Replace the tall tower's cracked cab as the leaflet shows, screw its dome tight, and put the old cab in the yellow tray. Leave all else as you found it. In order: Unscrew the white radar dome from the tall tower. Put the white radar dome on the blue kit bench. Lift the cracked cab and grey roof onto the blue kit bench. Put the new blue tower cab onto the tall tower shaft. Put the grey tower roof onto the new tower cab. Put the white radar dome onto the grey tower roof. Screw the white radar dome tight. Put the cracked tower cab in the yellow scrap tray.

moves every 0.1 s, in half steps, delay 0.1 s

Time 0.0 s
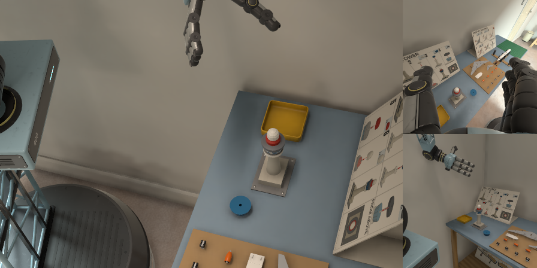C554 R491753498538543418410494456152t500408676i530590678m500590678r470590678e384658505

hold
Ri500503499r500503499
Ri500513494r500513494
Ri500520490r500520490
Ri500528482r500528482
Ri500522485r500522485
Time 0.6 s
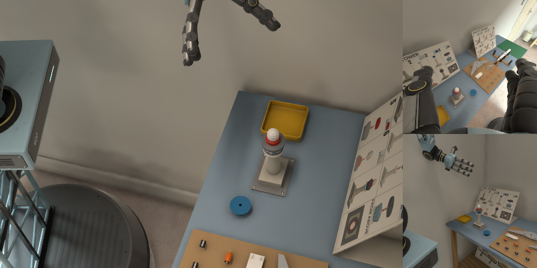C554 R491753498538543418410494456152t500408676i530605671m500590678r470605671e384658505

Ri500515489r500515489
Ri500507494r500507494
hold
hold
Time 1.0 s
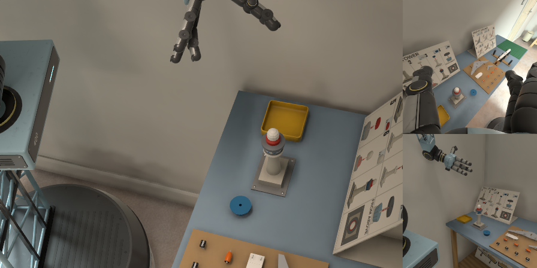C554 R491753498538543418410494456152t500407676i530623659m500590678r470623659e384658505

R501504499512506489500t500504500m500497500
R503508497526514472500t500507500m500493500
R504512493544522456500t500510500m500490500
R506516492557530446500t500511500m500490500
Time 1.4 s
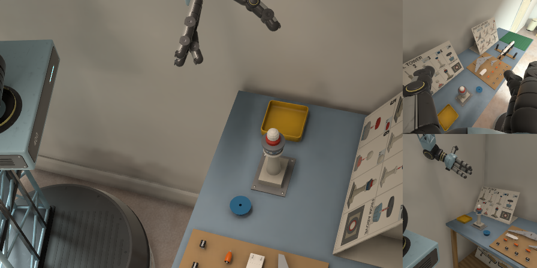C554 R492755497539549422408517465145t500414676i530620661m500583679r470620661e381657504

R507520490565540444500t500510499m500490499
R509522492567546445500t500508499m500490499
R509522492565550450500t500506499m500489499
R509520492566552454500t500506500m500489500
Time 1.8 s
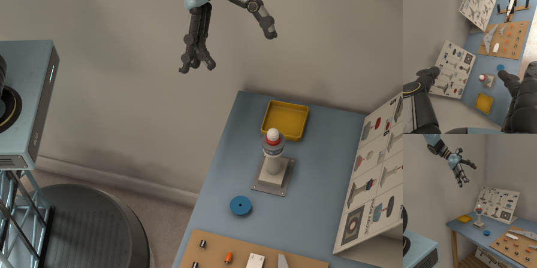C554 R494760496539566436419558511122t500425676i530620661m500570678r470620661e375656501

R507520490565558458500t500507500m500489500
R509522489563562462500t500508500m500489500
R510524490562566466500t500508500m500489500
R510524490562570469500t500509500m500489500
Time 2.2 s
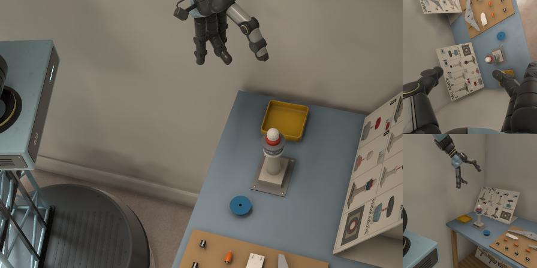C554 R495764495536579451449561560104t500431676i530620661m500558678r470620661e373655499

R510524490557574473500t500509500m500488500
R510526490554576479500t500509500m500488500
R510526490551578482500t500509500m500488500
R510526490549582484500t500509500m500488500
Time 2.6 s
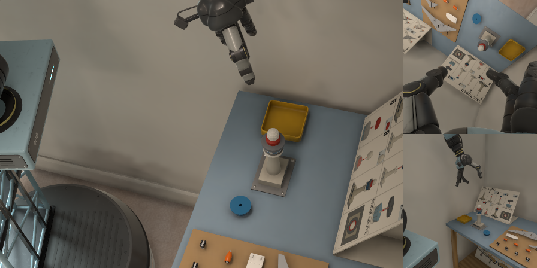C554 R497769494530590467501534594081t500440676i530620661m500545678r470620661e375655497

R509526492546584490500t500509500m500488500
R510526493543586493500t500509500m500495500
R510528490538588494500t500510500m500496500
R510526490535590497500t500512500m500497500
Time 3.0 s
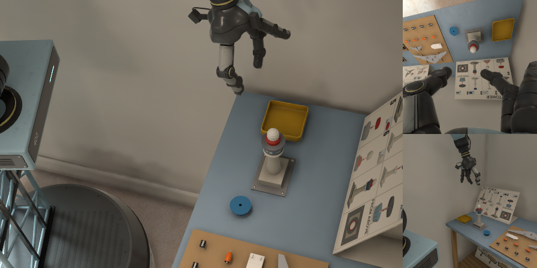C554 R499775492520596483565500576058t500452676i530620661m500533678r470620661e382658494

R510526493531592501500t500512500
R513526493527592502500t500512500
R510528493523594503500t500503499m500494499r500504497
R510528493520594503500t500510497i500501499m500482495r500501499
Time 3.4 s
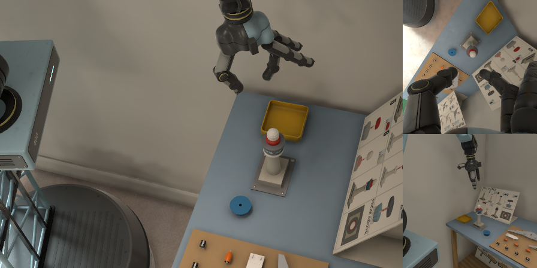C554 R501780491512599491596491528044t500463676i530620661m500531678r470620661e389660493

R511528495517594503500t500502500i500504496m500501501r500504496
R510528493514596503500t500504500i500504496m500499500r500502498
R509528495510596505500t500500501i500503497m500510502
R510526493508596506500m500505501r500501499
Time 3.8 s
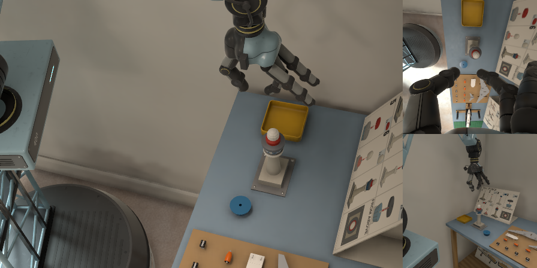C554 R503786490504600498588495453035t500467675i530619662m500526677r470624658e398664495

R511528495507596504500i500503497m500505501
R510528493503596503500i500503497
R509528495501596501500i500503497e525514515
R510528496500596500500e522512518
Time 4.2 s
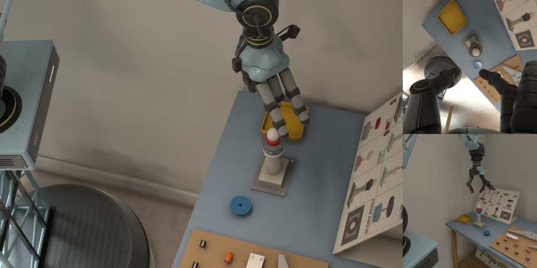C554 R506792489500600500538500408040t500467676i530616664m500530678r470624657e405668498

R510528493499598499500i500505496e521512522
R510526496499598499500
R507528496499596499500
R509528495499596499500i500505496
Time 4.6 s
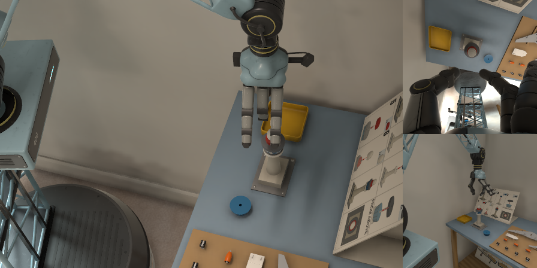C554 R508797488500600500470500404040t500467676i530620661m500530678r470624657e409671503

R510528493499598499500i500505496
R510526496499598499500
R510526496499596499500
R509526495499594499500i500502498
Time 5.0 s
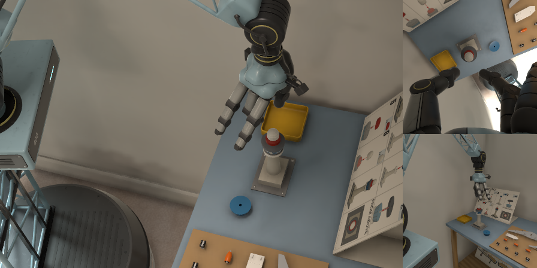C554 R509802487500600500421500439040t500467676i530623658m500530678r470624657e413673508

R509524495500582500500
R507520496500566500500
R504512496499542499500
R501504499499520499500
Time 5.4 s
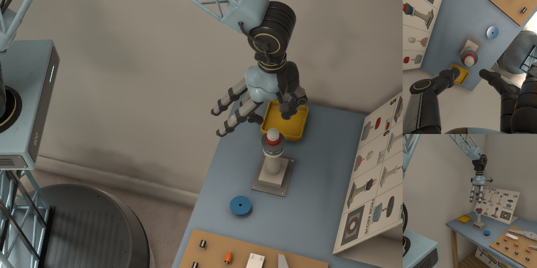C554 R511807486500600500401500488040t500467676i530623659m500530678r470624657e417677514

hold
hold
R499504499i500502498
R501524499m500498500
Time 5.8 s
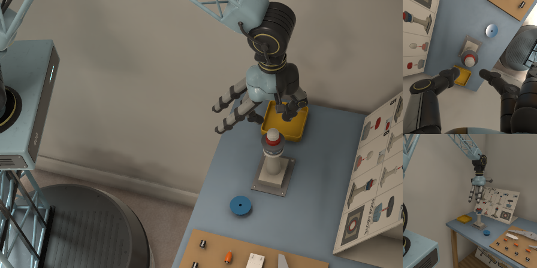C554 R511807486500600500400500493040t500467676i530623659m500530678r470624657e417678515

R503546497t500504499i500500499m500493498r500497502
R504560499t500501500i500502498m500499500r500501500
R500558500t500505499i500501499m500494498r500498502
R499548501t500500501i500505496m500503501r500502499
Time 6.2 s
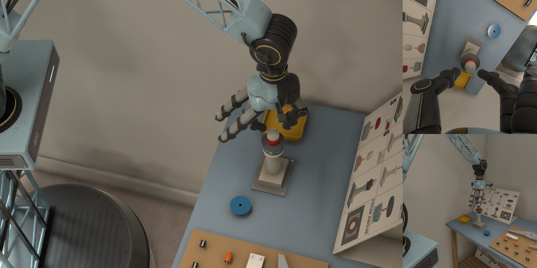C554 R512818486500600500400500493034t500469675i530620661m500527677r470624657e423682516

R500536500
R500520500
hold
hold
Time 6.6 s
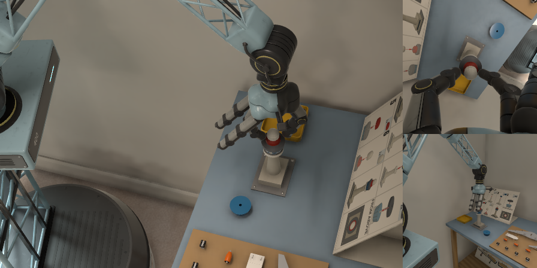C554 R512823486500600500400500493037t500469676i530624657m500529678r470625657e425684516

hold
hold
R500500500500496500500t500504500m500497500
R499500499500494500500t500506500m500493500
R500500497500494500500m500490500
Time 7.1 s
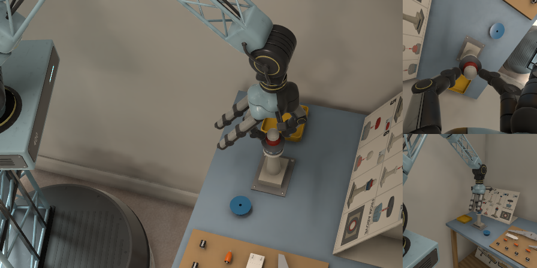C554 R512823486500600500400500491034t500470676i530625657m500528678r470625657e425684516

R500500497500494500500t500506500m500495500
R500500500500494500500t500506500m500501500
R500500500500494500500t500503499i500499500m500495498
R500500500500490500500t500511496i500497503m500480493r500497503
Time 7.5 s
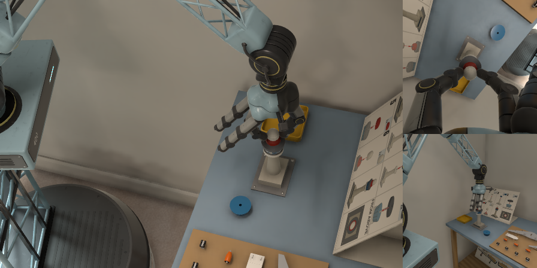C554 R512823486500600500401500487025t500476676i530625657m500524678r470625657e425684515

R500500500500482500500t500519491i500493506m500467485r500493506
R500500500501452501500t500523490i500492506m500463482r500491508
R501498499501420501500i500491507m500464483r500492506
R501498499501400501500i500493505r500492506e494488447
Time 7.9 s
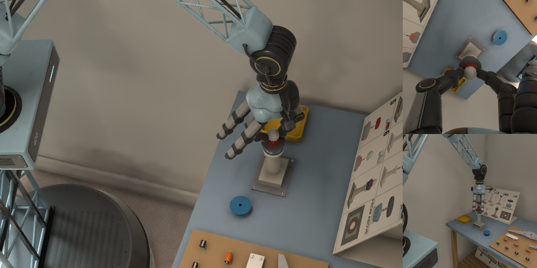C554 R512823486500600500407500464021t500477675i530615665m500522677r470618663e425683513

R501498499501398499500i500496502r500493505
R501498499501398499500i500499501
R501498499501398501500
R501498499501398501500t500521491i500503498m500466484r500501499
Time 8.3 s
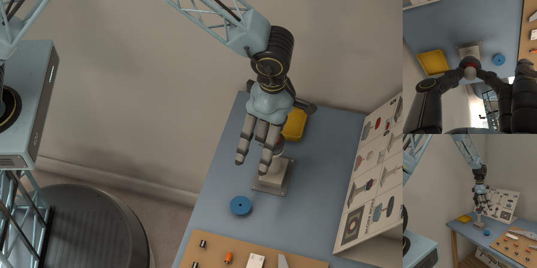C554 R512823486500600500454500411021t500477675i530605672m500521677r470607671e424681503

R503498497501398501500
R503498497500398500500
R503498497500398500500
R503498497501398499500
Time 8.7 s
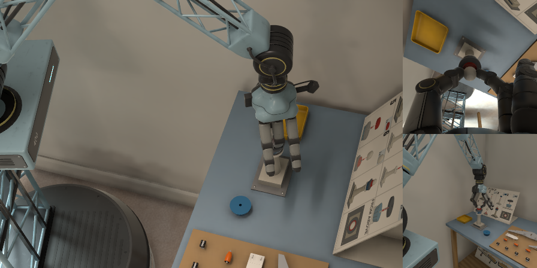C554 R512823486500600499533499406021t500477675i530605672m500521677r470603673e423681493

R503498497503398500500
R503498497501398501500
R503498497500398500500
R504498499500398500500e497506450
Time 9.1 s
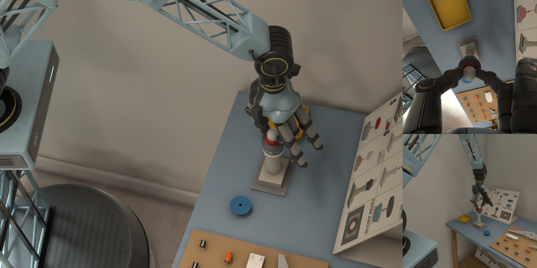C554 R512823486500600500587500451021t500476675i530605672m500520677r470603674e422681485

R504498499500398500500
R504498499501398501500
R503498497501398501500m500469485
R503498497500398500500
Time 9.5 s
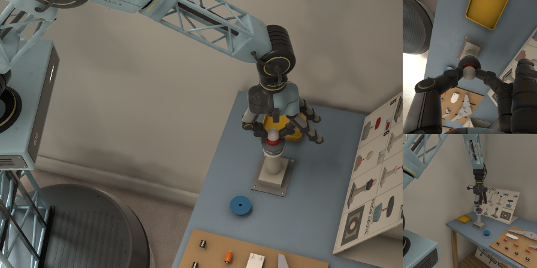C554 R512823486500600500599500513021t500475675i530605672m500519677r470603674e422682477

R504498499501398499500
R504498499501398499500
R506498497501398501500
R506498497500398500500
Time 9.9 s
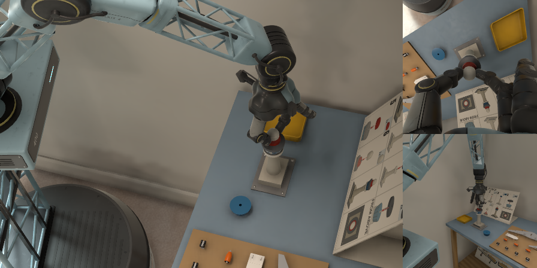C554 R511823486500600500566500575021t500476675i530605672m500520677r470603674e422684468

R506498497500398500500e499518446
R506498497501398499500
R506498497500398500500
R507498499500398500500
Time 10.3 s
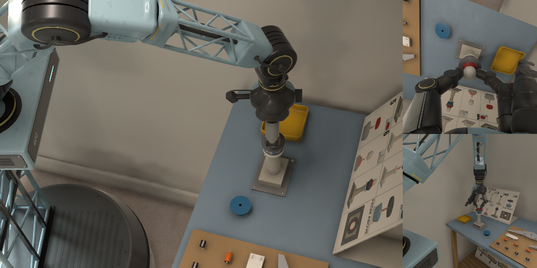C554 R511823486500600500490500600021t500476675i530605672m500520677r470603674e421688456

R506498500500398500500
R506496500503400500500
R506498500500402500500
R506498500500402500500m500468485e501532452
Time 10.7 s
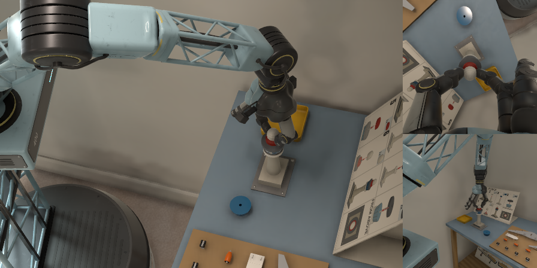C554 R511823486500600500434500575021t500477675i530605672m500521678r470603674e421692449

R504496502500402500500t500520492
R506498500500402500500
R504498502500402500500
R504498502500402500500e501538455
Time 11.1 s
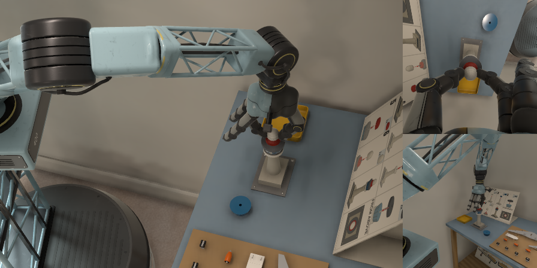C554 R511823486500600499401500515021t500478675i530605672m500522678r470603674e421698440

R503498500501424499500t500519492m500468486
R503496500501460499500
hold
hold
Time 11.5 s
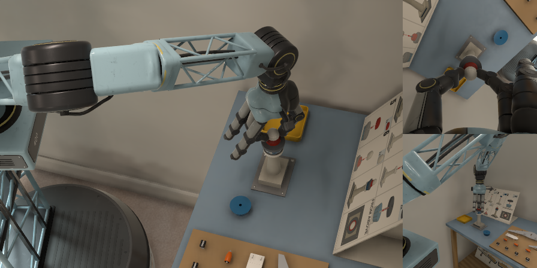C554 R511823486500600500404500471021t500478675i530605672m500522678r470603674e421703433

R503498500500502500500
Rt500514495i500502499m500476491r500504498
R500498500500504500500t500505499i500501500m500491498r500502499
Rt500499500m500500501r500499500
Rm500501500r500498501
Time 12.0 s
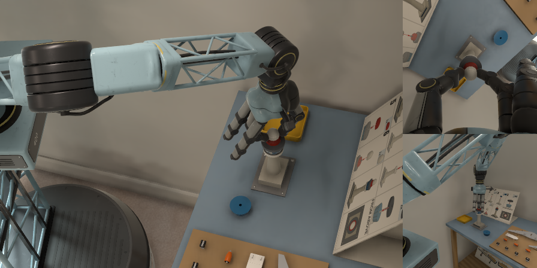C554 R511823486500600500404500472022t500477675i530606672m500522678r470605672e421703433

R500500500500500500500t500500499
Rt500499499m500500499
R499500501500504500500t500497500i500503498m500502499r500503498
R499500501500510500500t500493500i500508494m500505499r500509494
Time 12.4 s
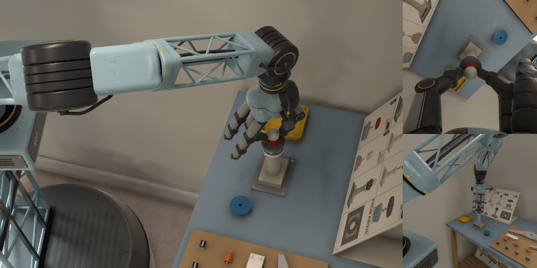C554 R511823486500600500404500473027t500475675i530605672m500525678r470603673e421703433

R499500501500520500500t500493500i500507495m500506499r500514490
R500500500500550500500t500495500i500513490m500504500r500514490
R500500500500580500500i500512491m500501500r500513490
R500498500500596500500r500509493
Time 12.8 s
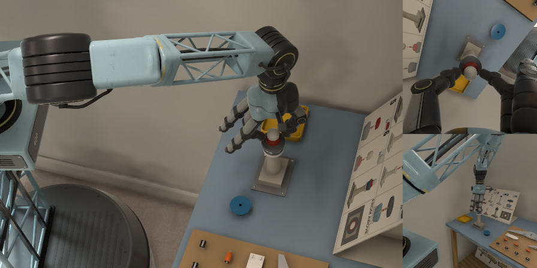C554 R511823486500600500400500497038t500469675i530610669m500530678r470617664e421701435

R499500501500598500500i500514489
R500500500500598500500r500503497e499472540
R500500500500598500500
R500498500500598500500
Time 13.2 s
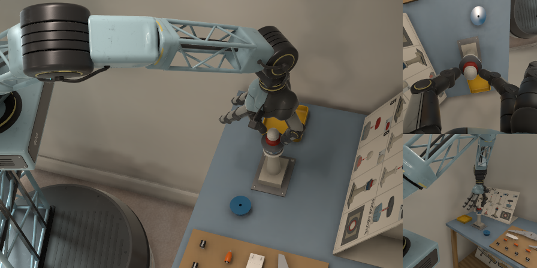C554 R511823486500600500421500562038t500468675i530621660m500530678r470623659e421695444

R500498500500598500500r500504497
R500498503500600500500
R500500500500602500500r500502498
R500500500500602500500
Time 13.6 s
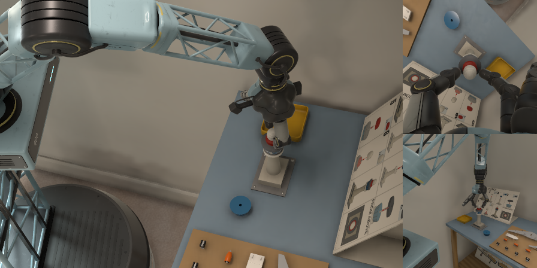C554 R511823486500600500490500599038t500468675i530623659m500530678r470625657e421688456

R500500500499602499500e502482542
R500498500499602499500
R500498500500602500500
R500498500500602500500
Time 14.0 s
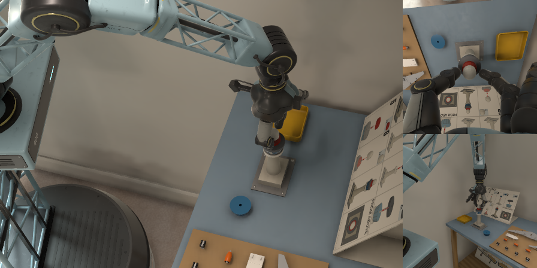C554 R512823486501600500551500586038t500468675i530623659m500530678r470624657e421685463

R500500500500602500500
R500500500500602500500
R500500500500602500500
R499500499500602500500
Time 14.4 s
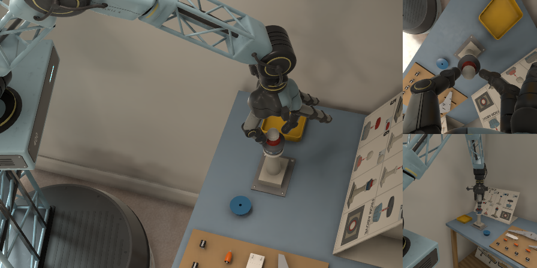C554 R512823486500600500598500521038t500468675i530623659m500530678r470624657e422682475

R500500500499602499500
R500498500499602499500
R500500500500602500500
R499500499500602500500e503498535
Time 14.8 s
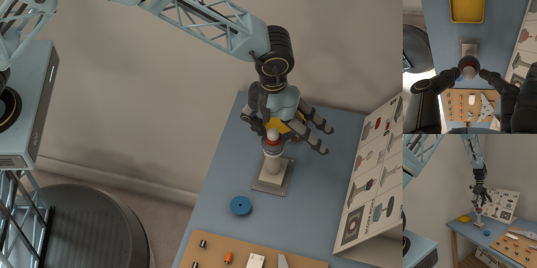C554 R512822486500600500591500459038t500468675i530623659m500530678r470624657e422681482

R499500499500600500500
R500500500497600500500
R500500500497602500500
R500500503499602499500
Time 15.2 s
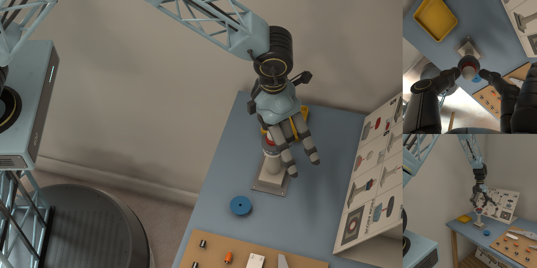C554 R512823486500600500533500405038t500468675i530623659m500530678r470624657e423681493

R499500499500602500500
R499498499500602500500
R500500500499602499500
R499500501499602499500
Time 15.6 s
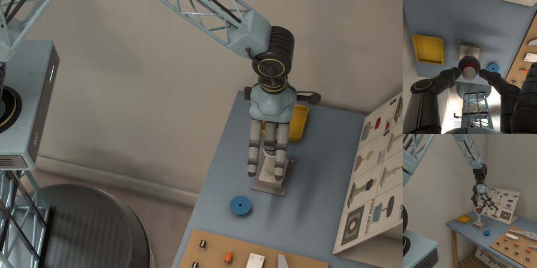C554 R512822486500600500470500405038t500468675i530623659m500530678r470624657e423681499

R499500501499602499500e505506540
R500500500500602500500
R500500500499602501500
R501498501499602501500
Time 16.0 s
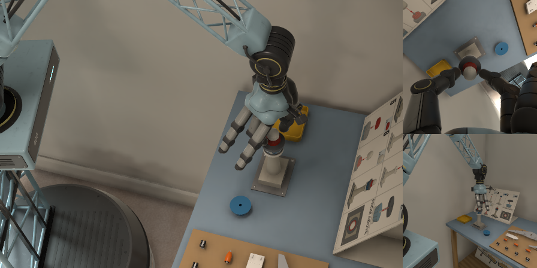C554 R512823486500600501414501449038t500468675i530623659m500530678r470624657e424682508

R501500501497580500500
R500500500499542499500
hold
hold
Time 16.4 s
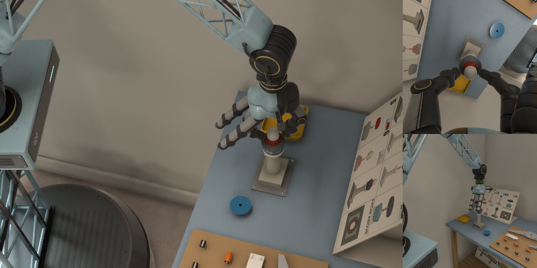C554 R512823486500600500400500493038t500468675i530623659m500530678r470624657e425684515

hold
R500500500500496500500t500501500m500499500
R500500500500494500500t500504500m500496500
R500500500500494500500
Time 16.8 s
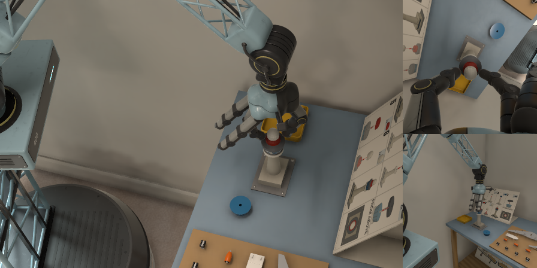C554 R512823486500600500400500491037t500469675i530623659m500529678r470624657e425684515

R500500500500494500500t500504500m500496500
R500500500500494500500t500504500m500496500
R499500499500492500500t500504500m500496500
R500500500500486500500t500501500i500501498m500497499
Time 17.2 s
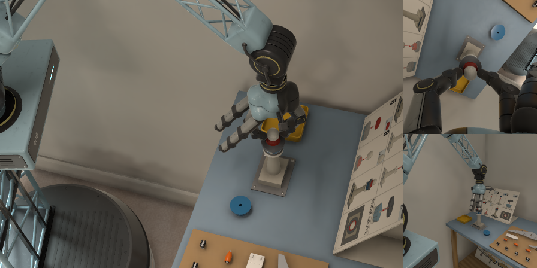C554 R512823486500600500401500487028t500473675i530623659m500525678r470624657e425684515

R500498500500474500500t500507497i500499501m500486495r500496504
R501498499500446500500t500515494i500496503m500475489r500493506
R501500499501418501500t500519492i500493505m500469486r500493506
R501498499501402501500i500491507r500492506
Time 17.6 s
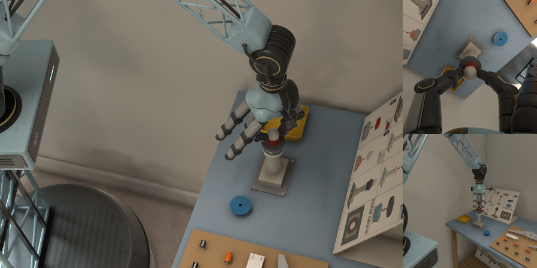C554 R512823486500600500408500460022t500476674i530619662m500522677r470620661e424683512

R501498499501398501500t500519493i500492506m500468486r500492506
R500496497500398500500i500492505m500469486r500492506
R501496499500398500500i500492505r500492505e493492449
R501496499500398500500t500518494i500492505m500470487r500492505
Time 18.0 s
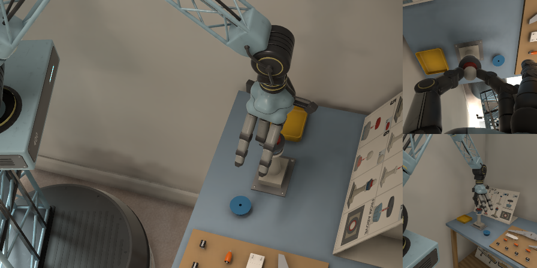C554 R511823486500600499465499406021t500477674i530608670m500521677r470610669e423681501

R503498497501398501500t500517494i500492505m500471488r500493504
R503498497501398501500t500516494m500473488r500493504
R503498497501398501500t500516494m500475489r500494503
R503498497501400499500t500514495m500477490r500495502
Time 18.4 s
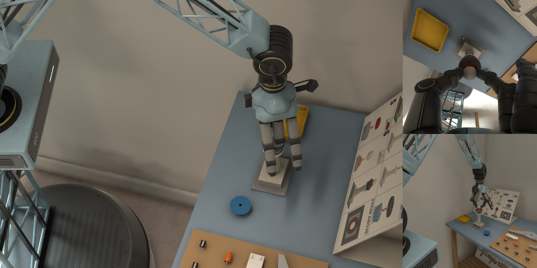C554 R511823486500600500527500404021t500476675i530601674m500521677r470602673e423681494

R503498497501400499500m500478491r500496502
R503498500500398500500t500513496m500480492r500496502
R503498500500398500500r500496502
R503498500500398500500t500513496m500481492
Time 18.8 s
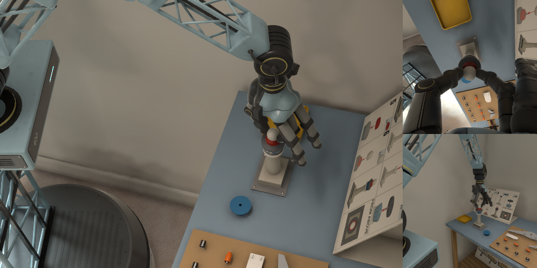C554 R511823486500600500584500446022t500475675i530600675m500521677r470597676e422681486

R501498499500398500500
R503500500500398500500t500513496m500482493
R503500500501398501500e499510449
R501498499501398501500
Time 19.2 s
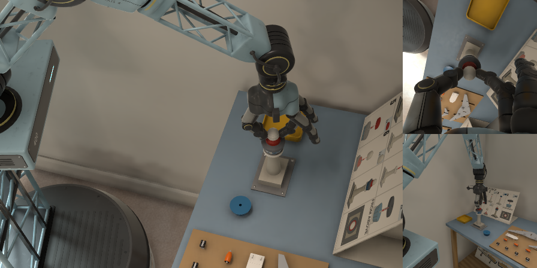C554 R511823486500600500599500515022t500475675i530600675m500521677r470595676e422681478

R501500499500398500500t500512496m500483493
R501500499500400500500
R503498500500400500500
R503498500501398501500
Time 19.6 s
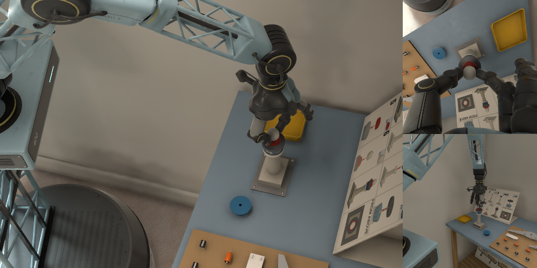C554 R511823486500600499565501576022t500475675i530600675m500521677r470595676e422684468

R501498499503398500500e497518445
R501500499501398499500
R501498499501398499500
R503498500500398500500
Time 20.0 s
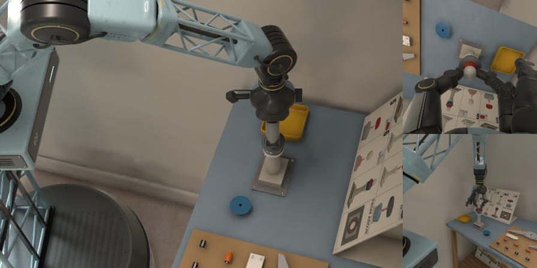C554 R511822486500600500489500599022t500476675i530600675m500521677r470595676e421688456

R503500500501398501500e500528448
R503498500500400500500
R503498500500402500500
R501498501500402500500e500532450
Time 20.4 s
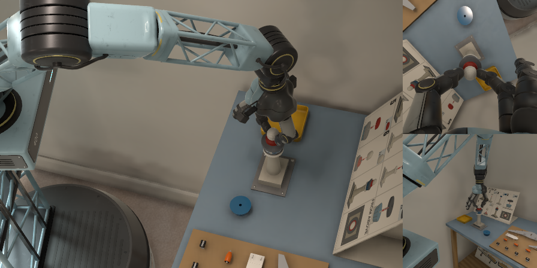C554 R511822486500600499433501574022t500477675i530600675m500522677r470595676e421692449

R501498501501402501500
R501498499501402501500
R500498500500402500500
R500498500500402500500
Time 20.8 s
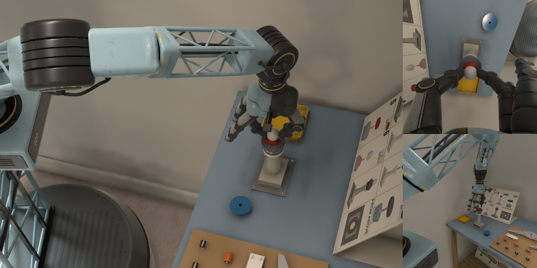C554 R511822486500600500400500506022t500477675i530600675m500522677r470595676e421699438

R500498500500424500500
R500498500500460500500
hold
hold
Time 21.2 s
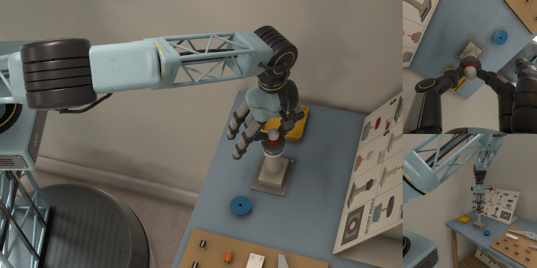C554 R511822486501600500404500471022t500477675i530600675m500522677r470595676e421703434

hold
R501498499501500501500t500505498m500490497
R501498499501498501500t500499500m500499500
Rm500501500
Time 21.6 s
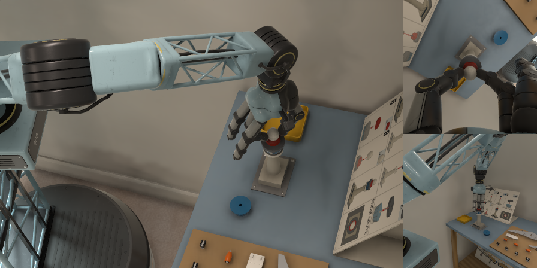C554 R511822486500600500404500471023t500476675i530600675m500523678r470595676e421703433

R500500500500504500500t500499500
R500500500500510500500t500499500m500500499
R500500500500520500500m500500499e501496504
R500500500500548500500t500495500i500502499m500504500r500502499
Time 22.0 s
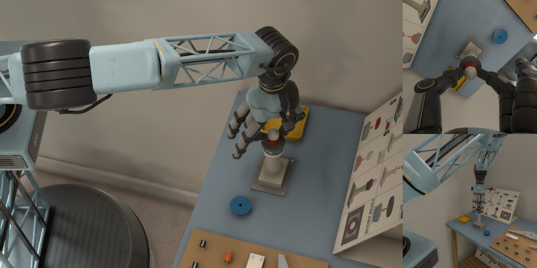C554 R511822486500600500403500475027t500475675i530600675m500525678r470595676e421703434

R499500501500578500500t500494500i500513492m500505500r500515492
R499498501500596500500i500518488m500505500r500522487
R499498501499600501500i500517488m500502500r500522485
R500500500499598501500i500511491r500515489e500470544
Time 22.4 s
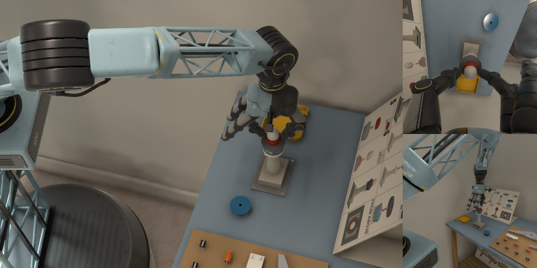C554 R511822486500600500404500529037t500470675i530613666m500530678r470611668e421698439

R501500501500598500500t500499501i500508493r500510492
R500498500499598499500i500506495
R500498500499600499500
R499500501500602500500
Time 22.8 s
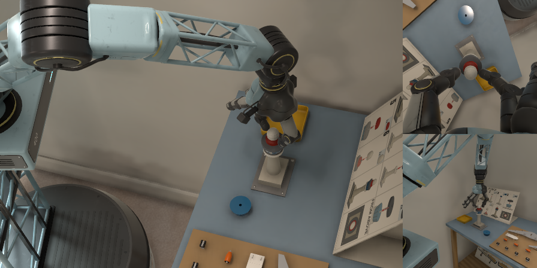C554 R511822486500600500446500584038t500468676i530624658m500530678r470623658e421692449

R500500500500602500500r500501499e500480541
R500498497500602500500
R501498499500602500500
R501500501500602500500
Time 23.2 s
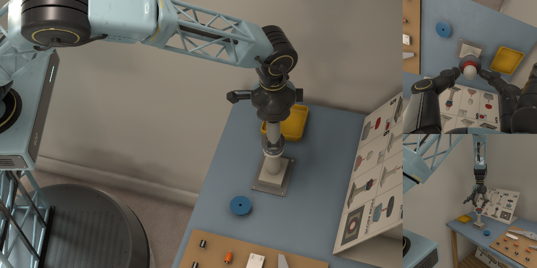C554 R512822486500600500515500599038t500468676i530625657m500530678r470624657e421687458

R499500501500602500500
R500498500499602499500
R499498499499602499500
R500500500500602500500
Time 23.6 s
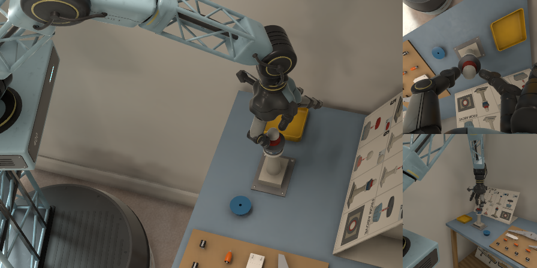C554 R512822486500600500577500563038t500468676i530625657m500530678r470624657e421684468

R500500500500602500500
R500500500500602500500e503494538
R500500500500602500500
R499500499500602500500
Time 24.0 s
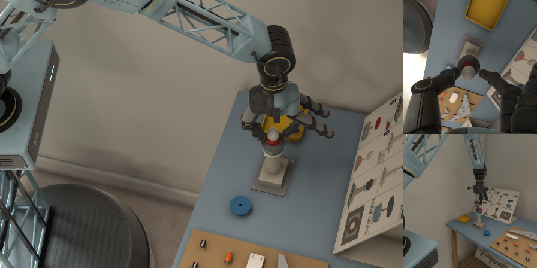C554 R512822486500600500600500495038t500468676i530625657m500530678r470624657e422682477

R500500500499602499500
R499498501497602500500
R500500500499602499500
R500500500500602500500
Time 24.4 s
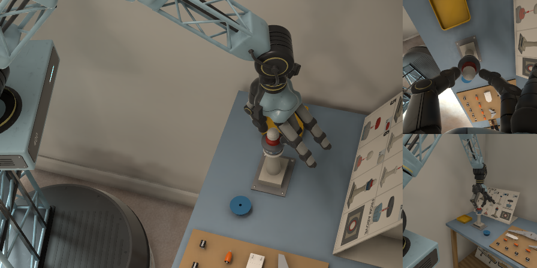C554 R512822486500600500571500430038t500468676i530625657m500530678r470624657e422681486

R500500500500602500500
R500500500499602499500e503500538
R500500500499602499500
R499500499499602499500
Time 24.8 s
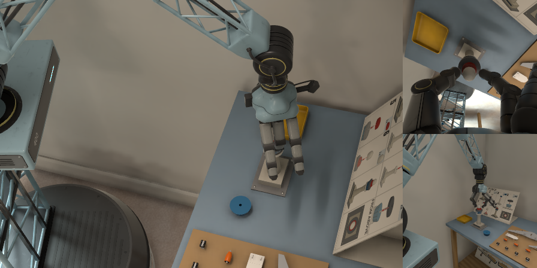C554 R512822486500600500507500400038t500468676i530625657m500530678r470624657e423681494

R499500501500602500500
R499500501499602501500
R500500500499602501500
R500500500499602499500
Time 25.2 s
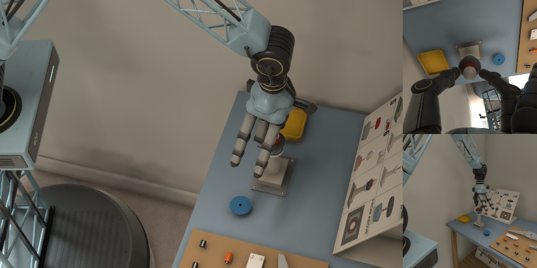C554 R512822486500600500438500421038t500468676i530625657m500530678r470625657e424681503

R500500500499604499500
R500498500499604499500
R500500500499580501500e505508531
R500500500499540501500
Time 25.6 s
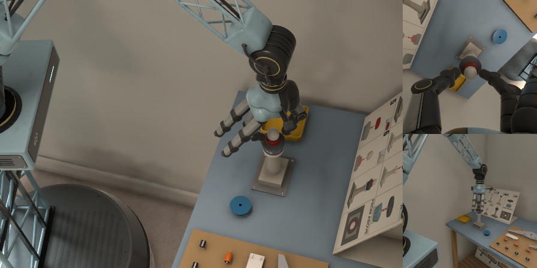C554 R512822486500600500401500487038t500468676i530625657m500530678r470624657e425683514

hold
R500500500500500500500
hold
Rt500502500
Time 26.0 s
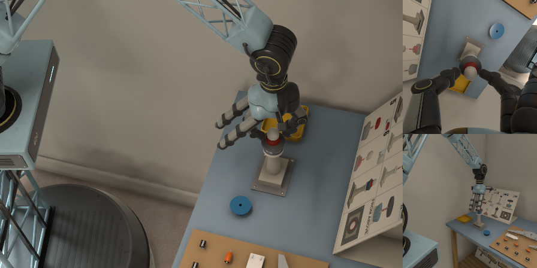C554 R512822486500600500400500493038t500468676i530625657m500530678r470624657e425683514

R500498500500496500500t500505500m500496501
R499498501500494500500t500505500
R500500500500494500500t500505500m500495500
R499500499500494500500t500505500m500494500
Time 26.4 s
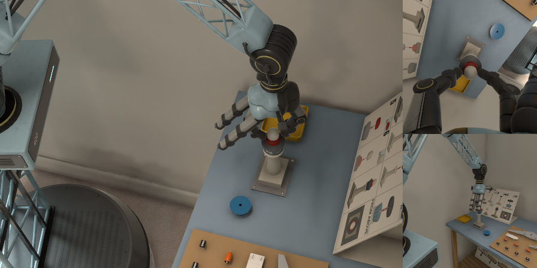C554 R512822486500600500401500490031t500472676i530625657m500527679r470625657e425683514

R500500500500494500500t500507498i500499501m500490497r500498502
R500500500500494500500t500514495i500496504m500478492r500493506
R500500500500488500500i500492507
R500498500500474500500t500512496i500491507m500481493r500492506
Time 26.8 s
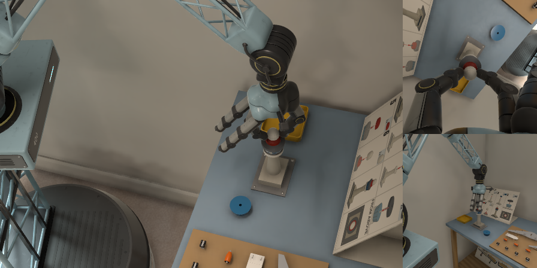C554 R512823486500600500401500484022t500477675i530621660m500522678r470620661e425683513

R500498500500446500500t500511497i500492506m500483494r500492506
R500498500500418500500t500510497i500492506r500492506
R500498500501402501500i500492505m500484495r500492505
R500498497501398501500t500509497i500492505m500485495r500492505
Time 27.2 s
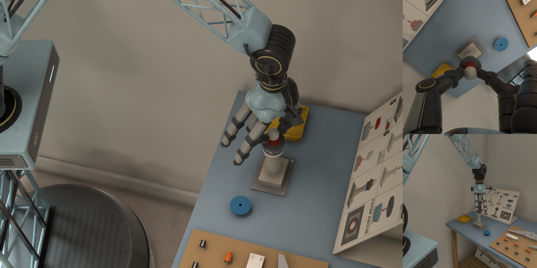C554 R512822486500600499422500438022t500477675i530611668m500522678r470611668e424682508

R500498497501398501500i500493504r500492505
R500498497503398500500t500508497i500492504m500486495r500492505
R501498499503398500500t500507498i500493504m500488496r500492504
R501498499500398500500i500493503
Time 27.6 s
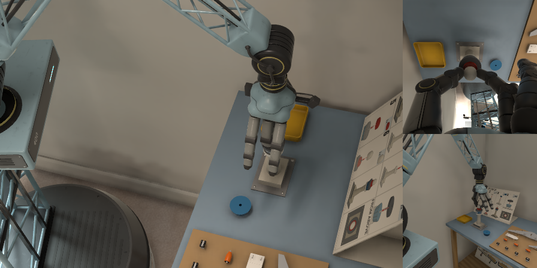C554 R512822486500600500474500403023t500476675i530602673m500522678r470602673e424681501

R501498499500400500500i500494503r500496502
R501498499500400500500r500496502
R503498497501398501500i500497501m500489496e496500449
R503498497501398501500
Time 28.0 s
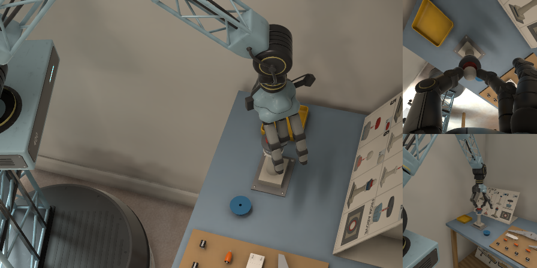C554 R512822486500600500544500410023t500475676i530596676m500522678r470596676e423680493

R503500497501400501500t500507498m500490497r500499500
R501500499501400499500m500491497
R501500499501398499500
R501498499500398500500m500492497
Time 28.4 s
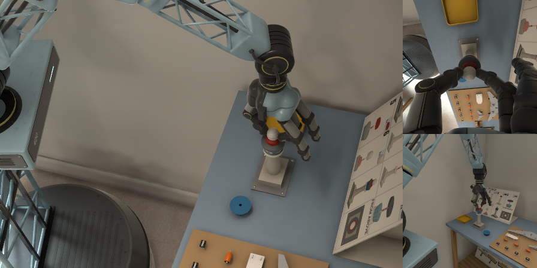C554 R511822486500600500592500461023t500475676i530594676m500521678r470594676e422681483

R503500500500398500500
R503500500500398500500m500493498
R501498499501398501500
R503500500501400501500e499514449
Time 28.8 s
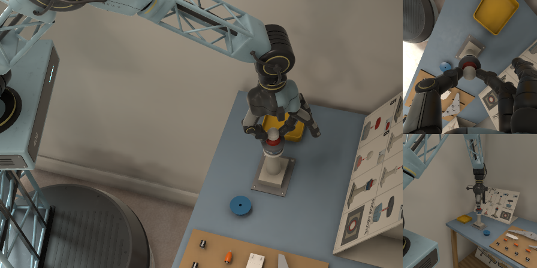C554 R511822486500600500595500532023t500475676i530594676m500521678r470595676e422682475

R503500500500400500500t500507498
R503500500500398500500
R503500500500398500500i500501500m500494498
R503500500501398501500t500506498i500502499m500495498r500502499
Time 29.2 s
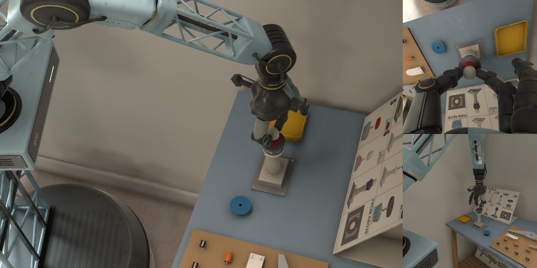C554 R511822486500600499542501591023t500475676i530595676m500522678r470595676e421685464

R503500500501400501500i500503499r500503499
R501500501501400501500i500504498r500504498e499522446
R500498500500398500500t500506498m500494498
R500498500501398499500t500507498i500501500m500492498r500501500
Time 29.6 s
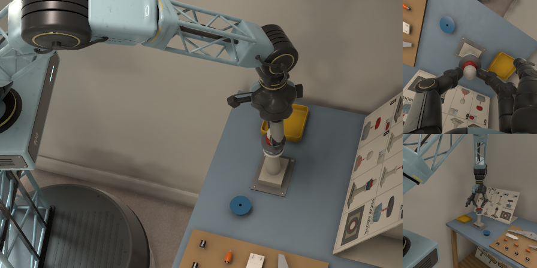C554 R511822486500600500481500598023t500475676i530598675m500522678r470598675e421688456

R500500500500398500500t500508498i500498501m500490497r500498501
R500500500501400501500i500497502
R500500500501400501500t500507498i500497501r500497501e500532448
R499500499500400500500t500505498i500497501m500491497r500498501
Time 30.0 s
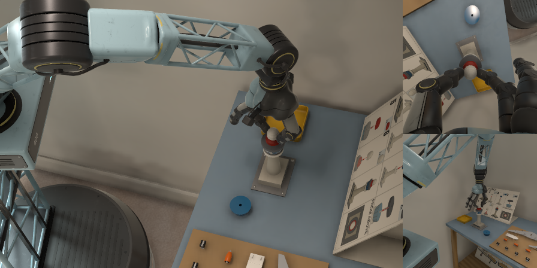C554 R511822486500600500421500561023t500477676i530597675m500523678r470597675e421693447

R499500499500402500500i500499500m500492498r500499500
R499498499500404500500t500504499i500503499m500493498r500503499
R499500499500404500500t500504499i500506497m500494498r500505497e501538455
R500500497500426500500i500507497r500507497
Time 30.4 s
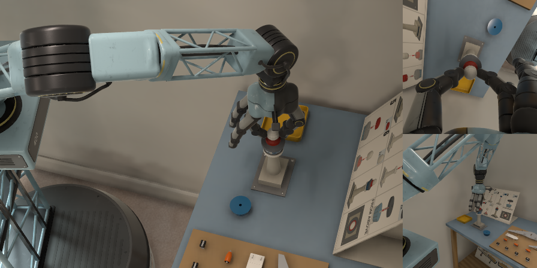C554 R511822486500600500401500487023t500476676i530598675m500523678r470598675e421701435

R500500497500464500500t500504499i500506497r500506497
Ri500505497r500505497
Rr500503498
hold
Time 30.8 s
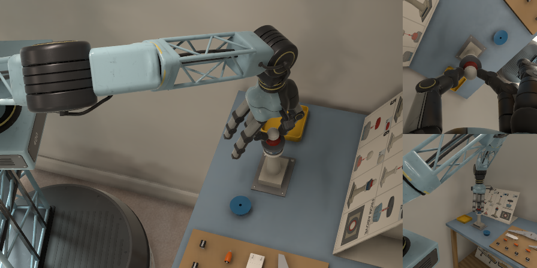C554 R511822486500600500404500471023t500476676i530604672m500523678r470603672e421703433

Rt500502499m500496499
R500500500500498500500t500501500i500500501m500499500r500499500
Rt500499500i500499501m500501500r500499501
hold
R500500500500506500500t500499500m500501500
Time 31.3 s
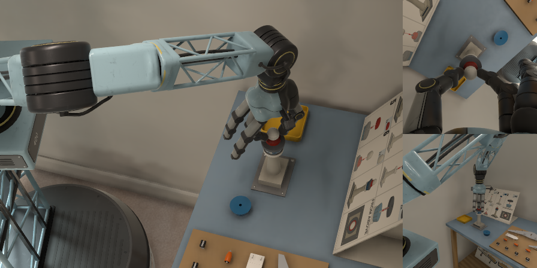C554 R511822486501600500405501470025t500476676i530605671m500524679r470604671e421703433

R500500500500510500500t500498500m500501500
R500498500500522500500t500496500m500504500
R500500500500552500500t500494500i500508495m500505500r500507495
R499500501500582500500i500514491r500514491
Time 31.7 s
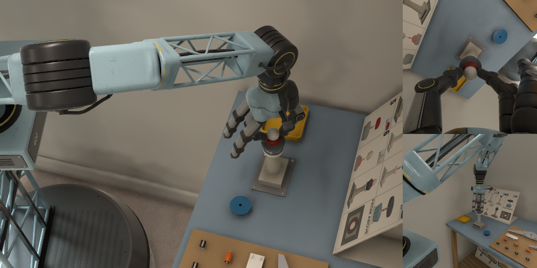C554 R511822486500600500403500477029t500474676i530604672m500526679r470604672e421702434

R499500501500596500500i500516489r500515489
R500498500500598500500i500513490r500512491
R500498500500598500500i500508493m500500499r500508493e500472541
R501498501500598500500i500505496r500506495
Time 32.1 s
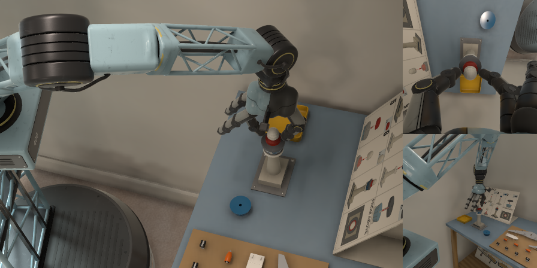C554 R511822486500600500411500546037t500469676i530621660m500530679r470620661e421694444

R500500500500600500500
R500500500500600500500i500501499
R499500501500602500500
R500498500500602500500
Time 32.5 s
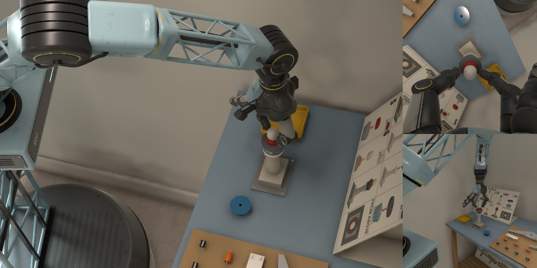C554 R511822486500600500463500593037t500469676i530624658m500530678r470624657e421689454

R500498500500602500500i500501499
R501498499499602499500e502482542
R500500500500602500500
R500500500500602500500
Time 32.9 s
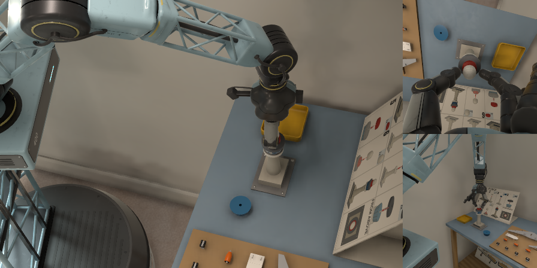C554 R512822486500600500526500597037t500469676i530624657m500530678r470624657e421686461

R500500500500602500500
R500500500499602499500
R500500500499602499500
R500498500500602500500
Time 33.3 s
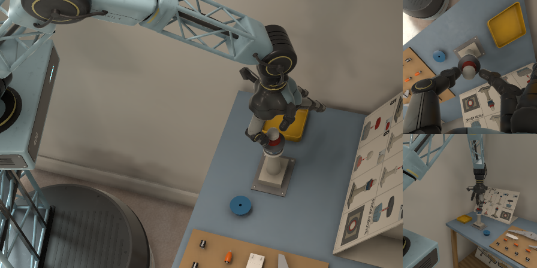C554 R512822486500600500588500547037t500469676i530624657m500530678r470624657e422682473

R500500500500602500500
R499500499500602500500
R499500501499602499500
R500498500499602499500e500496538
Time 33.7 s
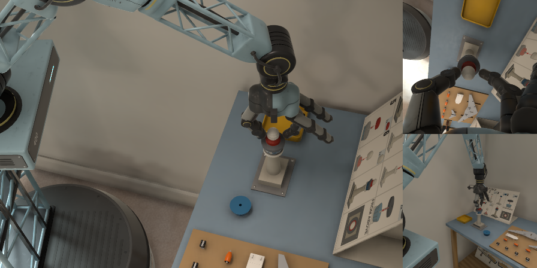C554 R512822486500600500599500485037t500469676i530624657m500530678r470624657e422681479

R500498500500602500500
R500500497500602500500
R500500500500602500500
R499500501497602500500
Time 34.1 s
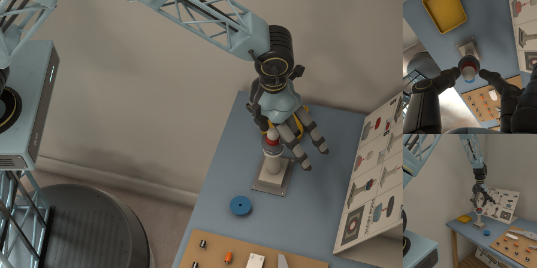C554 R512822486500600500556500417037t500469676i530624657m500530678r470624657e422680490

R500500500497602500500
R499500501499602499500
R500500500499602499500
R499500499500602500500
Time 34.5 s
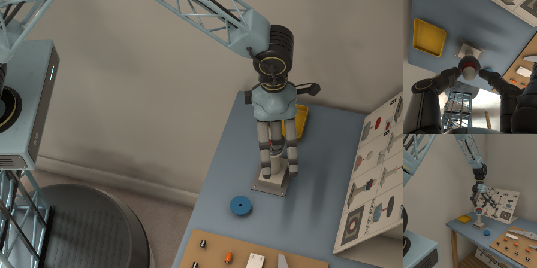C554 R512822486500600500486500401037t500469676i530624657m500530678r470624657e423681499

R500500500500602500500
R500500500499602499500e505504540
R499500501497602500500
R499500501499602499500
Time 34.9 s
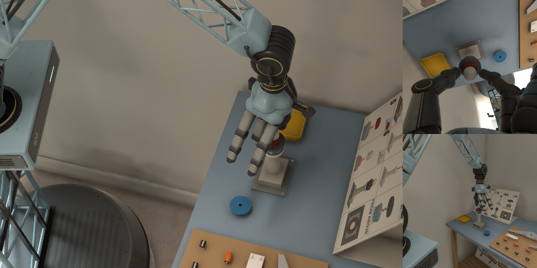C554 R512822486500600500430500429037t500469676i530624657m500530678r470624657e424681506

R501500501500602500500
R500498500500578500500
R500500500499538501500
hold
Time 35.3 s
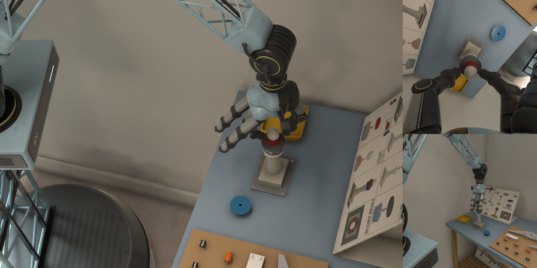C554 R512822486500600501401500488037t500469676i530624657m500530678r470624657e425683514

R500500500
hold
Rt500503500m500498500
R500500500500498500500t500506500m500496500
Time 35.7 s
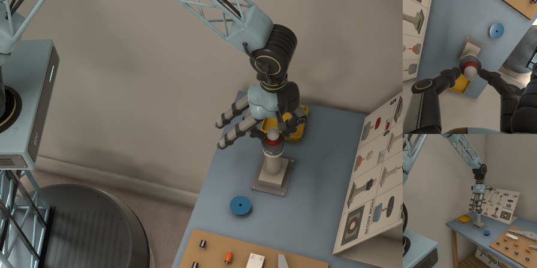C554 R512822486500600500400500492037t500469676i530624657m500530678r470624657e425683515

R500500500500496500500m500496500
R500498500500494500500t500505500m500496500
R499498499500494500500m500496500
R500500500500494500500m500499500
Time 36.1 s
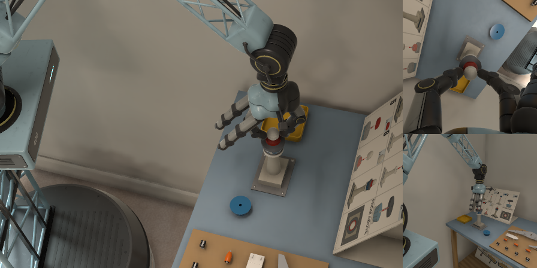C554 R512822486500600500401500489028t500475676i530624657m500526678r470624657e425683515

R500500500500492500500t500507498i500497503m500490497r500498502
R500500500500486500500t500514495i500493506m500480493r500494505
R499500499501472499500t500517493m500475490r500493506
R500498500501442499500t500515494i500492506m500478491r500492506
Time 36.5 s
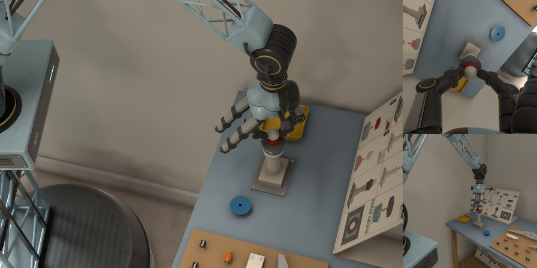C554 R512822486500600500402500481022t500477676i530621661m500523677r470621660e425683514

R500498500500416500500t500513495i500492506m500481493r500492506
R501498499500402500500t500512496i500492506m500482494r500492506
R500498497501398501500i500492505m500483494r500492505e496492449
R500498497501398501500t500511496i500492505r500492505
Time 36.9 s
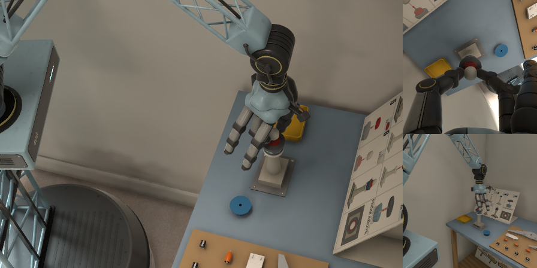C554 R512822486500600500429500430022t500477675i530611667m500523677r470612667e424682508

R500498497501398501500i500492505m500484495r500492505
R500498497500398500500t500511497i500492505m500485495r500492505
R503498497500398500500t500510497i500493504r500492504
R503498497500400500500m500486495r500493504
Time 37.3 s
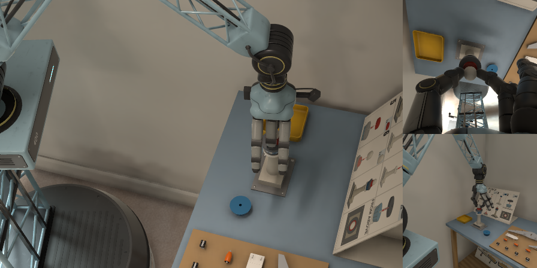C554 R511822486500600500494500400022t500477676i530602673m500522677r470602673e423680498

R503500497501400501500t500510497m500487496r500494503
R503500497503398500500t500509497i500498501m500489496
R503500497503398500500i500498501e496502449
R503500497500398500500t500508497m500491497
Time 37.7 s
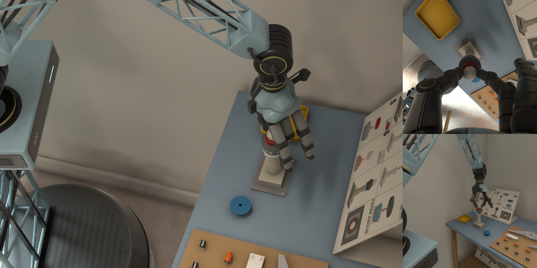C554 R511822486500600500561500421023t500476676i530599675m500522677r470596676e422680490

R504500499500400500500r500499500
R504500499500400500500t500510497i500499500m500490497
R501500499501398501500t500511497m500489497
R503500500501398501500i500499500e499508449
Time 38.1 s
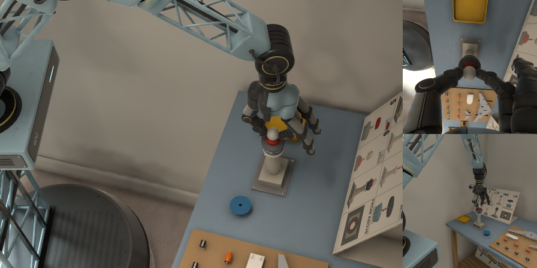C554 R511822486500600500599500490023t500475676i530597676m500521677r470594676e422681479

R503500500500398500500i500498501
R503500500501400499500t500510497m500491497
R503500500500400500500t500508498m500494498
R503500500501398501500i500499500m500495498
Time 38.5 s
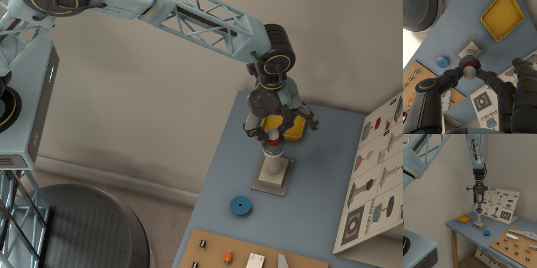C554 R511822486500600500587500550023t500475676i530595676m500521678r470594676e421682472

R503500500501398501500t500507498i500500499m500496498r500501500
R503500500500398500500i500502499r500503499
R503500500500398500500i500504498r500504498e497520448
R501500501501398501500t500508497m500493498r500502499
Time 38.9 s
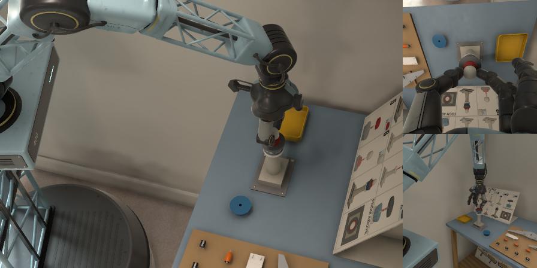C554 R511822486500600499532501595024t500475676i530596676m500522678r470596676e421685463

R503500500501400501500t500510497i500501500m500491497r500499500
R501500501501400499500i500498501m500489497
R501498501501398499500r500498501
R501500501501398501500r500499501
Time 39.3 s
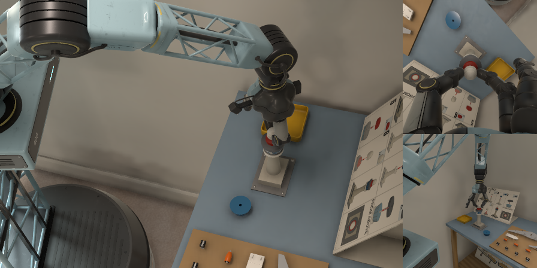C554 R511822486500600500462500592023t500477676i530597675m500523678r470596675e421689453

R501500501499398501500t500508497m500490496r500499501
R499500501500400500500t500506498m500492497e500532450
R499500501500402500500t500505498m500492498
R500500500501402501500m500492498
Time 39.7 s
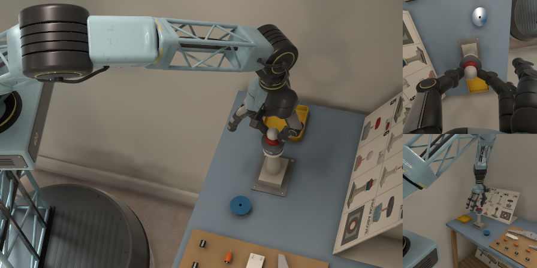C554 R511822486500600500410500544023t500477676i530596676m500523678r470595676e421695444

R500498500500402500500t500507497m500490497
R500500500500404500500t500507498
R499498499500432500500
R500496500500468500500i500499500
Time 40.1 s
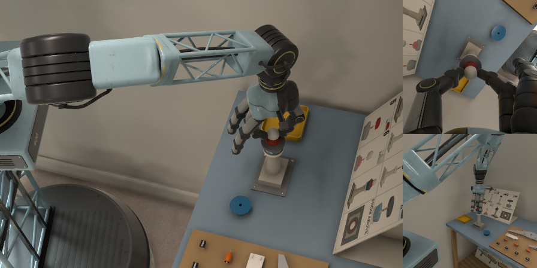C554 R511822486500600500402500478023t500477676i530596676m500523678r470595676e421701435

R500494500
R500492500e497502494
hold
hold
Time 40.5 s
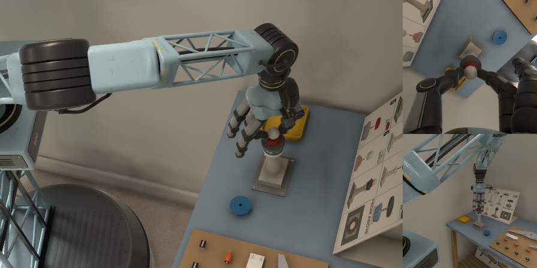C554 R511821486500600500404500471023t500477676i530594676m500523678r470595676e421702433

R499500501
hold
Rt500506498m500491497
R500494500500504500500
R503480500500512500500
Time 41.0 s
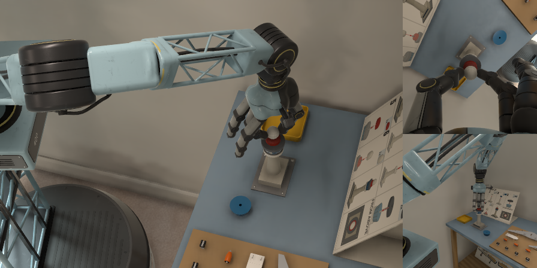C554 R511821486500600500404500472023t500477676i530594676m500523678r470595676e421703433

R507468502500528500500
R521468505500554500500
R535476508500576500500
R548490510500590500500m500490497
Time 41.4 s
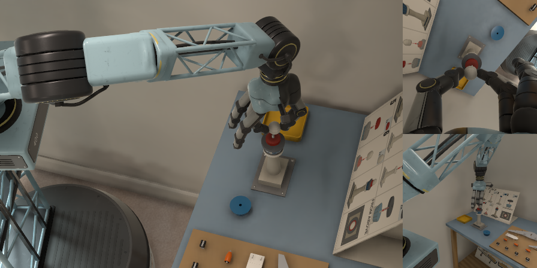C554 R513816486500600500400500491023t500477676i530595676m500523678r470595676e420699436

R552500511500594500500
R555508511500594500500
R552512511499594499500e538510546
R548520510499594499500
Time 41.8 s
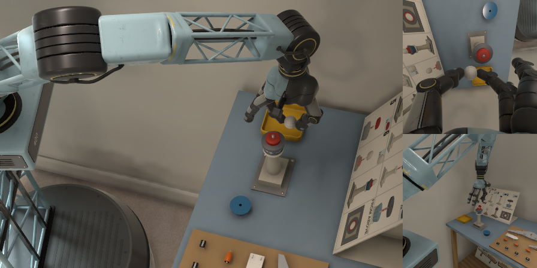C554 R523815489499600500415499553023t500477676i530595676m500523678r470595676e427698447

R544528508499594499500
R539538507499594499500
R532544508499594499500
R524548505500594497500
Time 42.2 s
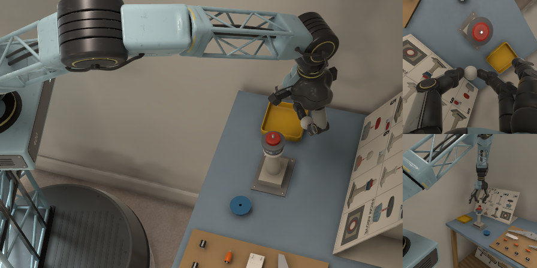C554 R533820491499600500467500594023t500477676i530595676m500523678r470595676e434702457

R520550503500592497500
R516552502499590499500
R514556503499578499500
R513572505499548499500e529536516
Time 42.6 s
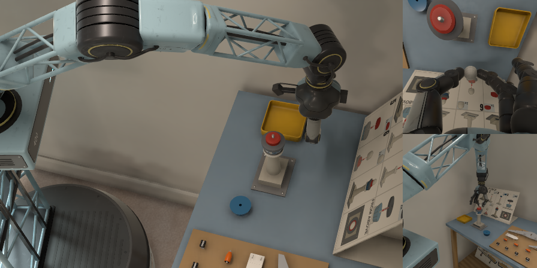C554 R537830491499600500532500595023t500477676i530595676m500523678r470595676e440705465

R510592502500520500500
R510606502
R507604502
R503586503
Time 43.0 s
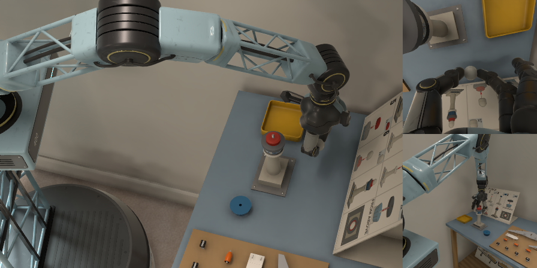C554 R540851492499600500553501585023t500477676i530595676m500523678r470595676e449718468

R500566500
R500544500
R500528500
R500514500
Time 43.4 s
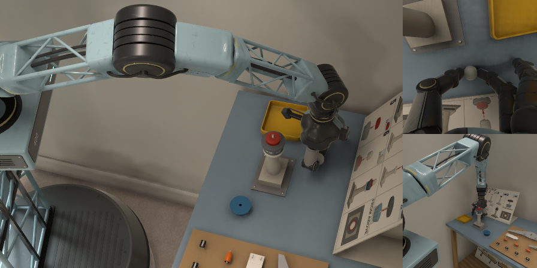C554 R540862492499600500552501585023t500477676i530595676m500523678r470595676e452723468

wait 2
R500502500t500504498m500494498
Rt500501500m500498500
R500504500t500499500m500501500
hold
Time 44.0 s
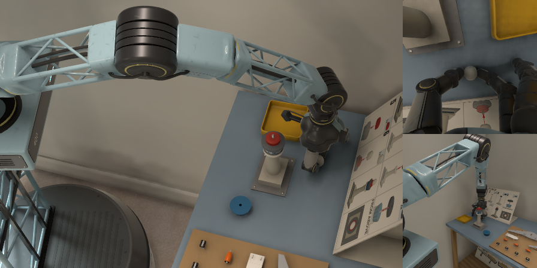C554 R540864492500600500552500585024t500477676i530595676m500524678r470595676e453724469

Rt500499500m500501500
Rt500498500m500501500
R499502499t500495500i500502499m500504500r500502499
R499496499t500489500i500513493m500509500r500513493
R500474500t500483500i500517491m500514500r500518490
R500444500t500484500i500521488m500515500r500522486
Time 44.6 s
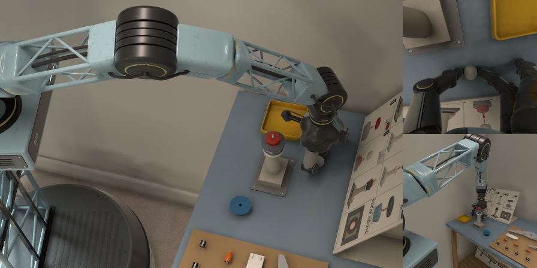C554 R540864492500600500552500585036t500470676i530601673m500530678r470602673e453724468

R499412501t500488500i500514491m500512500r500516489
R497394500t500490500i500512491m500510500r500512491
R496384498i500508493m500506500
R494384497500504500500m500502500r500503497e459438495
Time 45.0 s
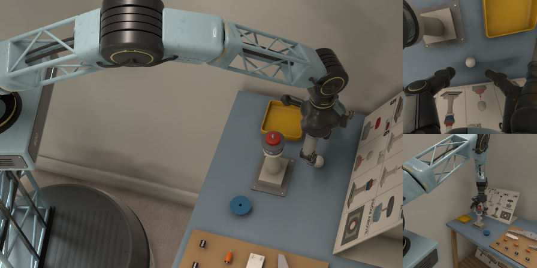C554 R540846492500600500552500585065t500456676i530620661m500544678r470622659e448715468

R492394497500520494500i500503497r500503497
R489408497500540492500
R486424500502562484500r500504496
R487436501503580480500
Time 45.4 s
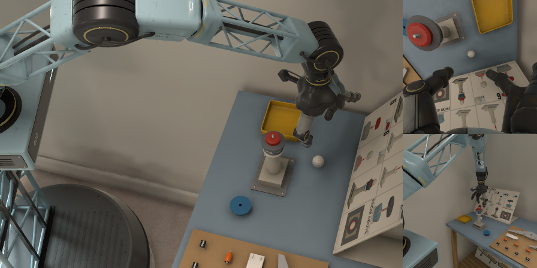C554 R538824492507600499572495570069t500453676i530624657m500545678r470622660e436697471

R484442498506588478500
R483444497511588476500r500505496
R477446497515588475500
R472448496518588475500r500503497
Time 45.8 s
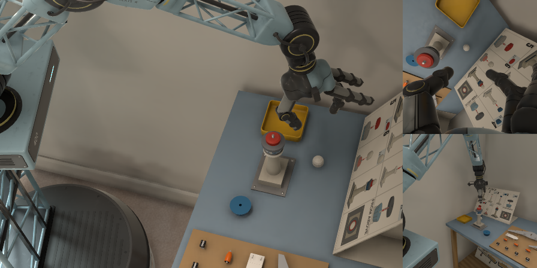C554 R535814491520598498596481522069t500453676i530624657m500545678r470624658e427686478

R465456495521588475500
R455466493523586472500
R447484490526586472500
R444500490529584473500
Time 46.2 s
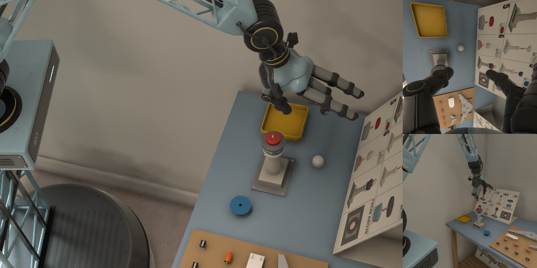C554 R527805489538592495580464451069t500453676i530624657m500545678r470625656e409671491

R445516491532580473500
R448522491535576473500
R448526491539576471500
R451532492542576471500
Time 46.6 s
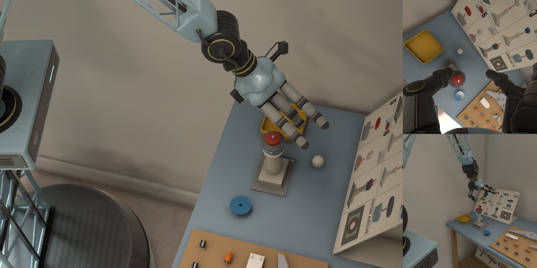C554 R516809487552585492533472410069t500453676i530624657m500545678r470625656e402666501

R461536493540568473500
R473534495535556476500
R486528497525538482500
R494516500513518490500
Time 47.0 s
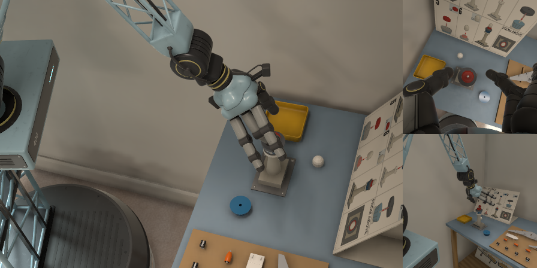C554 R511815486561578490493492401069t500453676i530624657m500545678r470625656e402666502

hold
hold
R499528501t500501500m500499500
R497558500t500502500i500500501m500497500r500499501e545528501
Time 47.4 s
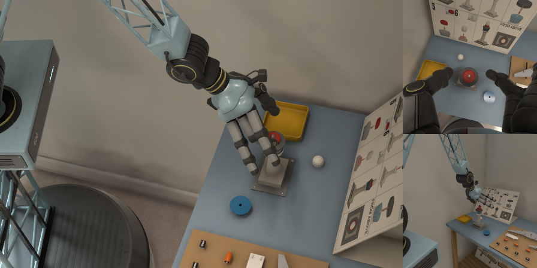C554 R510816486563577490488496401069t500453676i530624657m500545678r470625656e403667501

R496578498t500507499i500497503m500490499r500495504e561538500
R497574500t500501500i500500501m500499500r500500501
R497560500
R500544500m500504501
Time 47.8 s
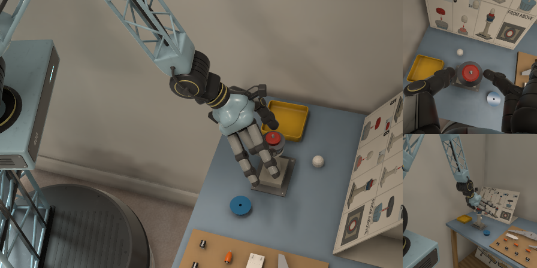C554 R510831486562577489489496401061t500456675i530623658m500540677r470623658e414673501

R500522500i500501499
hold
R499500499
hold
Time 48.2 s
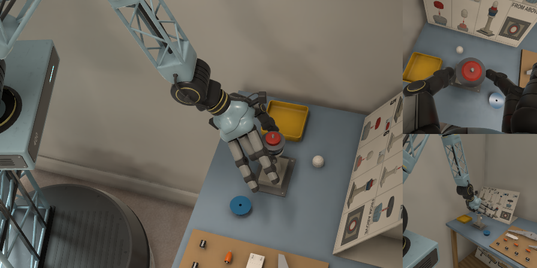C554 R510835486563577490489496401066t500455676i530625657m500544678r470624657e419677500

hold
R500498500t500503500m500497500
Rt500505500m500495500
Rm500495500
Rt500505500m500495500
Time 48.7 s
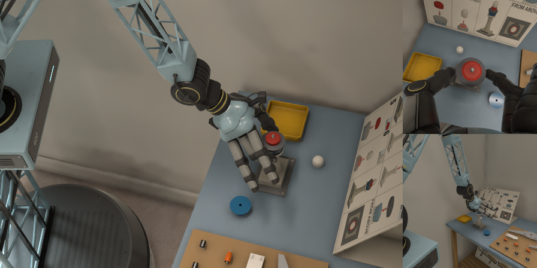C554 R510835486562577490489496401060t500457676i530625657m500541678r470624657e418677500

R500494500499500501500t500506499i500498502m500491498r500499501
R500488500t500501500i500500501m500499500r500501500
R500488500t500503500m500495499r500500501
Rt500500501m500502501r500500499
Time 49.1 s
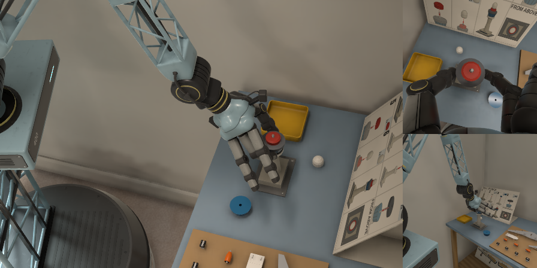C554 R510833486562578489489495401051t500461675i530625657m500535678r470625657e417676501

Ri500501499m500502501
Rr500501499
Rm500501500
hold
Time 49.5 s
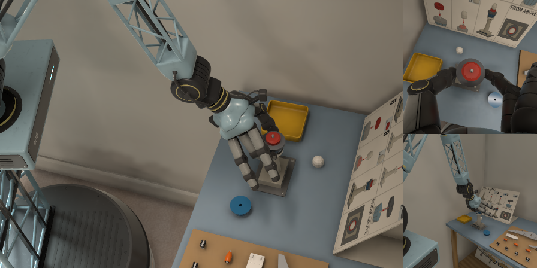C554 R510833486562578489489495401052t500461676i530623658m500537679r470625656e417676501

Rt500502500m500497500
Rt500505500m500495500
R500502500t500505500m500495500
R500500500t500503499i500501499m500496499r500499501
R500496500t500506498i500498502m500490497r500494505
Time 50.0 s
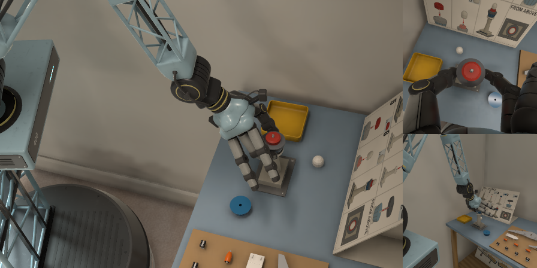C554 R510833486562578489489495401048t500464676i530623658m500535679r470625657e417676501

R500488500t500510497i500494505m500483495r500493506
R500478500t500511497i500491507m500483495r500492506
R500466500t500512497i500491507m500482495r500492506
R500458500i500493505r500492506
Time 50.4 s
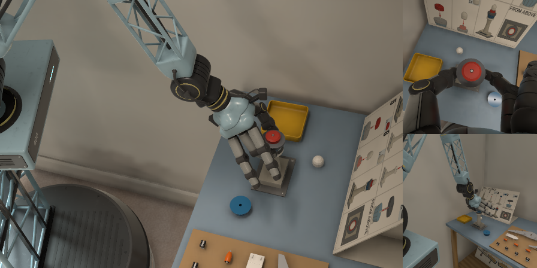C554 R510831486562578489489495401044t500465675i530614666m500533678r470617663e414674501

R500454500r500492505
R500454500i500499500r500492505
R500454500i500501499r500492505
R500462500r500492505
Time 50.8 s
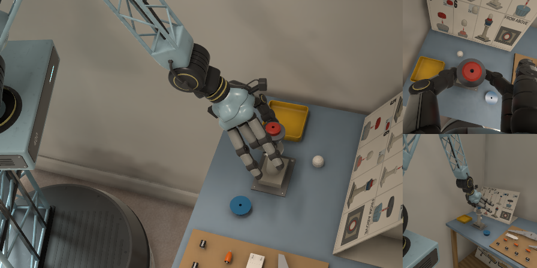C554 R510822486562578489489495401044t500466675i530605672m500533677r470607669e406669502

R500478500r500492505
Rr500492504
hold
hold
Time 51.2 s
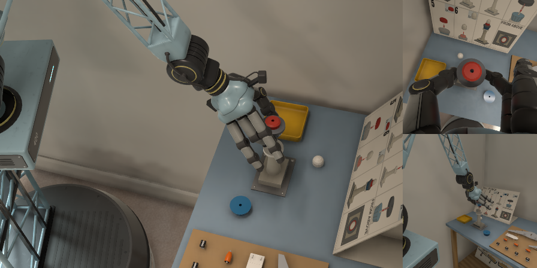C554 R510818486562578489489495401044t500466675i530603673m500533677r470599674e404668502

R487490512t500510498m500485496r500497501
R471480527500502500500t500507499m500488498
R456480541t500505499m500491498
R452490548500502500500t500504499m500493499r500501500
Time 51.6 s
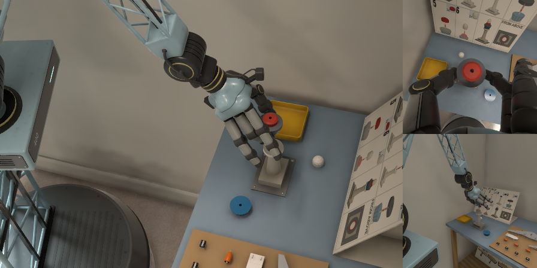C554 R506815489562578489488495401045t500465676i530603673m500533678r470595676e399665506

R455516545500502500500i500507496m500494499r500504498
R459536544t500503499i500508494m500495499r500507497
R465562536500502500500t500503500i500509494r500508496
R472580529i500506495m500496499r500509495e558536533
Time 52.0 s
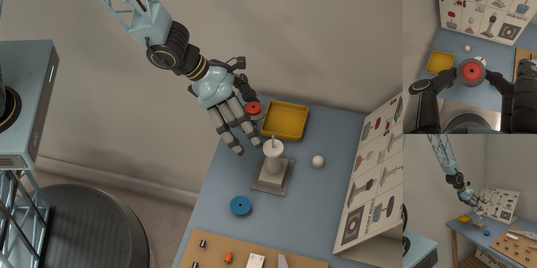C554 R498818497562578488487496401045t500465676i530607671m500534678r470598675e397665512

R477596522500502500500t500503500i500502499r500508495e578550531
R484604518500502500500i500503497r500507496
R488608511500504500500t500502499i500506495m500497499r500506496
R490608507i500507495r500505497
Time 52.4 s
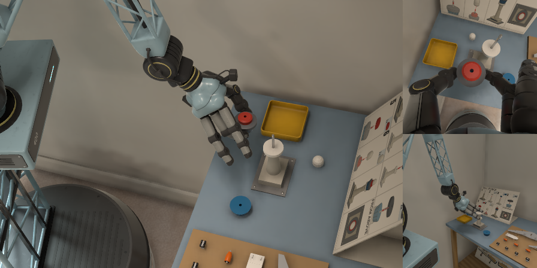C554 R493836502562577487485495401046t500464676i530611668m500534678r470608669e412674518

R494598505500502500500i500507495
R496582501r500503498
R499560501
R497544500i500502498m500497500r500502499e534538507
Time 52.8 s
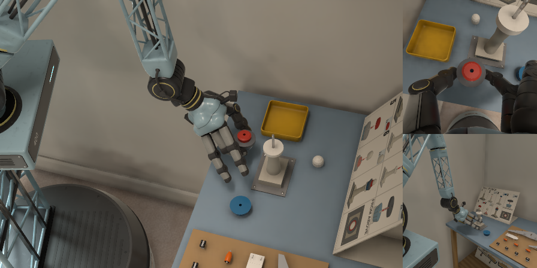C554 R492856503562578486484495401046t500464676i530617664m500534678r470613666e429689521

R497530500e524528508
R499522499r500501499
R500512500501502501500t500502500i500498501
hold
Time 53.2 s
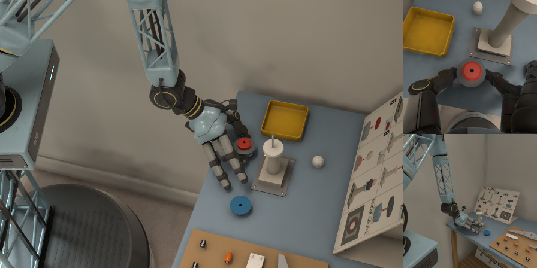C554 R492864503562578486484495401047t500464676i530618662m500534678r470615665e435696522

R500502500500500500500
hold
hold
hold
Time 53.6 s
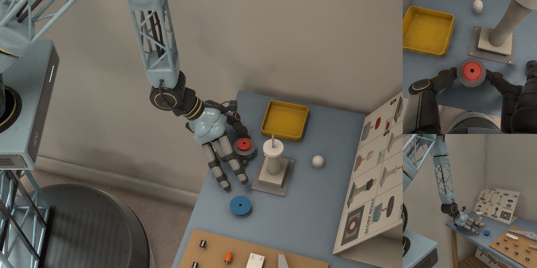C554 R492864503562578486483496401046t500465676i530616664m500535678r470615665e436696521

Rt500501500m500498500
R501500499t500501500m500499500
Rt500499500m500501500
R501502499
R500502500t500498500m500501500
R500500500m500501500
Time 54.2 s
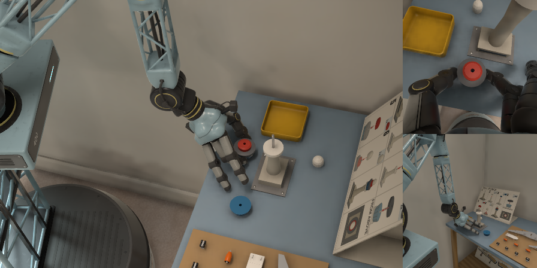C554 R492864503561578486484496401049t500464675i530616664m500536679r470615665e436696521

Rt500493500m500505499
R500502500t500488500i500504497m500509499r500505496
Rt500483500i500507495m500513499r500507495
R500496500t500483500i500507495m500508500r500508494
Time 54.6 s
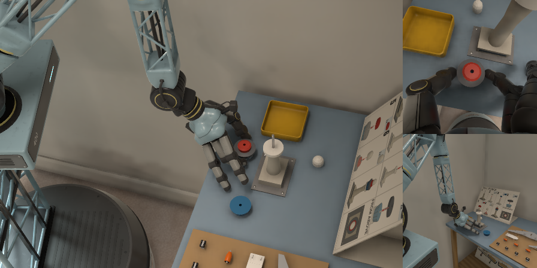C554 R492864503561578486483496401060t500459675i530618663m500542678r470617663e436696521

R500474500t500485500i500505496
R500450500500498500500t500493500m500500501r500503498
R497438489499484499500t500502500m500499500
R496444476499468499500t500505501r500501499
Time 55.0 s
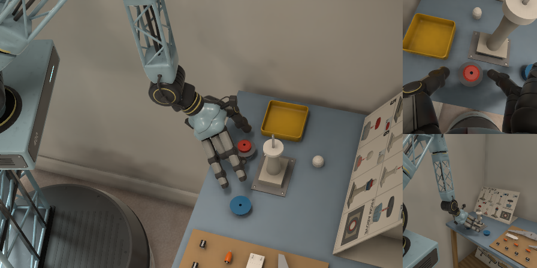C554 R492857503562578487485496401081t500444675i530624658m500548678r470624657e432692520

R498452466500458497500t500506501e470458402
R497464459503458497500t500504500r500502498e479472405
R496480457501460499500t500502500e490486413
R497490453501462499500e496494408
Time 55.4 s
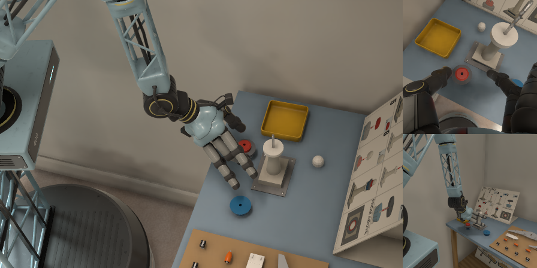C554 R491849497564576504512495401074t500450676i530624657m500547678r470623659e426683505

R497492450503464497500r500503497e494498401
R496492449503464497500
R496496449501462499500
R496500446503460500500
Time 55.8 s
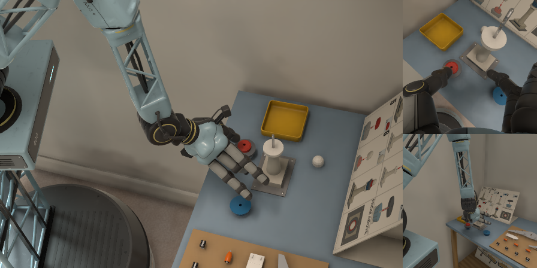C554 R491847488563575520536494407074t500450676i530624657m500547678r470622659e424682487

R496502443504460499500
R496504443504460499500
R497506445503460497500e502524429
R499508443503460497500e517528459
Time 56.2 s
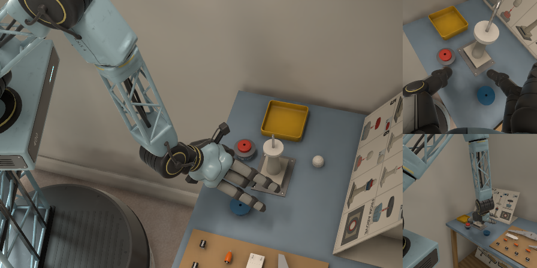C554 R490847477556575537560494420074t500450676i530624657m500547678r470622659e422685468

R496510443503458500500e532534484
R496510443503458500500e540540495
R497510442503458500500e537544487
R497510445503460500500
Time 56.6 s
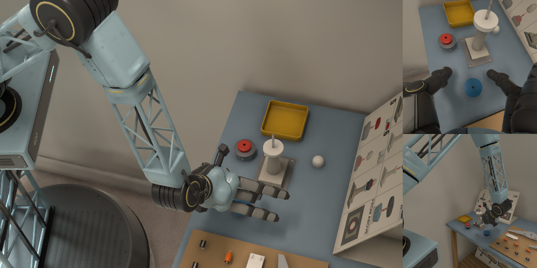C554 R490849466544573552580494441074t500450676i530624657m500547678r470622659e427691463

R498508463503474500500
hold
R500500500
hold
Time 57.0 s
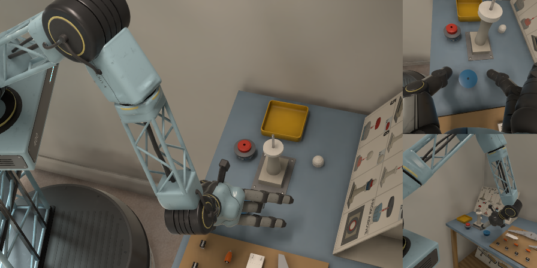C554 R489850460535572559589495454074t500450676i530624657m500547678r470622659e431697459

hold
hold
R499520499t500502500m500498500r500502498
R496538496t500505500m500495500
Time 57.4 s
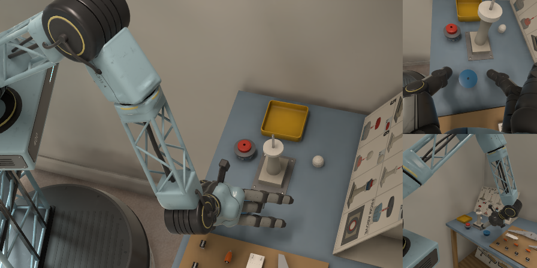C554 R489850460535572559588495454074t500450676i530624657m500547678r470622659e431697459

R496550496
R499544496t500501500m500499500r500503497
R499540499t500502500i500499501m500497500r500502498
R500534500i500500499m500499500r500504497
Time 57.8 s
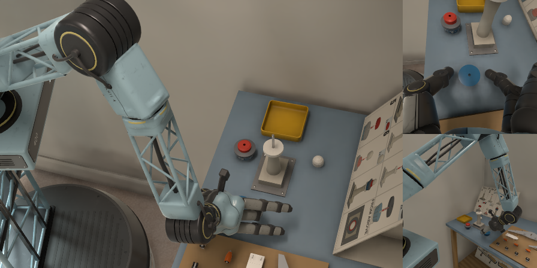C554 R489860459535572559588495454067t500454676i530624657m500544678r470621661e436705455

R499520501t500502500i500499500m500497500r500503497
Rt500503500i500499501m500497500r500501499
Rt500501500i500503497m500499500r500502498
R500500500t500501500
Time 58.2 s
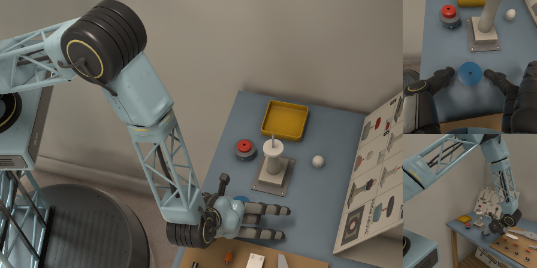C554 R489863459535572559588495454062t500455676i530620661m500541678r470623659e437707454

Ri500505496m500501500
Rt500504500i500504496m500496500
R500502500500498500500t500505500m500495500
Rt500505500m500495500
R501502501t500505500m500495500
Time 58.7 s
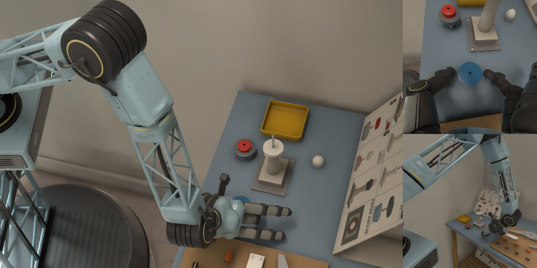C554 R489863459535572559589495454057t500458676i530624658m500539678r470625657e437707454

R501502501t500505500m500495500
Rt500502499m500497499
R500502500t500505499i500497503m500492498r500497503
Rt500508498i500493506m500487497r500493506
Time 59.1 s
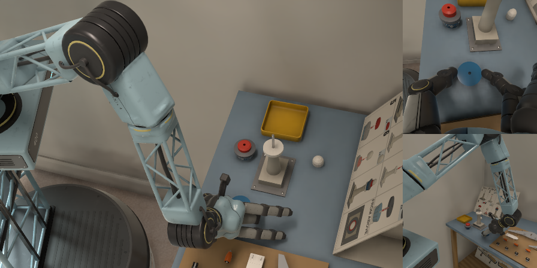C554 R489864460535572560589495454050t500462676i530624657m500535678r470625657e438707454

R500486500499504496500t500510498i500493506m500485497
R499460501500512489500t500510498i500492506r500492506
R498434504501522480500t500511498i500492506m500486497r500492506
R500416508501532472500i500492506r500492506
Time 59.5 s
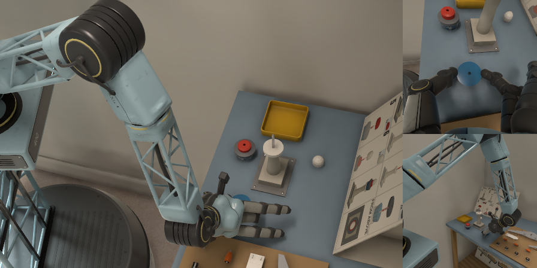C554 R489859460541571558586491450047t500463676i530616664m500533678r470616664e433701454

R504410513500538467500t500510498i500492505m500485496r500492505e429426495
R508408520498542472500i500492505r500492505e432426509
R513412526496542479500i500492505r500492505
R523416536496542487500i500492505r500492505
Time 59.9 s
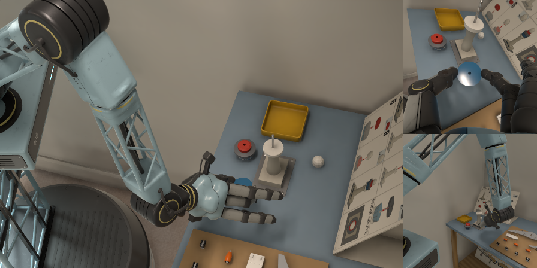C554 R491841462568560542566475429047t500463676i530607670m500533678r470607670e419686457

R530420543499544493500i500492504r500493504
R538426549501546501500
R545432556505548509500i500496502
R553436565511550517500i500496502r500498501
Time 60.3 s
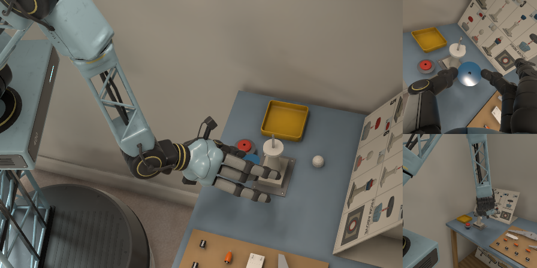C554 R496827469578558521544472414047t500463676i530598675m500533678r470600675e412676470

R557442570518552522500
R555456567522548523500
R544482552519540520500
R530502535514528515500
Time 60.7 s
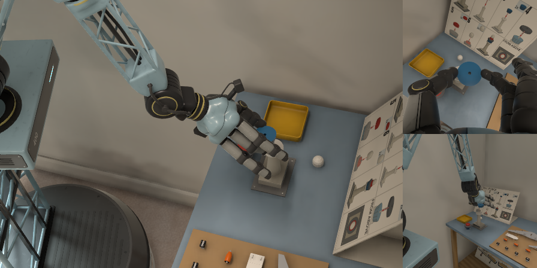C554 R506816481574568502515487402047t500463676i530595676m500533678r470598675e403667488

R515506516507514507500
hold
R501500499
hold
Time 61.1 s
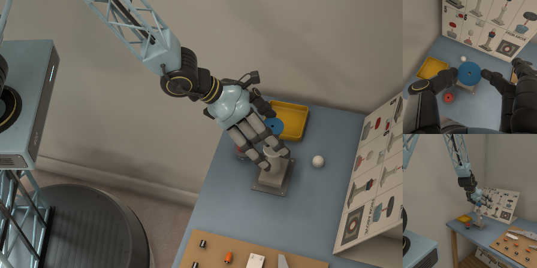C554 R509816486569573498502495400047t500463676i530595677m500533678r470598675e403667493

hold
hold
R499506499
R500516497
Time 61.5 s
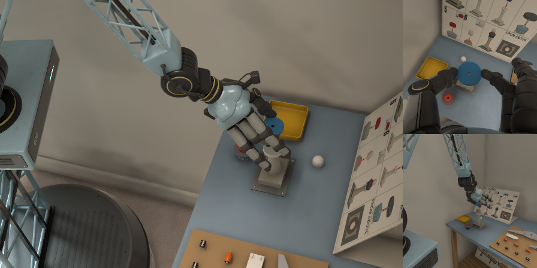C554 R510816486569572498503494400047t500463676i530595677m500533678r470598675e404667493

R500520497
R500516497
R499516499
R499520499
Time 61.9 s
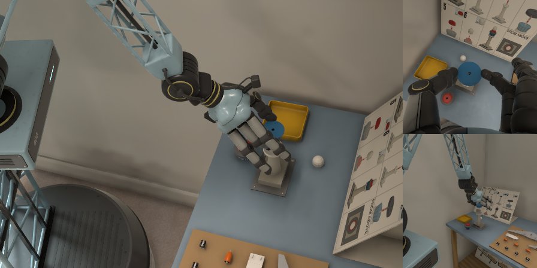C554 R510820485569572498503494400047t500463676i530595677m500533678r470598675e407669493

R500528500
R500532500
R499538501
R500538500
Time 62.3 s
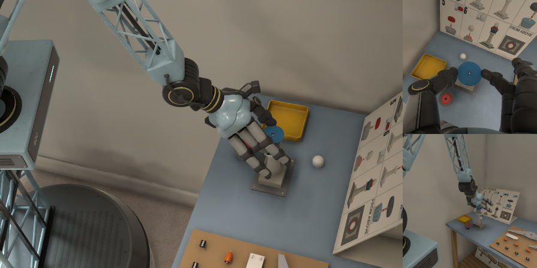C554 R510825485569572498503494400047t500463676i530595677m500533678r470598675e411672492

R500532500
R500524500e521516505
R500514500e511510506
Re504504504
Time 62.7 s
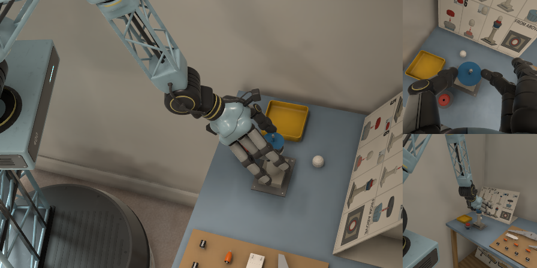C554 R510832485569572498503494400047t500463676i530595677m500533678r470598675e417676493

hold
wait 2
Rt500505499m500492498
R499502499t500501500m500499500
Rt500499500m500501500
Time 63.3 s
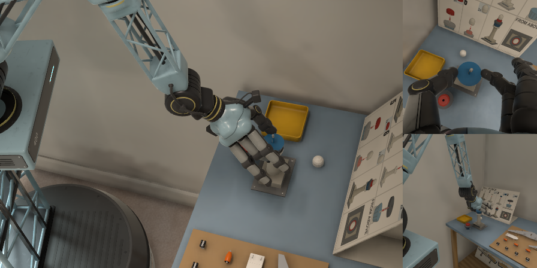C554 R510832485569572498503494400047t500463676i530595677m500534678r470598675e418676493

R500502500t500499500
Rt500499500m500501500
Rt500498500
R500498500t500494500i500502499m500505500r500502499
R500492500t500491500i500516491m500509500r500514492
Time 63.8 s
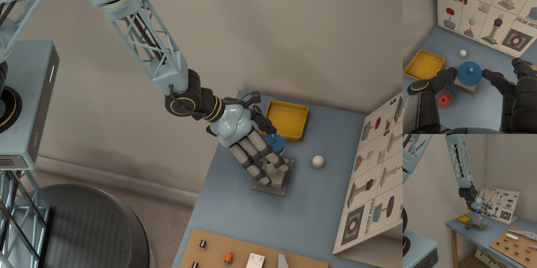C554 R510833485569572498503494400051t500461676i530595677m500536678r470598675e418676493

R500470500t500493500i500520488r500516490
R497448503i500520487m500505500r500515490
R483438516i500515490r500513491
R464444534i500510492r500511491
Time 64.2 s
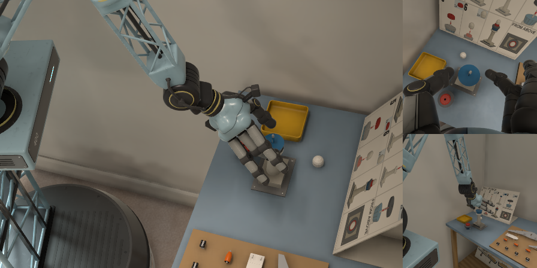C554 R508824486569572498503494400066t500454676i530617663m500544678r470616664e410671494

R445470558500498500500i500507494r500509493
R433502569
R439546563i500503497
R452580548i500503497e558536544
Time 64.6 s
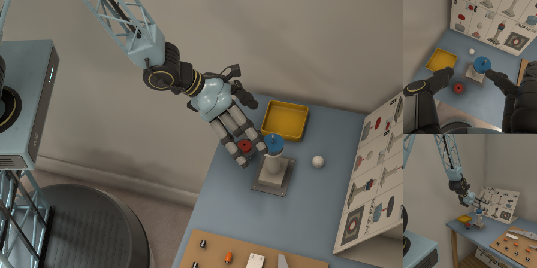C554 R498822497569572499504494400067t500454676i530619662m500544678r470625657e403667499

R468602530i500503497
R481606518500498500500i500506495
R491590508i500507494
R496570504
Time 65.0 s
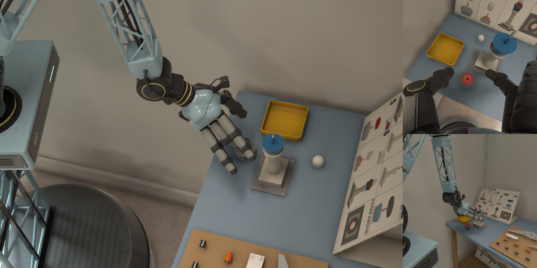C554 R492841503569572499504494400067t500454676i530620662m500544678r470625657e418677506

R499538501
hold
hold
hold
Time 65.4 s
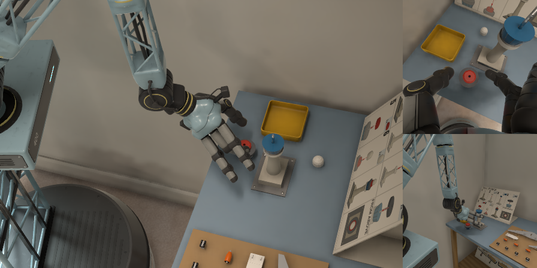C554 R492848503569572499504494400067t500454676i530624657m500544678r470625657e427685507

hold
R499522499
R499542499
R500554497e547546506
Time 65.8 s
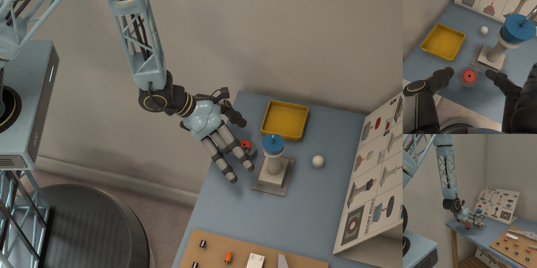C554 R491851503569572499504494400067t500454676i530625657m500544678r470625657e428685507

R500546500e539542507
R497538500e532536505
R500530500e525530501
R501518499501500501500e516518499
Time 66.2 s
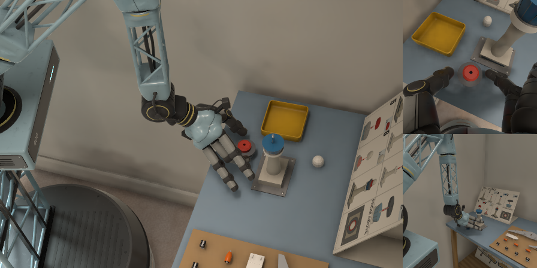C554 R492860503569572499504494400067t500454676i530625657m500544678r470625657e436694508

R500506500
hold
hold
hold
R499502499t500504500m500496500
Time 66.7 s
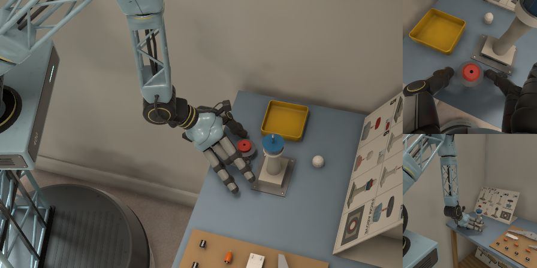C554 R492861503569573499504495400067t500454676i530625657m500544678r470625657e438696508

Rt500505500m500495500
R501502499t500505500m500495500
R501502499t500505500m500495500
R500504500t500505500m500495500
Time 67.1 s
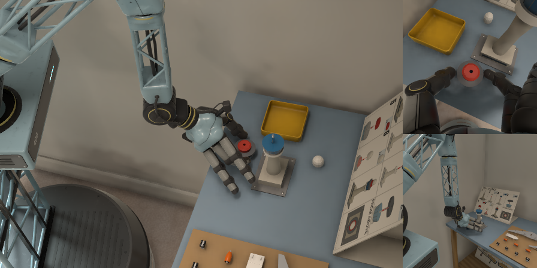C554 R492862503569573499504495400057t500458676i530625657m500539678r470625657e439697507

Rt500501500m500499500
Rt500503500i500499501m500494499r500499501
R500494500t500507498i500496504m500488497r500496504
R500476500t500509498i500491507m500484496r500491507
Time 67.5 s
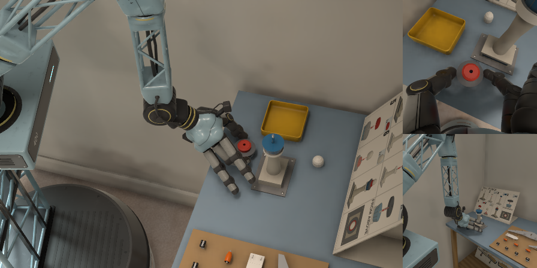C554 R492862503569573499504495400055t500460676i530624658m500538678r470624658e439697508

R500452500500502500500t500510498i500491507r500491507
R501424499500504500500t500511498i500492506m500485497r500492506
R503406497499506499500i500492506r500492506
R504396496499506499500i500492505r500492505
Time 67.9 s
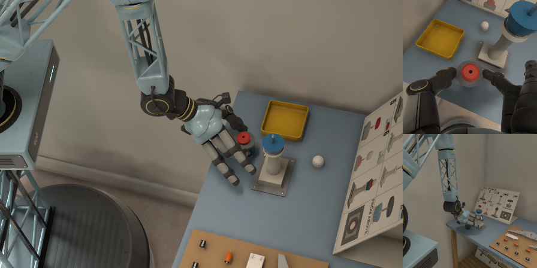C554 R492849502569572497502495400052t500461676i530613666m500536678r470613666e427684507

R507394493500506500500t500510498i500492505r500492505e397418504
R514394489500508500500i500492505r500492505
R519396485500508500500i500492505r500492505
R525406477500506500500
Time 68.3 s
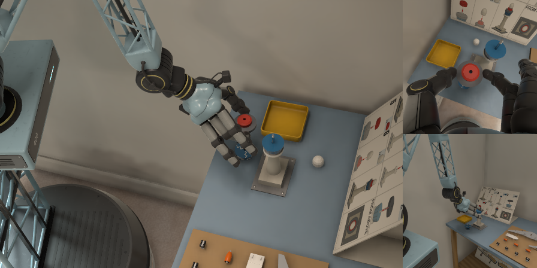C554 R494827500569572494497495400052t500461676i530603673m500537678r470603673e407669507

R531420468500506500500
R539446460500506500500
R547470456
R551494452499504501500
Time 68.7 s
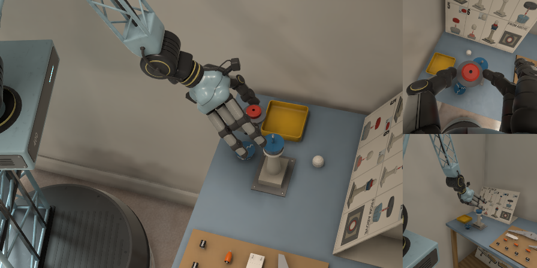C554 R500816494569572492494495400052t500461676i530600675m500537678r470600675e398664504

R548508452500504500500
R535520467499504499500
R519528479499504499500
R507522493
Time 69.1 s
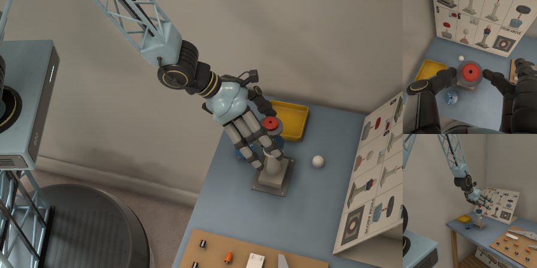C554 R509819486568572490491495401052t500461676i530600675m500537678r470600675e406668500

hold
hold
hold
hold
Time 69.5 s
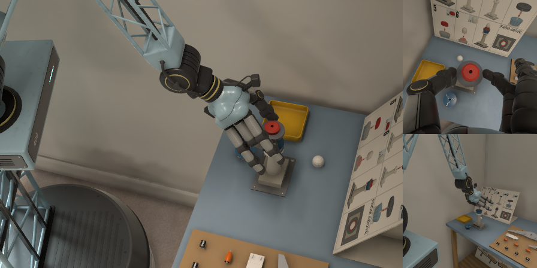C554 R509820486568572489490494401052t500461676i530600675m500537678r470600675e407669501

R500508500
R500516500
R500522500
R501520501
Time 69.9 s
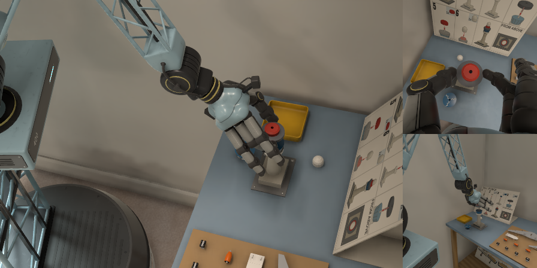C554 R509822486568572489490494401052t500461676i530600675m500537678r470600675e408670501

R500518500
R500520500
R500522500
R499520501
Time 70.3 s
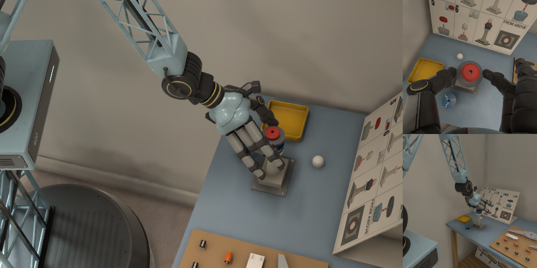C554 R510826486568572489490494401052t500461676i530600675m500537678r470600675e412672500

R499522501
R499522499
R500514500
hold
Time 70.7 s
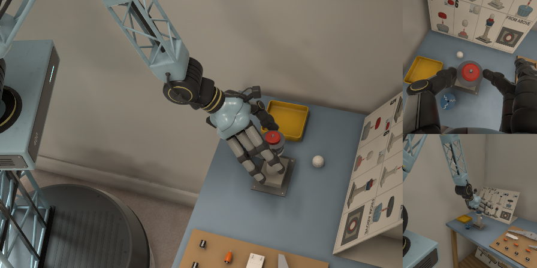C554 R510831486568572489490494401052t500461676i530600675m500537678r470600675e416675500

hold
R499500499
hold
hold
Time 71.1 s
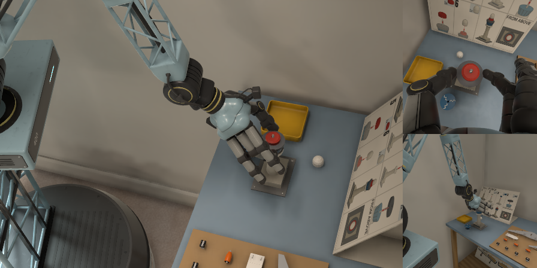C554 R510831486568572489490494401052t500461676i530600675m500537678r470600675e416675500

R500502500t500508499m500488498
Rt500503500m500496500
R500502500t500499500m500501500
R500502500
Rt500499500
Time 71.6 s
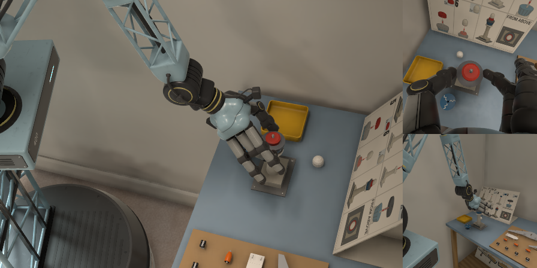C554 R510831486568572489490494401054t500460676i530600675m500538678r470600675e417675500

R500500500t500499500m500501500
R500496500t500497500m500503500
R499492499t500494500i500508495m500505500r500508495
R500474500t500495500i500514491r500514491
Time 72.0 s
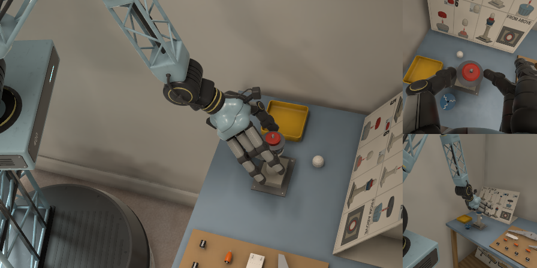C554 R510831486568572489490494401059t500458676i530600675m500540678r470600675e416675500

R500454500497496503500t500497500i500515490r500515490e459472509
R507446502481474512500i500515489m500501500r500515489e453468517
R516452502463452524500i500512490r500512490e461476523
R528462504451436533500i500509493r500509493
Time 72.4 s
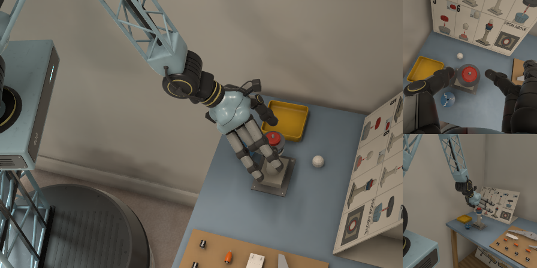C554 R510824486567574490497490401065t500455676i530615665m500543678r470615665e410671501

R537466507450428534500
R538472505454428533500i500503498r500503498
R539478504461432531500
R538482505467436529500e517510440
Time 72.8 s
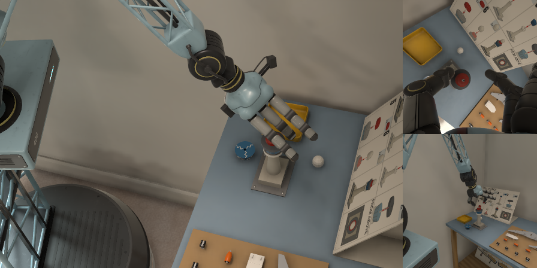C554 R516817487554584492547462420065t500455676i530624657m500543678r470624657e407669501

R535484505472438526500e520514440
R535486508475438523500
R538488508477432525500
R544492508477426528500
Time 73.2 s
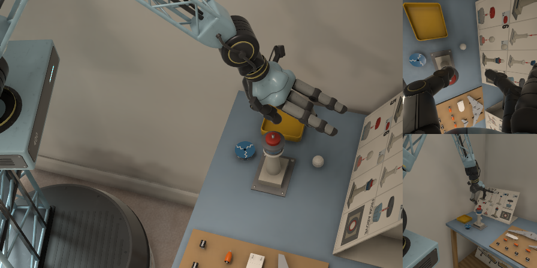C554 R523814489540591494582461459065t500455676i530625657m500543678r470625657e411672490

R545500507479422528500
R542512507482420528500
R538522505485418528500
R532530505488416525500
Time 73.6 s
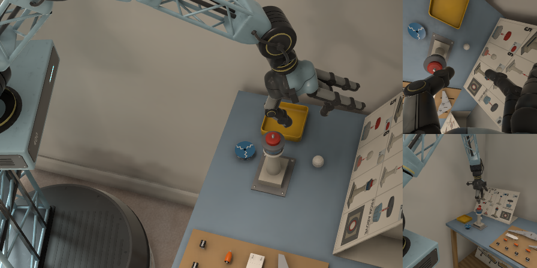C554 R531814491524597496596476515065t500455676i530625657m500543678r470625657e421681478

R530536505491414525500
R523540503494414525500
R520548503498422524500
R517566503501446516500
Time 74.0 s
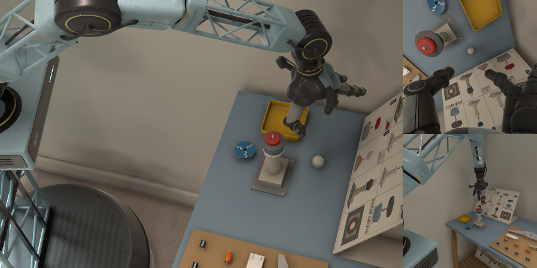C554 R537822492505600499567497574065t500455676i530625657m500543678r470625657e436699467

R515582505501472507500e546568484
R513600505e543564493
R508606503
R504592502
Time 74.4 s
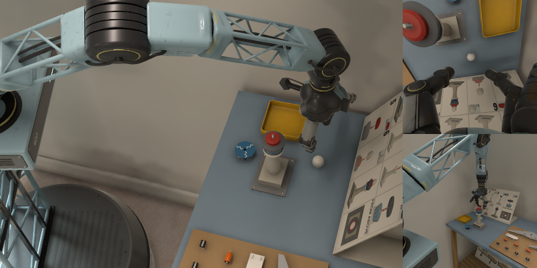C554 R540836492500600500552500585065t500455676i530625657m500543678r470625657e443710465

R501566501
R500532500
hold
hold
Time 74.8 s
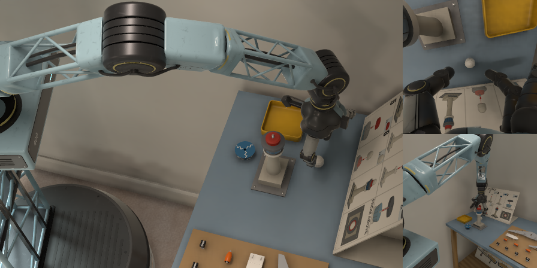C554 R540851493500600500552500585065t500455676i530625657m500543678r470625657e448718465

hold
hold
R500522500t500502500m500498500
R500544500t500506500m500494500
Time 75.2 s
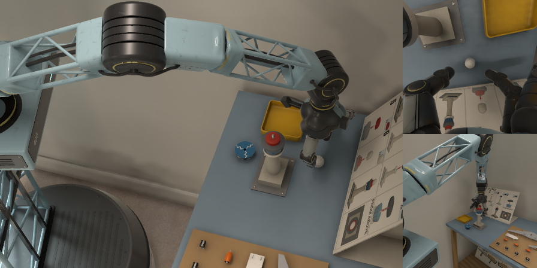C554 R540851493500600500553500585065t500455676i530625657m500543678r470625657e448717465

R500554500t500509500m500491500
R500544500t500512500m500489500
R499534501t500502500m500497500
R499532501t500505499i500498502m500492498r500498502
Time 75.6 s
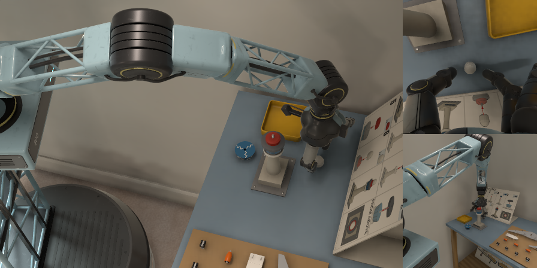C554 R540859492500600500553500585050t500462676i530625657m500536678r470625657e451722465

R500522500t500502500i500500499m500498500r500499500
Rt500501500m500499500
Rt500504499i500499500m500496499r500500499
Rt500501500i500503497m500500501r500504497
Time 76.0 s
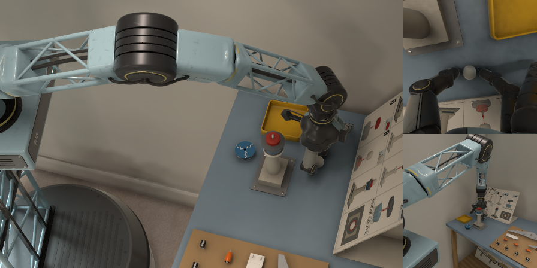C554 R540864493500600500553500585043t500465676i530622660m500531678r470621660e452725466

Rm500499500
R499500499t500504499i500504496m500495499r500504496
R499502499t500502500i500505495m500498500r500504496
Rt500505501m500496501
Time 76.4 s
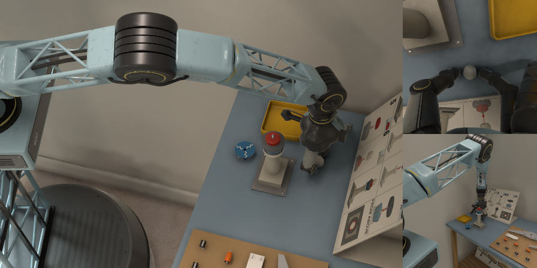C554 R540864492500600500553500585039t500467675i530620661m500529677r470621660e452725466

R500502500t500507501m500497501
Rt500504501
Rt500505500m500495500
R500500500t500504499i500505495m500495499r500504496
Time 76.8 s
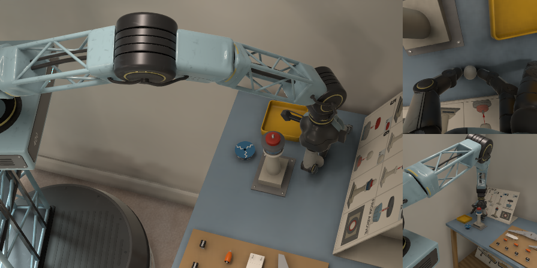C554 R540864492500600500553500585030t500472676i530619662m500525678r470620661e452725466

Rt500510497i500502498m500487496r500501499
R500484500t500514495i500498501m500480492r500497502
R500454500t500515495i500495504m500479492r500494505
R499420499i500495504m500479492r500494505
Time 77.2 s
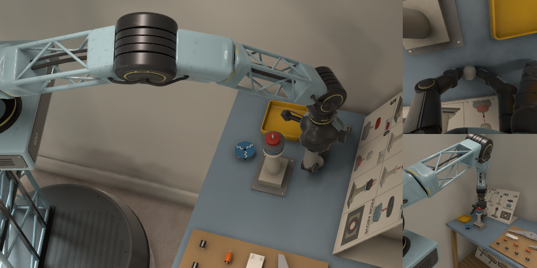C554 R540863492500600500553500585023t500475675i530616664m500522677r470618663e452724466

R494398500i500497502r500496503e468446489
R493388498501498501500i500497502r500496502e462440489
R489386497501494501500r500497502e459438492
R483392497500474503500i500497502r500498501e458444487
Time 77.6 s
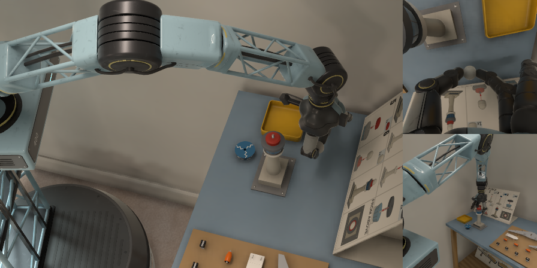C554 R539845492501600500552500585022t500476675i530610669m500522677r470610669e446714464

R477402497500440503500i500497502r500495503e458456473
R472414494500414503500e457464461
R463422490501402501500e453466453
R451432489501400501500r500496502e448466450
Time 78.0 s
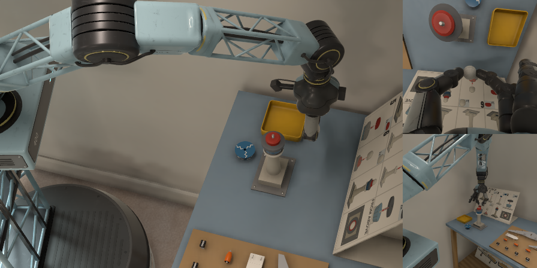C554 R534823491500600500510500599022t500476675i530607671m500522677r470605672e434701457

R437446485500402500500e444466446
R426462482500402500500
R419478481500402503500r500497502
R430494484500412503500
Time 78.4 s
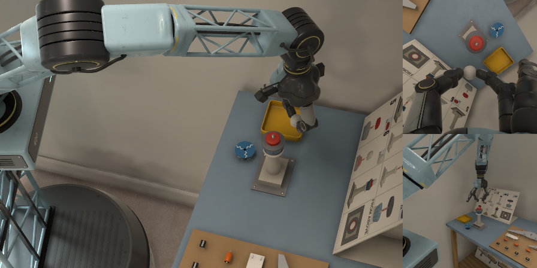C554 R521813488501600500444501583022t500476675i530606671m500522677r470601674e422694446

R449516490500430503500
R472524496501454501500r500500499
R489516500501478501500
Rr500500499
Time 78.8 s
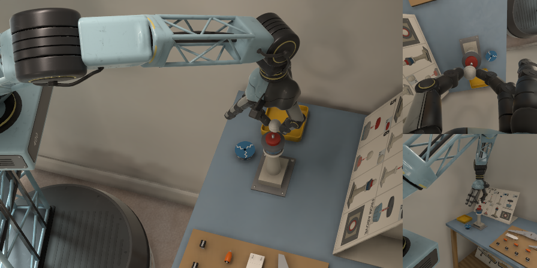C554 R512815486501600500415501552022t500476675i530606671m500522677r470599675e418694441

Rr500496502
R500500500
R500502500
R497510500t500514495m500478491r500498501
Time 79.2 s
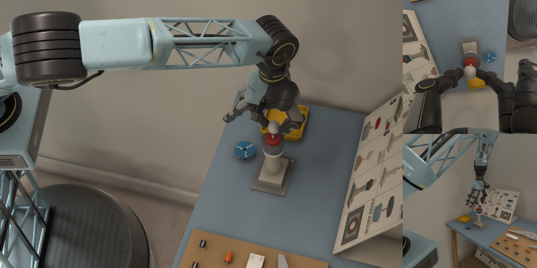C554 R512815486500600500413500550022t500476675i530606671m500522677r470596676e418695440

R496520501
R496522501
R499518501
R500512500
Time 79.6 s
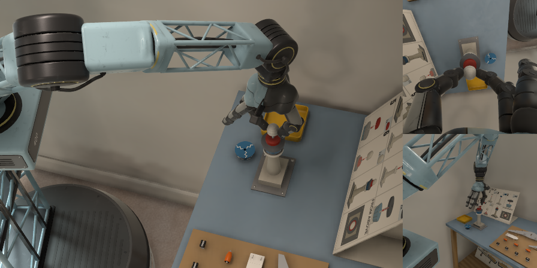C554 R511819486500600500413500550022t500476675i530606671m500521677r470595676e420696440

R500512500
R500512500
R500512500500504500500
R500506500500516500500e503504500
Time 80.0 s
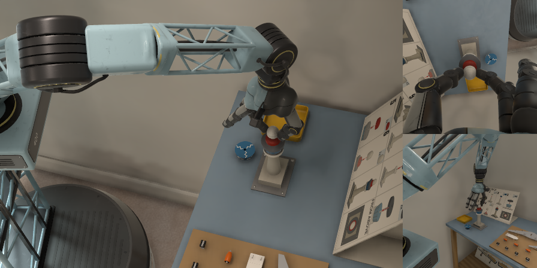C554 R511821486500600500413500550022t500476675i530606671m500521677r470595676e420697440

R500502500500534500500
R500502500500560500500t500515495m500477491
R501500501500584500500
R501500501500596500500
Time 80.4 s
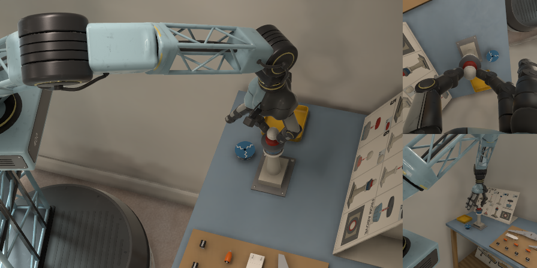C554 R511822486500600500427500569022t500476675i530606671m500521677r470595676e421696442

R501502501500598500500
R503502500500598500500
R503500500500600500500e504480543
R503502500500602500500
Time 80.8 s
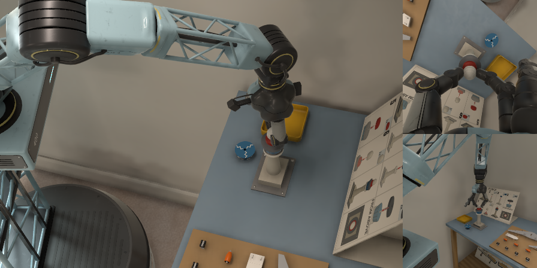C554 R511822486500600500488500599022t500476675i530606671m500521677r470595676e421690452

R503502500500604500500
R503500500500604500500
R504502499500602500500
R503502497500602500500m500478492
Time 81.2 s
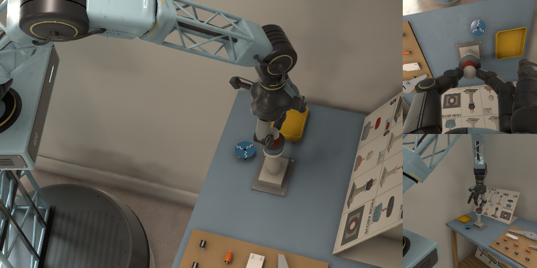C554 R511822486500600500557500582022t500476675i530606671m500521677r470595676e421686461

R503502497499602499500e503488541
R503502497499604499500
R503502497500604500500t500514495m500480492
R503502497500602500500
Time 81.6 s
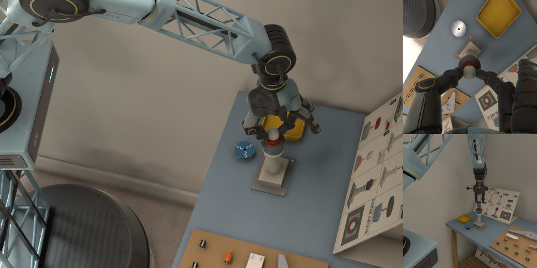C554 R511822486500600500597500523022t500476676i530606671m500521677r470595676e421683470

R503502497500602500500t500513495m500481493
R500502497497602500500
R500502497497602500500t500515495m500481493
R500502497499602499500m500480492
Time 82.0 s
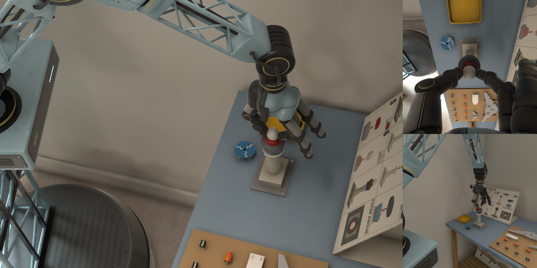C554 R512822486500600500583500445022t500475675i530606671m500520677r470595676e422681482

R500502497499604499500e502498537
R500502497500604500500
R500502497500602500500
R499502499497602500500
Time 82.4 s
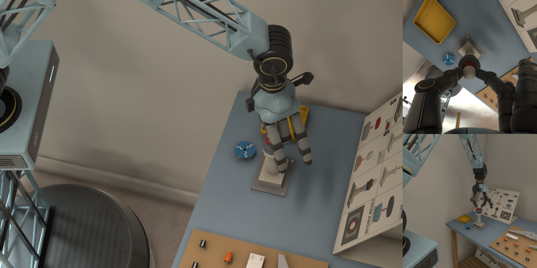C554 R511822486500600501534501406022t500475676i530606671m500520677r470595676e422680488

R499502499497602500500
R499502499497604500500
R499502499500604500500
R499502499500602500500
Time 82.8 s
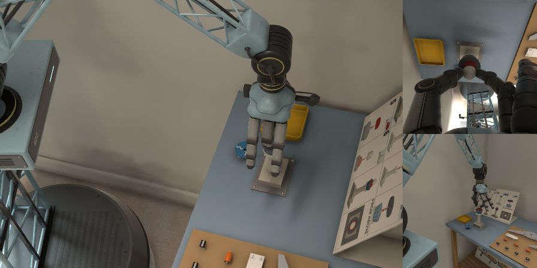C554 R511822486500600500454500411022t500475675i530606671m500521677r470595676e423680499

R500502500499602501500e505506540
R500502500497590500500
R500502500497554500500
hold
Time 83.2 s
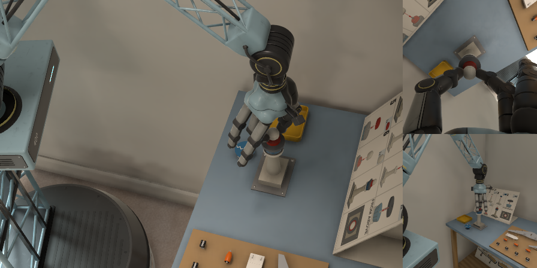C554 R511822486500600501411500454022t500475675i530606671m500521677r470595676e423681505

hold
R500502500500502500500t500513496m500482494
Rt500506498m500492497
Rt500499500m500499500
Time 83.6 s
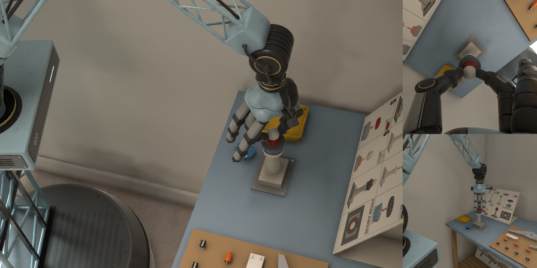C554 R511822486500600500407500462022t500475675i530606671m500521677r470595676e423681507

R500502500500496503500m500501500
R500502500500490503500t500499500
R500502500500478500500t500499500
R499502499501448499500t500498500m500501500
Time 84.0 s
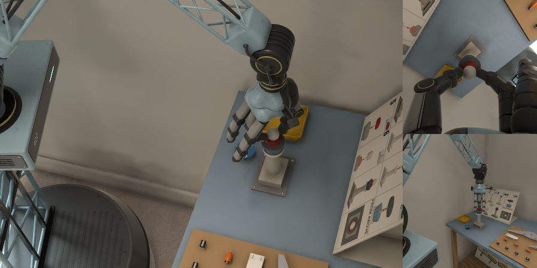C554 R511822486499600500408499460026t500474676i530606671m500523678r470595676e424682506

R499500499500416500500t500494500i500503498m500505500r500505497
R501500499501398501500t500493500i500510493m500506500r500517491
R501500499501396501500i500514490r500517491
R500498497501396501500t500498500i500513490r500516490
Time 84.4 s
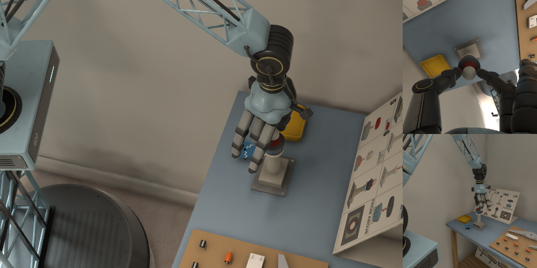C554 R511822486500600500439500421034t500469676i530609669m500527678r470601674e423681501

R500498500501396499500t500501500i500509492r500514489
R501500501501396499500i500505496r500511490e496498449
R500500500501398501500i500505496r500509493
R501500499501398501500
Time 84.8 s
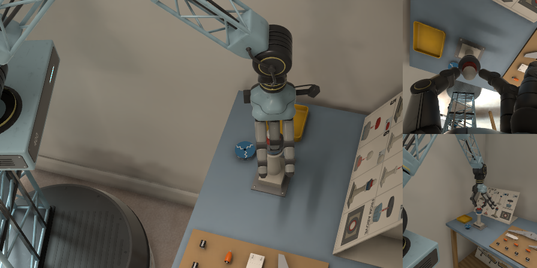C554 R511822486500600500518500402038t500468676i530621660m500529678r470621660e422680489

R500500500501398501500
R500500500503396500500
R500500500503396500500
R500500500500396500500
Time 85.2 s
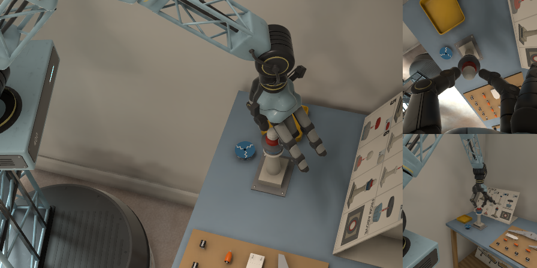C554 R512822486500600500579500439037t500468676i530623659m500529678r470625657e422681480

R500500500500398500500
R500500500500398500500e499510449
R500500500501398501500
R500500500501396501500
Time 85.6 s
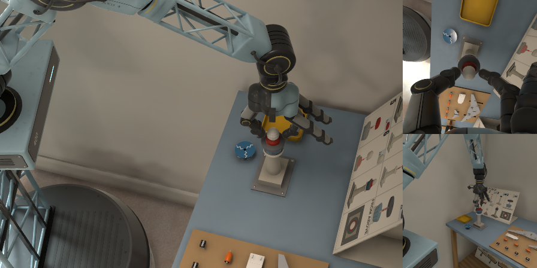C554 R512822486500600500600500499037t500468676i530623659m500529678r470624657e421682474

R500500503501396501500
R500500500500398500500
R499498499501398499500
R497500500501398501500
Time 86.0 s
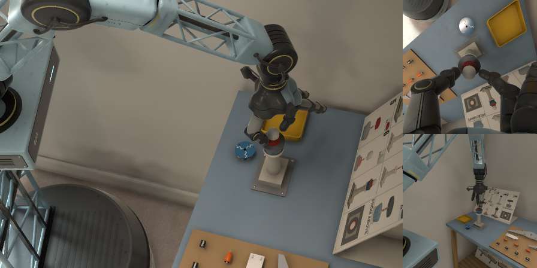C554 R512822486500600500569500573037t500468676i530623659m500529678r470624657e421685462

R500500500501398501500e500522448
R500500500500400500500
R500500500500402500500
R499500501500402500500
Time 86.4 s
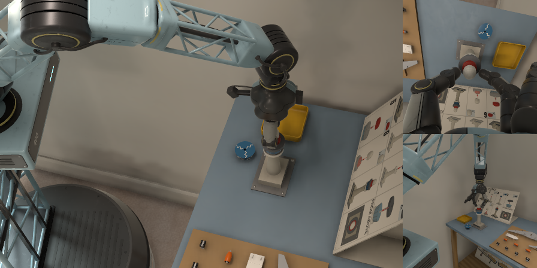C554 R511822486500600500512500599037t500468676i530623659m500529678r470624657e421688455

R500500500501402501500e500530448
R500500497501402501500
R500500497500402500500
R499500501500402500500
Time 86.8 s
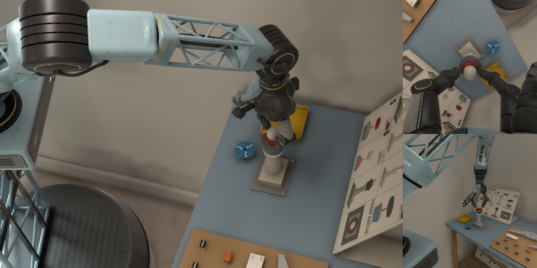C554 R511822486499600500445500584037t500468676i530623659m500529678r470624657e421694445

R499500501500414500500
R499500499500448500500e501522472
hold
hold
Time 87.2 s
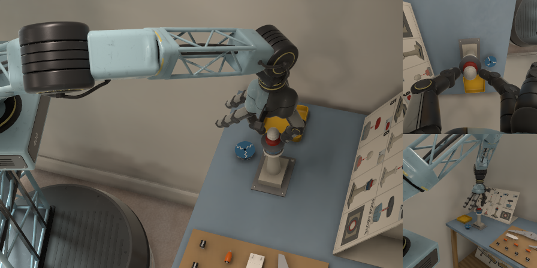C554 R511822486500600500409500540037t500468676i530623659m500529678r470624657e421699438

R501500501500504500500
R501500501500506500500t500504500m500496500
R500500500500506500500
R499500501500506500500t500505500m500496500
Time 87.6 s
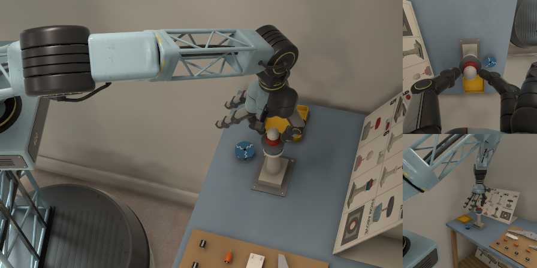C554 R511822486500600500409500541036t500469676i530623659m500529678r470624657e421699438

R500500500500506500500t500504500m500496500
R500500500500508500500t500501500m500499500
R500498500501514499500t500505499i500501499m500492498r500498502
R500498500501524499500t500512496i500498502m500481493r500494505
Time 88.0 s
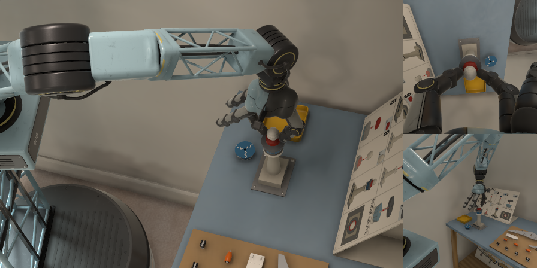C554 R511822486500600500411500545027t500474676i530623659m500524678r470624657e421699438

R500500500500552500500t500519493i500494505m500471488r500493506
R500500500500580500500t500518493i500491507m500472488r500493506
R500498500500596500500i500491507m500473489r500492506
R500498500500600500500t500515494i500494504m500476490r500492506
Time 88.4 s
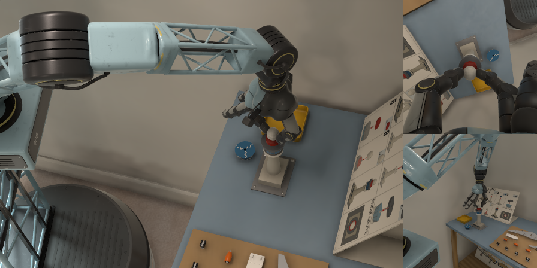C554 R511822486500600500438500578022t500476675i530614666m500521677r470618663e421694445

R501498501500602500500t500515495i500497502m500477491r500492506
R501498501500602500500t500514495r500492505e502478545
R501498501500602500500i500501499m500478491r500495503
R501498499500602500500t500514495
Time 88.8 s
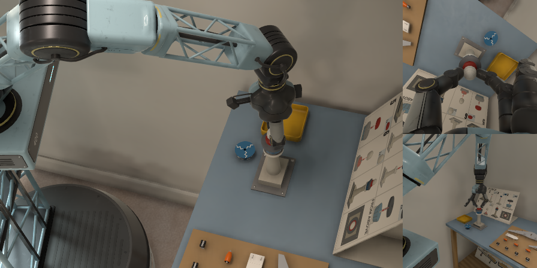C554 R511822486500600500496500600022t500476675i530606671m500521677r470609669e421689453

R503498500500602500500m500479492r500496502
R503498500500602500500t500513496r500495503
R503498500500602500500m500480493r500495503
R503500500500602500500r500496502e503486541
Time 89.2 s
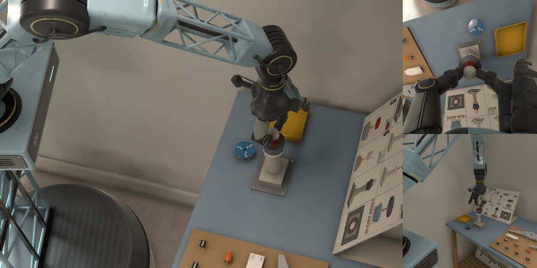C554 R511822486500600500564500577022t500476675i530603673m500521677r470603673e421685462

R501500499500602500500t500512496i500505497m500482493r500498501
R501500499499602499500t500512496m500484494
R501500499499602499500t500510497m500486495r500498501
R501500499499602499500m500487495
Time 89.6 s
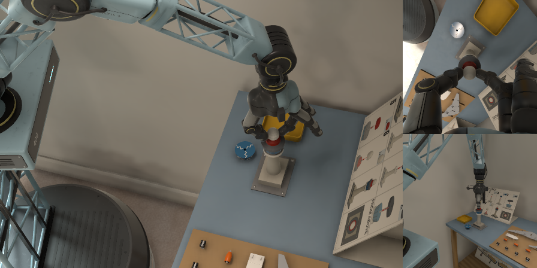C554 R511822486500600500599500515022t500475675i530605672m500521677r470600674e421683472

R501500499500602500500e503494538
R500500500500602500500t500510497m500488496
R500500500500602500500t500509497
R500500500497602500500r500499500
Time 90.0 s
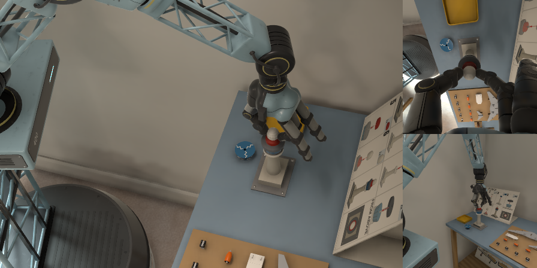C554 R511822486500600501579501438023t500475676i530608671m500521678r470598675e422681482

R500500500497602500500m500489496
R500502500499600499500r500499500
R501502499499600499500t500508497r500498501e503500535
R501500499500602500500
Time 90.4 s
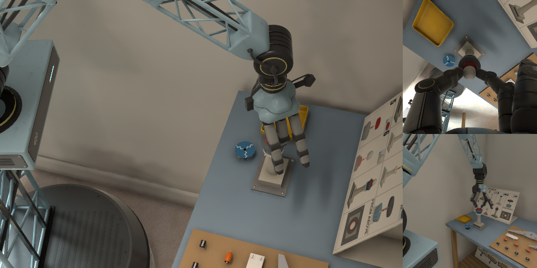C554 R511822486500600500527500404023t500475676i530608670m500521678r470597676e422680489

R500500500499602501500
R500500500497602500500t500509497m500487495r500499500
R501500501497602500500
R500500500499602499500t500510497m500486495
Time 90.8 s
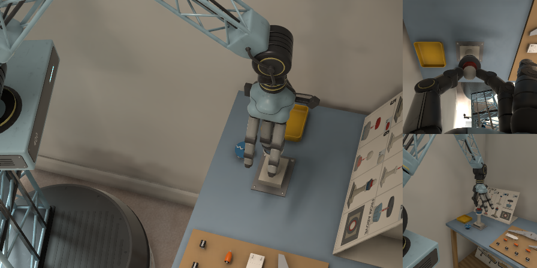C554 R511822486500600500457500410023t500475675i530608670m500522678r470595676e423680497

R501500499500602500500t500511497m500484494
R500500500500580500500
R501500499499542501500t500510497
Rt500508497m500485494
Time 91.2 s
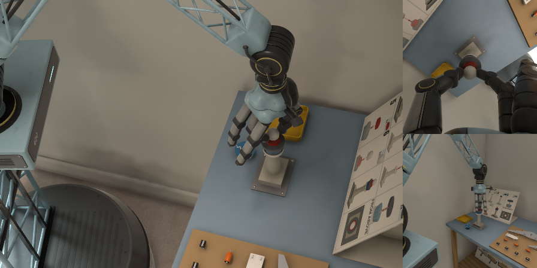C554 R512822486500600501410501457022t500476675i530608670m500522678r470595676e424681506

Rm500486495
Rt500507498
Rt500505499m500490497
R500498500500500500500t500502499m500496499
R500498500500502500500t500500499m500501500
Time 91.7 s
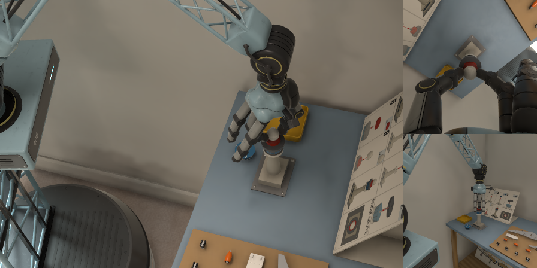C554 R512822486500600500407500462023t500476676i530608670m500523678r470595676e424682507

R499498499500500500500t500499500
R499498499500494500500t500499500
R499500499500488500500t500499500m500500499
R500500500500480500500t500497500m500502500
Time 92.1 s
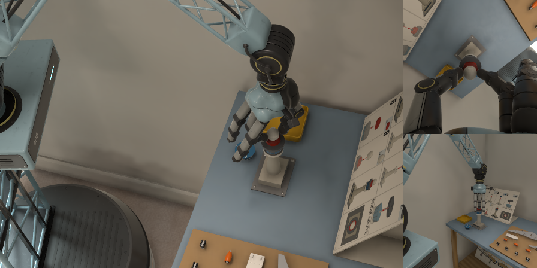C554 R512822486500600500408500460027t500475676i530608670m500525678r470595676e424681507

R500500500500450500500t500494500i500506496m500505500r500510495
R500500500501416501500t500494500i500507495m500505500r500517491e497496459
R499500499501398501500m500503500r500517490
R499500499501396501500i500510492r500516489
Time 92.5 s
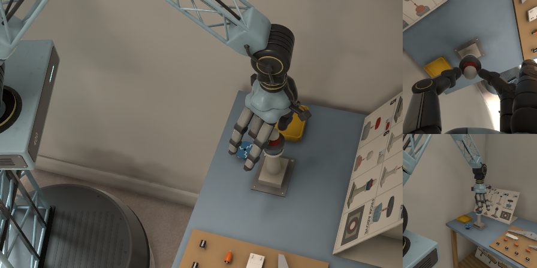C554 R512822486500600500439500421037t500469676i530613667m500529678r470609669e423681500

R499500501500396500500i500509492r500514489
R500500500500396500500i500509492r500511492
R501502499501398501500i500509492r500507495
R501500499503398500500i500509492r500503498e497500448
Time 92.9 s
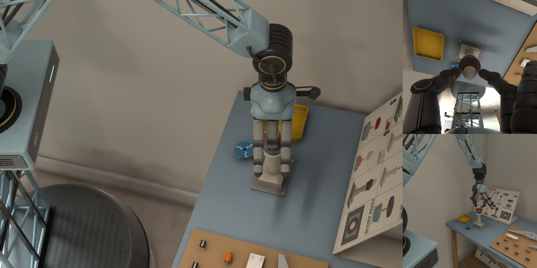C554 R512822486500600500508500400038t500468676i530619662m500529678r470624658e423680492

R500500500503396500500i500505496r500501499
R499500499500396500500i500504496
R500502500500398500500i500502498
R499502501501398501500i500501499
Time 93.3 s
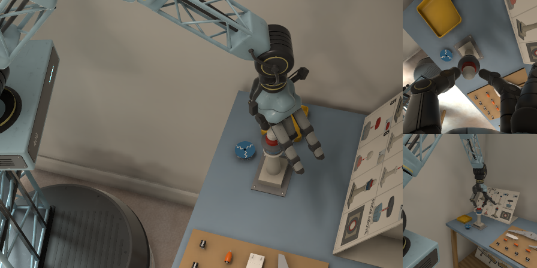C554 R512822486500600499573500432038t500468676i530624657m500529678r470623659e422681483

R499500499501396501500
R500498500501396501500e496508449
R501498501501398501500
R500500500503398500500
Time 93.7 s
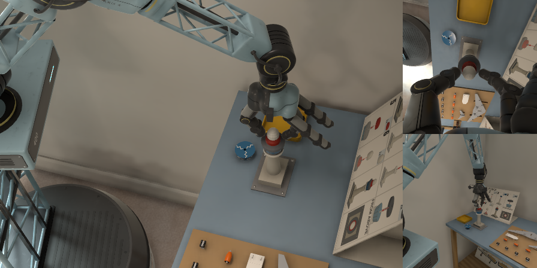C554 R512822486500600500599500490038t500468676i530625657m500529678r470623659e422682476

R500500500501396499500
R497502500500396500500
R500500500500398500500
R500500500501398501500e500518448
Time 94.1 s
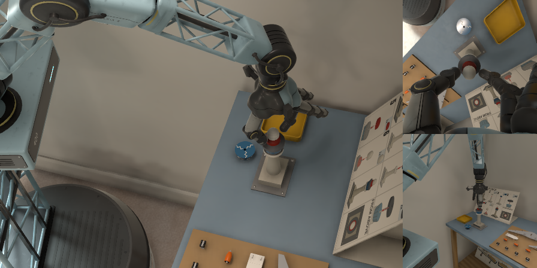C554 R511822486500600500581500559038t500468676i530625657m500529678r470623659e421684467

R499500499501398501500
R499500499500398500500
R500500500500400500500
R500500500500402500500e500526450
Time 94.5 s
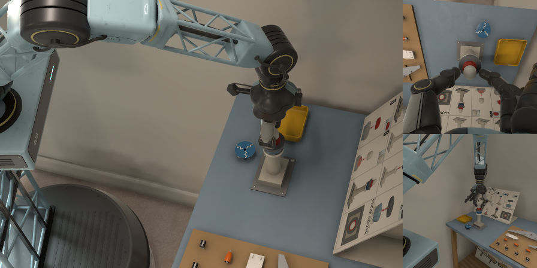C554 R511822486500600500521500598038t500468676i530625657m500529678r470623659e421687457

R501502499500402500500
R499502499500402500500
R499500501500402500500
R499500501501402501500
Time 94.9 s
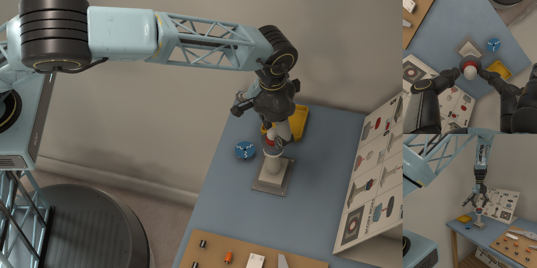C554 R511822486500600500445500584038t500468676i530625657m500529678r470623659e421693445

R500500500501402501500e500534450
R500500500500414500500
R500500500500448500500
hold
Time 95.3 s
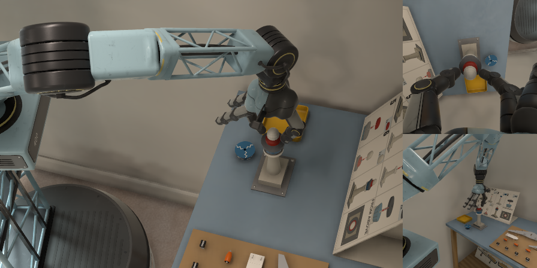C554 R511822486500600500409500543038t500468676i530625657m500529678r470623659e421698439

hold
hold
Rt500502500m500498500
R500500500500504500500t500504500m500495500
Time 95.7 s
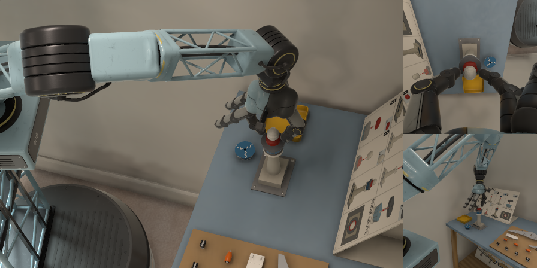C554 R511822486500600500408500540038t500468676i530625657m500529678r470623659e421699438

R500500500500506500500
R500500500500508500500t500504500m500495500
R500500500500506500500t500504500m500496500
R500500500500508500500t500504500
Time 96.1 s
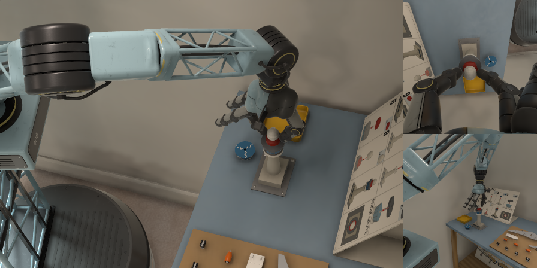C554 R511822486500600500410500544029t500472675i530625657m500524678r470623659e421699438

R500498500500514500500t500501500m500496499r500502498
R500498500500526500500t500507498i500496504m500487495r500499501
R500500500499552499500t500513495i500493506m500477491r500495504
R500500500499578499500t500514495i500493506m500477491r500492507
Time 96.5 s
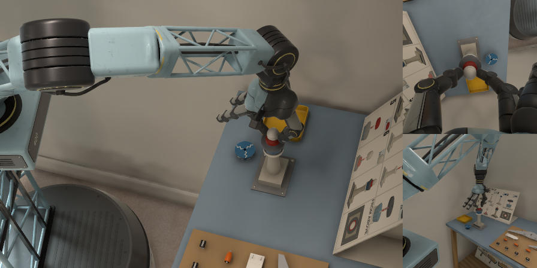C554 R511822486500600500421500561023t500476675i530622660m500522677r470621661e421697441

R500498500500596500500t500514495i500492506m500477491r500491507e499472540
R500498500500602500500t500513496i500492506m500479492r500492506
R501498499500602500500t500512496i500492506r500492505
R501498501500602500500t500511496i500492505m500480492r500494504
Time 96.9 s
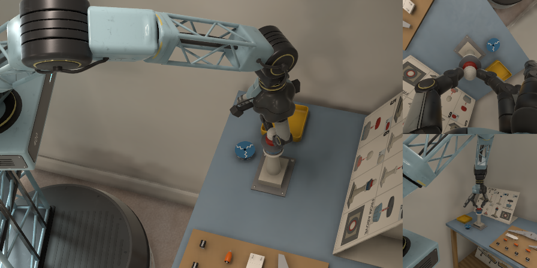C554 R511822486500600500470500595022t500476675i530613666m500521678r470612667e421692448

R501498501500602500500i500492505m500481493r500494504
R501498499500602500500t500510497i500493504m500482494r500493504e500480544
R503498500499602499500i500493504m500483494r500495503
R501500499499602499500i500494503
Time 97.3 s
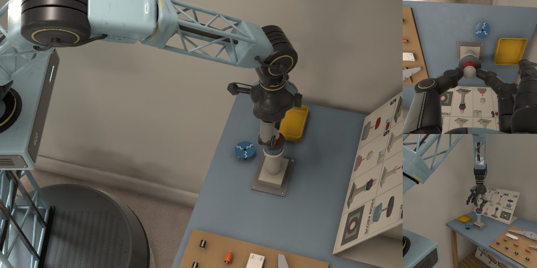C554 R511822486500600500541500591022t500476675i530605672m500521678r470604673e421687458

R501500499500600500500t500509497i500495503m500485494r500497501
R501500499500600500500i500496502m500486495r500498501
R501500499500602500500t500508497i500496502m500487495r500498501e502488540
R501500499499602499500i500498501r500497501
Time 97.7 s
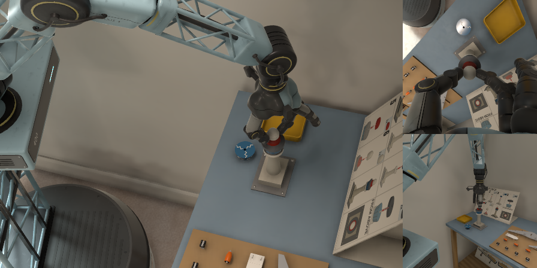C554 R511822486500600500591500542022t500475675i530599675m500521678r470601674e421684467

R501500499499602499500t500509497i500498500r500498501
R500500500499602499500t500510497m500486495r500498501
R500500500500602500500t500511496i500498500m500484494r500497501
R500500500500602500500r500498501
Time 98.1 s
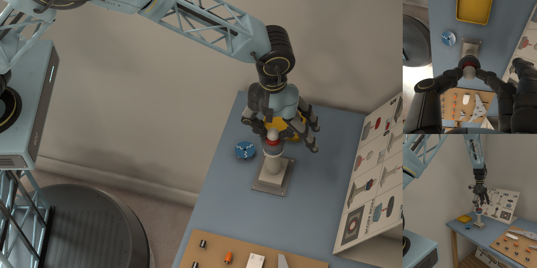C554 R511822486500600500593500462022t500475675i530595676m500521677r470598675e422681478

R501500499500602500500r500498501e503496538
R500500500499602499500r500498500
R500500500499602499500
R500500500497602500500
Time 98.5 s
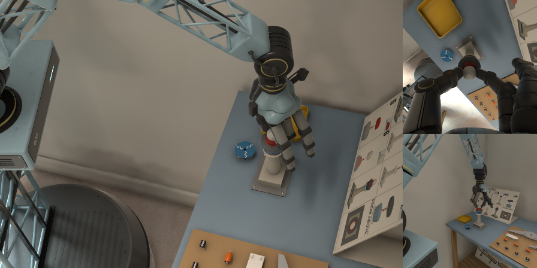C554 R511822486500600501552500415022t500475675i530595676m500520677r470595676e422681484

R500500500499602501500
R500500500500602500500t500511496
R500500500499600499500e503500538
R501500501497600500500
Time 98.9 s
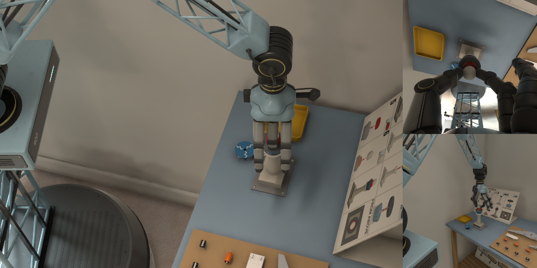C554 R511822486500600501482501402022t500475675i530595676m500521677r470594676e423680494

R501500501497602500500
R501500501499602499500
R500500500499602499500
R501500499500580500500t500511496m500482493
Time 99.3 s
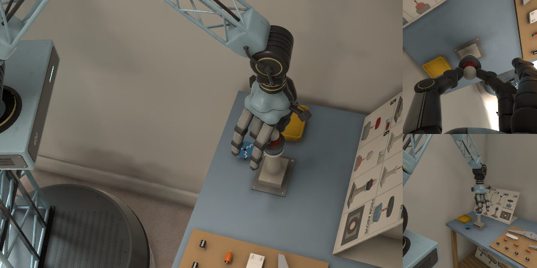C554 R511823486500600500422501438022t500476675i530595676m500521678r470594676e423681502

R501500499499542501500
Rm500481493
hold
R500498500500498500500
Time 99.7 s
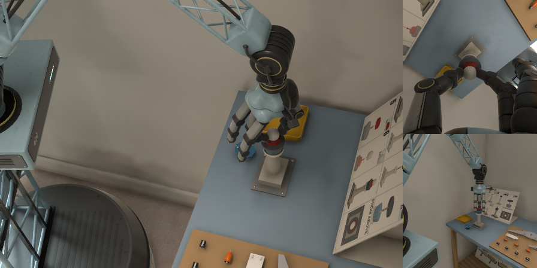C554 R511823486500600500407500462022t500476675i530595676m500521678r470594676e424682507

Rt500509497m500485495
R500498500500500500500t500503499m500495498
R500496500500502500500t500499500m500501500
R500496500500500500500
R500498500500496500500t500499500
R500498500500490500500t500499500m500500499
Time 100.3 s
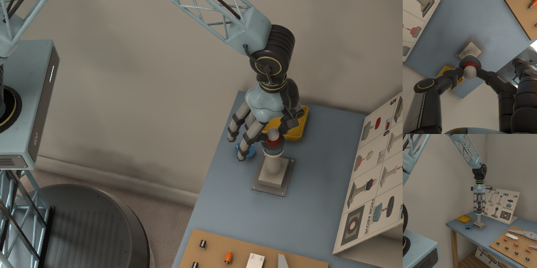C554 R512822486500600500407500463026t500475675i530595676m500524678r470594676e424682508

R500500500500480500500t500496500i500504498m500503499r500504498
R500500500500448500500t500494500i500512494m500506499r500512494e497496470
R499500499501416501500t500495501i500520489m500506500r500516491
R500500497501400501500i500517490m500503501r500521488
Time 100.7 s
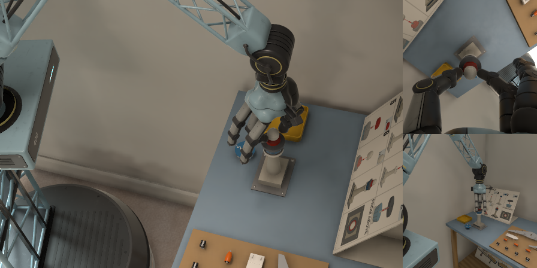C554 R512822486500600500420500440034t500471675i530602673m500528677r470601673e423681502

R499500499501396501500i500514490r500515491
R500502500500396500500i500511491r500511492
R500500500500396500500i500509493r500507494
R500500500503396500500r500506495
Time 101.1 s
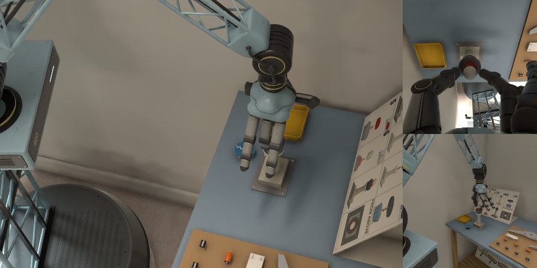C554 R512822486500600499480499402038t500469676i530620660m500530678r470619662e423680494

R500500500501396501500i500503498
R499500499501398501500
R500500500501398501500e497502450
R500500500503398500500
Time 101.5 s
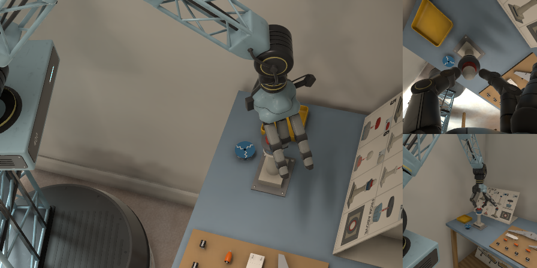C554 R512822486500600500543500410038t500468676i530625657m500530678r470625657e422680488

R501500499501396499500
R500500500500396500500
R499500501500396500500
R500500500501398501500
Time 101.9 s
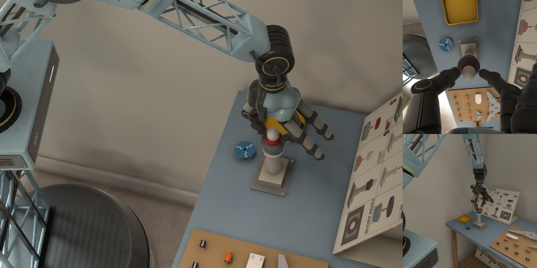C554 R512822486500600500593500463038t500468676i530624657m500530678r470624657e422681478

R499500499501398501500e499512449
R500500500501398501500
R500500500500396500500
R500500500500396500500
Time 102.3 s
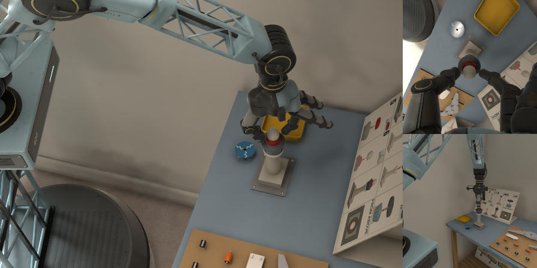C554 R511822486500600500590500543038t500468676i530624657m500530678r470624657e421684467

R499500501500398500500
R500502500501398501500e499522446
R500500500501398501500
R499500499500400500500
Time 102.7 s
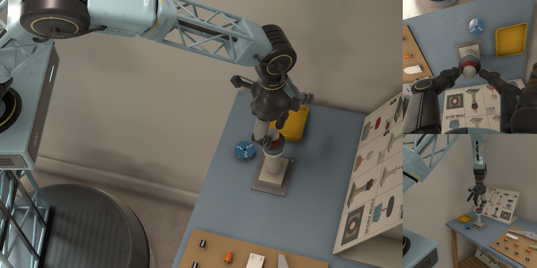C554 R511822486500600500546500589038t500468676i530624657m500530678r470624657e421686460

R500500500500402500500
R500500500500402500500
R500500500500402500500e500528450
R499500499500402500500
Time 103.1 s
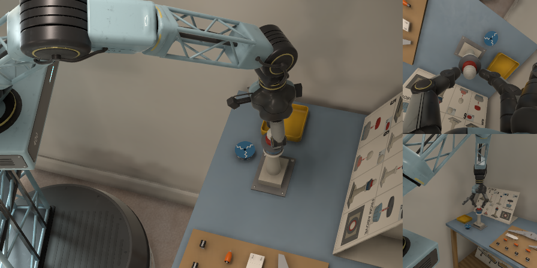C554 R511822486500600500477500597038t500468676i530624657m500530678r470624657e421691450

R499500499500402500500
R500502500500402500500
R499502501501414501500
R500500500500448500500
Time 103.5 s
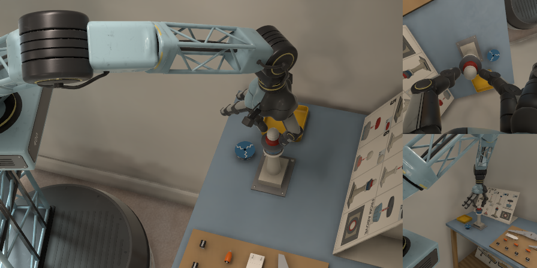C554 R511822486500600500420500560038t500468676i530624657m500530678r470624657e421697441

R500500500500482500500
hold
hold
R501500499500504500500m500499500
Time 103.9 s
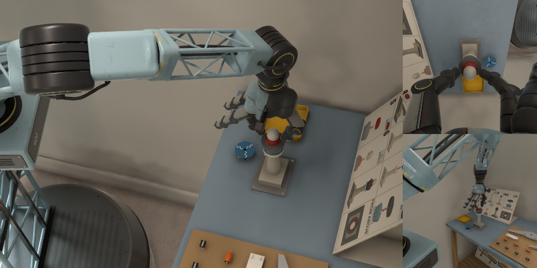C554 R511822486500600500408500540038t500468676i530624657m500530678r470624657e421699438

R500500500500506500500t500504500m500495500
R500500500500506500500t500505500m500494500
R500500500500506500500t500505500m500494500
R500498500500506500500t500505500m500495500
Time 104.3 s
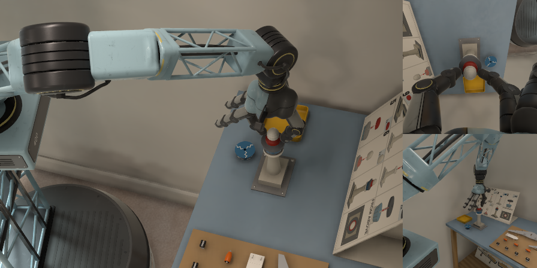C554 R511823486500600500409500542032t500471676i530624657m500526678r470624657e421698438

R500498500500508500500t500502499m500495498
R500500500500514500500t500507497i500496503m500486495r500497502e500500500
R500500500500524500500t500511496i500493506m500481492r500493506
R500500500500552500500t500512496i500493506m500480492r500492506
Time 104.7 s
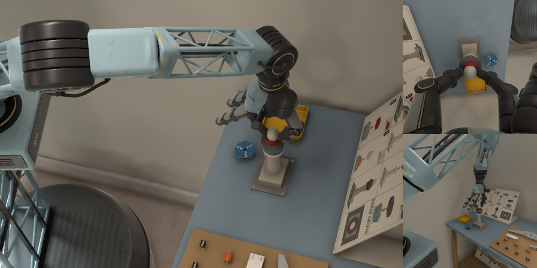C554 R511823486500600500413500550023t500475675i530622659m500522678r470622659e421698439

R500498500500580500500t500513495i500492506m500477490r500492506
R500498500500596500500i500492506m500477491r500492506
R500498500500600500500t500514495i500492506m500477491r500492505
R501498501500602500500i500492505m500476491r500492505e500474544
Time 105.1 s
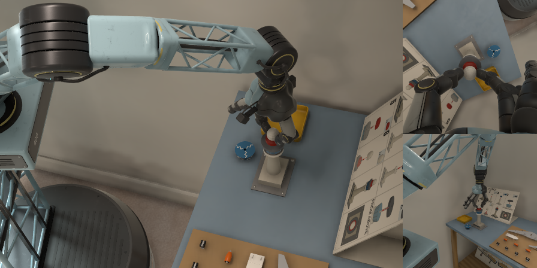C554 R511823486500600500445500584022t500476675i530614665m500522677r470614665e421694445

R501498501500602500500i500492505r500492505
R503498500500602500500i500493504m500477491r500492505
R503498500500602500500t500513496i500492504r500492505
R503498500500602500500t500512496m500479492r500492504
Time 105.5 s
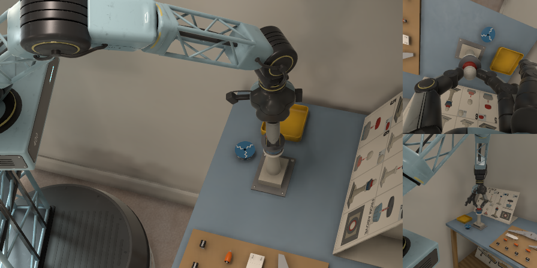C554 R511823486500600500515500599022t500476675i530605671m500521678r470605672e421689455

R501500499499602499500i500494503m500480492
R501500499499602499500t500511496i500494502m500482493e503484544
R501500499500602500500i500495502r500497501
R501500499500602500500t500511497m500483494
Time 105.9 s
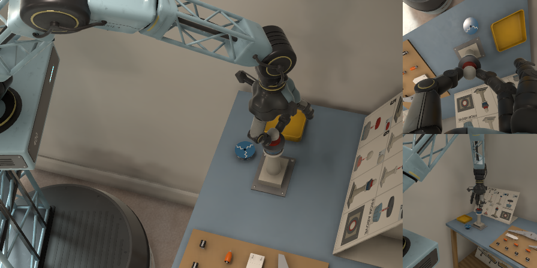C554 R511823486500600500577500564022t500475675i530597675m500521678r470597675e421685465

R501500499500602500500
R501500499499602499500
R501500499500602500500
R500500500499602501500t500510497m500485495
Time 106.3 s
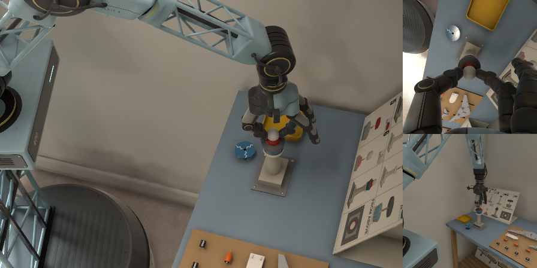C554 R512823486500600500600500497022t500475675i530594676m500520678r470595676e422682474

R500500500500600500500m500486495e502496540
R500500500499600499500t500509497m500488495
R500500500499602499500
R500500500497602500500t500508497m500489496
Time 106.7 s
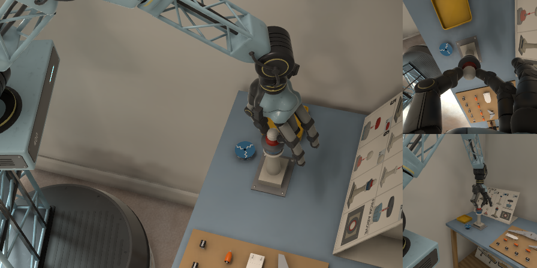C554 R511822486500600501573500432023t500475675i530594676m500521678r470594676e422681482

R500500500499602501500t500509497
R500500500500602500500t500510497m500487495e505500537
R500500500499602499500m500486495
R500500500499602499500
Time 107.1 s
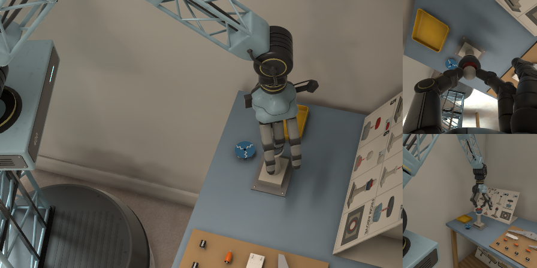C554 R511823486500600501509501400023t500475675i530594676m500521678r470594676e423681491

R501500501497602500500
R500500500499602501500
R500500500500602500500
R500500500499602499500t500508497m500487495e505506540
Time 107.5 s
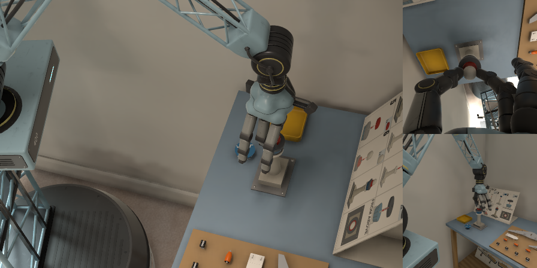C554 R511823486500600500441500419023t500476675i530594676m500522678r470594676e423681500

R500500500497580500500t500507498m500488496
R501500499499540501500
R501500499500510500500
R500500500500500500500
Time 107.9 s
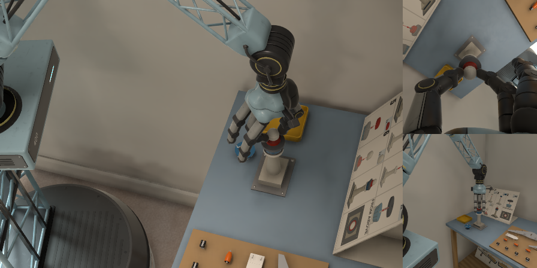C554 R511823486500600500408500462023t500476675i530594676m500522678r470594676e424682507

R500500500
hold
Rt500505499m500491497
R500498500500500500500t500501499m500497499
R500498500500502500500t500499500m500501500
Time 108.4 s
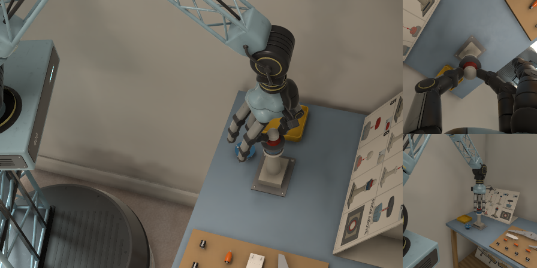C554 R512823486500600500407500462023t500476675i530594676m500522678r470594676e424682507

R500498500500500500500
R500498500500496500500t500499500
R500498500500490500500t500499500m500500499
R499500499500480500500t500497500m500502500
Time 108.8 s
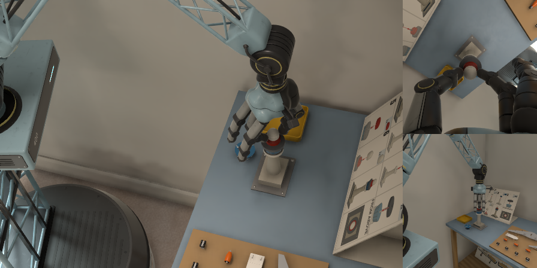C554 R512822486500600500407500462026t500475675i530594676m500524679r470594676e424682507

R499500499500448500500t500494500i500510495m500506499r500510495
R499500499501416501500t500495500i500517491m500506500r500519489
R500500500501400501500i500517491m500504500r500520488
R501500499500396500500i500516490m500501500r500519487
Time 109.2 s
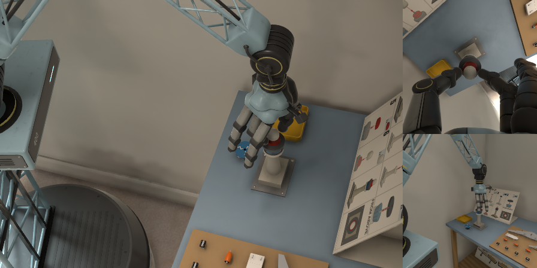C554 R511822486500600500432500427037t500470675i530606671m500530678r470607670e423681501

R500500500500396500500i500514490r500513490
R499500499501396501500i500511491
R500502500501398501500i500507494r500505496e497500448
R501502499503398500500
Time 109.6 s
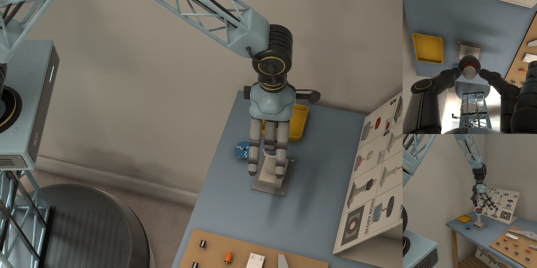C554 R512822486500600500490500401038t500469675i530621660m500530678r470622659e423680495

R500500500503396500500i500502498
R500498500500396500500
R500500500500396500500
R500500500501398501500
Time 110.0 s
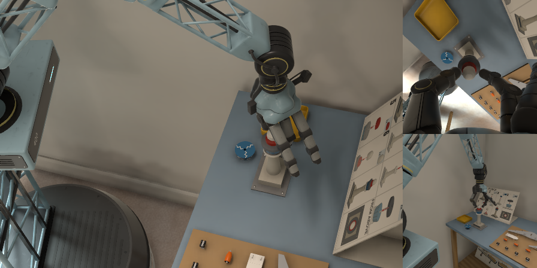C554 R512822486500600500559500419038t500469675i530624657m500530678r470625657e422681485

R499500499501398501500
R500500500501398501500
R499500501500396500500
R500500500501396499500e497510448
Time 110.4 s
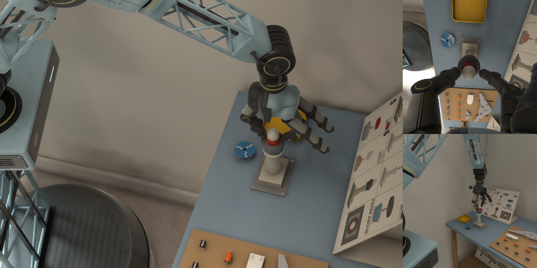C554 R512822486500600500599500489038t500469675i530624657m500530678r470625657e422682474

R500500500501396501500
R499500499501398501500
R500502500501398501500
R499500501500398500500
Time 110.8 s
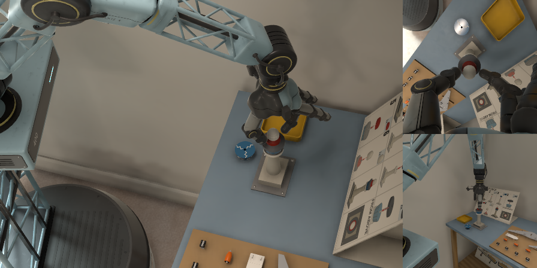C554 R512822486500600500586500551038t500469675i530624657m500530678r470625657e421684467

R500500500500398500500e499520449
R500500500500398500500
R499500499501400501500
R499500499501402501500
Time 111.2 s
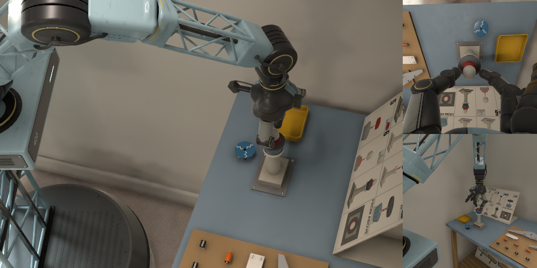C554 R511822486500600500530500595038t500469675i530624657m500530678r470625657e421688457

R500500500500402500500
R500500500500402500500
R500500500500402500500e500530450
R500502500500402500500
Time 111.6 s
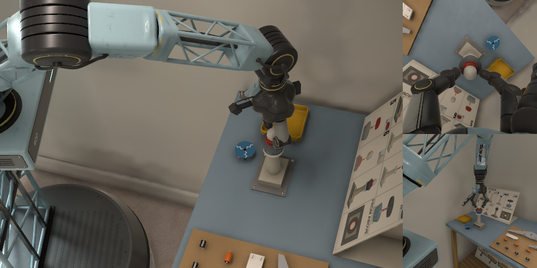C554 R511822486500600500461500592038t500469675i530624657m500530678r470625657e421692448

R500502500500402500500
R499500501500414500500
R500500500500448500500
hold
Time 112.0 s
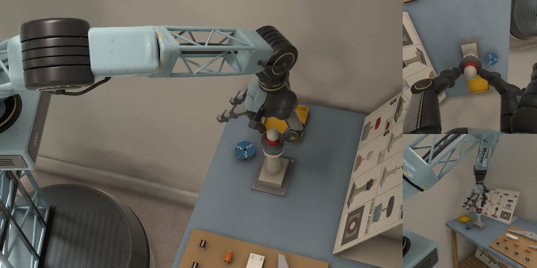C554 R511823486500600500412500547038t500469675i530624657m500530678r470625657e421698439

hold
hold
R499498501500504500500
Rt500503500m500496500
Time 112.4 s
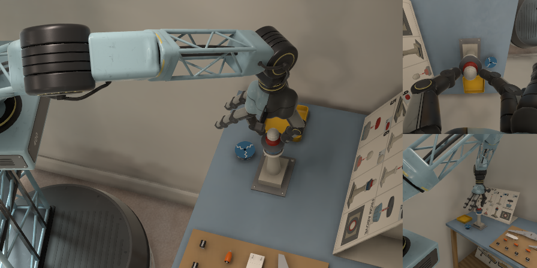C554 R511823486500600500408500540038t500469675i530624657m500530678r470625657e421699438

R500498500500506500500t500507500m500493500
R500500500500506500500t500510500m500490500
R500500500500506500500t500502500i500499501m500496499r500499501
R500500500500508500500t500508497i500495504m500486495r500495505
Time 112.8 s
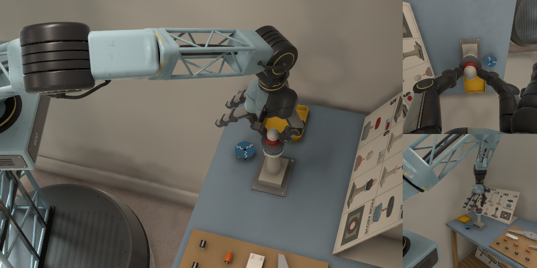C554 R511822486500600500410500544027t500474675i530624657m500524678r470625657e421698439

R500500500500514500500t500515494i500493506m500476490r500493506
R500500500501524501500t500520492i500492506m500470487r500493506
R500498500501552501500i500492506r500492506
R500498500500580500500t500519493i500492506m500471487r500492506e499478531
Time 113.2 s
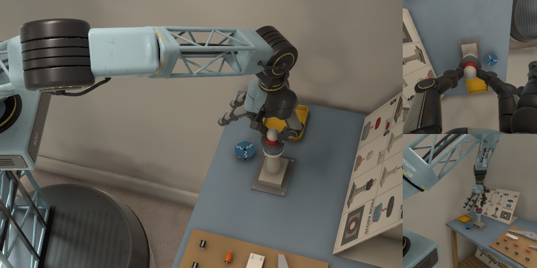C554 R511823486500600500415500552022t500476675i530618662m500522677r470619662e421698440

R500498500499596499500i500492505r500492506
R500498500500602500500i500492505r500492505
R501500501500602500500i500492505r500492505
R501498501500602500500i500492505
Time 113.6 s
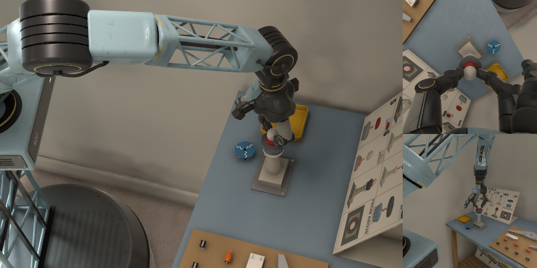C554 R511823486500600500462500592022t500477675i530608669m500522677r470610669e421693447

R501498501500602500500i500492505r500493504
R501500501500602500500i500491504e500480544
R503500500499602499500
R503500500499602499500
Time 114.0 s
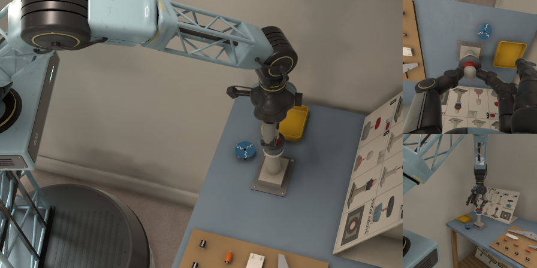C554 R511823486500600501533500594022t500476675i530599674m500521677r470601674e421688457

R503500500500600500500i500498501r500498501
R503500500500600500500
R503500500500602500500e503488541
R503500500500602500500
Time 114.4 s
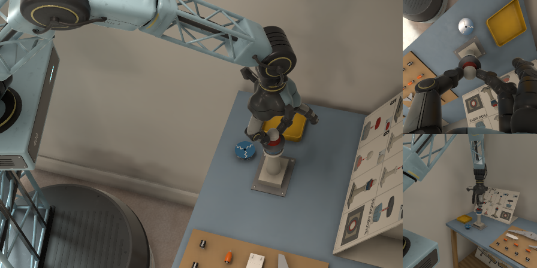C554 R511823486500600500587500550021t500476675i530595676m500521677r470599675e421684467

R501500499500602500500
R501500499499602499500
R501500499497602500500
R501500499500602500500
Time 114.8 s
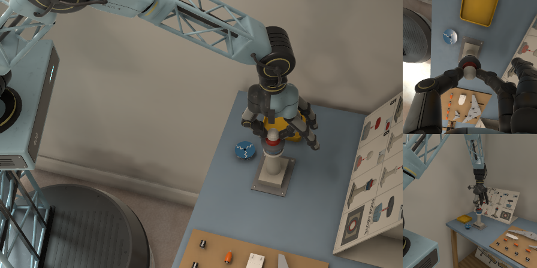C554 R511823486500600500596500470021t500476675i530594676m500521677r470599675e422681478

R501500499500602500500e503496538
R501500499499602499500
R501500499497602500500
R501500499497602500500
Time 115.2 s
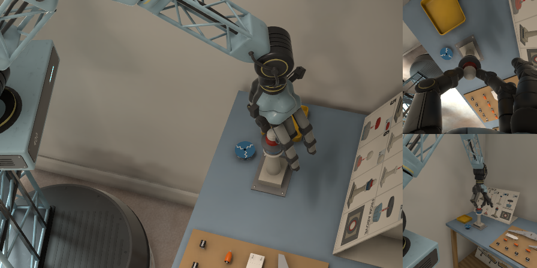C554 R511823486500600501559501420021t500476675i530594676m500521677r470599675e422681484

R501500499500602500500
R501500499499602499500
R501500499497602500500e505502540
R501500499497602500500
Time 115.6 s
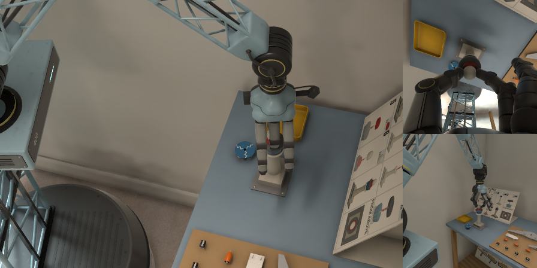C554 R511823486500600501491501400022t500476675i530594676m500521677r470599675e423680494

R501500499500602500500
R500500500500602500500
R501500499499602501500
R501500499497582500500
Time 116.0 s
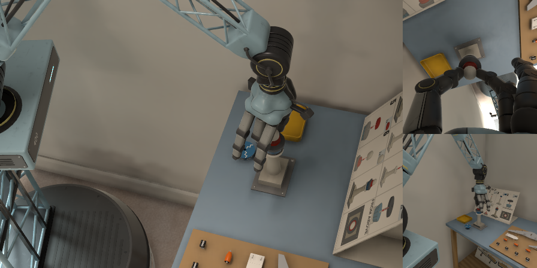C554 R511823486500600501428501431022t500476675i530594676m500521677r470599675e423681502

R501500499497544500500
hold
hold
R500500503500524500500
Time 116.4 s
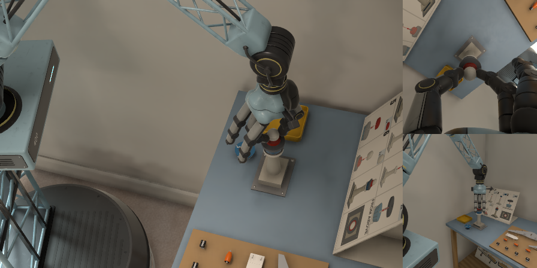C554 R512823486500600500408500462022t500476675i530594676m500522677r470599675e424682507

R500500503500542500500
R498498504500536500500
hold
hold
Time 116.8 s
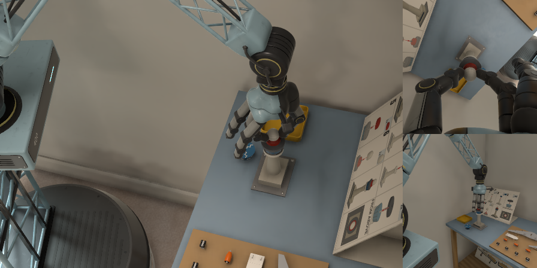C554 R512823485500600500402500480021t500477675i530594676m500522677r470599675e424682509

hold
Rt500510497m500485495
Rt500499500m500499500
Rm500501500
hold
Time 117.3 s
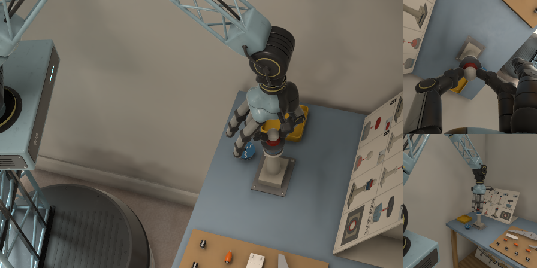C554 R512823486501600500402501481023t500476675i530594676m500523678r470599675e424682510

Rt500499499m500500499
Rm500500499
R500498500t500495500i500502499m500504500r500502499
R500492500t500490501i500515492m500509500r500513492
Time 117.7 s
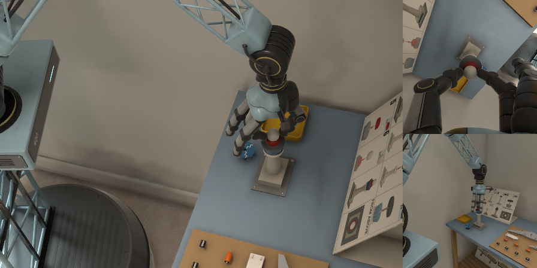C554 R512823486500600500402500481027t500474675i530594676m500525678r470599675e424682510

R496474501504492496500t500488501i500520489m500512500r500519488
R490456507509482492500t500487501i500517490m500512500r500520486
R473464518515466483500t500487500i500514490m500511500r500514490
R454486533516454476500t500489500i500512491m500509500r500508493
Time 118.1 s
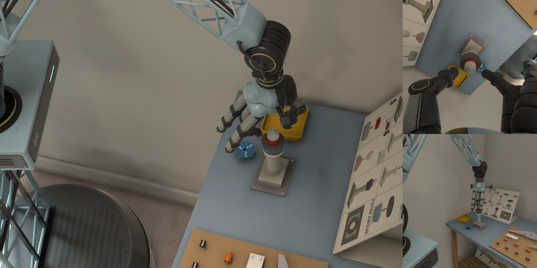C554 R510816488506600506405507470055t500460676i530614665m500539678r470620661e417676505

R448506541515448472500r500505496
R455514537511454473500i500506495
R462526530505458476500
R467532529502462476500
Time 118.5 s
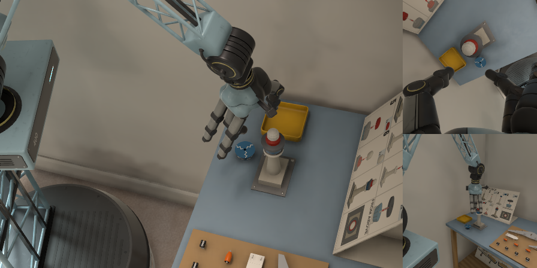C554 R501818495519597516420524445067t500454676i530623658m500544678r470625657e409670497

R468534527499462476500
R471538522492462477500
R478548518485462476500
R483552516482464475500
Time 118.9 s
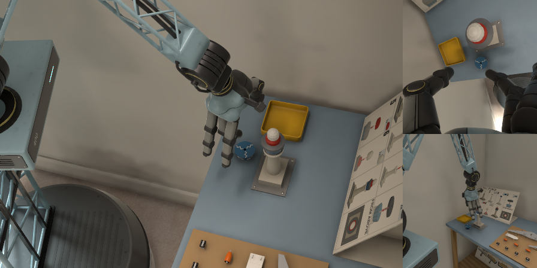C554 R495827500531593518447533422067t500453676i530624657m500544678r470625657e406669486

R483554514478462474500
R487564512465454472500
R487578512451448469500
R491578514447448470500
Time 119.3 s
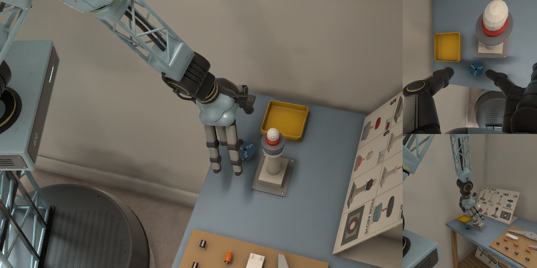C554 R493840502544589508480519404068t500453676i530624657m500544678r470625657e414675479

R493568510451456475500
R496544504465472483500
hold
R500504500496498498500
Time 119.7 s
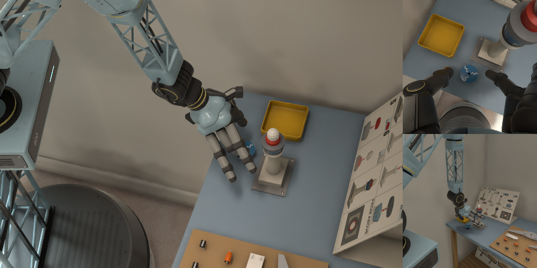C554 R492849503554584498503496400068t500453676i530624657m500544678r470625657e423681486

hold
hold
R501500501
hold
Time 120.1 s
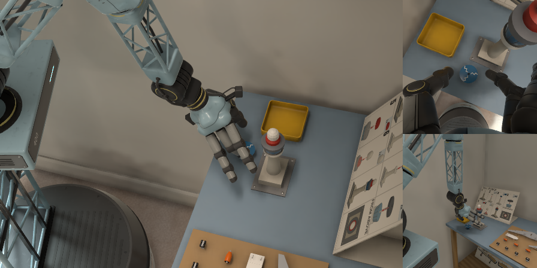C554 R492849503554584498503495400068t500453676i530624657m500544678r470625657e424682487

R500514500t500501500m500499500
R500536500t500506499i500498502m500491499r500499501
R500550500t500502500i500501500m500498500r500500499
R500550500t500504500i500500501m500494500r500499500
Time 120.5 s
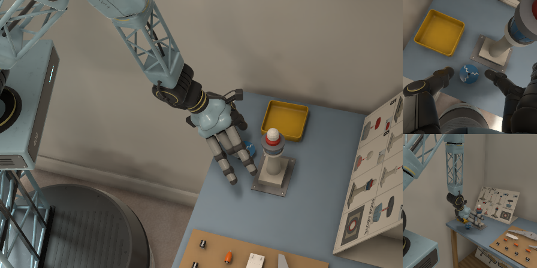C554 R492854503554584498503495400061t500456675i530624657m500540677r470624657e426684487

R497540500t500500501i500501499m500502501r500501499
R497534500r500505496
R500524500i500501499r500505496
R500512500
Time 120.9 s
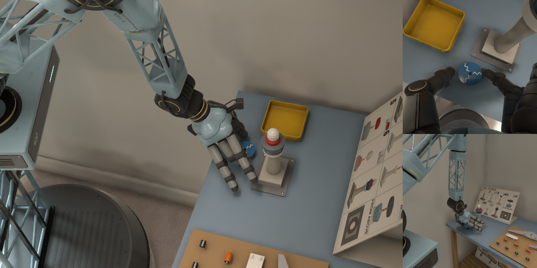C554 R492863503554584498503495400061t500456676i530625657m500541678r470624657e435693485

Rm500501500
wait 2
Rt500502500m500498500
R500502497t500505500m500495500
Rt500505500
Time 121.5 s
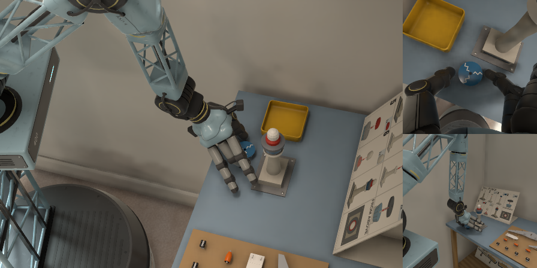C554 R492863503554584498503495400061t500457676i530625656m500541678r470623658e435693484

R500504500t500506500m500495500
Rt500506500m500495500
R500502500t500503499i500498502m500496499r500500499
Ri500494505m500496499r500498501
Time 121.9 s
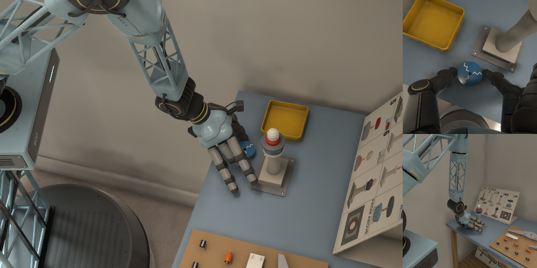C554 R492863503554584498503495400051t500462676i530625656m500536678r470623658e435693484

Rt500503499i500493506m500494499r500497502
R500498500m500495499r500499501
R499492501i500494504
R496472507499496499500
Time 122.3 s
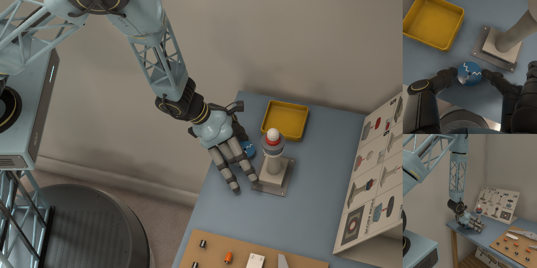C554 R492863503554584498503495400050t500462676i530619662m500535678r470616664e435693484

R491454517499490499500i500496503r500501499
R478452543500482500500
R465466571500476500500
R466482592500472500500
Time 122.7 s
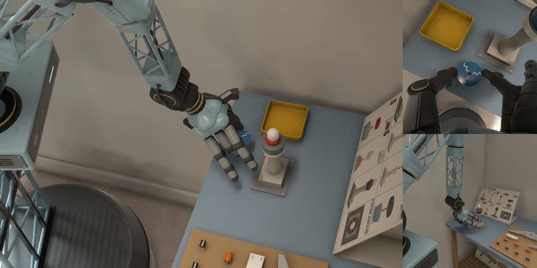C554 R489855509555584502512495401050t500462676i530614665m500535678r470616665e430687486

R482492600500472500500
R514494597501472501500
R546494586501472501500
R574492570500474500500
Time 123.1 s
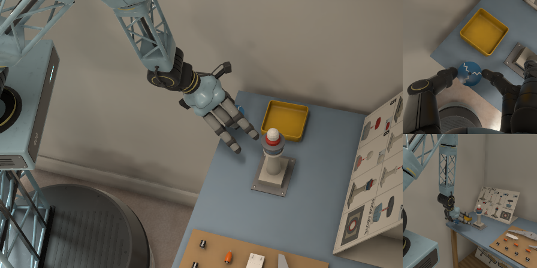C554 R488853528553584512531494405050t500462676i530614666m500535678r470615665e428685493

R588492552500478500500
R598490523
R603492493
R599494465
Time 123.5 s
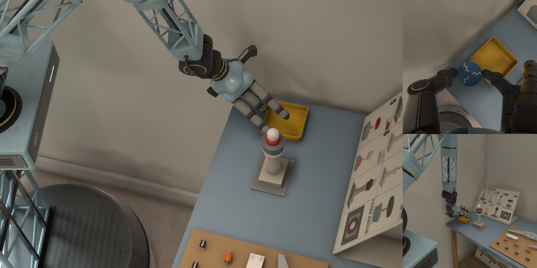C554 R506852537551584518542494410050t500462676i530614666m500535678r470615665e431688496

R591496450501500499500
R569496448
R548498458
R525498477
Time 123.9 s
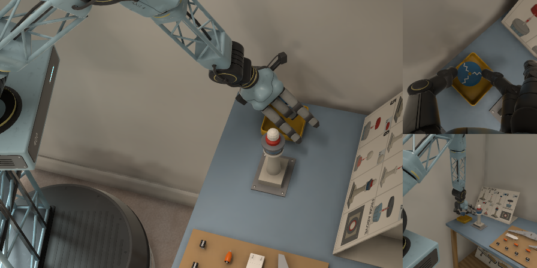C554 R522851528551584519543495410050t500462676i530614666m500535678r470615665e436693490

R509498492
hold
R500500500
hold
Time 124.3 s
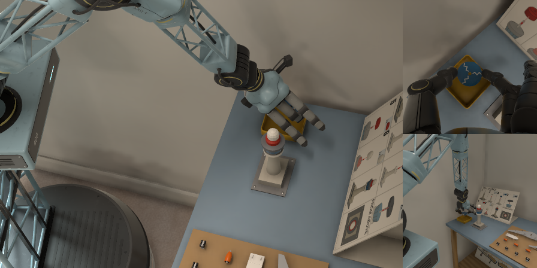C554 R525851527551584519542495410050t500462676i530614666m500535678r470615665e436694487

R496508498
R490524495
R487536493
R493538493
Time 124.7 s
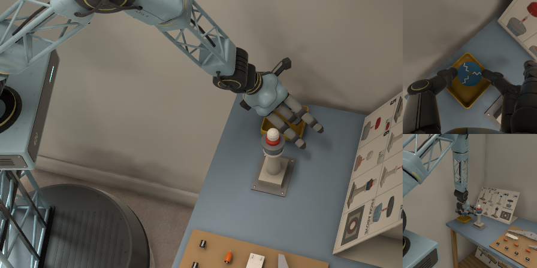C554 R523854526551584519542495410050t500462676i530614666m500535678r470615665e437695486

R499534499
R500532500e518524502
R500524500
hold
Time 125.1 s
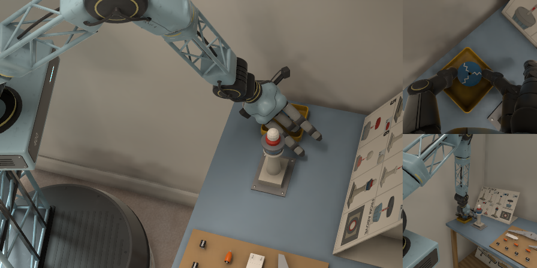C554 R523861525551584519542495410050t500462676i530614666m500535678r470615665e441700485

R500502500
hold
hold
R500500500t500502500m500498500r500502499
R500502500t500501500m500499500r500501500
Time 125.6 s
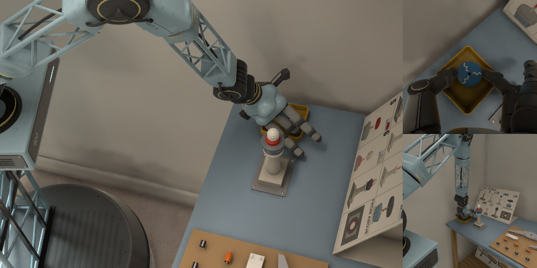C554 R523862525551584519542495410050t500462676i530614666m500536678r470615665e442702485

Rt500499500m500501500
R500502500t500499500
Rt500498500m500501500r500499501
R499500499t500498500m500501500
R499498499t500495500m500505500
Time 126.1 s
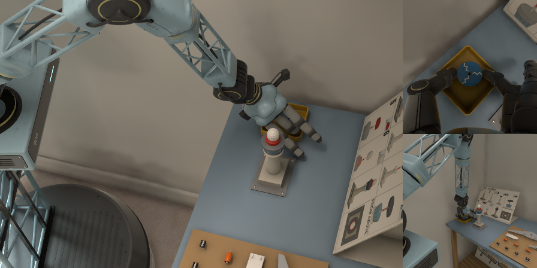C554 R523862525551584519542495410053t500461676i530614666m500537678r470615666e442702485

R500492500t500494500m500504500
R500472500t500496500i500504497r500504497
R499446501i500507495r500507495
R491422511i500509493m500501500r500507494
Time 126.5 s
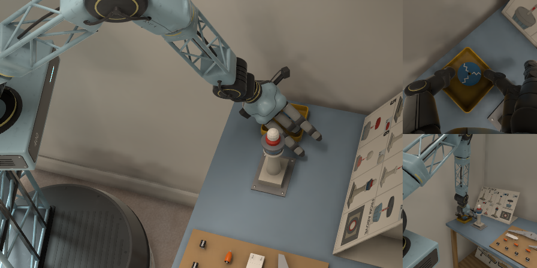C554 R523857525552584519542495410061t500456676i530617663m500541678r470617663e439698485

R484406521i500507494r500506495
R471400533r500505496
R464396534i500503497r500505496
R460392521i500505496
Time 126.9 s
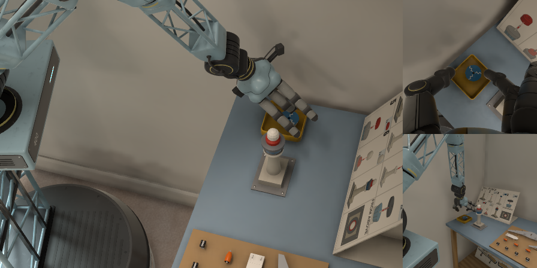C554 R518838531552583519542495410062t500456676i530621660m500541678r470622659e425683492

R462390500
R465390475i500503497
R469396461
R477414458
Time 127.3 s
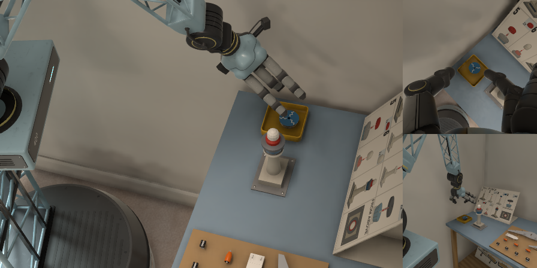C554 R510816528552583519542494409062t500456676i530625657m500541678r470624657e405668492

R483436464
R492466480
hold
hold
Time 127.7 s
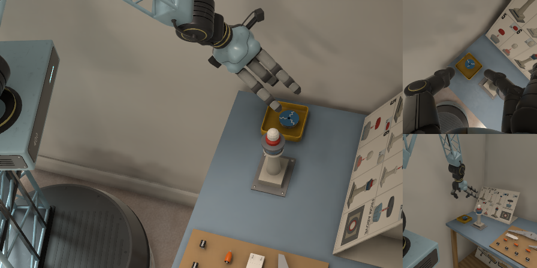C554 R508807523552583519542495410062t500456676i530625657m500541678r470625657e397664489

hold
hold
hold
hold
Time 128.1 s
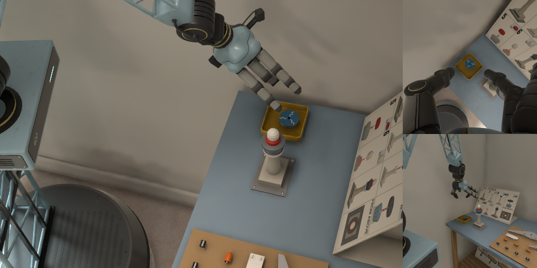C554 R508807523551584519542495410062t500456676i530625657m500541678r470625657e397664489

hold
hold
hold
hold
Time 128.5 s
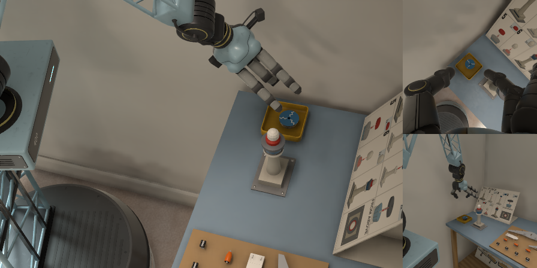C554 R508807523551584519542495410062t500456676i530625657m500541678r470625657e397664489

done
